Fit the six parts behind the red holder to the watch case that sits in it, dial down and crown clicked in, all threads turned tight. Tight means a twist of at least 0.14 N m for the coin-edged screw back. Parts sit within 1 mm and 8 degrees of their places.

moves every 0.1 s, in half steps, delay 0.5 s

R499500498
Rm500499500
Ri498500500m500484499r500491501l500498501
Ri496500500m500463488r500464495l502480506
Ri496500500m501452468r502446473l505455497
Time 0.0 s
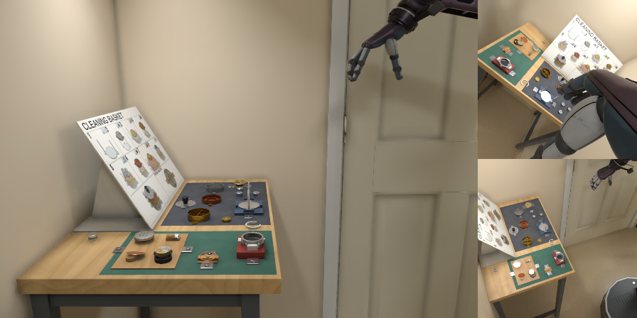C513 R578501461500600500400500507081t513490603i518589604m503590605r489590602l476588586e663476447

Ri497500500m502464463r502456456l506448473
Rm502483472l504466460
Rm501496488
Rm500499494l500500487
Rt500501500i500499500m500500496r500500495l500501495
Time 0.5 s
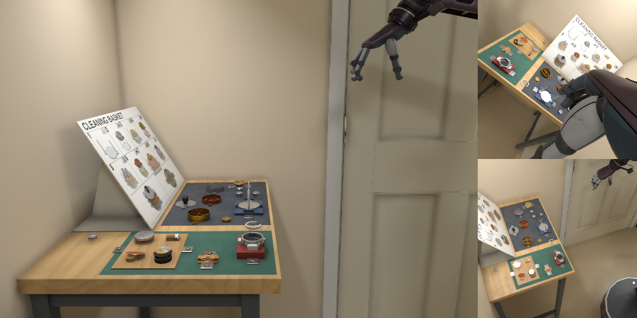C513 R578502461500600500400500507074t513490603i515589604m503563600r489567602l477576590e663477447

R492506484500494500500t500508501i499491500
R484514465500486500500t500512496i500487494
R474526441500476500500t500515490i500485488
R464538423500466500500t500513487i500489488
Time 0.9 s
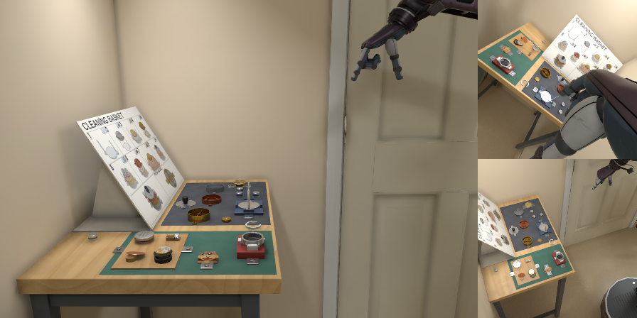C513 R578502461500600500400500507061t513489603i513589604m505537566r491533560l482532555e663477447

R458544410500460500500t500509491i500497496
R457546408500460500500t500506499i501495499m500500499e456516524
R458546406500460500500t500501498i500498498m500500499e449516524
R458546406500458500500t500504499i501494498e441518524
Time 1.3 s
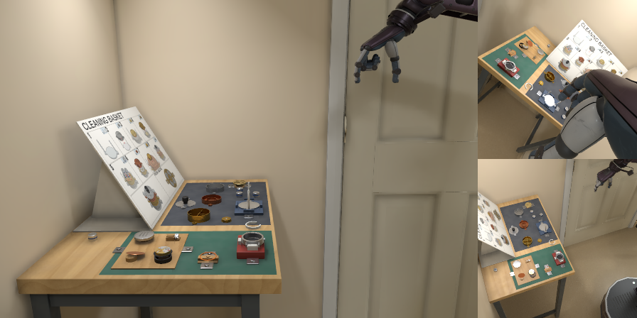C513 R576503457500600500400500501045t513499603i513577602m505537563r491533555l482533550e662477448

R457546404498458501500t500512497i501489497m500500497r500500498l501500498e431520523
R458546406498458501500t500501500i501496499m500500501r500501500l501500500e427512516
R459548407498460501500t500497499i499504500r500500501l500500501e424502508
R458550410498458501500e421490499
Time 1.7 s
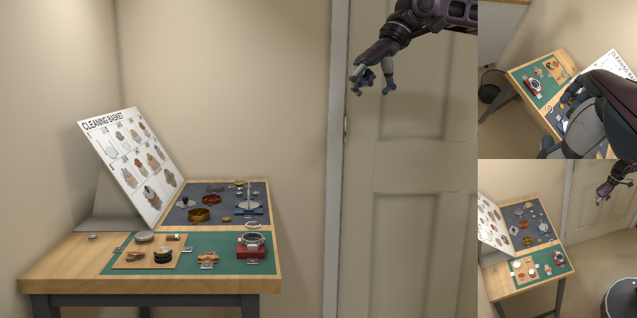C513 R568512440500600501403500474029t513511593i513568594m505537562r491533555l482533550e656481452

R460554412498458501500
R461554413498460501500
R462558415498460501500
R463560417498460501500
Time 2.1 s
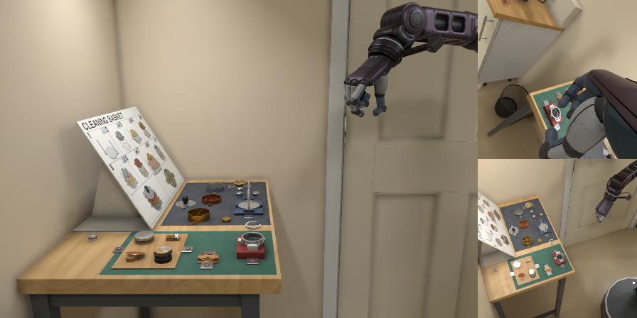C513 R560521421500600501415501447019t513517591i514560591m505537561r491534555l482533549e642483456

R464564419498458501500
R465564420498458501500
R464568423498458501500
R464568423498460501500
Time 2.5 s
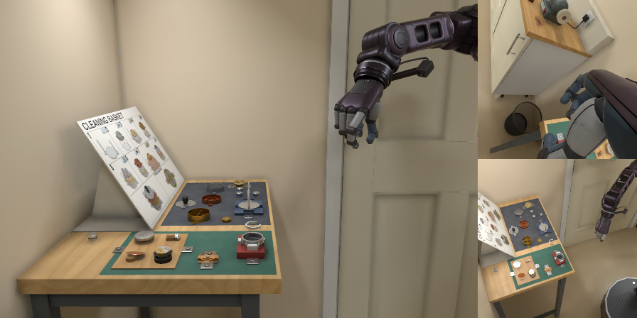C513 R553531406500600501431501428028t513512591i513567592m505537563r491533556l482533550e625479454

R465568425498460501500
R467568424499460503500
R472562430499462503500
R476552441498470501500e438538452
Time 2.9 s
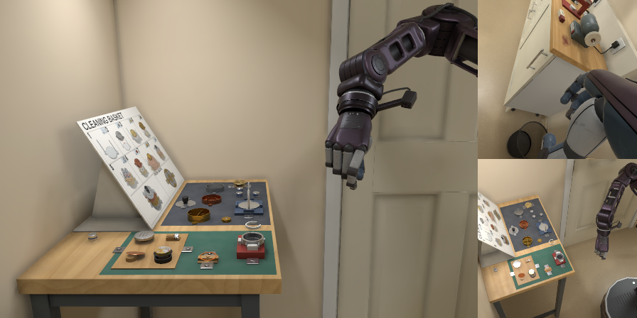C513 R545545388501600501458501409028t513512591i513567592m505537563r491533556l482533550e605479448

R485534462498480501500
R495514482
hold
hold
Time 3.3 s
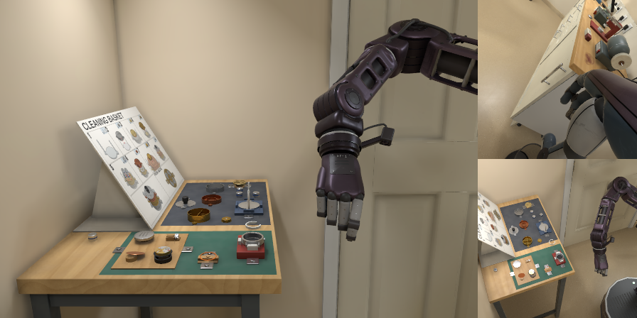C513 R538559373500600501484501401028t513512591i513567592m505537563r491533556l482533550e585487439

hold
hold
R501500497
hold
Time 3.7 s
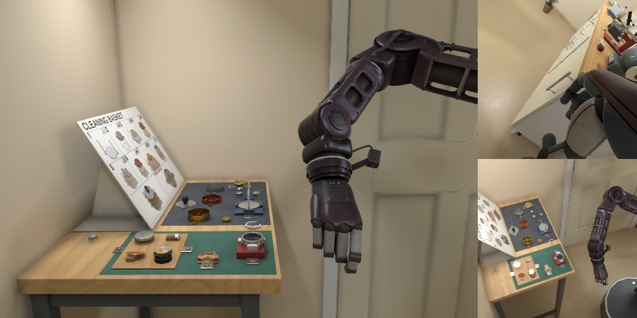C513 R535565367500600500496500400028t513512591i513567592m505537563r491533556l482533550e576493432

R501498497
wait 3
B502498500
B508492500
B516483500
B525474500
B532467500
B538461500
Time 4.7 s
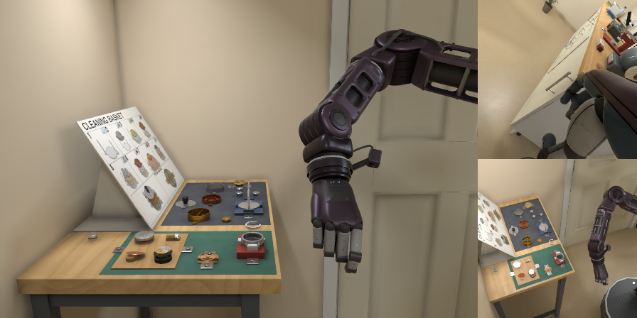C513 R535564367500600500496500400028t513512591i513567592m505537563r491533556l482533550e576493432

B543455500
B546451500
B548450501
B548450501
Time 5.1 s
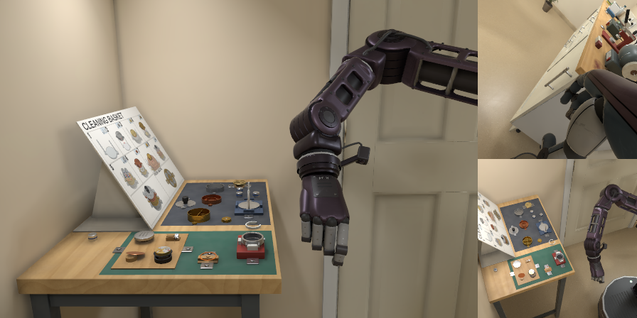C513 R530564372499600500496500400028t513512591i513567592m505537563r491533556l482533550e571493438

B547451500
B545453500
B541458500
B536463500
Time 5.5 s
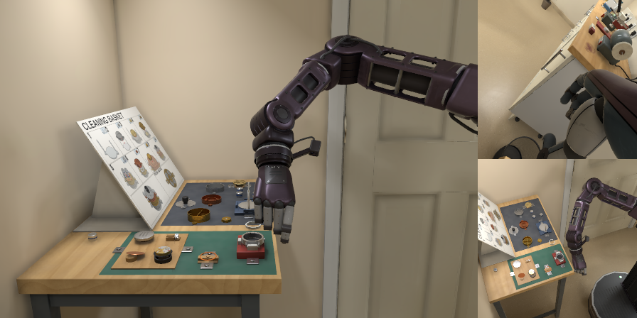C513 R514564392500600500496500400028t513512591i513567592m505537563r491533556l482533550e555493457

B529470500
B521478500
B513487500
hold
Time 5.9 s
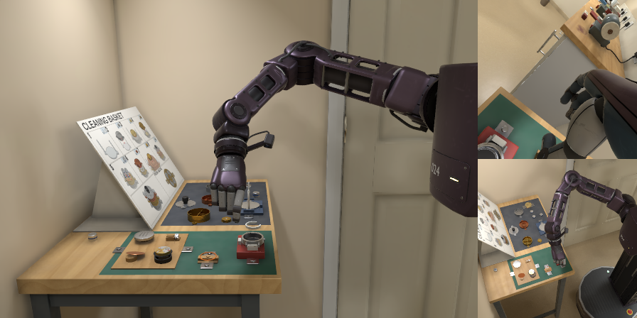C513 R496565413500600500496500400028t513512591i513567592m505537563r491533556l482533550e537493478

hold
hold
hold
hold
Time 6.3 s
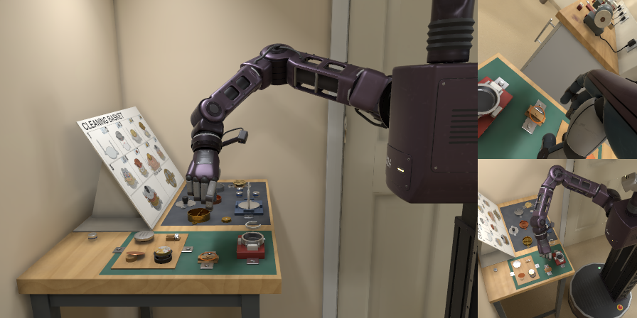C513 R485565426500600500496500400028t513512591i513567592m505537563r491533556l482533550e525492492

hold
R502496503
R503492515504502502500
R500488533507506503500
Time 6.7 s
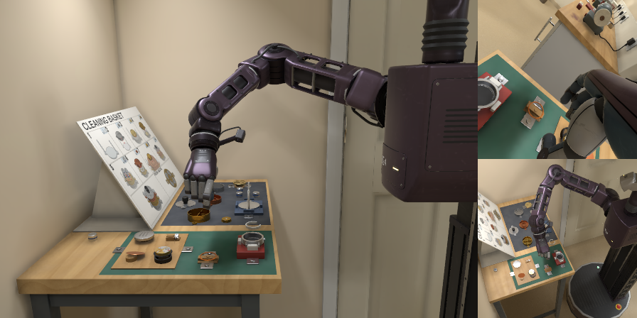C513 R483564428499600500496500400028t513512591i513567592m505537563r491533556l482533550e524492493

R500482552509510503500
R501476568512512504500
R505470582514514503500e549466532
R512466592514518503500e560464537
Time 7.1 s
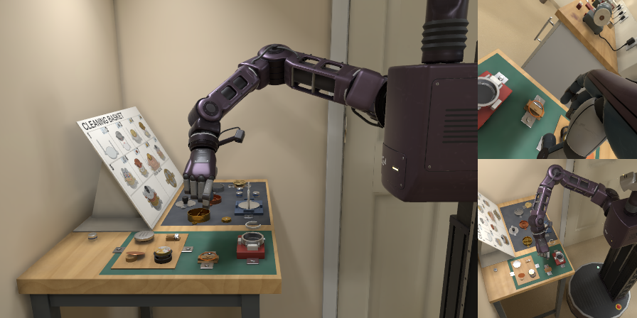C513 R483564428500600500496500400028t513512591i513567592m505537563r491533556l482533550e524493494

R520462601512522504500e573468543
R531462606512524504500e583474547
R539464605511524502500e591484548
R548470600508526502500e595496548
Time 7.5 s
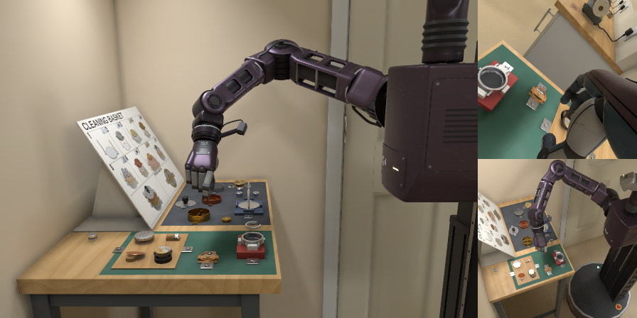C513 R483561439497600506490505401028t513512591i513567592m505537563r491533556l482533550e530489498

R554478591503526501500e600510548
R562486577497524499500e598524544
R564496559494522499500e593540540
R561508539491518497500e586556537
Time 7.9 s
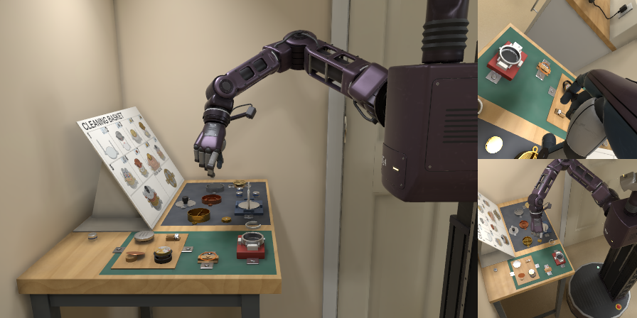C513 R486554459496599514476513404028t513512591i513567592m505537563r491533556l482533550e544483507

R556518516486512497500
R548522493484508498500
R538526473483502499500e535586518
R528526455483494499500e519594514
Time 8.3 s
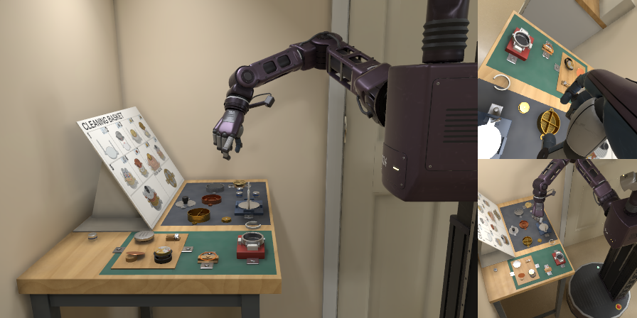C513 R497549479498599516459514410028t513512591i513567592m505537563r491533556l482533550e564485517

R520522439483488499500e497594509
R511516429487484501500e481586503
R507512422489482502500e466580496
R502504418492478505500e453570490
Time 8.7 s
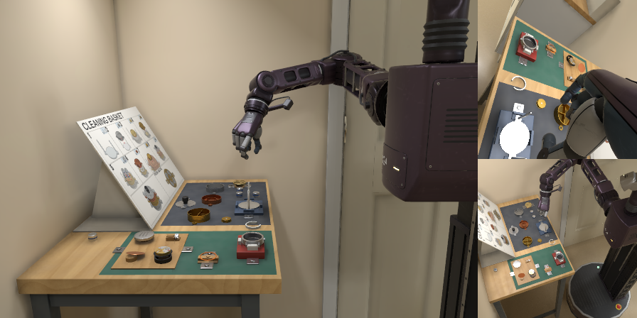C513 R507552484499600508451507413028t513512591i513567592m505537563r491533556l482533550e579498523

R502500418493476504500e450556489
R502496422497474507500e445546485
R502492430500476507500e444534484
R502492437501478509500e449524483
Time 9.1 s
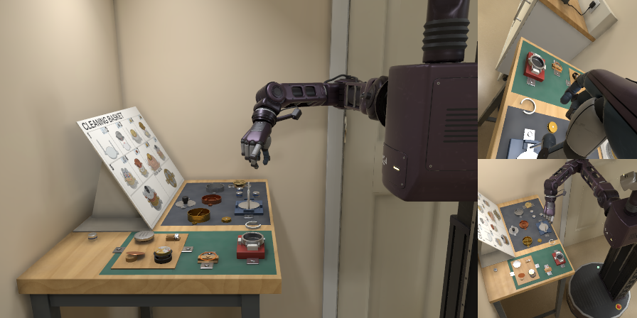C513 R513557472499600495456495410028t513512591i513567592m505537563r491533556l482533550e580517525

R504490443503480508500e451516484
R506490453502482506500e460508486
R503492465503486505500e466504488
R504494473502490503500e475502490
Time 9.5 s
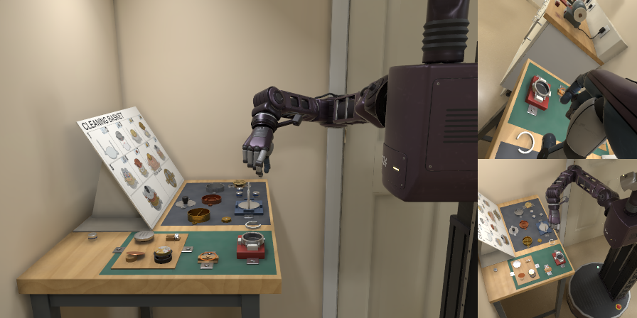C513 R513557458497600491469490405028t513512591i513567592m505537563r491533556l482533550e569529523

R502496482502494503500
hold
hold
hold
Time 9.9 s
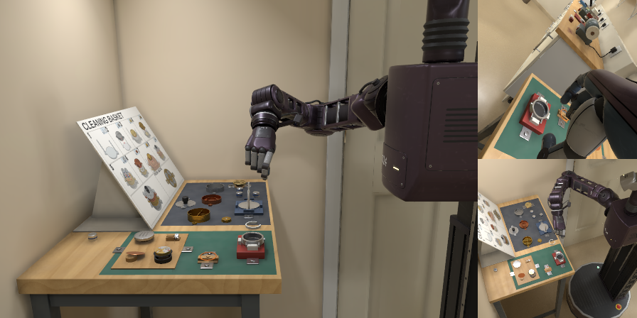C513 R513556446493599492485491402028t513512591i513567592m505537563r491533556l482533550e559533519

R499500498
R490504492497500499500
R471512478494500494500e475508487
R447526458492500491500e449514473
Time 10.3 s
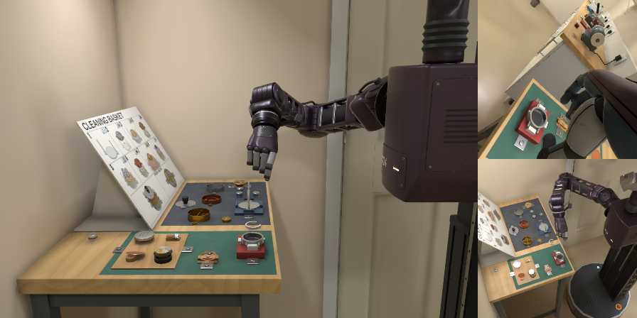C513 R514555441491599493491492401028t513512591i513567592m505537563r491533556l482533550e555534517

R423540440492498491500e427516457
R415554427496496491500e413514442
R413566421502496492500e405502430
R418574422510496493500e409496425
R429572431516496499500e419486426
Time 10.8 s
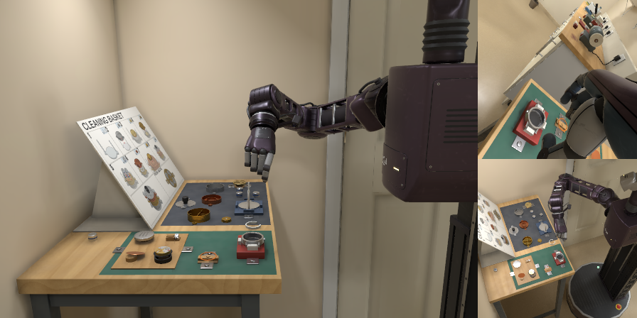C513 R513555441491599491491491401028t513512591i513567592m505537563r491533556l482533550e553535516

R444560446518496502500e437484436
R461542466515496505500e459484455
R480522484e480492477
R494506494502500503500
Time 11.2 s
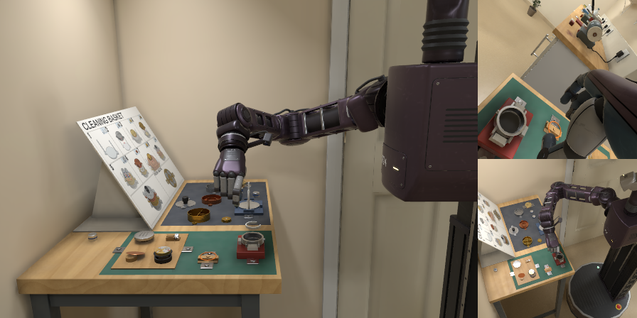C513 R495566426500599488493488401028t513512591i513567592m505537563r491533556l482533550e536537505

hold
hold
hold
hold
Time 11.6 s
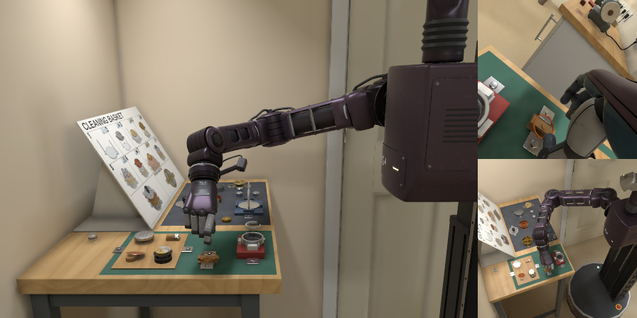C513 R483579416502600499496499400028t513512591i513567592m505537563r491533556l482533550e522535492

R502504499
R502508499
R502512499
R503510498503500501500
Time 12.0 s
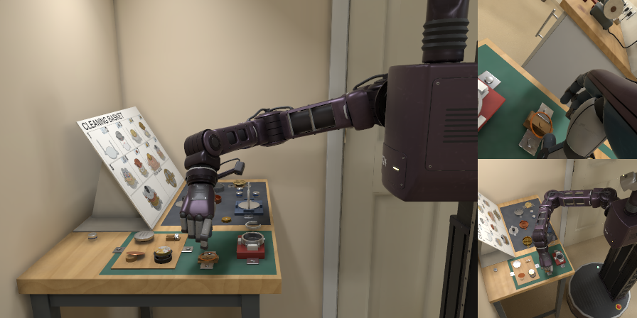C513 R482580416500600499496499400028t513512591i513567592m505537563r491533556l482533550e521534491

R503510498
R503510498
R502510499
R502510499
R501510497
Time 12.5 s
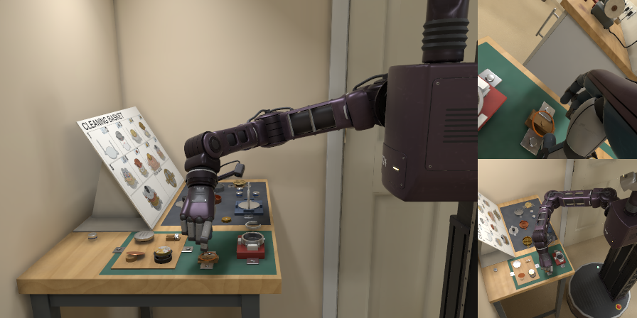C513 R482581416500600500496500400028t513512591i513567592m505537563r491533556l482533550e521535491

R501512497
R501510497
R502510499
R502510499
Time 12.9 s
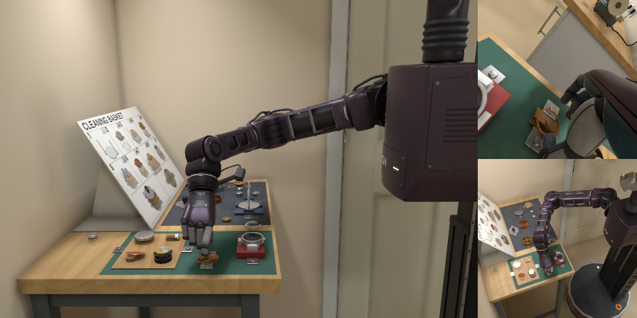C513 R483583416500600501496501400028t513512591i513567592m505537563r491533556l482533550e522536490

R502510499
R502510499
R502510499
R502498499
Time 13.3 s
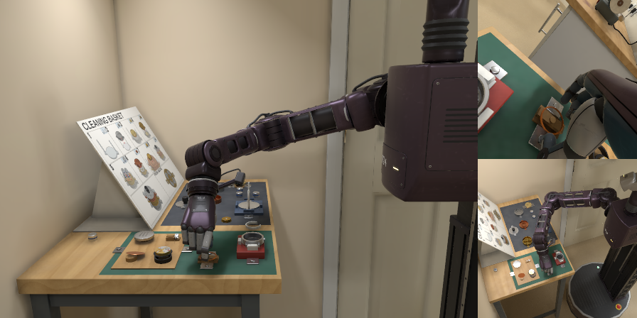C513 R483586416500600501496501400028t513512591i513567592m505537563r491533556l482533550e522537490

hold
hold
hold
hold
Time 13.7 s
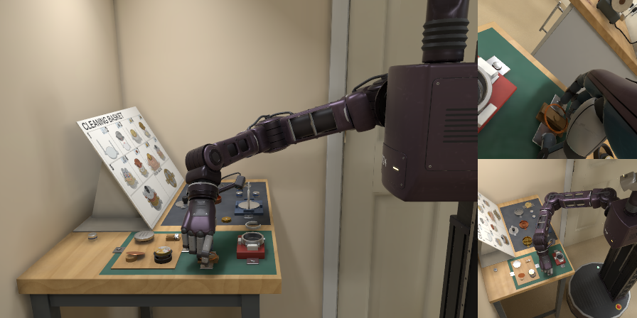C513 R482588416500600500496500400028t513512591i513567591m505537563r491533556l482533550e522538490

hold
R502498496t500503500i500495500
Rt501505500i501495500
Ri501495500
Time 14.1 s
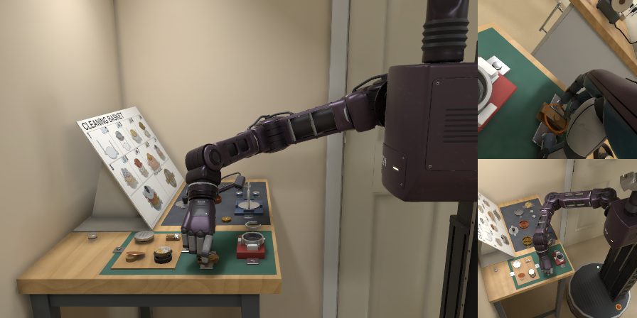C513 R482588416500600501496501400028t513512590i513567592m505537563r491533556l482533550e522538490

Ri501495500
Rt500502500
hold
Rt499498500
Rt500500499i500497499m500500498r500501498l501500499
Rt500501500m500500497r500500497l501500498
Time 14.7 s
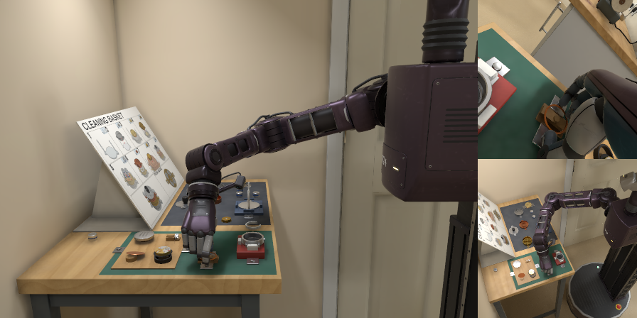C513 R483587416500600501496501400022t514515590i514563592m505537563r491533556l482533550e522538490

Ri500497499
Rt500502500i500497500m500500497r500500498l500500498
Rr500501498l500500498
Rm500500498
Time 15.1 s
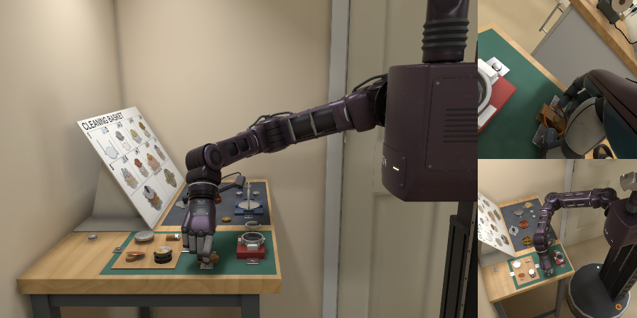C513 R483587415500600501496501400019t514517591i514559592m505537563r491533556l482533550e522538490

Rr500501498
hold
hold
R501484497
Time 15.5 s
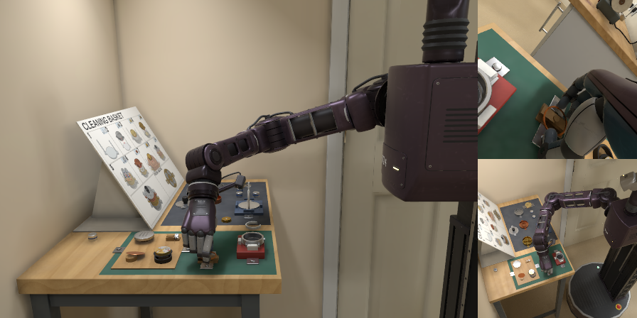C513 R483587416500600501496501400018t514517591i514558591m505537560r492533553l482533548e522538490

R503466498
R511442502
R527434509
R555452522
R581478533
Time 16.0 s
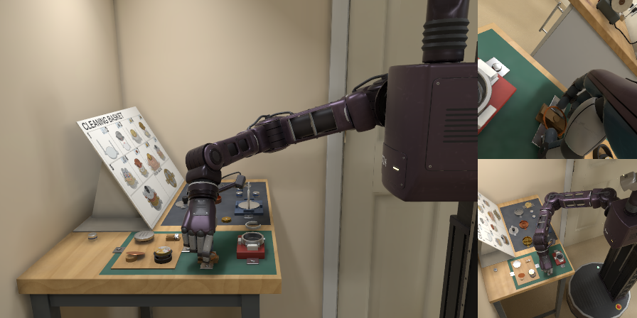C513 R483587416500600501496501400018t514517591i514558592m505537558r492535551l482533546e522538490

R592498539
R587506535499500498500
R560516523r500500501
R534526512e525504520
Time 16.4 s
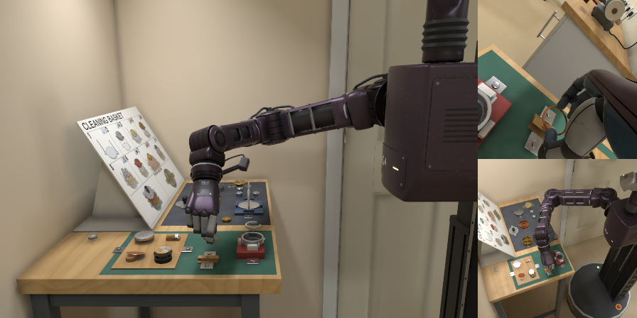C513 R485578416500600501496501400018t514517591i514558592m505537558r492535551l482533546e522534493

R513520501
hold
R501502497
Rm500500501
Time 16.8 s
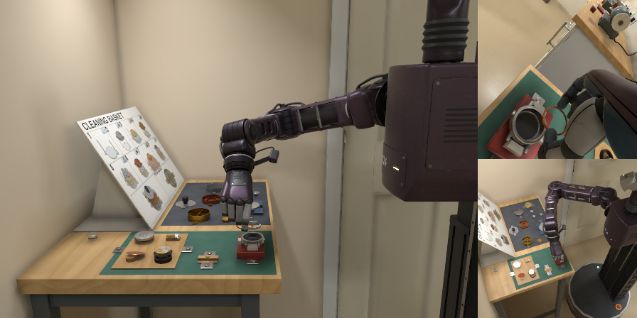C513 R503576424499600500496500400018t514517591i514558592m505537558r492535551l482533546e532532504

hold
R500500500
R500502500
R500504500
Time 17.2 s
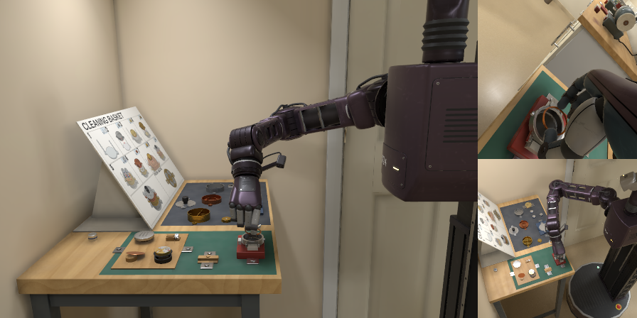C513 R505579425500600500496500400018t514517591i514558592m505537558r492535552l482533547e535533506

R500506500
R502506499
R501506497
R501506497
R501506497
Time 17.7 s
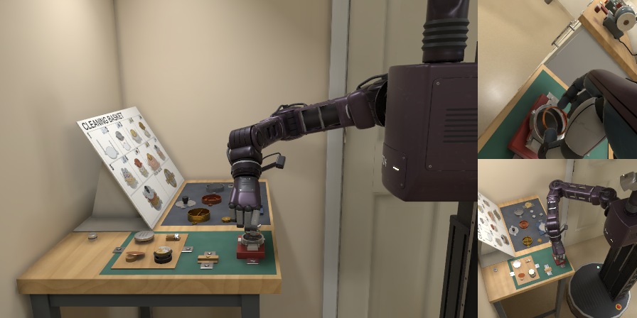C513 R505579426500600500496500400018t514517591i514558592m505537558r492535552l482533547e535533506

R502504499
Rl500500501
Rt499500500
hold
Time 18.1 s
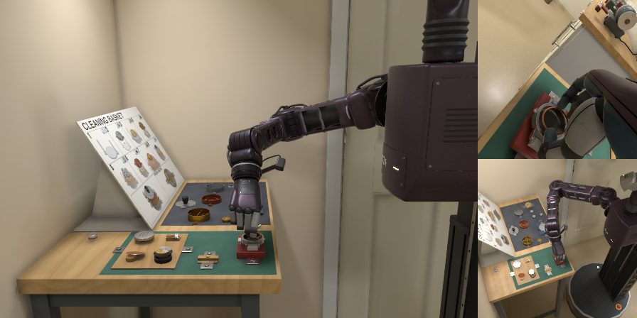C513 R505581426500600500496500400018t514517591i514558592m505537558r492535552l482533547e536534506

hold
Rt500501499
Ri500499499
Rt500501499
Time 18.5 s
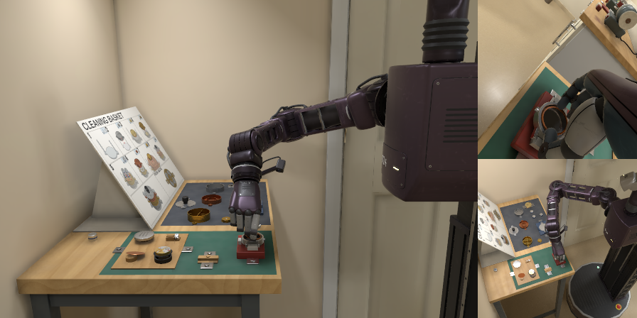C513 R505581426500600500496500400018t514517591i514558592m505537558r492535552l482533547e536534506

Rt499500500i500499500
R501500497t500498500i500501500
Rt500496500i500503500
Rt500496500
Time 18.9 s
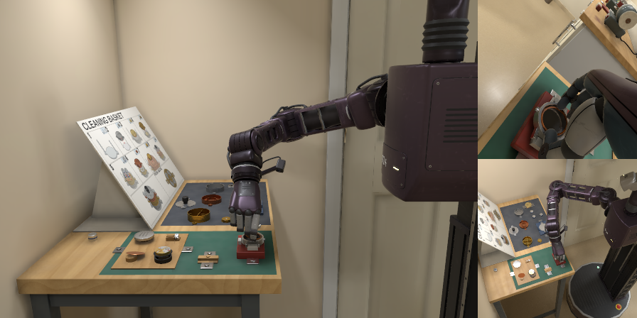C513 R505581426500600500496500400018t513517591i514557592m505537558r492535552l482533547e536534506

Rt500501500i499505500m500500502r500500501l500500501
Rm500500503r500500502
Rl500500501
Rm500500501l500500501
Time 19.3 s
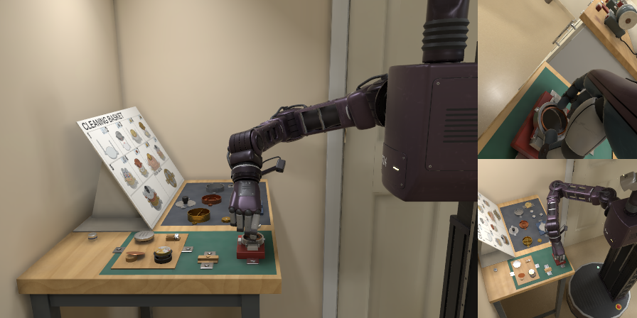C513 R505581426500600500496500400019t513516591i514558592m505537558r492535552l482533547e536534506

Rr500499501
hold
hold
R502492499
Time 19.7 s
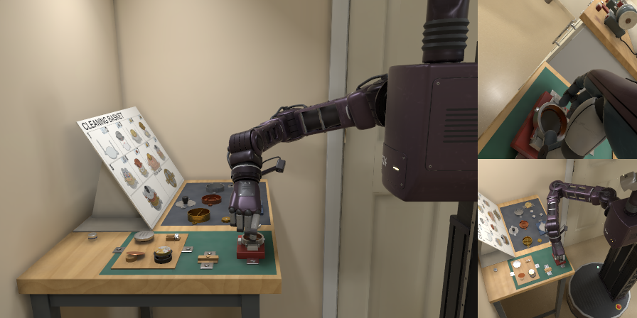C513 R505581426500600500496500400022t513516591i513563592m505537561r492535553l482533548e536534506

R502482499
R502474503
R505472508t501500500m500500501r500500501l501500501
R507480507i500499500
R504490502
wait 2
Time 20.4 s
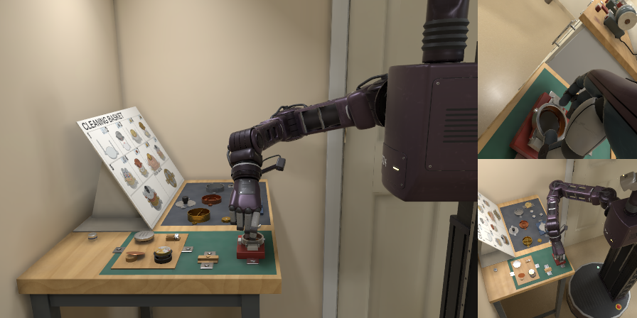C513 R505581426500600500496500400022t513516591i513563592m505537561r492534554l482533549e536534506

hold
Ri500501500
Rt513507503i500509503m500500507r500500502
Rt533523500i501528505m498511529r499501517l500498505
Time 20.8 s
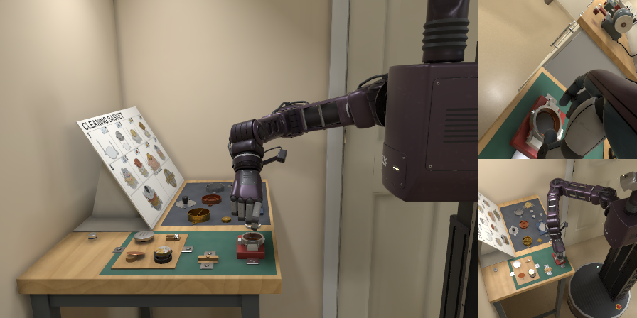C513 R506576427500600500496500400021t514516591i513563592m505537562r492534555l482533550e537532508

Rt541540490i503547497m497549543r496526542l496507526
Rt531552477i508546488m498586520r494570536l489537537
Rt506552469i507529486m500578498r494585509l483563521
Rt492536477i506511492r497565485l484560499
Rt490518488i503503497l492532490
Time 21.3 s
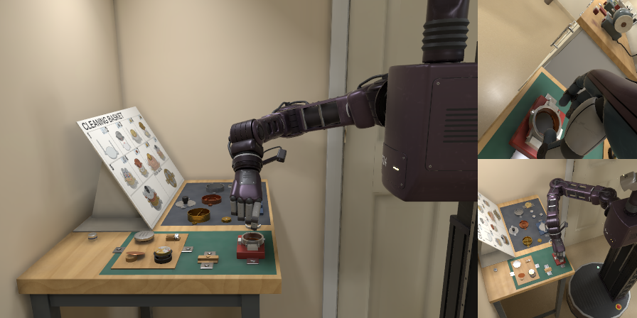C513 R506576427500600500496500400021t516517591i513564593m505536563r492534556l482533550e537532508

Rt494502500i498491509m500494504r500505495l499508495
Rt496487509i492466522m500460515r501477514l502494504
Rt489474512i493439523m501424499r503434512l507467510
Rt479464507i496433512m502426471r506418481l514442492
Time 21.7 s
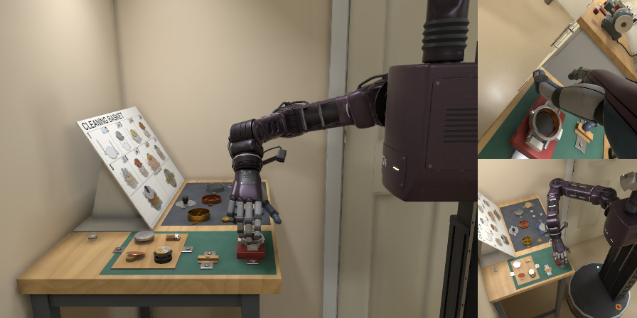C513 R506576427500600500496500400034t560560580i518613589m502599605r487576602l475549584e537532508

Rt474465497i499456502m502453458r505439458l513446471
Rt480476495i500478497m501484470r503475464l516472464
Rt489486497i500496499
Rt495496498i500497499m500499496r500500495
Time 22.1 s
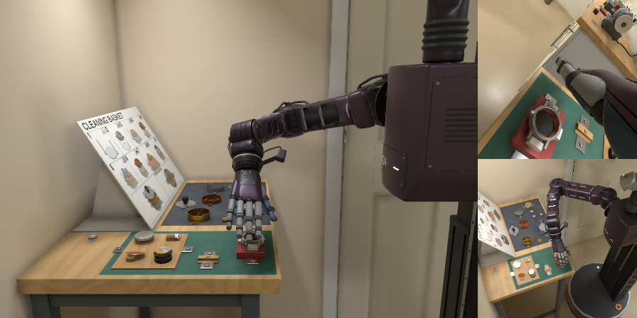C513 R506576427500600500496500400020t550585564i521614588m503620594r485619584l465596578e537532508

Rt498498499i500498499r500501496l500500497
R502504499t498498498i500497499
R503508501
R502510503
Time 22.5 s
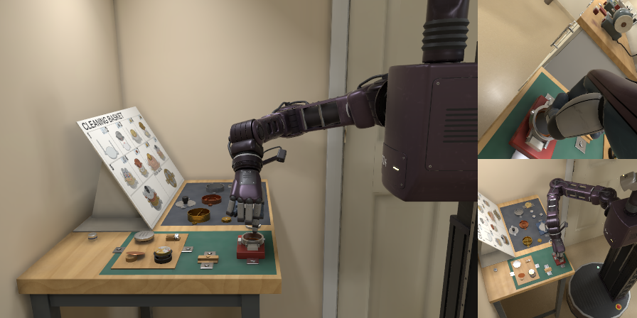C513 R506576427500600500496500400000t527547572i514546606m505538569r491534566l479535565e537532508

R502510503i500499500
R501512502
R502512499
R502510499
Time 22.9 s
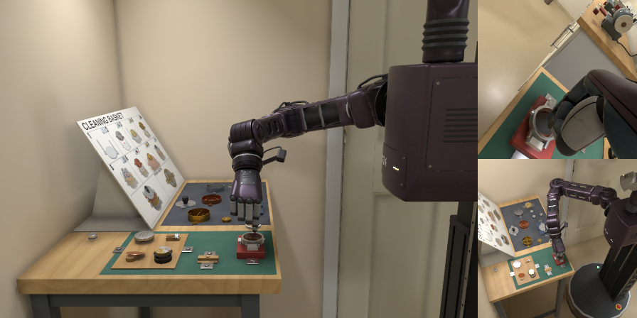C513 R506576427500600500496500400000t519538569i514542605m505536562r491534556l481533550e537532508

R502508499
R502506499
R501506497
R501506497
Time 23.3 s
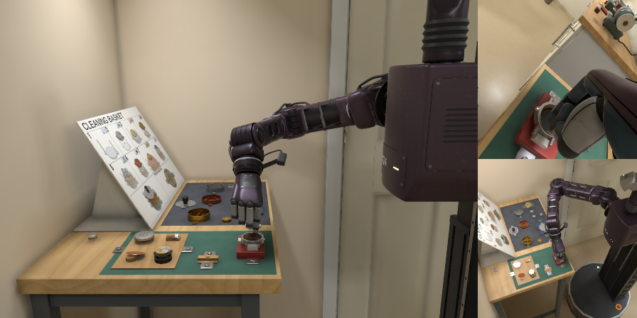C513 R506578428500600500496500400000t518537568i514541605m505536562r491534556l481533550e538533508

hold
R502502499
hold
hold
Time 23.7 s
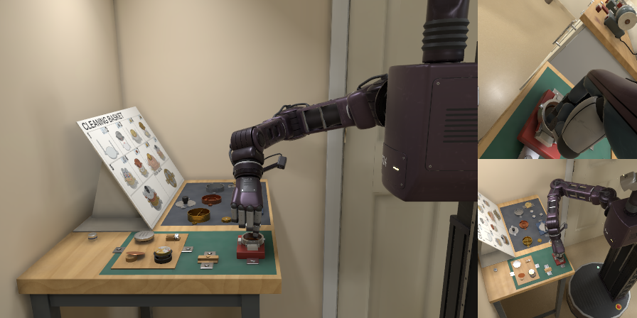C513 R506580428500600500496500400000t518537568i514540605m505536562r491534556l481533550e538533508

R501500497
hold
R501490497
R498478497
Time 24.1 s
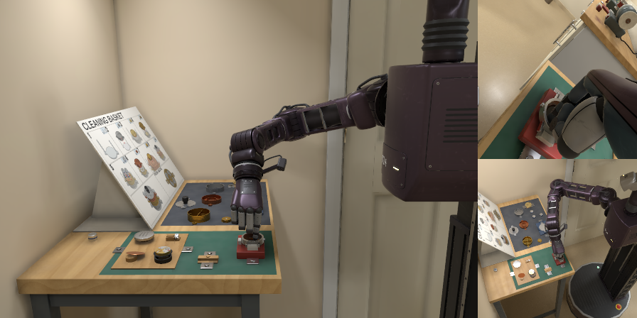C513 R506581428500600500496500400000t518537568i514540605m505536562r491534556l481533550e538534508

R496470493
R491470489
R492478491
hold
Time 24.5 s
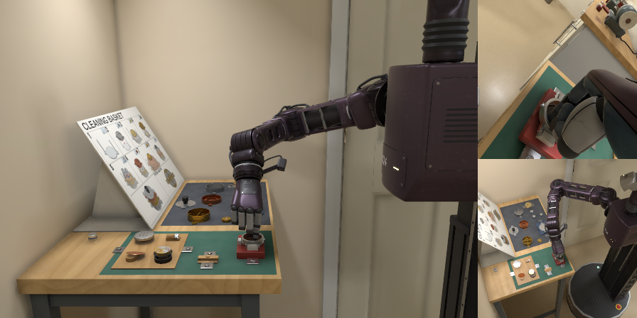C513 R506581428500600500496500400000t518537568i514540605m505536562r491534556l481533550e538534508

hold
hold
Ri500501500
Rt500500509i499510503
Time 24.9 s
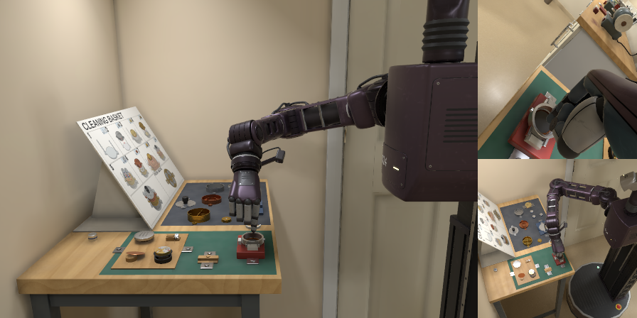C513 R505576427500600500496500400000t518537568i514540605m505536562r491534556l481533550e537532508

Rt498490528i498527504
Rt495468536i497539501
Rt495457527i499537498l501500500
Rt497463511i500527496
Rt499478499
Rt500491498
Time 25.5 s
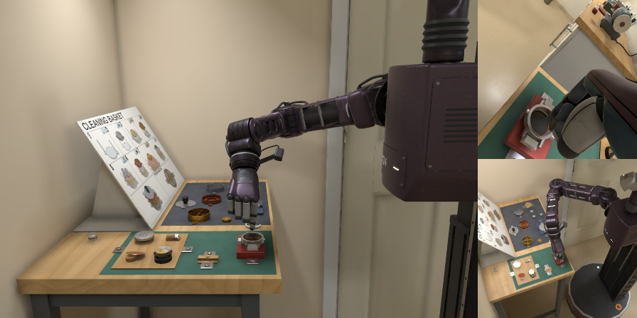C513 R504575427500600500496500400000t518537569i514541605m505536562r491534556l481533550e536532507

hold
hold
hold
R491488497500502500500t500504501i500496501
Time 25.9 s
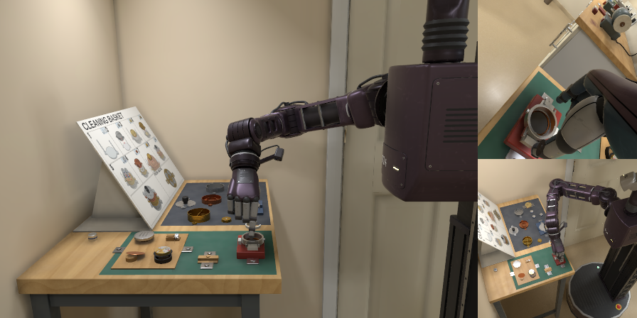C513 R504575427500600500496500400047t513499605i512580606m505536562r491534556l482533550e536532507

R474478493500504500500t500509499i500490496
R445482488500508500500t500512495i500488491
R421492484500510500500t500513489i500491489e463496469
R404498484498512501500t500512488i501491489e454492458
R398498482501514502500t500511492i500493495e454494454
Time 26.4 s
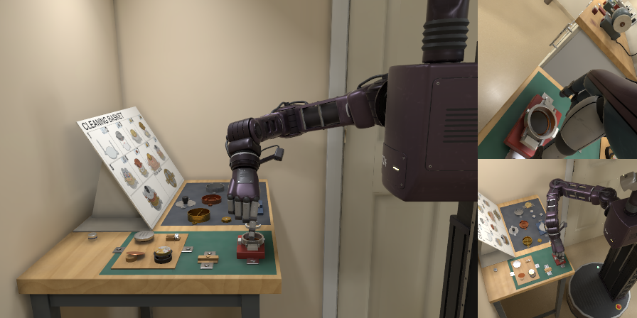C513 R504575427500600500496500400060t513490603i513587604m505536562r491534556l482533550e536532507

R395498482501514502500t499502500i500497499m500500499r500500498l500500499
R398500482501514502500t500500499i500498499m500500501r500500499l501500500
R399502484499514503500t500501498m500500501l501500500
R408506486499512503500t500501497m500500501
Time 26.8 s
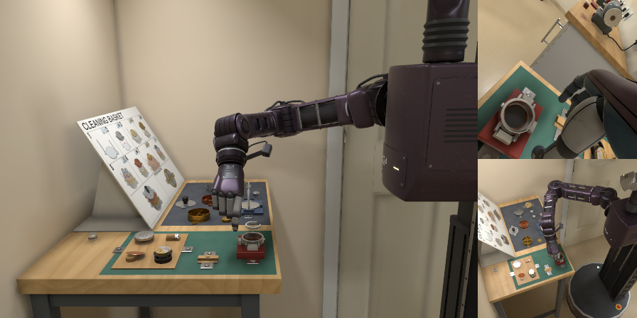C513 R495572425500600500491500400039t513503600i513573598m505536562r491534556l482533550e531531503

R436518489501510502500t500503498i500498499
R467528493501508502500i500498499m500500499
R489522498501506502500t500503499i500497499m500500498r500500498l500500499
Rt500501500i500499500m500500499r500500501l499500500
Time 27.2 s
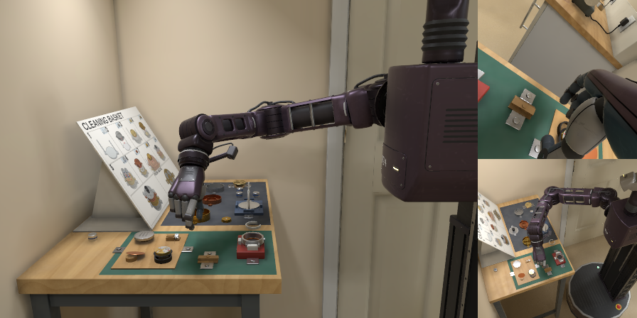C513 R474572422501600500482500402029t513510594i513567593m505536562r491534555l482533550e521530492

Ri500501500r500500501l500500501
R502500496m500500501r500500501l500500501
hold
hold
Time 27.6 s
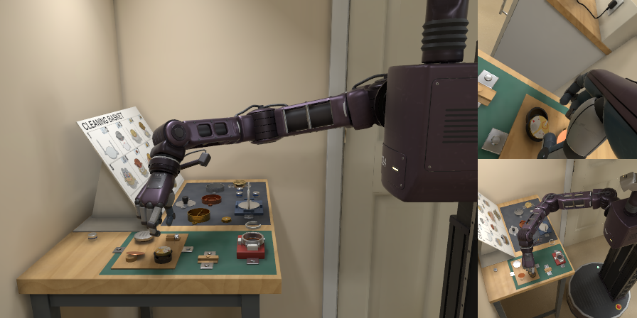C513 R460576420501600500475500403025t513513590i513565591m505536563r491534555l483533550e516532483

R503514498
R503528498
R502536496
R501532497
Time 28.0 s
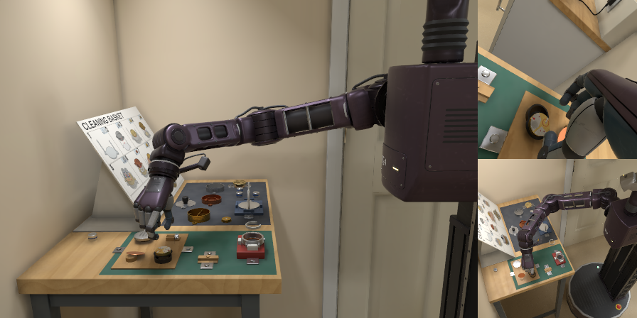C513 R459577420500600500474500403024t513514590i513565591m505536562r491534556l482533550e516532483

R501526497
R502520499
hold
hold
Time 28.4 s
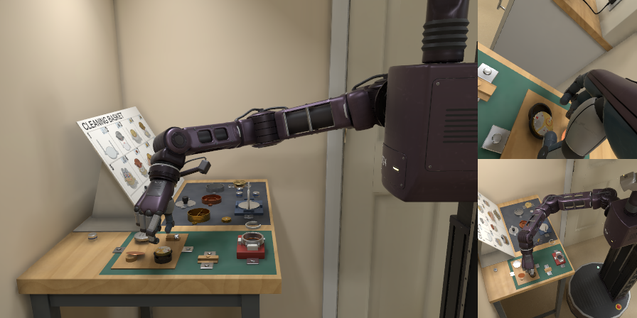C513 R460580420500600500474500403024t513514590i513565591m505536562r491534556l482533550e516534482

hold
Rt501504500i500495500
hold
Rt501504500
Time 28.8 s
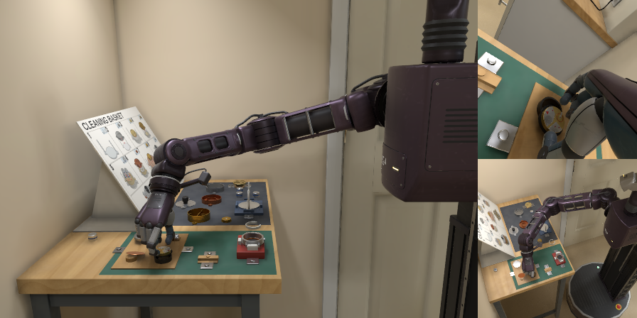C513 R459585420500600500474500403024t513514590i513565591m505536562r491534556l482533550e516537481

Ri500495500
hold
Rt500502500i500495500
Rt500499500i500499500
Rt500502499i500498499m500500498r500500498l500500499
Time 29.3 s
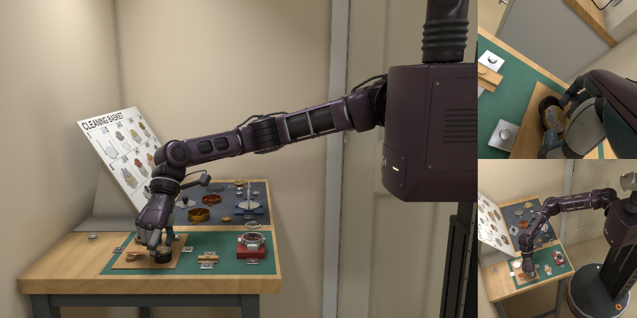C513 R459586420500600500474500403020t514516590i514562591m505536562r491534556l482533550e516537481

Rt500503499i500498499m500500497l501500498
Rt500505499i500496499r500500497
Rt500504499i501496499m500500497l501500498
Rt500503499m500500497r500500498l500500498
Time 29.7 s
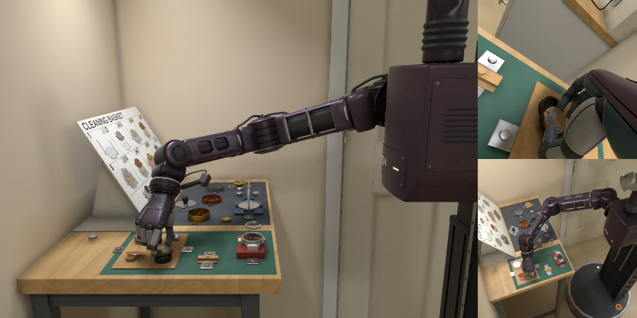C513 R459585420500600500474500403016t514518591i514557592m505536562r491534556l482533550e516537481

Rr500500498l500500498
Ri500495499m500500497r500500498l500500498
R501490497t500503499r500500498e500488504
R502470499r500501498l500501498
R517452501m500501499
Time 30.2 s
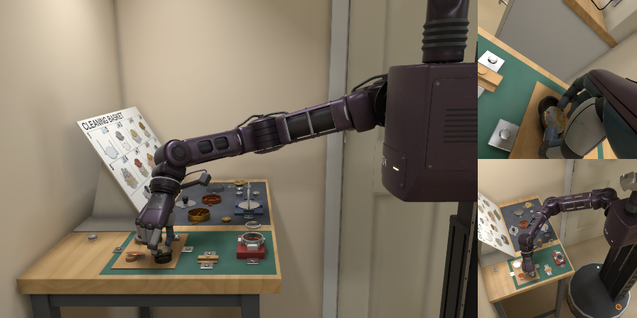C513 R459585420500600500474500403016t514519591i514558591m505536559r492534553l483533548e516537481

R548446505500496500500t500502499i501497499m500501500
R579456508500490500500m500500501r500501500
R601478513500488500500r500500501l500500501
R613494513500486500500i500496498e550498566
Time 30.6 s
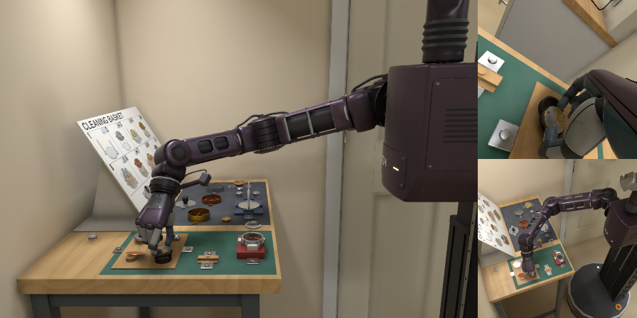C513 R460585420500600500474500403015t514519591i514558592m505537556r492534551l482533546e516536482

R620500513500486500500e553496563
R617500512499486498500t500503499i500495498r500500499e550494556
R617500512501486497500i501495498m500500499r500501499l500500499
R597508511501486497500
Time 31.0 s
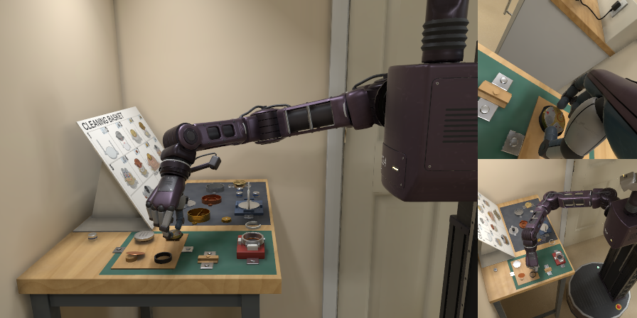C513 R465577421500600500476500403016t514519591i514558592m505537555r492535549l482534544e519532489

R565522505499488498500r500501499l500501499
R534526502499492498500m500501499
hold
R503504498t500501499i500497499m500500501
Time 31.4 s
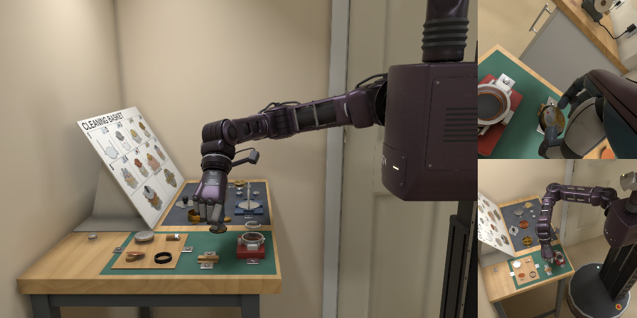C513 R490575424499600500486500401015t514519591i514558592m505537556r492535550l482534545e529531502

Rr500499501l501499501
Rm500499502
Rr500499502
R499502498
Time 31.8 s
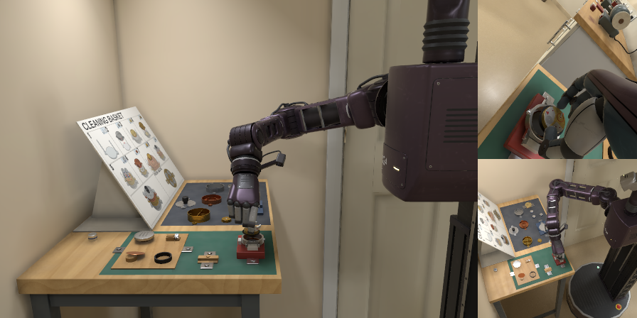C513 R505578426499600499494499400016t514519591i514558592m505537555r492536549l481535544e536533507

R499504498
R501506497
R502506499
R502506499
R502506499
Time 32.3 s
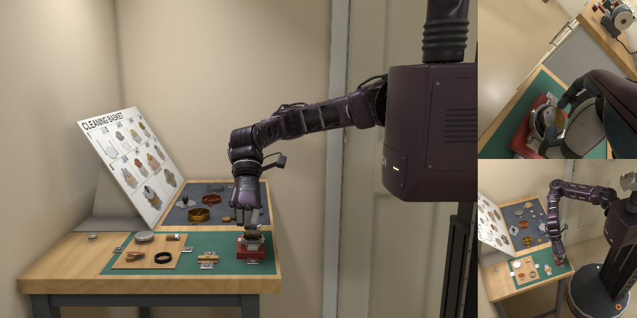C513 R505579426500600500494500400015t514519591i514558592m505537556r492535550l482534545e536533507

R501506497
R501506497
hold
hold
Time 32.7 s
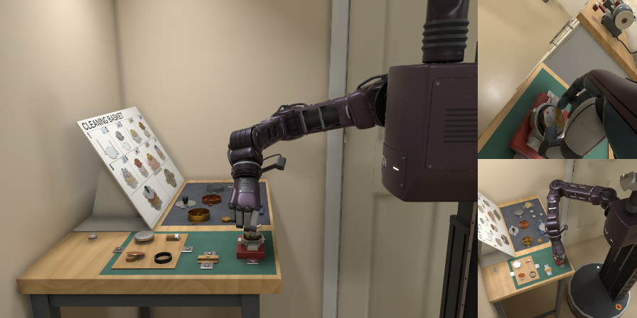C513 R505580426500600500494500400015t514519591i514558592m505537556r492535551l482534545e536533507

hold
Ri500498499
Rt500500499i500499500
Rt500498500i500502500
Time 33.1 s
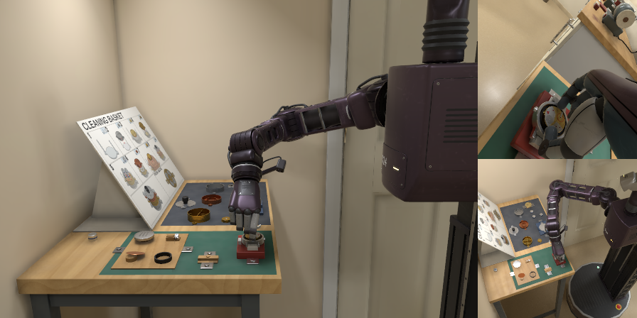C513 R505581426500600500494500400015t514519591i514558592m505537556r492535551l482534545e536534507

Rt499495501i499505500
Rt499496501m500500501
Rt500498500m500500503r500500502l500500501
Rm500500503l500500502
hold
Rm500500501r500500501
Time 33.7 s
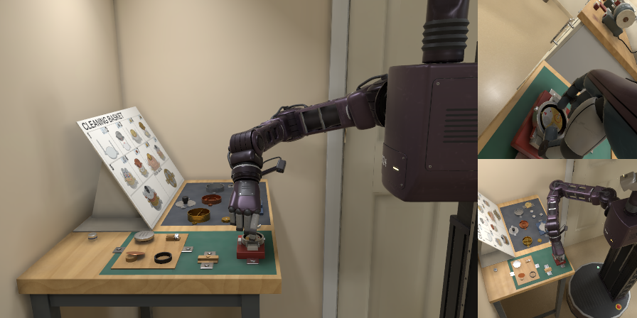C513 R505581426500600500494500400016t514519590i514558592m505537556r492535551l482534545e536534507

Rl500500501
hold
hold
R500484500t499496500i500505500m500500501r500500501l500500501
R503470508502498499500i500505499m500500502l500499502
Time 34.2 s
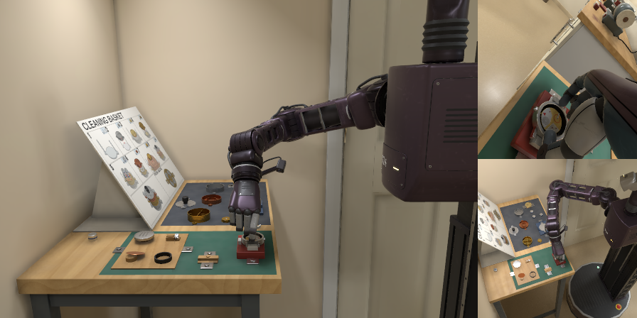C513 R505581426500600500494500400022t514515591i513563592m505536560r492535553l482534547e536534507

R503466534500492500500r500500502
R505474563500484500500
R507486588500480500500m500500501
R510494596500480500500r500499501
R509500594502480499500
R508504586502480499500
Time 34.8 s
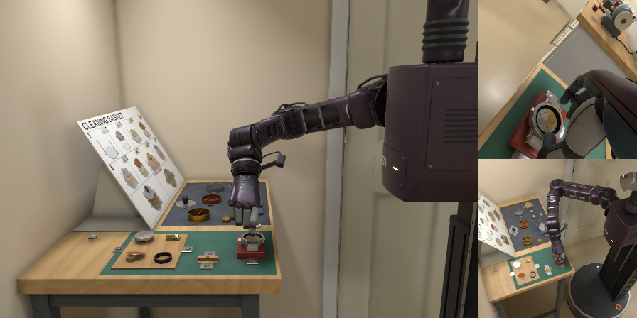C513 R505578427500600500495500400027t513512591i513567592m505536561r492534554l482533549e536533507

R506514561502482499500i500499500
R504522536500486500500
R501518513
hold
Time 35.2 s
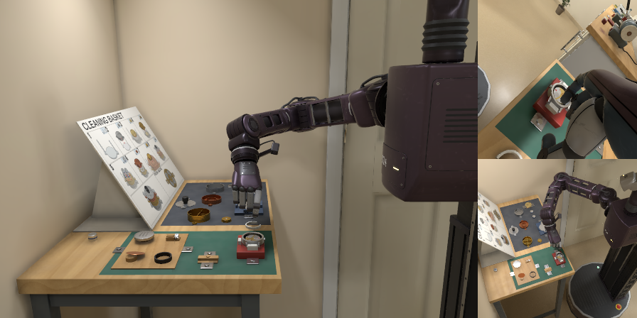C513 R506575445499600499508499400028t513511591i513568591m505536562r492534555l482533550e546529515

hold
hold
R501514497502498499500
R499532498502496499500e492504495
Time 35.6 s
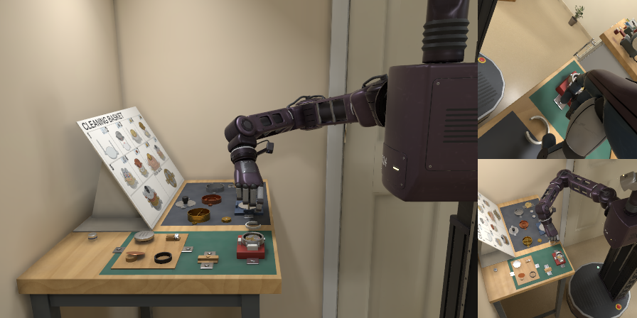C513 R507578456500600499519499402028t513511591i513567591m505536562r492533556l482533550e553528518

R499540498
R499538498501496502500
R501530497
R501522497
hold
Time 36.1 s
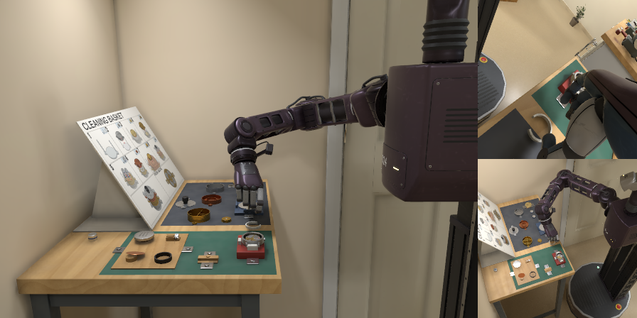C513 R507579457500600500520500402028t513511591i513567591m505536562r492533556l482533550e552529518

hold
hold
Rt500505500i500495500
hold
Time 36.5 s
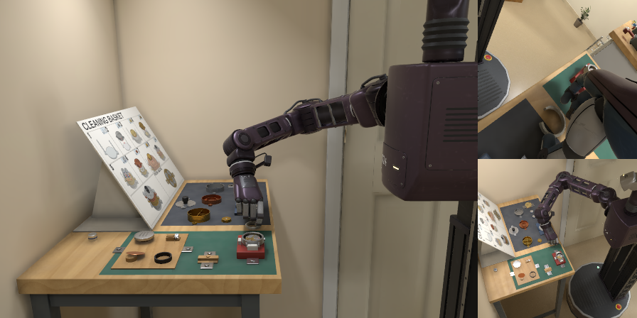C513 R507586457500600500522500403028t513511591i513567591m505536562r492533556l482533550e551531516

R502500499
Rt501503500i501495501
hold
Rt501500500i500499500
Rt499500499i500498499m500500499r500500499
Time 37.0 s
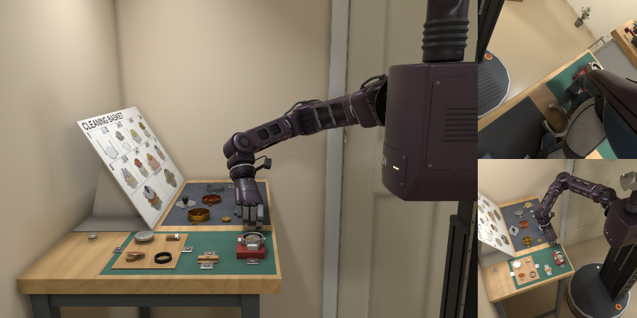C513 R507588457500600500523500403027t513512591i513566591m505536562r492533556l482533550e551531516

Rm500500498r500500498l501501498
R501500497t500503499i501496499m500500497r500500497
Rm500500497
Rr500500498l500500498
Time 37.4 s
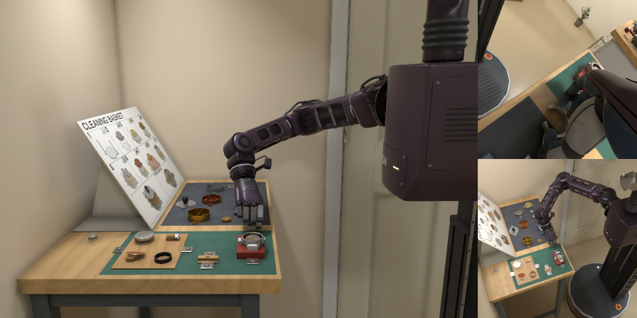C513 R507588457500600500522500403020t514516591i514561592m505536562r492533556l482533550e551531516

Ri500496499m500500498r500501498
Rt500502499
hold
R501490497
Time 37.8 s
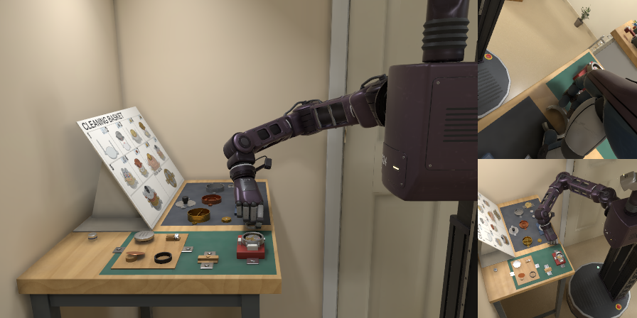C513 R507588457500600500522500403020t513516591i514561592m505536560r492534554l482533548e551531516

R501474497
R501452494500502500500
R500432486501506497500
R499436465501514497500
R497462436502524496500
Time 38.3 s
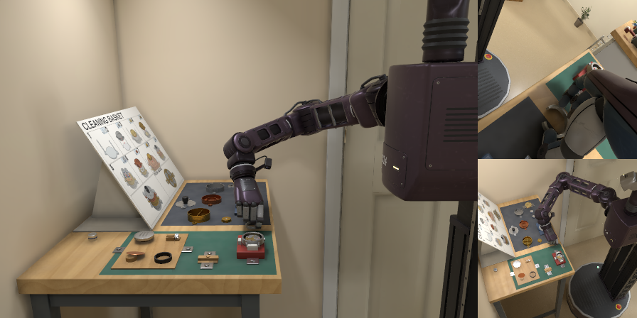C513 R507588457500600500522500403020t514516591i514561592m505536558r492534551l482533546e551531516

R497488414503532493500
R497498407502534492500
R496500410502534492500e453508471
R496502412500534493500e451504468
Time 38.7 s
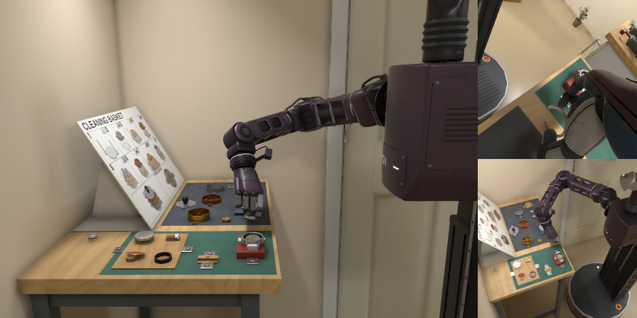C513 R507580455500600500521500402020t514516591i514561592m505536558r492534551l482533546e551528517

R497510428501532494500
R500522455500526496500
R502522477499516498500
R502514492
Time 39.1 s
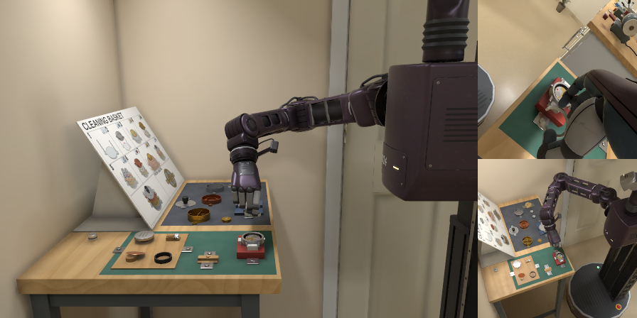C513 R507575443504600502504502400020t514516591i514561592m505536558r492534551l482533546e544529513

R501504497500502500500
hold
hold
hold
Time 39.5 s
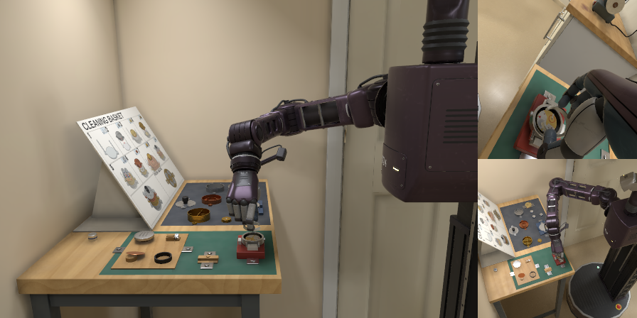C513 R506577427509600501480503402020t514516591i514561592m505536558r492534551l482533546e536531507

R502500499498500501500
R502502499497500499500
R501506497
R499506498t499502499r499500499
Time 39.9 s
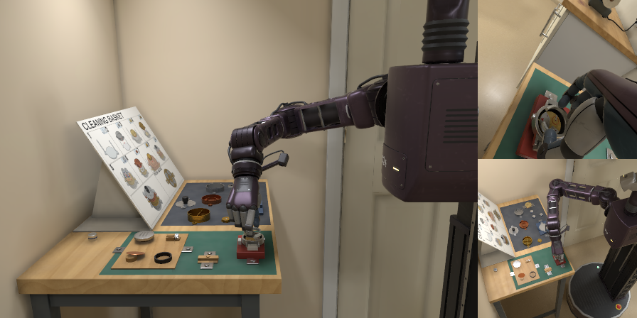C513 R506579426510600500477503403020t514516591i514561592m505536558r492534551l482533546e536532507

R501506497
R502506499
R502506499
R501506497
R501504497
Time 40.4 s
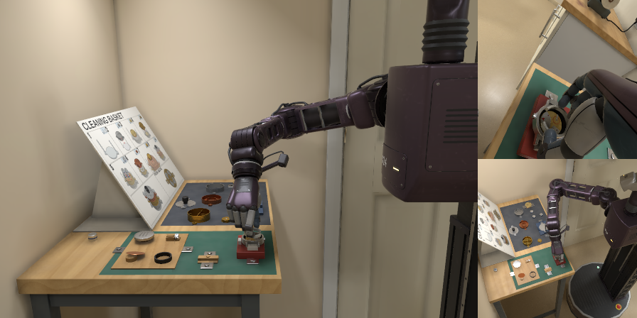C513 R506580426510599499477501403020t514516591i514561592m505536558r492534551l482533546e536532507

hold
hold
Rt499501499i500497499
Rt500499500i500499500
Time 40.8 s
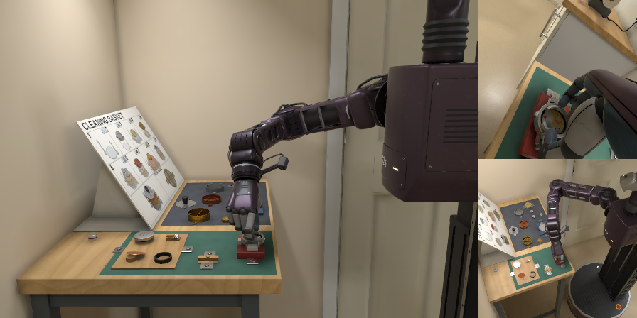C513 R506581426510599499477501403020t514516591i514561592m505536558r491534551l482533546e536533507

Rt500498500i500502500
Rt498496500i499505500
Rt500497500
hold
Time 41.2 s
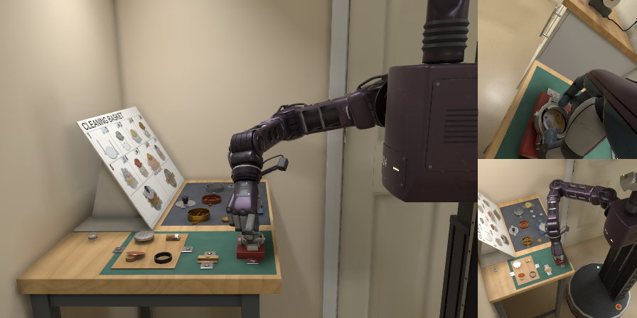C513 R506581426510599499477501403020t514516591i514561592m505536558r491534551l482533546e536533507

hold
Ri500501500
Rm500500501r500500501l500500501
Rm500500503r500500502
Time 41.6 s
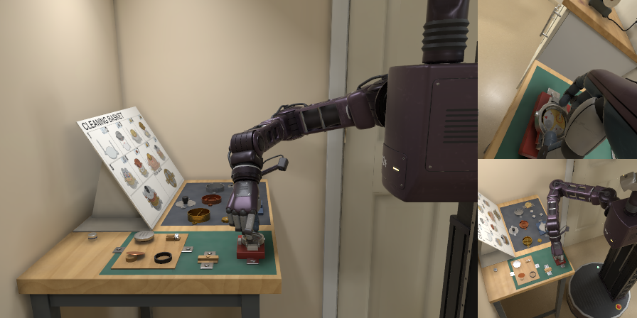C513 R506582426510599499477501403024t513514591i513563592m505536558r491534551l482533546e536533507

Rm500500504r500500504
Rl500500501
Rm500500502l500500501
R502496499t501506500i501494500r500500502l501499503
R499482498t500508500i500497499r500500501
R491466501499500503500t500503499i501497499m500500499r500500499l501500500
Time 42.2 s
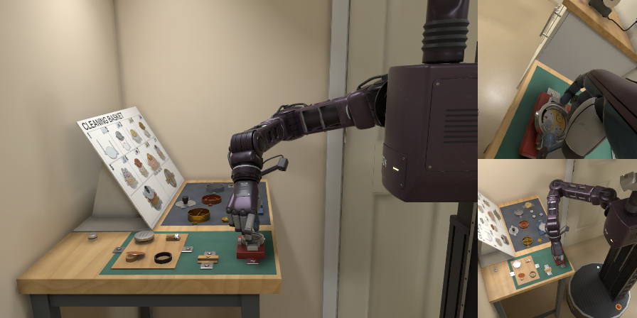C513 R506582426510599499477501403026t513513591i513566592m505536559r491534552l482533547e536533507

R462466508498496508500t500507500i500495500m500500501r501500500l500500501
R433476517499494513500
R411488524498492516500t501505500m500500501r500500501l500500501
R403496527498492516500t501500500i501496500
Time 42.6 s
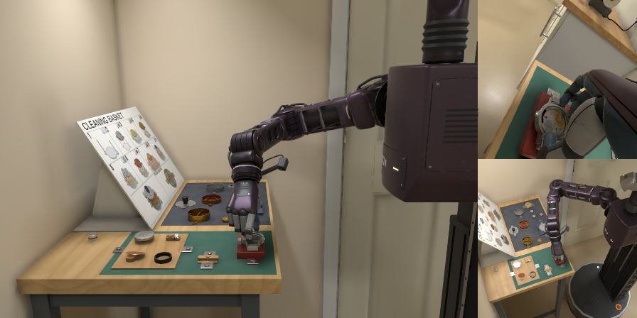C513 R506581426510599499477502403022t514515591i514563592m505536562r491534555l482533549e536533507

R400498526496492517500t501500500
R402500525498494518500t500501500
R405500526498494518500t499500499i500498499m500500499r500500499e474502474
R411502524498494518500t500501499i500497499m500500498r500500498l500500498e475504473
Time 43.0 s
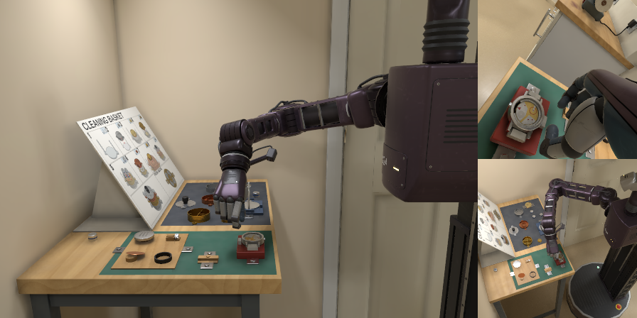C513 R496575428504600498480499402013t514522591i514558592m505536563r492534555l482533550e535531507

R431508518498494518500i500499500m500501500r500499500l501500500e480508477
R459516510498494516500t500502500i500498500m500500499r500500499l500500499
R482512505t500500501i500501501m500500501r500500501l500500501
hold
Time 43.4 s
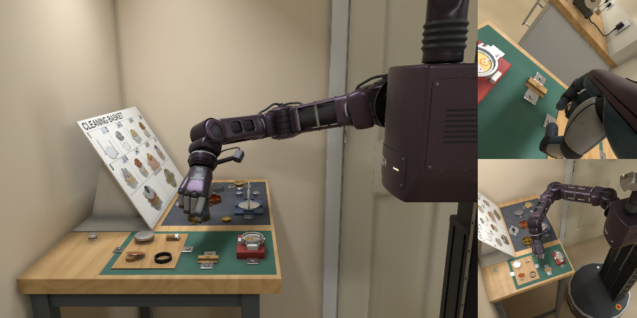C513 R478575434495600496485495401010t515523591i515555592m505536563r492534556l482533550e530532502

R502500499
hold
hold
hold
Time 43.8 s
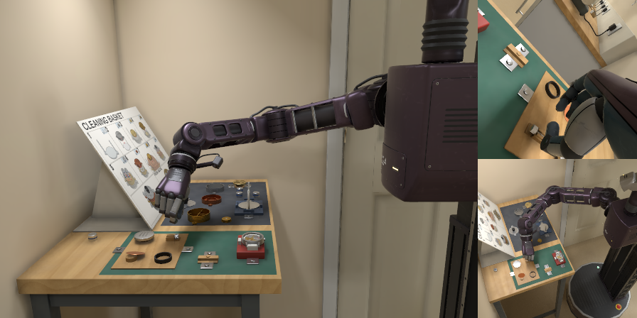C513 R463577438483598493491491401008t515524590i515553591m505537561r492534555l482533549e526533498

R503514501
R504530502
R504538502
R503534501
R500528500
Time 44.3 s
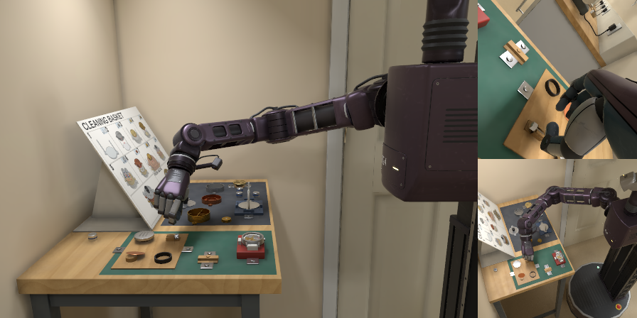C513 R463577438483598493491492401009t514524591i515554592m505536562r492534555l482533550e526534498

R499520498
R501510497
hold
hold
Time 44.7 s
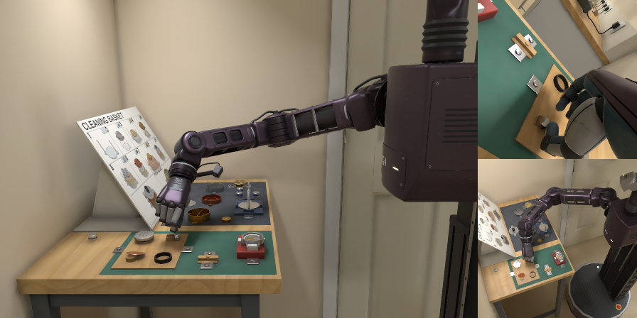C513 R463583439483598493491492401009t514524591i515554592m505536562r492534555l482533550e527536497

Rt500505500i500495500
hold
Ri500495500
Ri501495500
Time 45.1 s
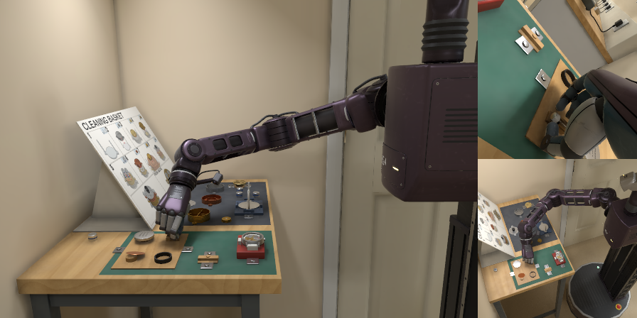C513 R463587439483598493491491401009t514524591i515554592m505536562r492534555l482533550e527539496

Ri501495500
Rt500502500i500499500
Rt500500498i500498498
Rt501503497i501496497m500500498r500500498l501500498
Rm500500497
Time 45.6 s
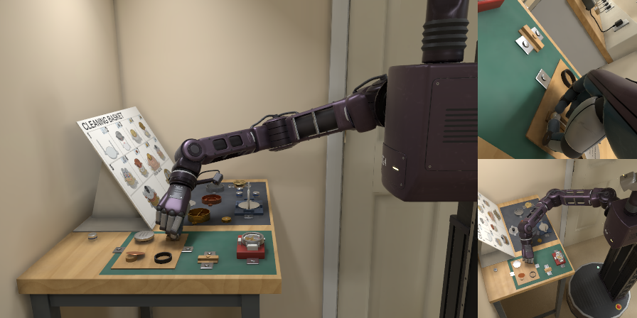C513 R463587439483598493491492401002t515528591i515550592m505536562r492534555l482533550e527539496

Rt501504499i501495498r500500497
Rm500500497l501500498
Rm500500497r500500498
Rr500500498l500500498
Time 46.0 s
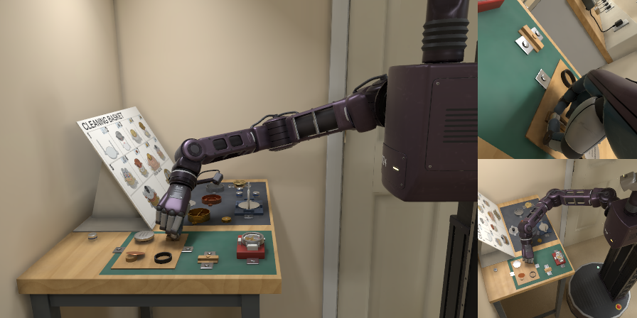C513 R463587439483598493491492401001t514529591i515548592m505536562r492534555l482533550e527539496

Rt500502499m500500497r500500498l500500498
R502488499t500501499i500497498m500501498
R502468499m500501500r500501499l500501499
R514448496t500501500m500500501l500501500
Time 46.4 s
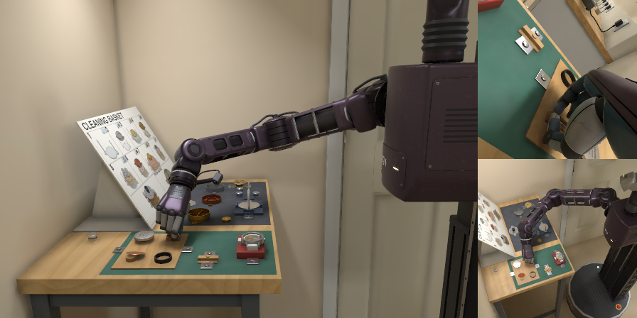C513 R463587439483598493491492401000t515529590i516547592m505536558r492534553l483533548e527539496

R537440488t500502500
R566450481e528470539
R592472476500502500500e542478547
R607490474t500503499i500497499m500500501e549488547
R615500471499502498500i501496499e552496543
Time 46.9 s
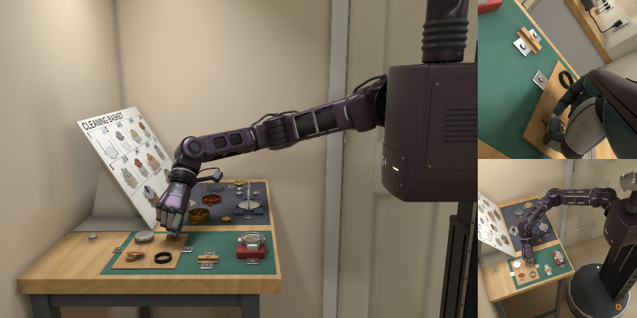C513 R463586439483598493491492401001t515529590i515547592m505537555r492534550l482533545e527537497

R614502469499502498500t501504498i501496498m500500499e547498536
R613500468i501495498r500501499l500500499e540498529
R614500469499502498500t501505498i501495497l500501499e537498524
R612500471m500501498r500501498
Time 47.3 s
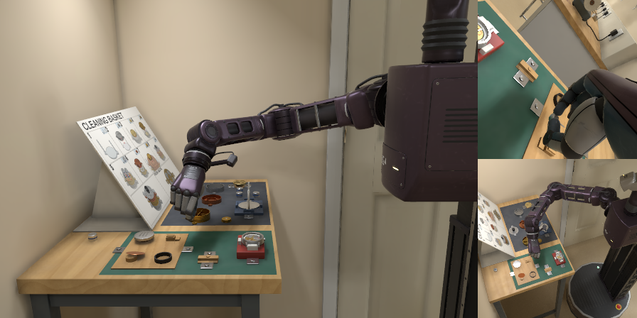C513 R474575436482598494490492401001t515529590i515547591m505537556r492534550l482534546e532532504

R595512474t500505498l500501499
R566536481499502498500
R536546489
R514540496
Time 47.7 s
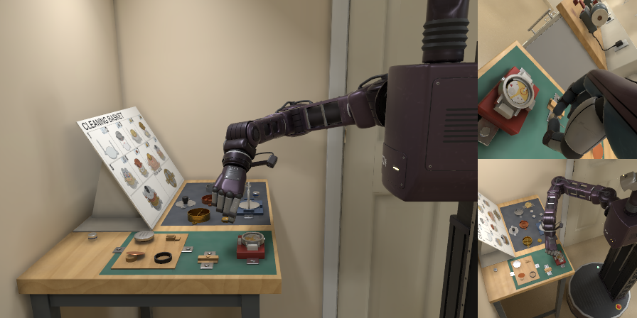C513 R496575431482598494488492401000t515529591i516547592m505537556r492535550l482534545e541531511

R503524498
R501512497
hold
hold
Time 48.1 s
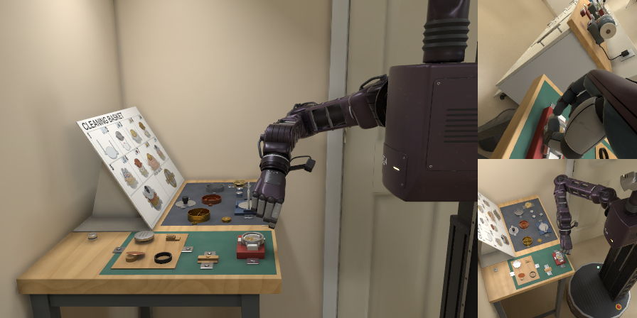C513 R515578426482598494487491401001t515529591i516546592m505538554r492536548l482535544e547534514

hold
R499500498501498502500
R496498498501494502500
R495498496499492503500
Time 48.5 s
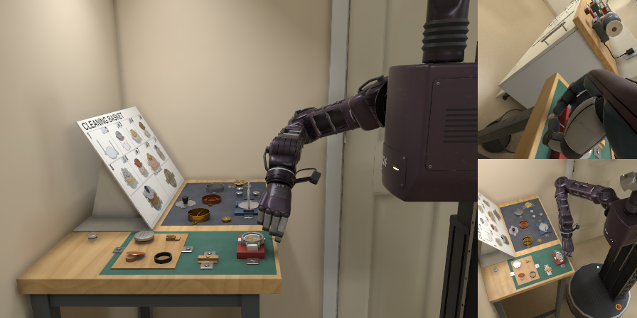C513 R517584425482598494486491401001t515529591i516546592m505538554r492536548l482535544e548537513

R495498496
R494500499
R492500498
R489500498
R487500499
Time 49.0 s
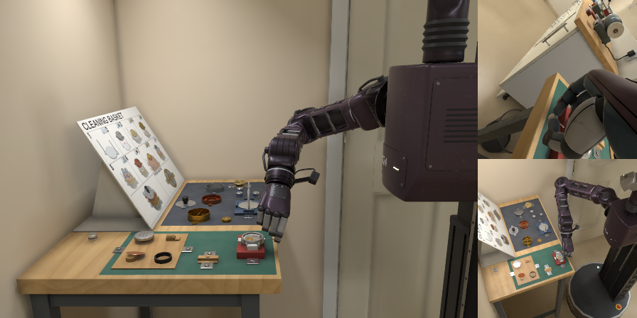C513 R516583425482598493489491401001t515529591i516546592m505538554r492536548l482535544e548537513

R487500499
R487498499
R487498499
R490500499
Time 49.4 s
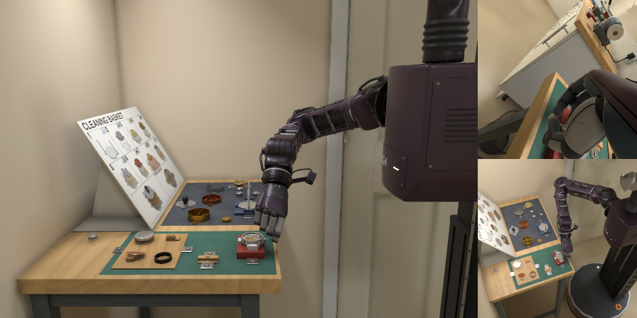C513 R515584425481598493490491401001t515529591i516546592m505538554r492536548l482535544e547537513

R492500498
hold
hold
hold
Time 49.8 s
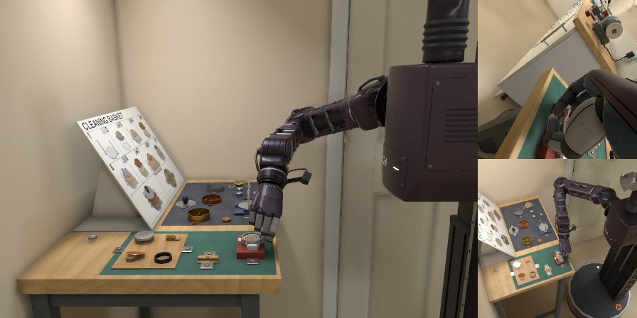C513 R512583425481598493490491401001t515529591i516546592m505538554r492536548l482535544e546536512

hold
hold
R502500499
hold
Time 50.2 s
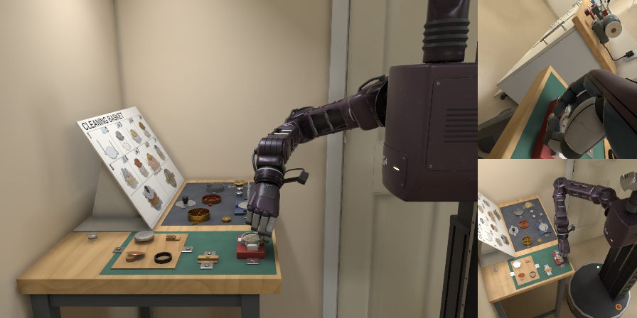C513 R511583425481598493490491401001t515529591i516546592m505538554r492536548l482535544e545536512

R503500498
hold
R503500498
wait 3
Rt500503499i500498499
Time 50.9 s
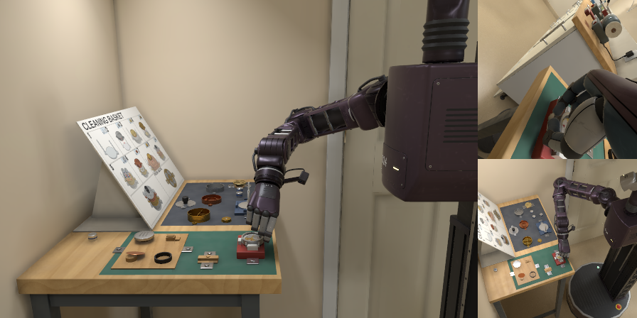C513 R511583425481598493490491401001t515529591i516546592m505538554r492536548l482535544e546536512

Rt501500500i500499500
Rt500498500i500502500
Rt500495500i500505500
Rt500495501
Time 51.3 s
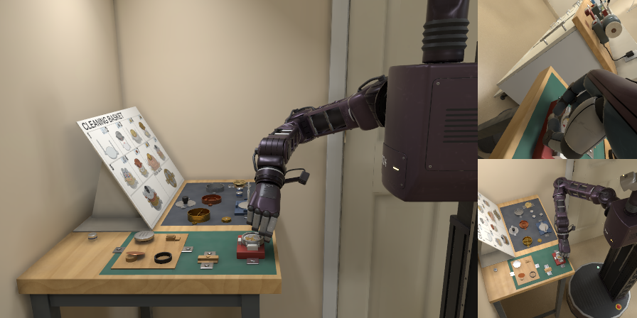C513 R511583425481598493490491401001t515529591i516546592m505538554r492536548l482535544e546536512

Rt500498500i500505500m500499502r500500502l500500501
Ri499503500m500499504r500500503l500498502
Rm500499506l500499502
Rm500500505r499500503l501498503
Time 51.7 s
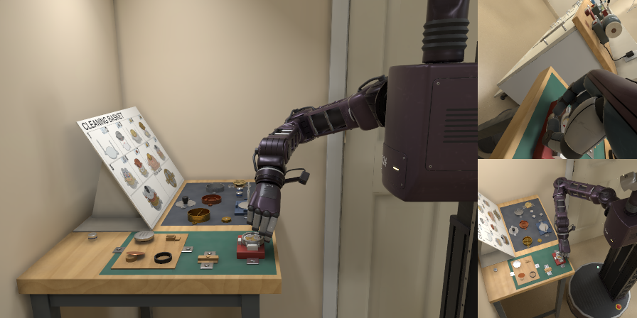C513 R512583425481598493490491401002t515528591i516547592m505538554r492536548l482535544e546536512

Rm500500504
Rl501499503
Rm500500502r500500502
hold
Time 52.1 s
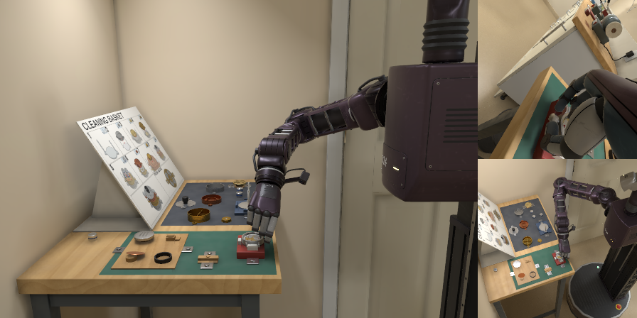C513 R512583425481598493490491401008t515525591i515553592m505537557r492535550l482534545e546536512

R501498497t499495500i499506500l500500501
R501480497t498488500i498513499r500499501
R493462497502504499500t498488500
R469456496503524493500
R438464492501546487500r500499501
R414480489500562481500i500501500
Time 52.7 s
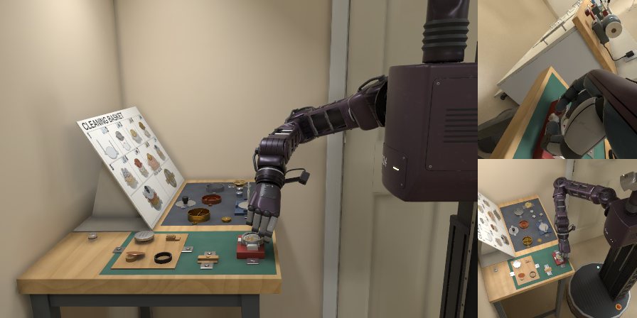C513 R512583425481598493490491401008t515525591i515553592m505536562r491535554l482532549e546536512

R403492489497568481500
R399498491495572482500
R400498493493574481500e455512456
R400500493491574482500e455510453
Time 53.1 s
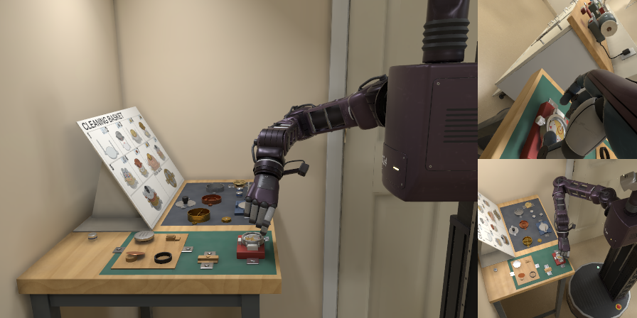C513 R511579425482598494488491401024t513514591i513565591m505536562r491535555l482532550e544534512

R400500493489574486500e456508450
R400500493487576487500
R402500492485576488500
R402500492482576490500
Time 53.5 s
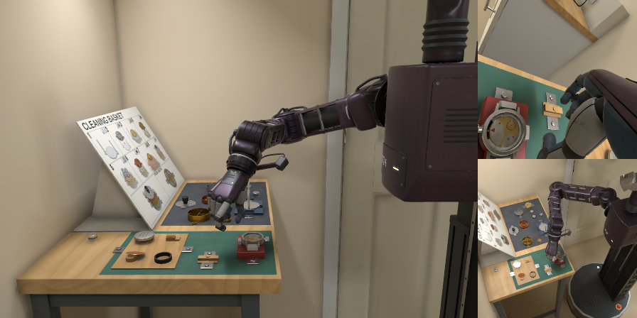C513 R491575424495600498442495419027t513512591i513567591m505536562r491534556l482532550e534536504

R406502494481574493500
R413504494481574496500e468502442
R426508496482572498500e469490449
R450514496484566501500e477484465
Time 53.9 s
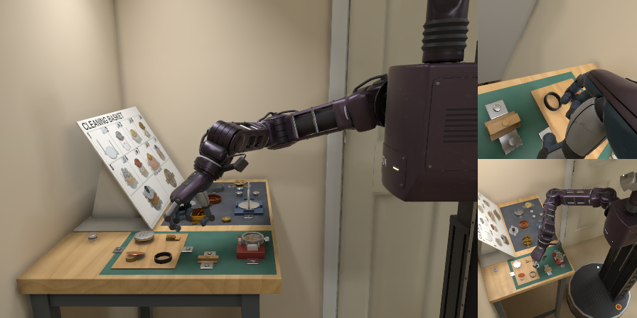C513 R471575423504599490409500459027t513512591i513567591m505537562r491534556l482532550e525538495

R477518498486554504500e486490478
R494512499493532504500e495494492
hold
R502500499500502500500
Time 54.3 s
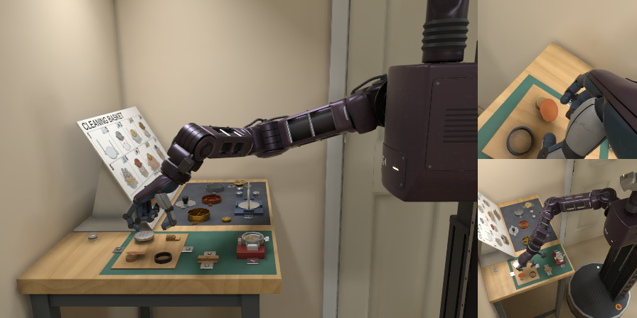C513 R452575421502597475401505509027t513512591i513567591m505537562r491534556l482532550e518540482

R502500499500500500500
hold
R503508498
R504522500
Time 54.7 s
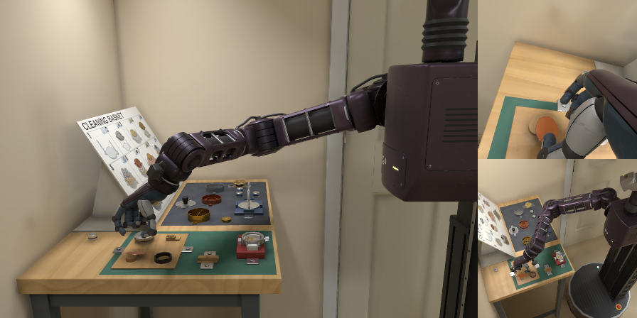C513 R445578421491594467410507544027t513512591i513567591m505537562r491534556l482532550e515538477

R504534500
R503536498
R504530495
R502522492
R501512494500500500500
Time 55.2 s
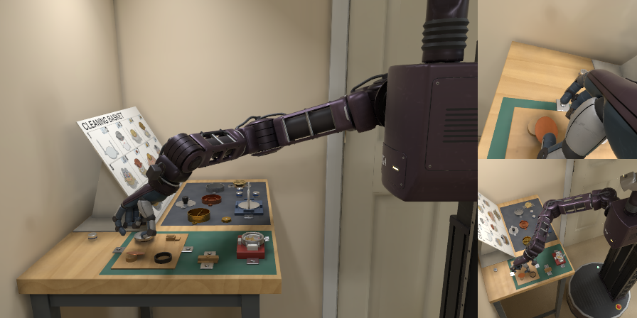C513 R445579421490594467411507545027t513512591i513567591m505537562r491534556l482532550e515538477

hold
hold
R501500497
hold
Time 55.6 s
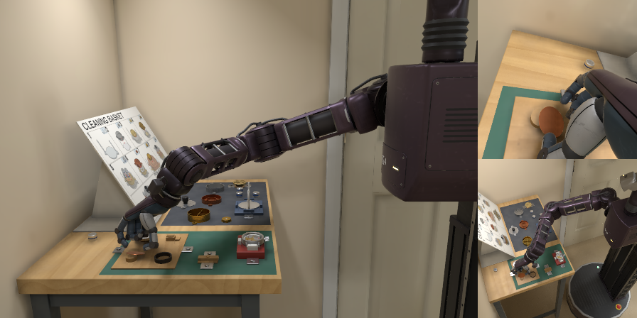C513 R445585421490594467411507545027t513512591i513567591m505537562r491534556l482532550e516541476

hold
hold
hold
R502498499t501505500i501495500
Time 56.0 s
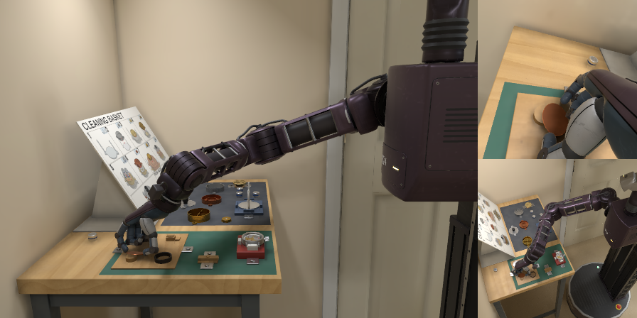C513 R445587421491594467411507545027t513512591i513567591m505537562r491534556l482532550e516542476

hold
R502496499i500495500
Ri500497500
hold
Rt500499500
Ri500498500m500500499r500500499
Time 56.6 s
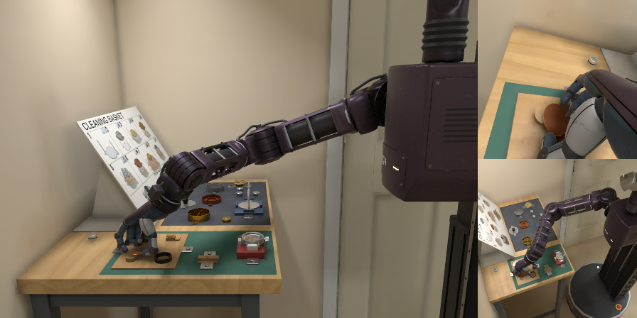C513 R445587420491594467411507545027t513512591i513566591m505537562r491534556l482532550e516542475

Rm500500498r500500498l500501499
Rt500501500i501497500m500500497
Rt500502499r500500498l500501498
Rm500500498
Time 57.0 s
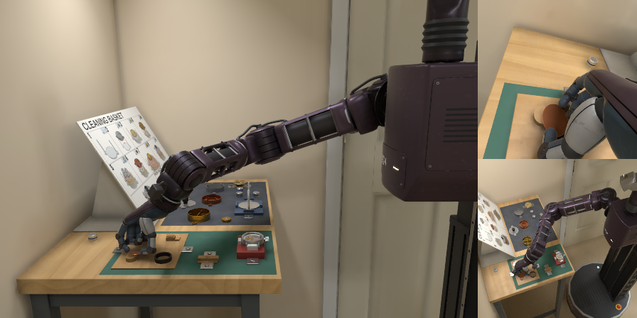C513 R445587421491594467411507545019t514517591i514561591m505537562r491534556l482532550e516542476

Ri500497499r500501498
R502500499
hold
hold
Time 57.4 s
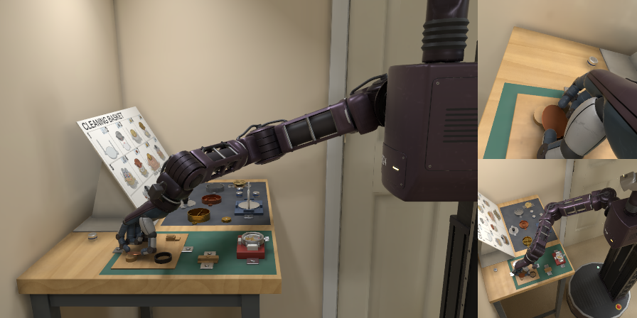C513 R445587421491594467411507545020t514516591i514560591m505537561r491534554l482533549e516542476

Rt499501500r500500501
hold
hold
Rm500500501
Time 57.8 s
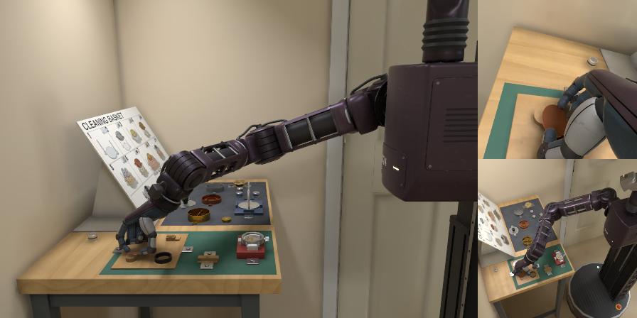C513 R445587421491594467411507545019t514517591i514560592m505537559r491534552l482534547e516542476

Rt499500499i500498499
Rl501500501
Rm500500501
Rt500501500
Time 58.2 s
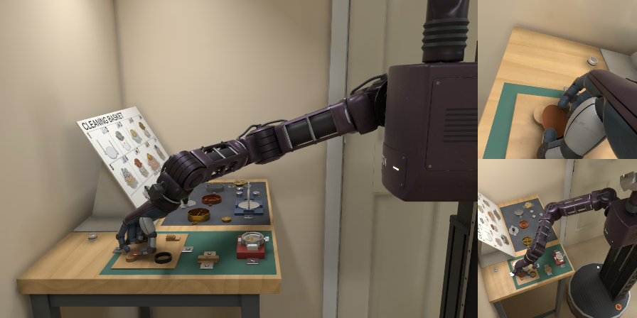C513 R445587421491594467411507545019t514517591i514560592m505537559r491535553l482534547e516542476

R502496496t500502500i500497500
R502478496m500500499l500500499
R505458497500498500500r500500499
R522442500504488500500t500501499e497462525
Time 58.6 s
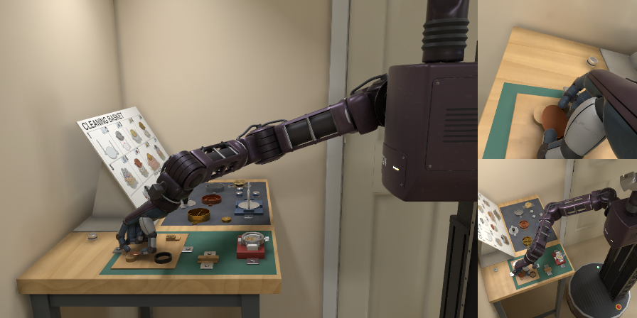C513 R445587421491594467411507545019t514516591i514560592m505537560r491535553l482534547e516542476

R543438503507472500500e500440545
R573458506511454498500t500501500i500502500m500500503r500500502l500500501e517450563
R594480506515438497500t500501500e531470570
R589496505513442499500e532486558
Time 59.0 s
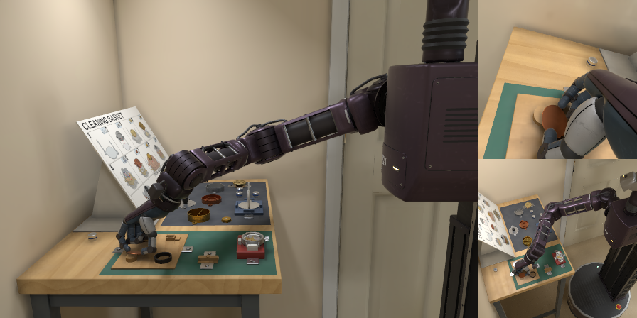C513 R445587421491594467411507545019t514516591i514559592m505537560r492535553l482534548e516542476

R552500502507468500500r500500501l500500501
Rl500500501
R502502496502498499500r500499501
hold
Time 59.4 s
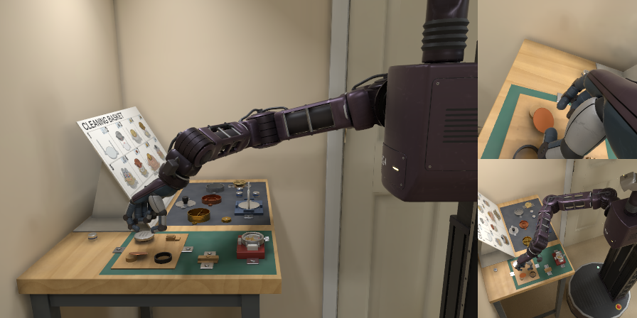C513 R453575421496595470404505529017t514517590i514557592m505536560r492535553l482534547e516533484

R501498497
hold
Rt500498500i500503500
R496500498500508500500t499494500i499507499
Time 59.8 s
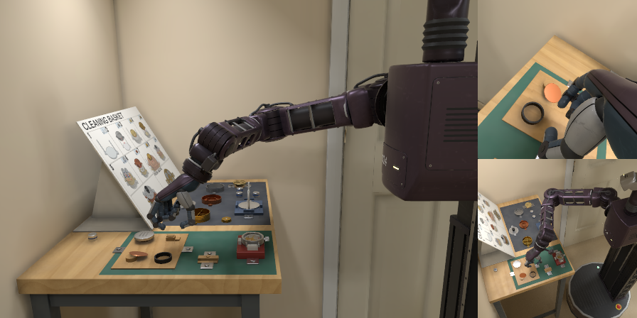C513 R465575422503597475400504504017t514518590i514560592m505537562r492534554l482533549e521531491

R486502497498520501500
R478502495497528502500i499504500e487500480
R475502495497534502500e482490476
R473502496497536502500e479480475
R473504496498536501500e479482471
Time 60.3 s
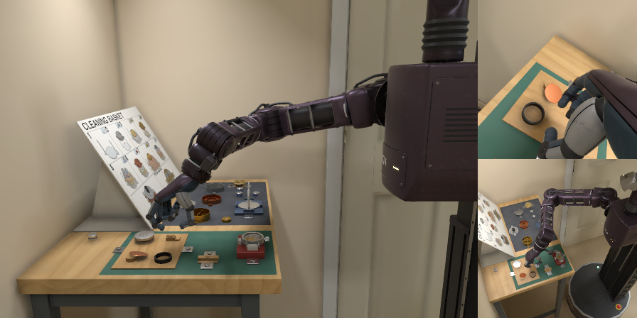C513 R464575422504597476400505504019t514517590i514561592m505537562r492534555l482533549e520531491

R472502494497536502500e477482465
R474504493498536504500e478482462
R472506494498536504500e478480462
R471510495499534503500e478480459
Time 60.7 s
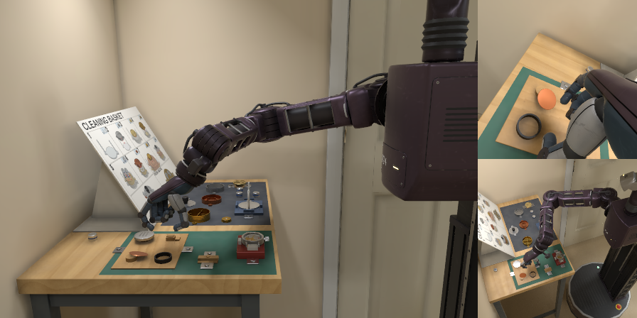C513 R460576422499596474402504521027t513512590i513567591m505537562r492534555l482533549e518531487

R472514494499532503500e481484460
R474516493499528503500e484486460
R482512495498518501500e490492473
R493504497498508501500
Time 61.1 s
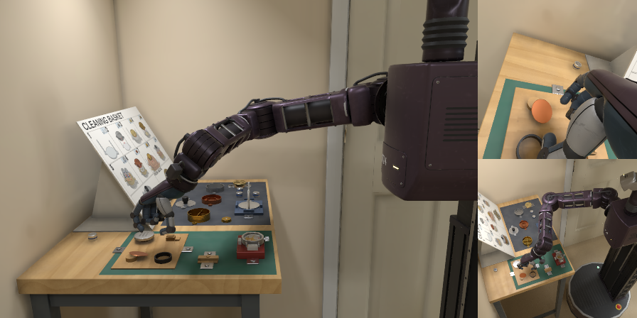C513 R454576421491596473411504545027t513512590i513567592m505537562r492534555l482533549e514527481

hold
hold
hold
R502512499e501494502
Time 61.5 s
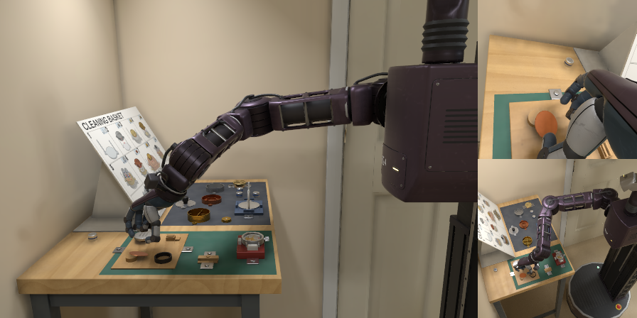C513 R448580420483595475423503564027t513512590i513567592m505537562r492534555l482533549e510524473

R503524501498500501500e501492502
R503528501496500500500
R501524497
R500522496
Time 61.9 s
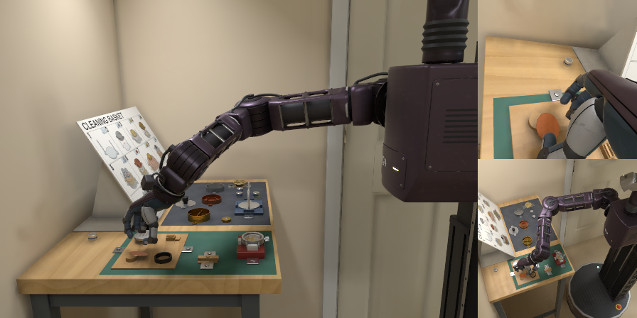C513 R447580420482595475425503566027t513512590i513567592m505537562r492534555l482533549e509524471

R500516496
hold
hold
R502498496
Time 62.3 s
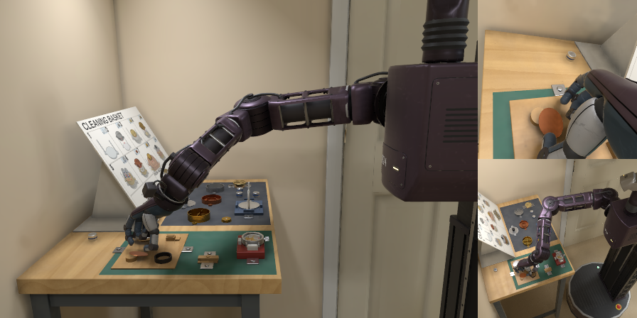C513 R447585420482594473425505566027t513512590i513567592m505537562r492534555l482533549e509523471

hold
hold
hold
Rt501505500i501495500l500499501
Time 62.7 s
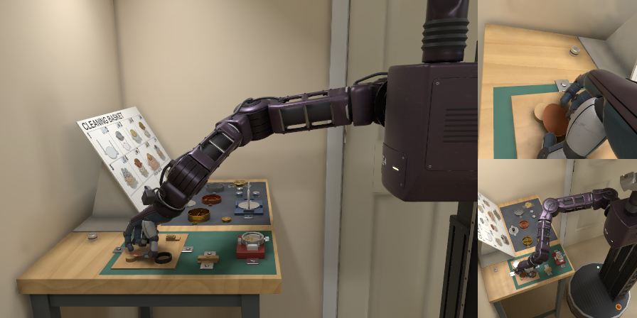C513 R446588420482594473425505566027t513512590i513567592m505537562r492534555l482533549e509525470

hold
Ri501495500
Ri500497500
Rt500497500i500499500
R502500499t499498500i500498499m500500499r500500499l501500499
Rt499499500i500497499m500500498r500500498l501501498
Rt500501500
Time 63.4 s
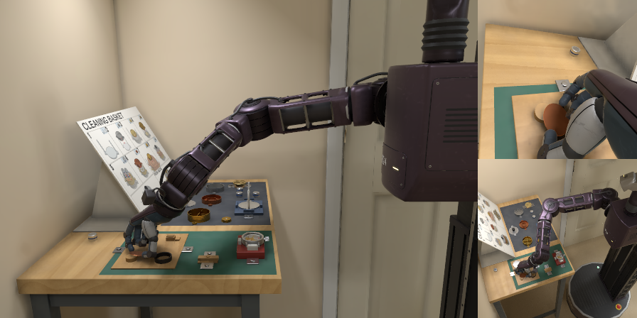C513 R446587420482594473425505566021t514516590i514562592m505537562r492534555l482533550e509526470

Rm500500498r500501498
Rt500502500m500500498l500500499
Ri500498500
Rr500500499
R501494497
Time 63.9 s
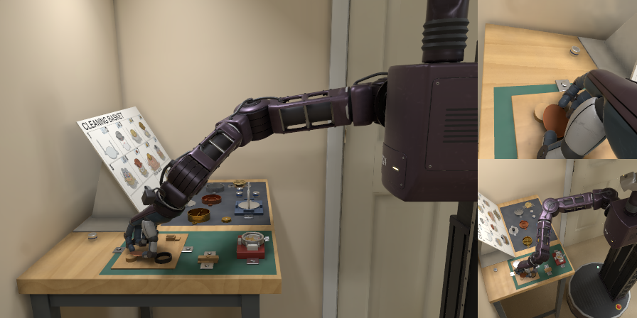C513 R446588420482594473425505566021t513515591i514560591m505537561r492534555l482533549e509526470

R501480497
R502460496t500502500i500498500e498466504
R506442498500498500500e496442505
R517442501503492501500e499436513
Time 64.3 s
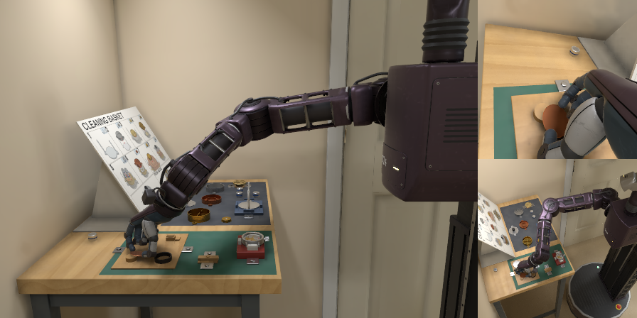C513 R446587420482594473425505566020t514516591i514560591m505537559r492534553l482533548e509525470

R535458503506484498500t500501499
R553478504507476496500m500500501e510456527
R557492504508474495500t500500499r500500501
R559496503508474495500l500500501
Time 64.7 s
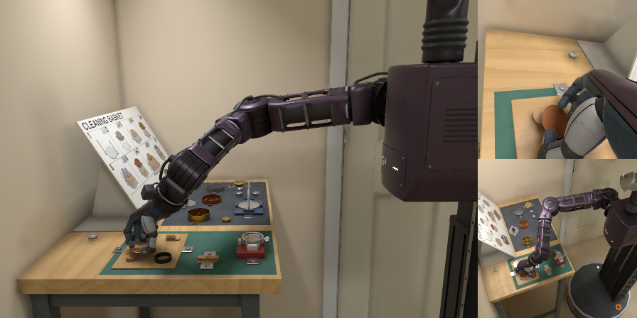C513 R446585420482594472425505566019t513516591i514559591m505537559r492534552l482533548e509523470

R560498504508474495500m500500501
R560498504508472497500r500500501
R560500504509472496500m500500501
R559500503509474496500r500500501e514484525
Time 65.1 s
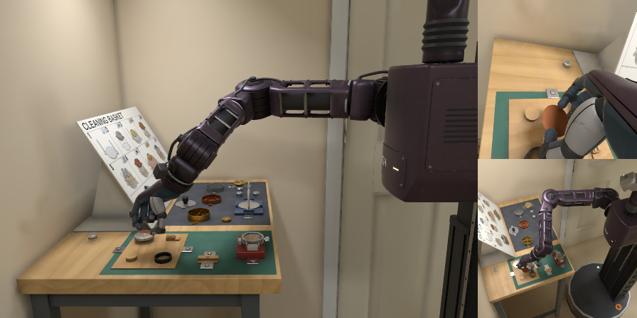C513 R453575421485595474419504559018t513517591i514559592m505537559r492534552l482533548e510512475

R559500503509474496500m500500501e514484525
R559498503509474499500l500500501e513486520
R560500504509474499500
R560500504509472499500
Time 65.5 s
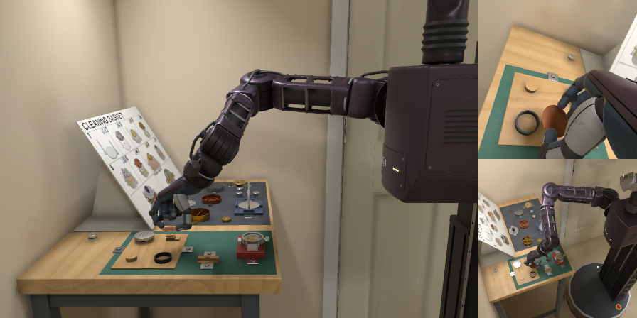C513 R463575422492597477411503545019t513517590i514559592m505537560r492534553l482533548e513509481

R559498503509474499500i500499500
R560498501509474499500
R559500503509474499500e511490514
R560500504510472501500e511488514
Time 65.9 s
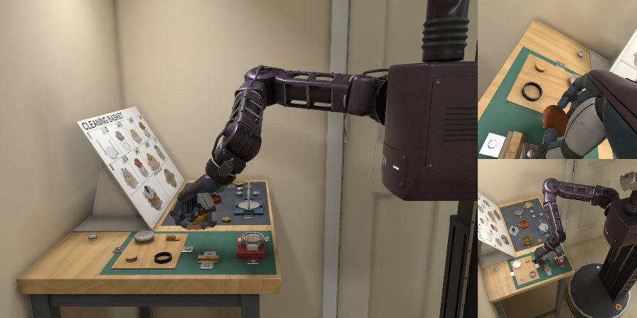C513 R476575423497598483403502525019t513517590i514559592m505536561r492534554l482533549e516506486

R560500504510474501500e510492512
R556502502508474502500e509498511
R548508500508474502500
R533514500508474502500
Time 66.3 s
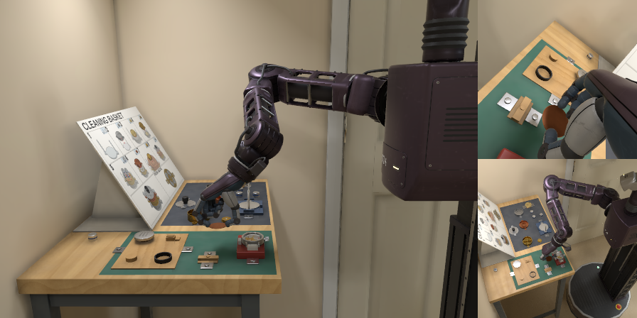C513 R488575424500599488400501507019t513517590i514559592m505537561r492534554l482533549e518505490

R519520500508476502500e504518509
R509518499506484501500e503520508
R502510499503492501500
hold
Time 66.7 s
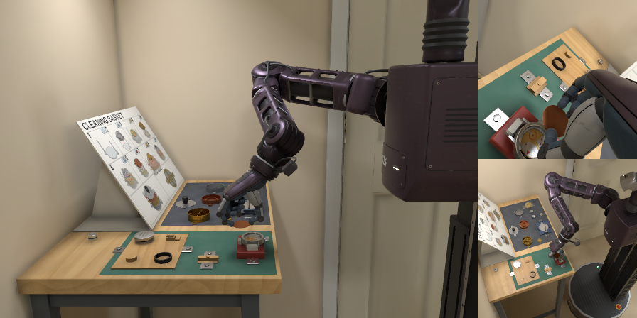C513 R500575426501600495401500488019t513517590i514559592m505537561r492534554l482533549e520503493

hold
hold
R502500496496500500500
R502502496488500500500
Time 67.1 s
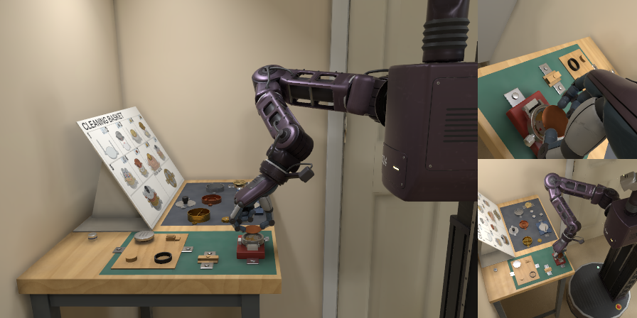C513 R505578426500600500404500474019t513517590i514559592m505537561r492534554l482533549e521506494

R502504496486500500500
R501504497
R501506497
R501506497
R501506497
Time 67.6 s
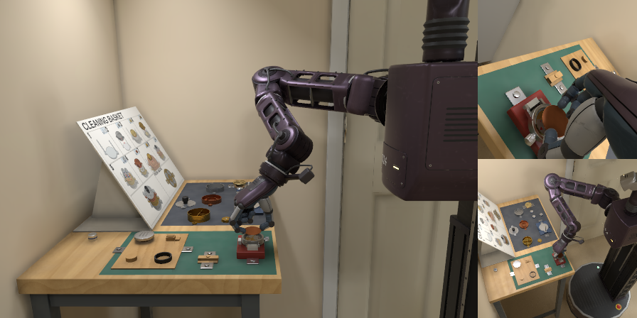C513 R505579426500600500404500472019t513517590i514559592m505537561r492534554l482533549e521507495

R502506499
hold
hold
R501500497
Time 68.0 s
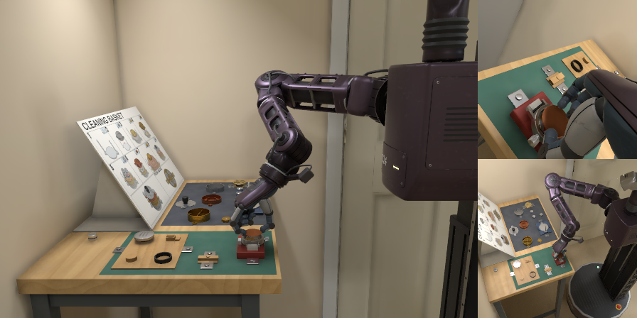C513 R505580426500600493404498472019t513517590i514559592m505537561r492534554l482533549e523509497

hold
hold
hold
Ri500499500
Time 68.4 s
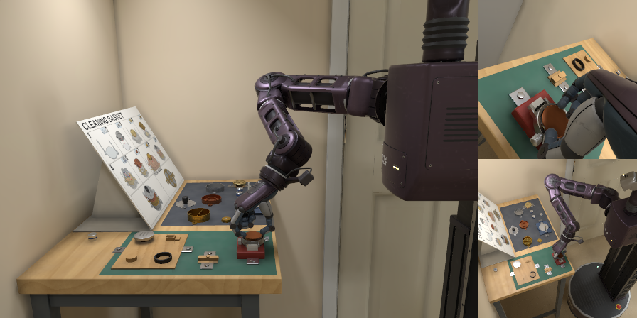C513 R505581426500600493404498472019t513517590i514559592m505537561r492534554l482533549e523510497

Rt500499500i500501500
Rt500496500i500504500
Rt498495500i499505500
Rt500498500
Ri499504500
Ri500502499m500500501r500500501
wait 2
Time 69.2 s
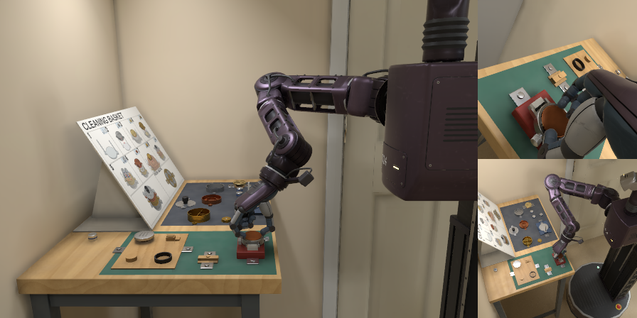C513 R505581425500600493404498472020t514515590i514560592m505537561r492534554l482533549e523511497

hold
R497480499t499496500i500504500
R485462503500496500500
R453464509503482501500e520450516
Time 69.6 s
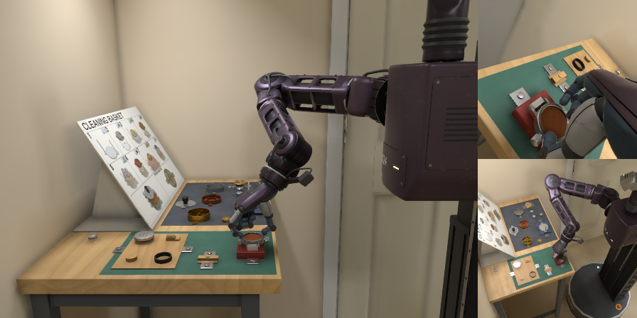C513 R505581425500600493404498472025t513513590i513565592m505537561r492534554l482533549e523511497

R418480517503470501500e523460516
R395492522503464501500e516474511
R388496525503462501500e506486501
R390498526503460501500e492496491
R392498524503462501500e483498480
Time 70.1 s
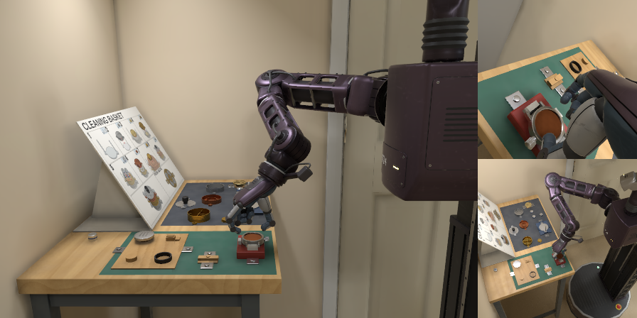C513 R504578426500600493404498471029t513511591i513568591m505536562r492534555l482533549e524508498

R396498524504464502500e473512472
R402498521503466505500e474544479
R402496521503466505500
R403500522502464503500
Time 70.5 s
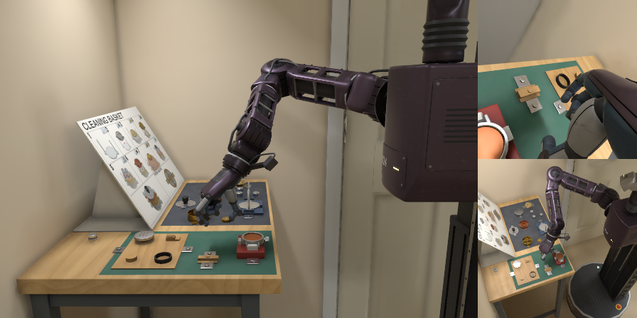C513 R485576430501600495414499450031t513510591i513569591m505536562r492534555l482533549e527501500

R415504519502462503500
R443516511502464503500
R470518505502472503500
hold
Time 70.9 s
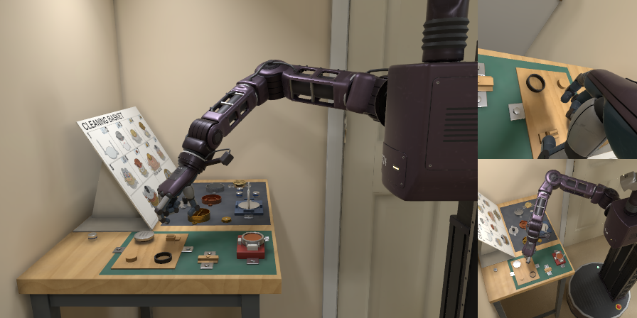C513 R463575435501600498429500430031t513510591i513569591m505536562r492534555l482533549e522504495

hold
hold
hold
R502514499
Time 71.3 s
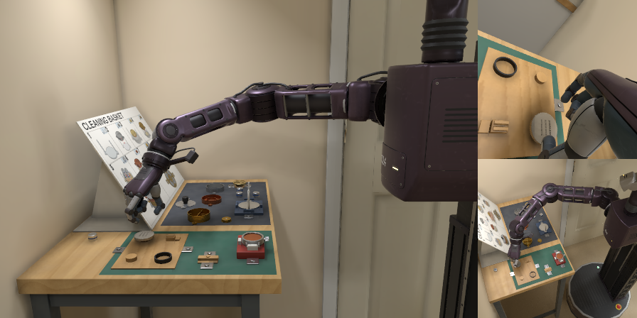C513 R446576439501600499449500414031t513510591i513569591m505536562r492534555l482533549e515518486

R503530498
R502536496
R502532496
R502526496
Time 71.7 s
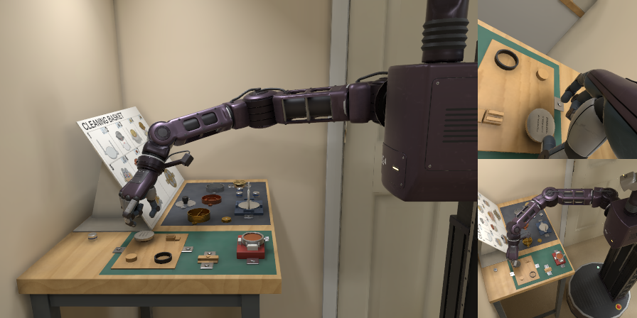C513 R445578440500600499454500411031t513510591i513569591m505536562r492534555l482533549e514520484

R503518498
R502508499
R502502499
hold
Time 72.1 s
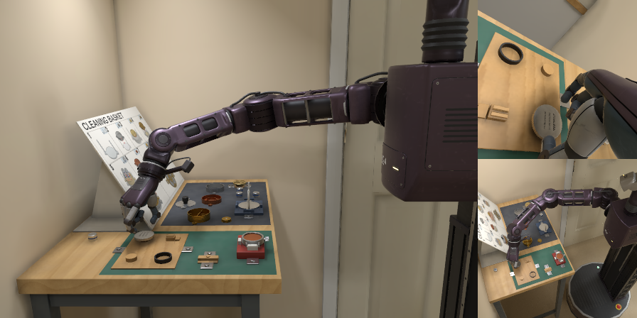C513 R445583440500600500454500411031t513510591i513569591m505536562r492534555l482533549e514523483

hold
hold
Rt501503500i500495500
Rt501505500
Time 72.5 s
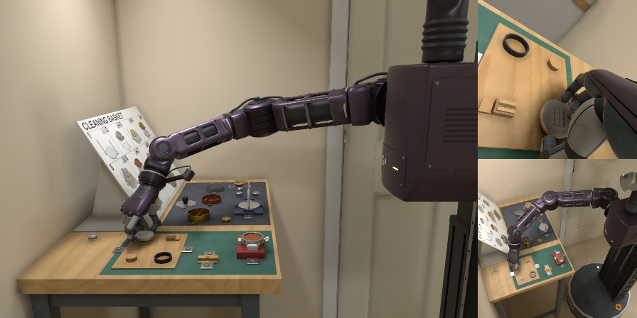C513 R445587440500600500454500411031t513510591i513569591m505536562r492534555l482533549e514526482

Ri500495500
Ri500499500
Ri501497499
Rt500505499i501495499m500500498r500500498l501500498
Rt500506499i501492498m500500497
Ri501493498r500500498
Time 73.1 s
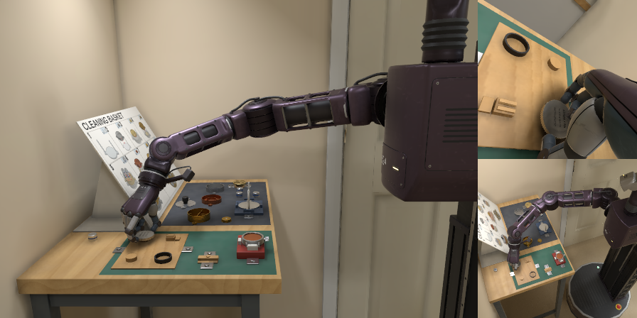C513 R445587440500600500454500411027t513512591i513566591m505536562r492534555l482533549e514526482

Rt500507498i501492498m500500497r500500498l500500498
Rm500500497r500500498
Rr500500498l500500498
Rm500500497r500500498l500501498
R501488497e497488499
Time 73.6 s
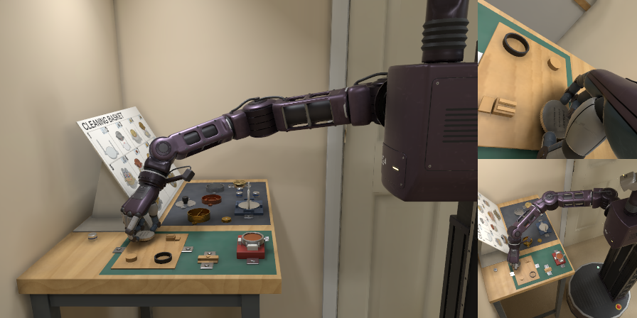C513 R445587440500600500454500411025t513513591i514565591m505537560r492534554l482533548e514526482

R501470497t500506499m500500498r500500498l500501498e498478504
R511450495500498500500e506462517
R533440493500496500500m500501498r500501498l500501498e517458537
R560446485500494500500e524456549
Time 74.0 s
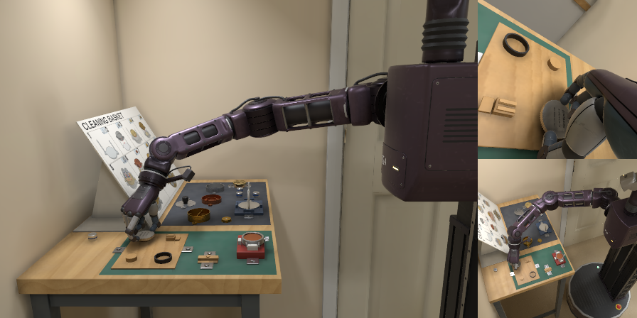C513 R445587440500600500454500411024t513514590i514565591m505537557r492534551l482533546e514526482

R585472481500492500500e534466557
R601490475500488500500
R609498473500488500500r499501499
R609500473501488497500e537476543
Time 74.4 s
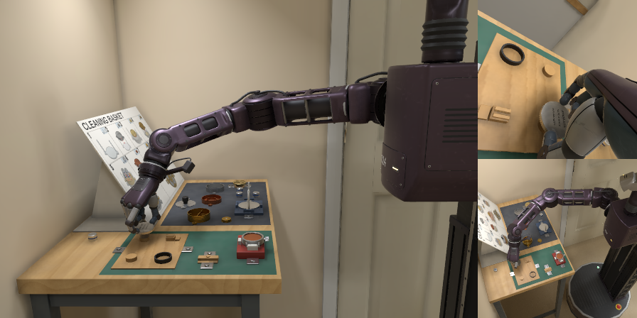C513 R446580439500600500455500411024t513514590i514565591m505537554r492534549l482535544e514522484

R609500473501488497500e532476534
R609500473499486498500e527482528
R610498472499486498500e530480528
R609500473499488498500
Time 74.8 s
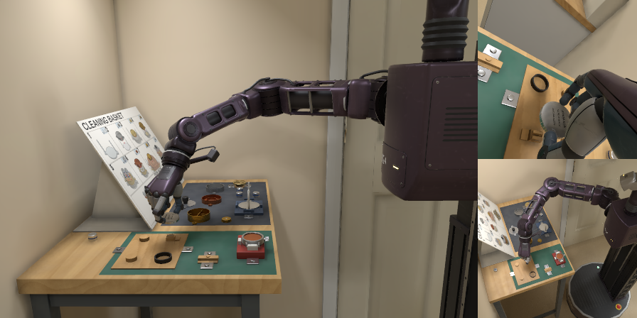C513 R463575436499600500460500408024t513514590i514564591m505538553r492535548l482535543e521514495

R605502475502488499500
R586508478500488500500
R556524483499490498500
R528526492499492498500
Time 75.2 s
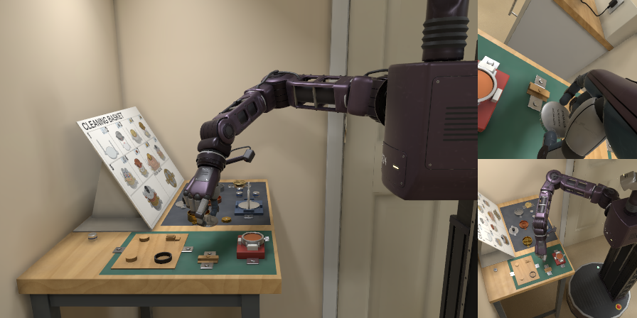C513 R485575431499600500468500405024t513514590i514564591m505538553r491536547l482535543e527509502

R509516496
hold
R501500497
hold
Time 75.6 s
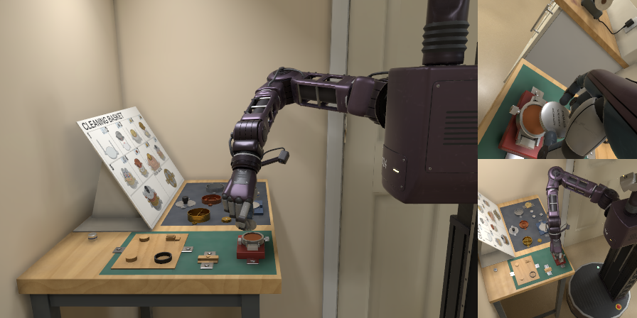C513 R503576426499600500476500403024t513514590i514564591m505538553r491536547l482535543e532507505

hold
R502500499
R501502502
R501504502
R500506500
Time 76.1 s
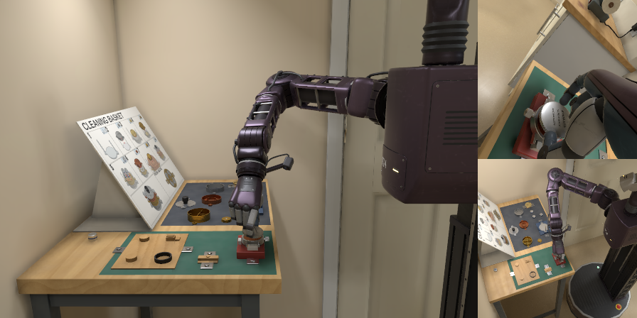C513 R505579426500600500478500402024t513514590i514564591m505538553r491536547l482535543e531510505

R501506497
R502506496
hold
R502498499
R502498499
hold
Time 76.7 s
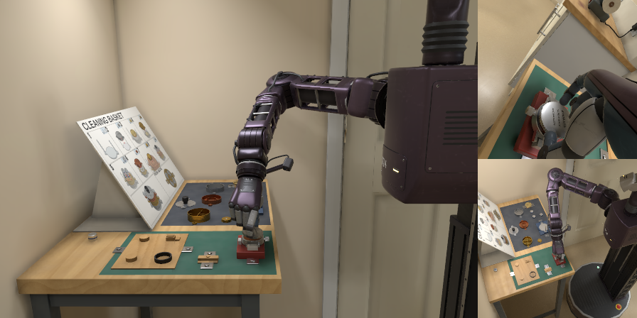C513 R505580426500600500479499402024t513514590i514564591m505538553r491536547l482535543e531510506

hold
hold
hold
hold
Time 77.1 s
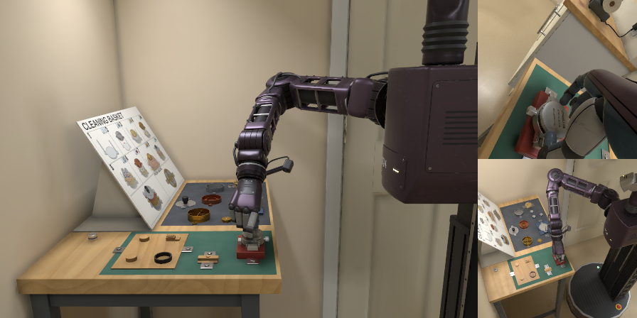C513 R505581426500600499479499402024t513514590i513564591m505538553r491536547l482535543e531510505

R502502499
hold
R502504499
R502500499
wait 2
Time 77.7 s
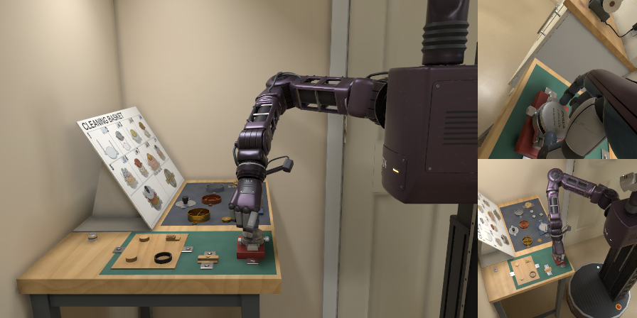C513 R505581426500600500479500402024t513514590i514564591m505538553r491536547l482535543e531510505

hold
hold
hold
hold
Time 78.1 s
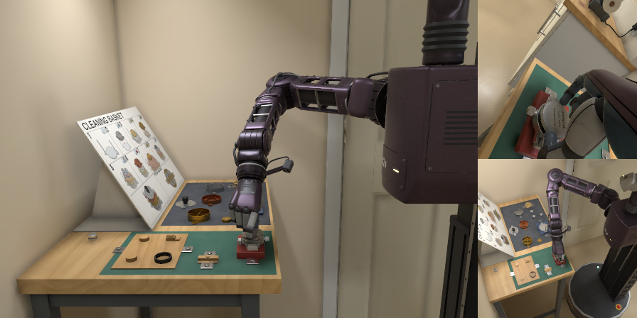C513 R505581426500600499478499402024t513514590i513565591m505538553r491536547l482535543e531511506

R502500499497500502500
R502500499491500504500
R502500499489500505500
R502500499489500505500
hold
R501502497
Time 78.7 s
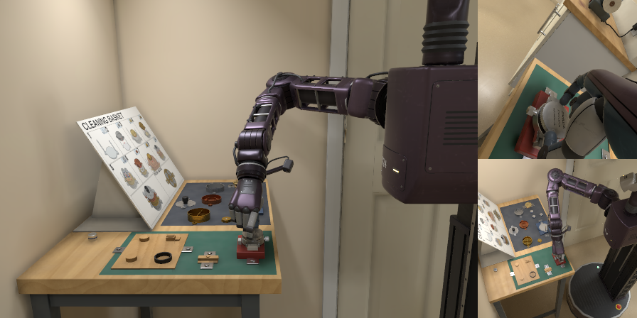C513 R505581426500600500479499402024t513514590i513565591m505538553r491536547l482535543e531511506

R501498497
hold
hold
hold
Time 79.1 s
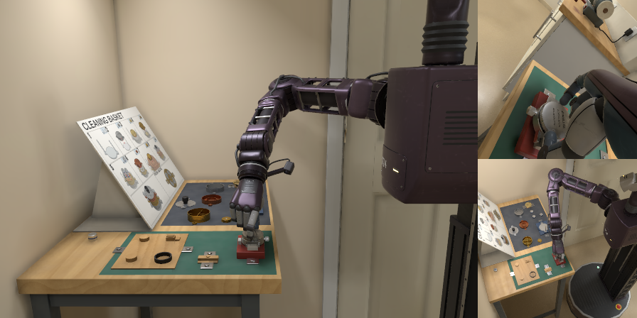C513 R505581426497600493479492403024t513514590i514564591m505538553r491536547l482535543e534512508

Rt502506499
hold
Rt501505499i501494498
Rt500502500i500498500
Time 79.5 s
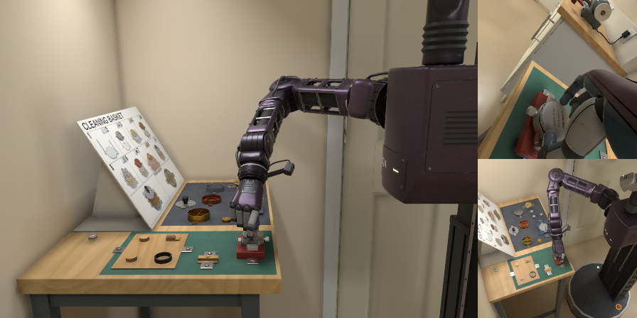C513 R505581426497600492479491403024t513514591i514564591m505538553r491536547l482535543e534513508

Rt499499500i500501500
Rt499497500i499503500
hold
Rt499498500
Rt500499500i500502500m500499504r500499503l500499501
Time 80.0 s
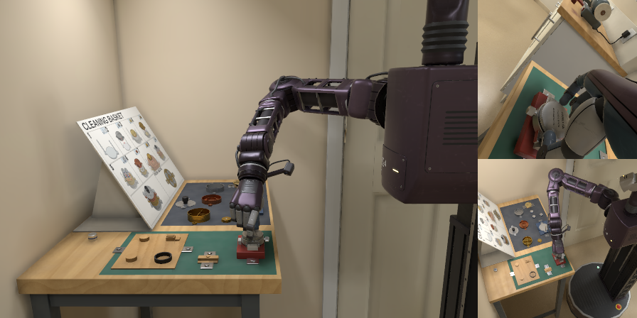C513 R505581426497600492479491403024t514514591i514564591m505538553r491536547l482535543e534513508

R504494502501500497500i500501500m500500505l500498504
R509486506503500493500m500500505r501498504l500499503
R515486516504500483500m500500505r500499505l501499505
R523494525505498475500m500499504
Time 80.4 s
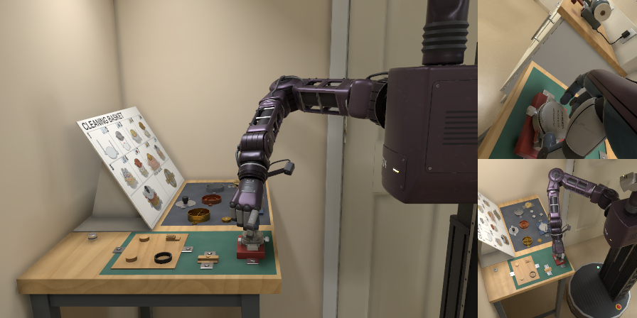C513 R505581426497600492479491403028t513512591i513567592m505538553r491536547l482535543e534513508

R525500527505498475500m500499503
R523504521505498478500m500500502r500500502
R513510513503500486500l500500501
R505514504
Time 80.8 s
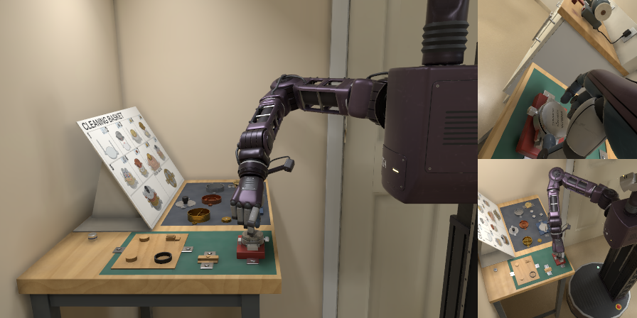C513 R506579427500600493478493403029t513511591i513568592m505537558r492534551l481534546e535512508

hold
hold
hold
R501506490
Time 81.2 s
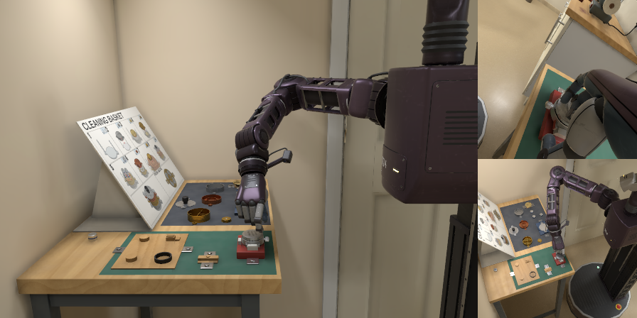C513 R511579432516599496479499402029t513511591i513568592m505536562r491534555l482533549e537512510

R500508481
R496506476
R490506478i499504503
R484506482i499505503
R477506486i499506503
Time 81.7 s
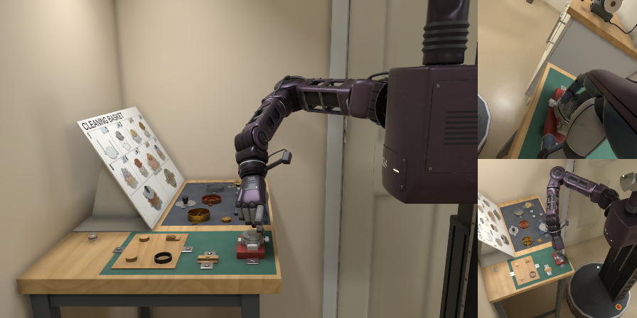C513 R511580433517598496479499402029t513511591i513568590m505537562r492534555l482533550e537513511

R472506494i498507503
R472506501i498507503e490496492
R478508510i498506503e494498494
R480508513i498505503e500502500
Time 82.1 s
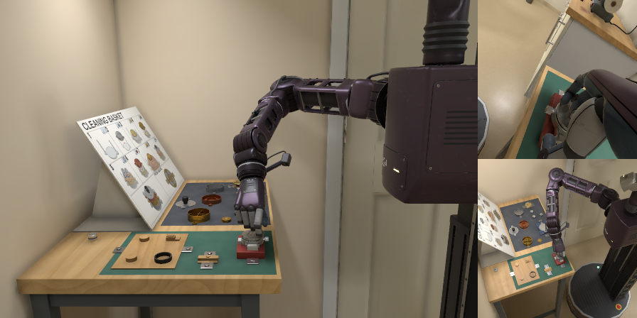C513 R510581429517598496479499402027t513511591i514564590m505537562r492534555l482533550e534513508

R485508517
R490508521
R496510524
R501510523i498501502
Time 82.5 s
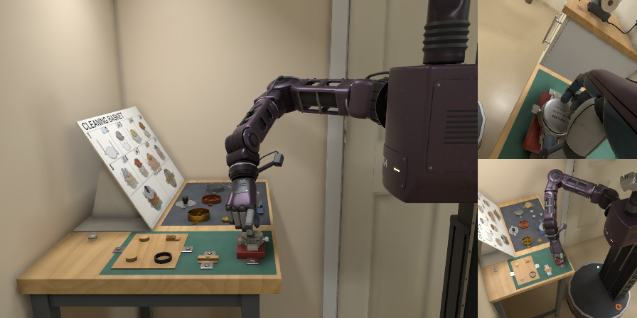C513 R506580428517598495479499402029t513511591i513568591m505537562r492534555l482533550e532513506

R507510522i499498502
R513512520i499496502
R521512515i500494501
R527512509i500493501
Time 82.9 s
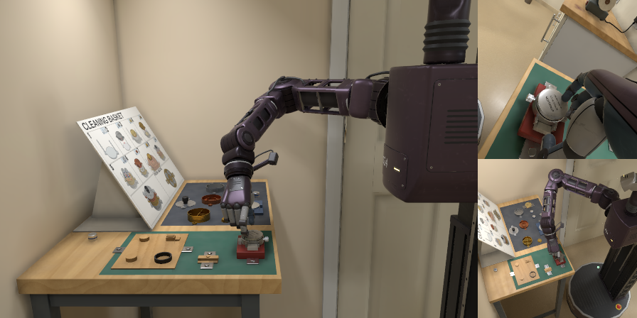C513 R504580432517598495479498402031t513511591i513572592m505537562r492534555l482533550e533513507

R530510502i500493501
R528510496
R524510489
R521510484i500496502
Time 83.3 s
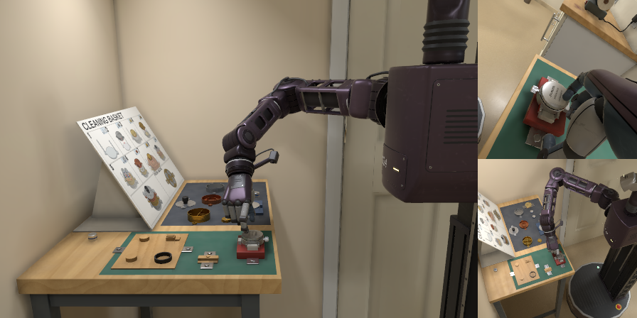C513 R504580435516599494478498402032t513511591i512574592m505537562r492534555l482533550e537514510

R516510480
R512508478i499499502
R505508475i499501502
R498508475i499504502
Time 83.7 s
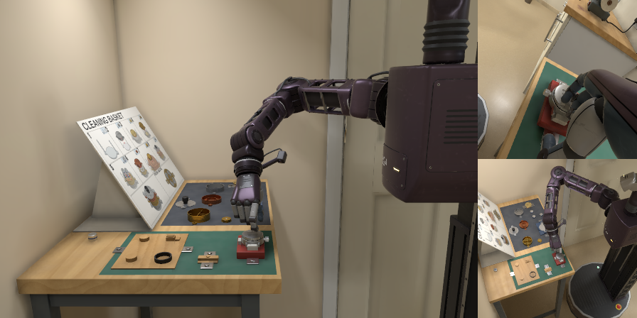C513 R509580436516599495478498402029t513511591i513569591m505537562r492534555l482533550e539514512

R490508478i498506502e475494480
R483508480i498508503
R477506486i498510503
R472508494i497511503
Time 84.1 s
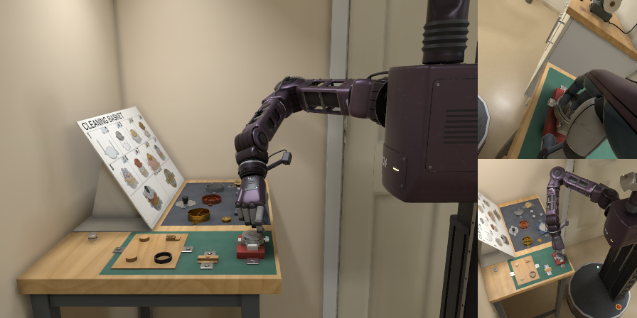C513 R511580433516599495478499402027t513511591i514563591m505537562r492534555l482533550e538513511

R472508501i497510503
R474508507
R479510511
R484510515i498506502
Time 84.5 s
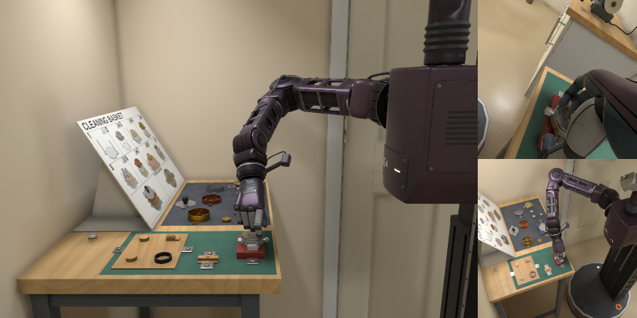C513 R510580428517598496479499402026t513511591i514563590m505537562r492534555l482533550e533512507

R489510519i498505502
R494510523i498504502
R499510524i499502502
R505512523i499499502
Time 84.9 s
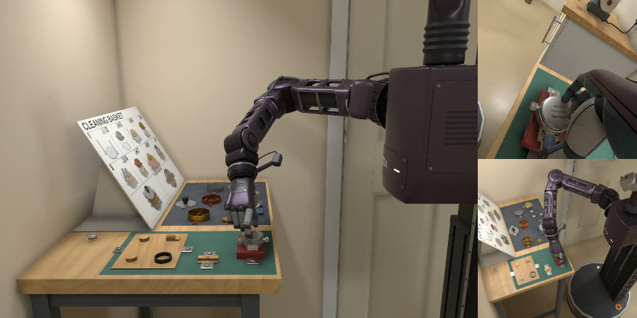C513 R505580429517598495479499402030t513511591i513569591m505537562r492534555l482533550e532513506

R512512518i499497502
R520512516i500494502
R525512510i500492502
R529512505i500491502
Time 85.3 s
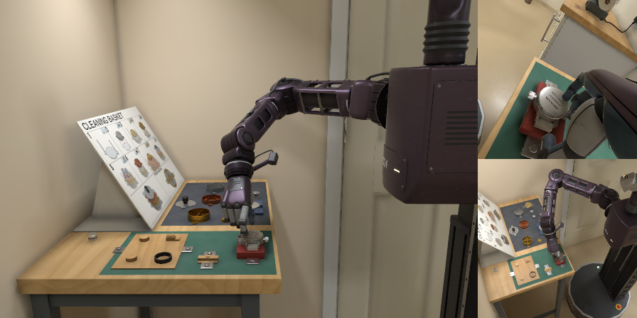C513 R504580432517598495479498402032t513511591i512573591m505537562r492534555l482533550e534514508

R529510498i500493502
R525510491i500494502
R522512486
R519512481e487494491
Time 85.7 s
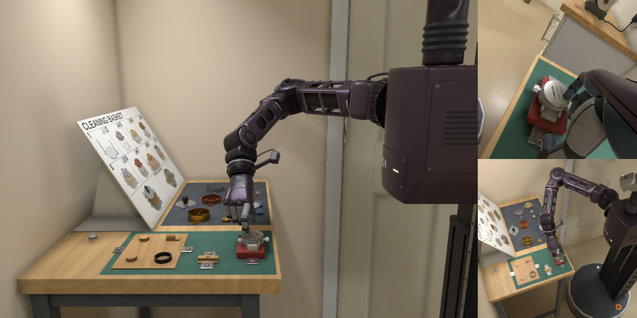C513 R505580436516599494478498402032t513511591i512574591m505537562r492534555l482533550e538515511

R515512479e482494488
R506510477e477496484
R499510477i499502502e477500484
R494510475i499505502e474498481
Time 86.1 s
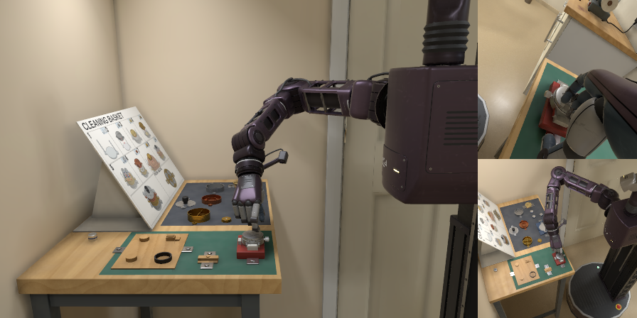C513 R510580435516599495478498402029t513511591i513568592m505537562r492534555l482533550e540515512

R487508480i498508503
R480508484i498510503
R473508491i497511503
R468508499i497511503
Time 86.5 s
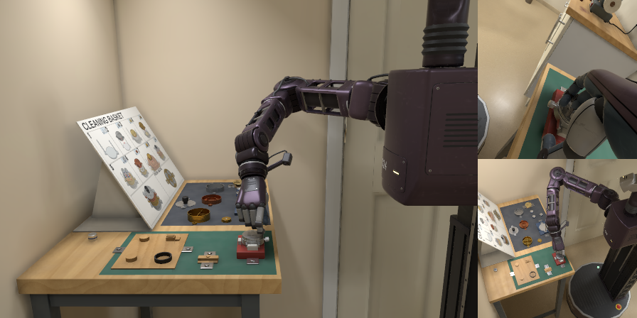C513 R511581431517599495478499402026t513511591i514561591m505537562r492534555l482533550e537513510

R471510507i497509503
R477510512
R484510515i498506503
R489510519
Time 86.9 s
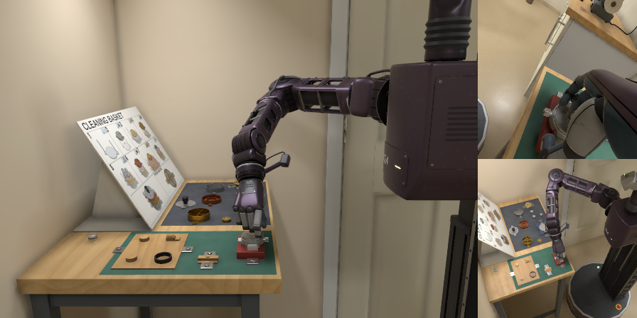C513 R510581428517598496479499402026t513511591i514562590m505537562r492534555l482533550e533513507

R492512522
R498512523i498502503
R501512516i499500503
Ri499498503
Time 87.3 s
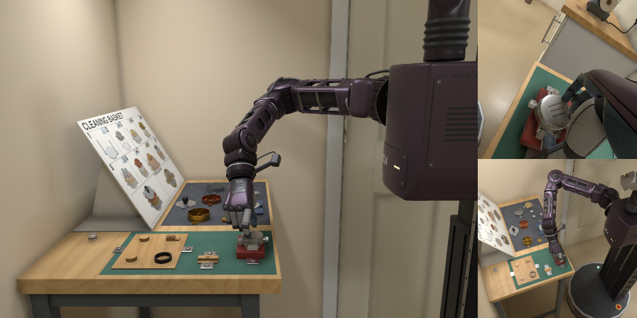C513 R505581429517598495479499402030t513511591i513569591m505537562r492534555l482533550e532514506

Ri500495502
Ri500494502
Ri500492501
Ri500492501
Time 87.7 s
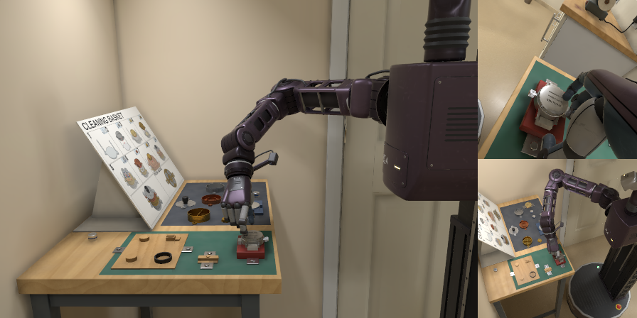C513 R504580433516599494479498402032t513511591i512575592m505537562r492534555l482533550e534515508

Ri500492501
Ri500494501
hold
hold
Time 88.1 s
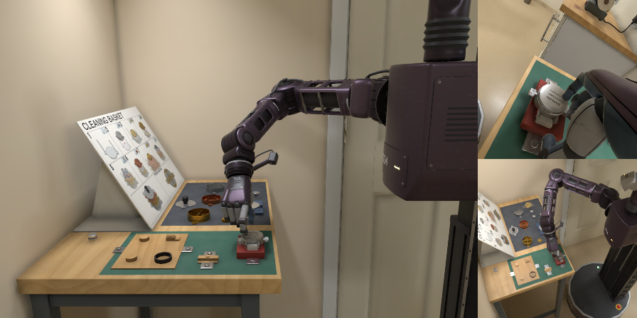C513 R504580433516599494479498402032t513511591i512574592m505537562r492534555l482533550e535515509

Ri499499502
hold
R502502499503496501500i499501503
R502494496503490501500
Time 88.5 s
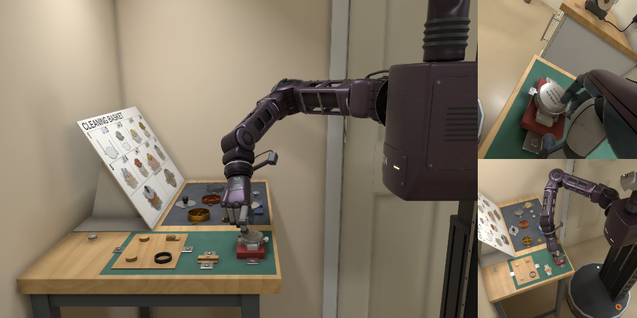C513 R503581433516599495479498402028t513511591i513566591m505537562r492534555l482533550e535515509

R504492488502480503500i499502502
R504496481503470508500i499503501
R505498478503466508500i500502499
R506500477503466508500i500501498
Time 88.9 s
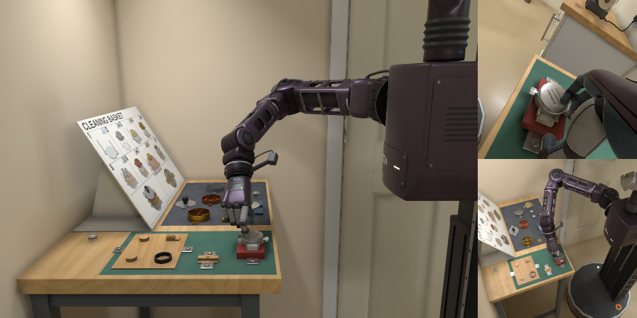C513 R504581433516599495479499402027t513511591i513565591m505537562r492534555l482533550e535515509

R506500480501466509500
R506500480499466510500
R505500482498464508500e482502483
R506502484497464507500e480500480
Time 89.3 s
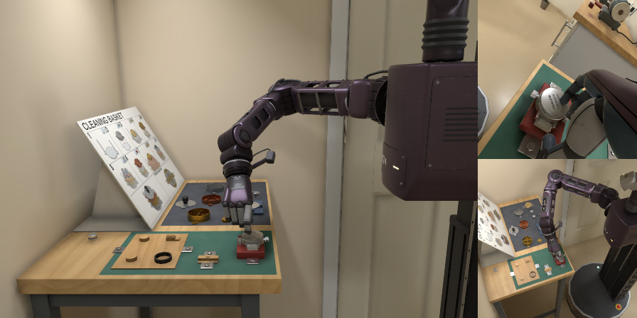C513 R504580432513599499494499400029t513511591i513567593m505537562r492534555l482533550e533515507

R504504488497466507500e484506482
R503506493498468508500
R503506498498472508500
R502508499499476506500
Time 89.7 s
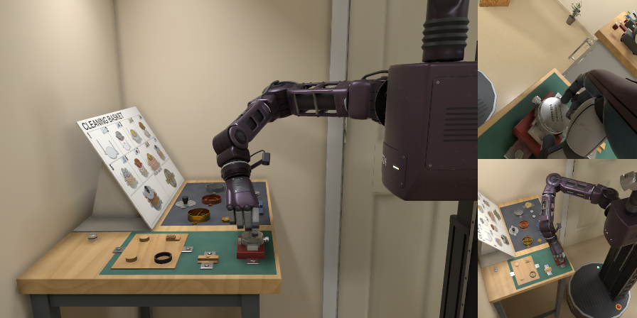C513 R505580428508600501515500401029t513511591i513568591m505537562r492534555l482533550e528516503

R501504497499486503500
hold
R502500499500500500500
hold
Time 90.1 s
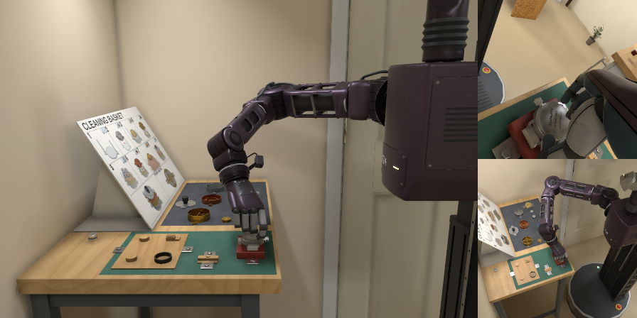C513 R505581426502600501541500409029t513511591i513568591m505537562r492534555l482533550e525517500

hold
Rt501506500i501495500
hold
Ri500498500
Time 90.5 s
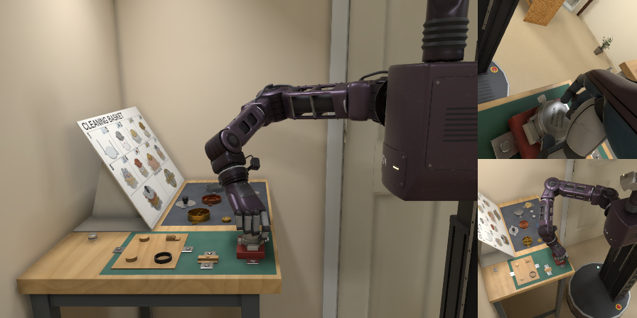C513 R505581426500600500549500413029t513511591i513568591m505537562r492534555l482533550e524518498

Rt499501499i500498499
Rt499503499i500496499m500500499r500500499l500500499
Ri501495499m500500498r500500498
R501500497500506500500t500504499m500500497l500500498
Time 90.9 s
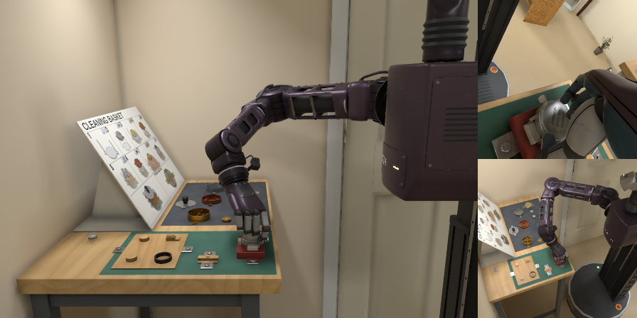C513 R505581426500600500549500413026t513513591i513566592m505537562r492534555l482533550e524518498

R501500497500520500500r500501498
R501500497500532500500
R502500499500538500500m500500499
R502500499500538500500
R501500497500538500500e514486515
R499500498501538502500
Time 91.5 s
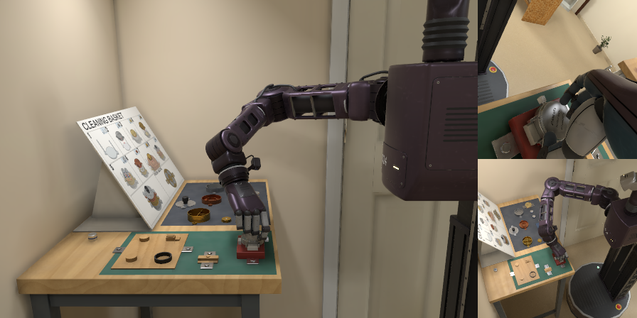C513 R505581426500600500546500411025t513514591i514565591m505537560r492534554l482533548e524518499

R499500498501540502500
R500502500500540500500t502504500r500500499
R500502500500538500500t503504499
R500502500500538500500t503505499i499495499m500500499l501500499
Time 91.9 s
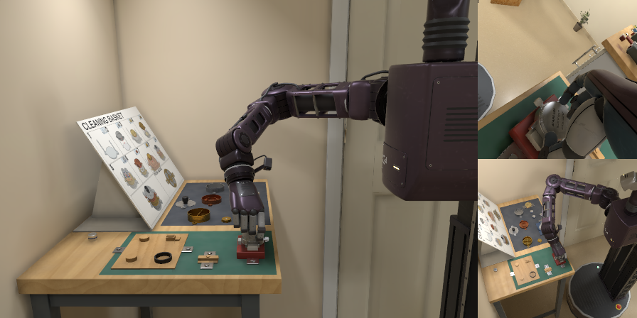C513 R505581426500600500522500402024t512514590i514565591m505537559r492534553l482533548e528518502

R500502500500538500500i500494499r500500499e508492509
R502502499502538499500t504506499i500493498
R502502499502540499500
R502504499500536500500t504507499i500491498m500500499r500501499l500501499
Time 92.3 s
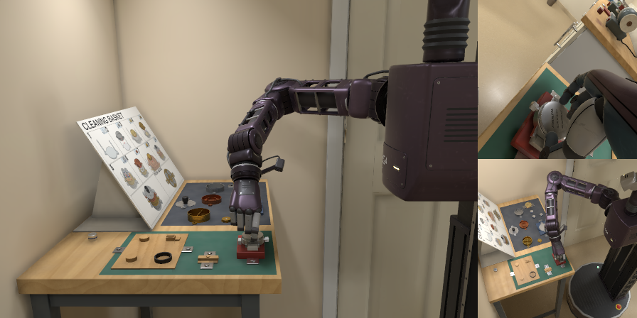C513 R505581426500600500498500400024t511514590i514565591m505537559r492534553l482533548e530514505

R500502500500526500500t503508498m500500498r500501498
R500502500500518500500t502509498i500490498l500501499
R500502500502514499500t503510498l500500499
R498502501502514499500i501489497m500500499r500500499l500500499
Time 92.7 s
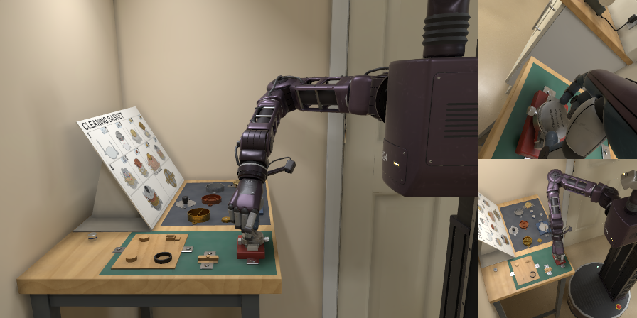C513 R505581426500600500473500404024t512515590i514565591m505537558r492534551l482533547e532513506

R498502501500514500500t503511498i501488497m500501499l500500499
R498502501500514500500
R498502501503514501500t503513497i501487496m500501498r500501499l500501499
R498502501503514501500e498502501
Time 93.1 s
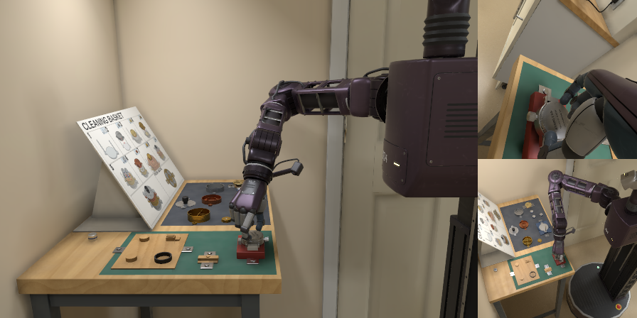C513 R506581426500600499455500411024t513515590i514565591m506537556r492535550l482534546e534516508

R498502501500514500500t504514496i502486495r500501498
R498504501500516500500
R498502501502516499500
R500504500502518499500
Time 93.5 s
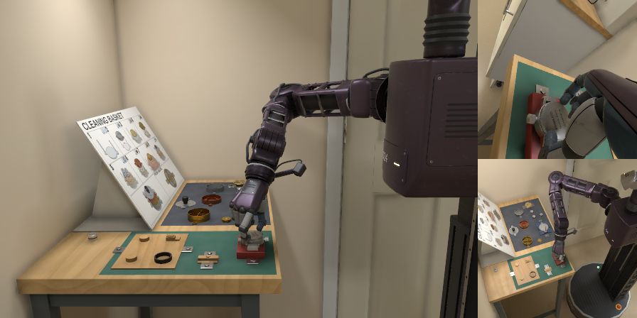C513 R506581426500600499447499415024t512515591i514565591m505538555r492535549l482534544e534518508

R500504500502528499500
R500502500500530500500
R498502501500520500500
R499500498500492500500t508514496m500500499l500500499
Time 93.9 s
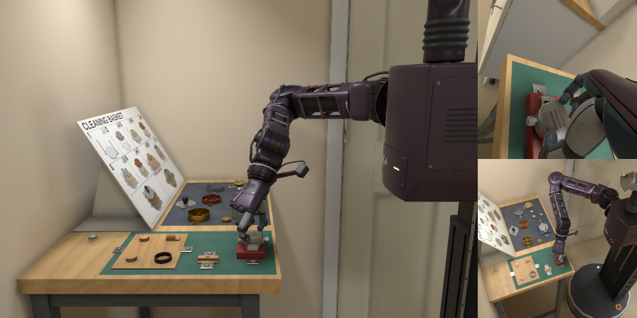C513 R505581426500600499439499421024t512515591i515565591m506538554r492536547l482535544e534519508

hold
hold
hold
hold
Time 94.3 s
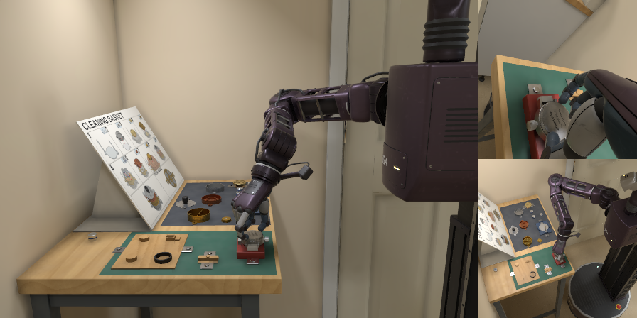C513 R506581426500600499427499431024t510515591i516565591m506538554r492536547l482535544e534522507

Rt504508498i500492498
Rt500501500i500499500
Rt500498500i500502500
Rt499497500i500503500
Rt499497500
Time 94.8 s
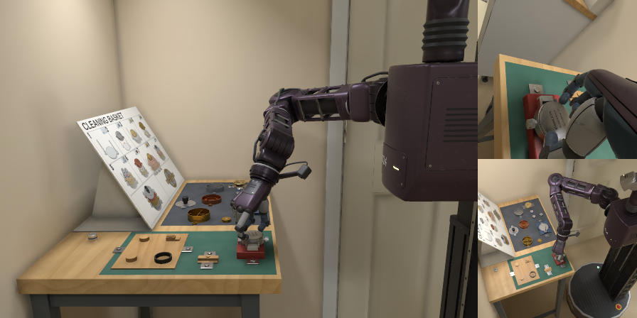C513 R505581426500600500432500427025t512514591i515565591m506538553r492536547l481535543e534521507

R502500499t500498500i499502500m500499502r500500501l500500501
R502492499m500500505r500500503l501498503
R502478499t501499500i498500500m500500505r500499503l500499503
R497456499502496499500t502499500m500500505r500498506l501498505
R489432502502492499500t501499500i499500500m500500504r500499503
R477422508503484501500m500499504r500500503l501499503
R462424515501476502500r500500502
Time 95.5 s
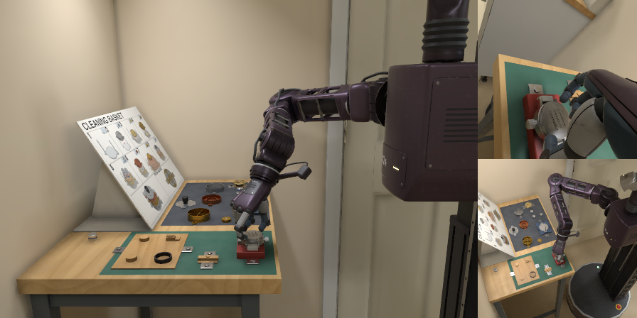C513 R505581426500600500431500427029t511512591i515568591m506538553r492536547l481535543e534522507

R458438515500474500500l500500501e511446502
R463452512499478498500m500500501l500500501
R477468505500486500500r500499501
R491484501500492500500
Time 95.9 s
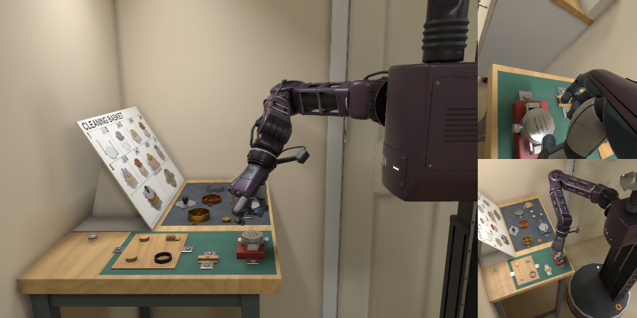C513 R504571426500600500434500425029t513511591i513568591m506537560r492535553l482533548e534516508

R500496500
R502500499500500500500
hold
hold
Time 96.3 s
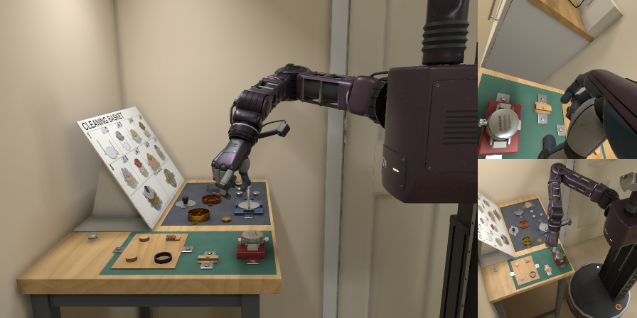C513 R496559430500600500447500415029t513511591i513568591m506537562r492534554l482533550e536505509

hold
hold
hold
hold
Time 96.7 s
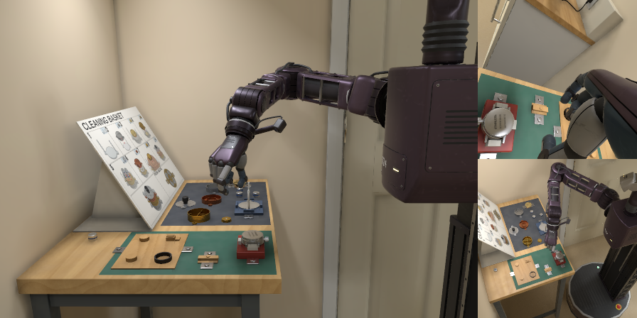C513 R496558430500600500449500414029t513511591i513568591m506537562r492534555l482533550e536505509

hold
hold
hold
hold
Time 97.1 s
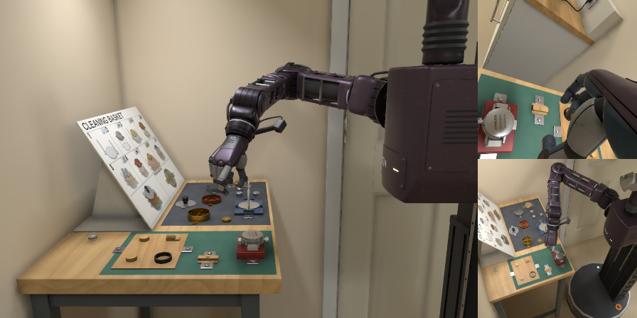C513 R496558430500600500448500414029t513511591i513568591m506537562r492534555l482533550e536505509

hold
hold
hold
hold
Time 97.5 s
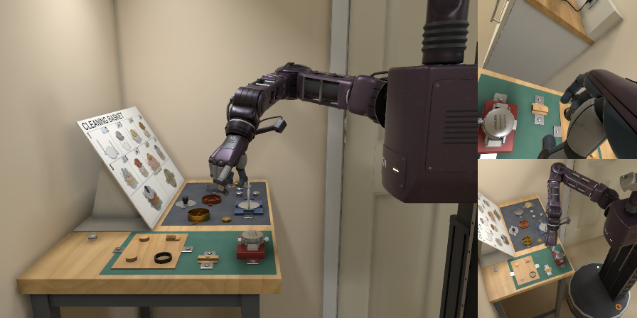C513 R496558430500600500448500414029t513511591i513568591m506537562r492534555l482533550e536505509

done
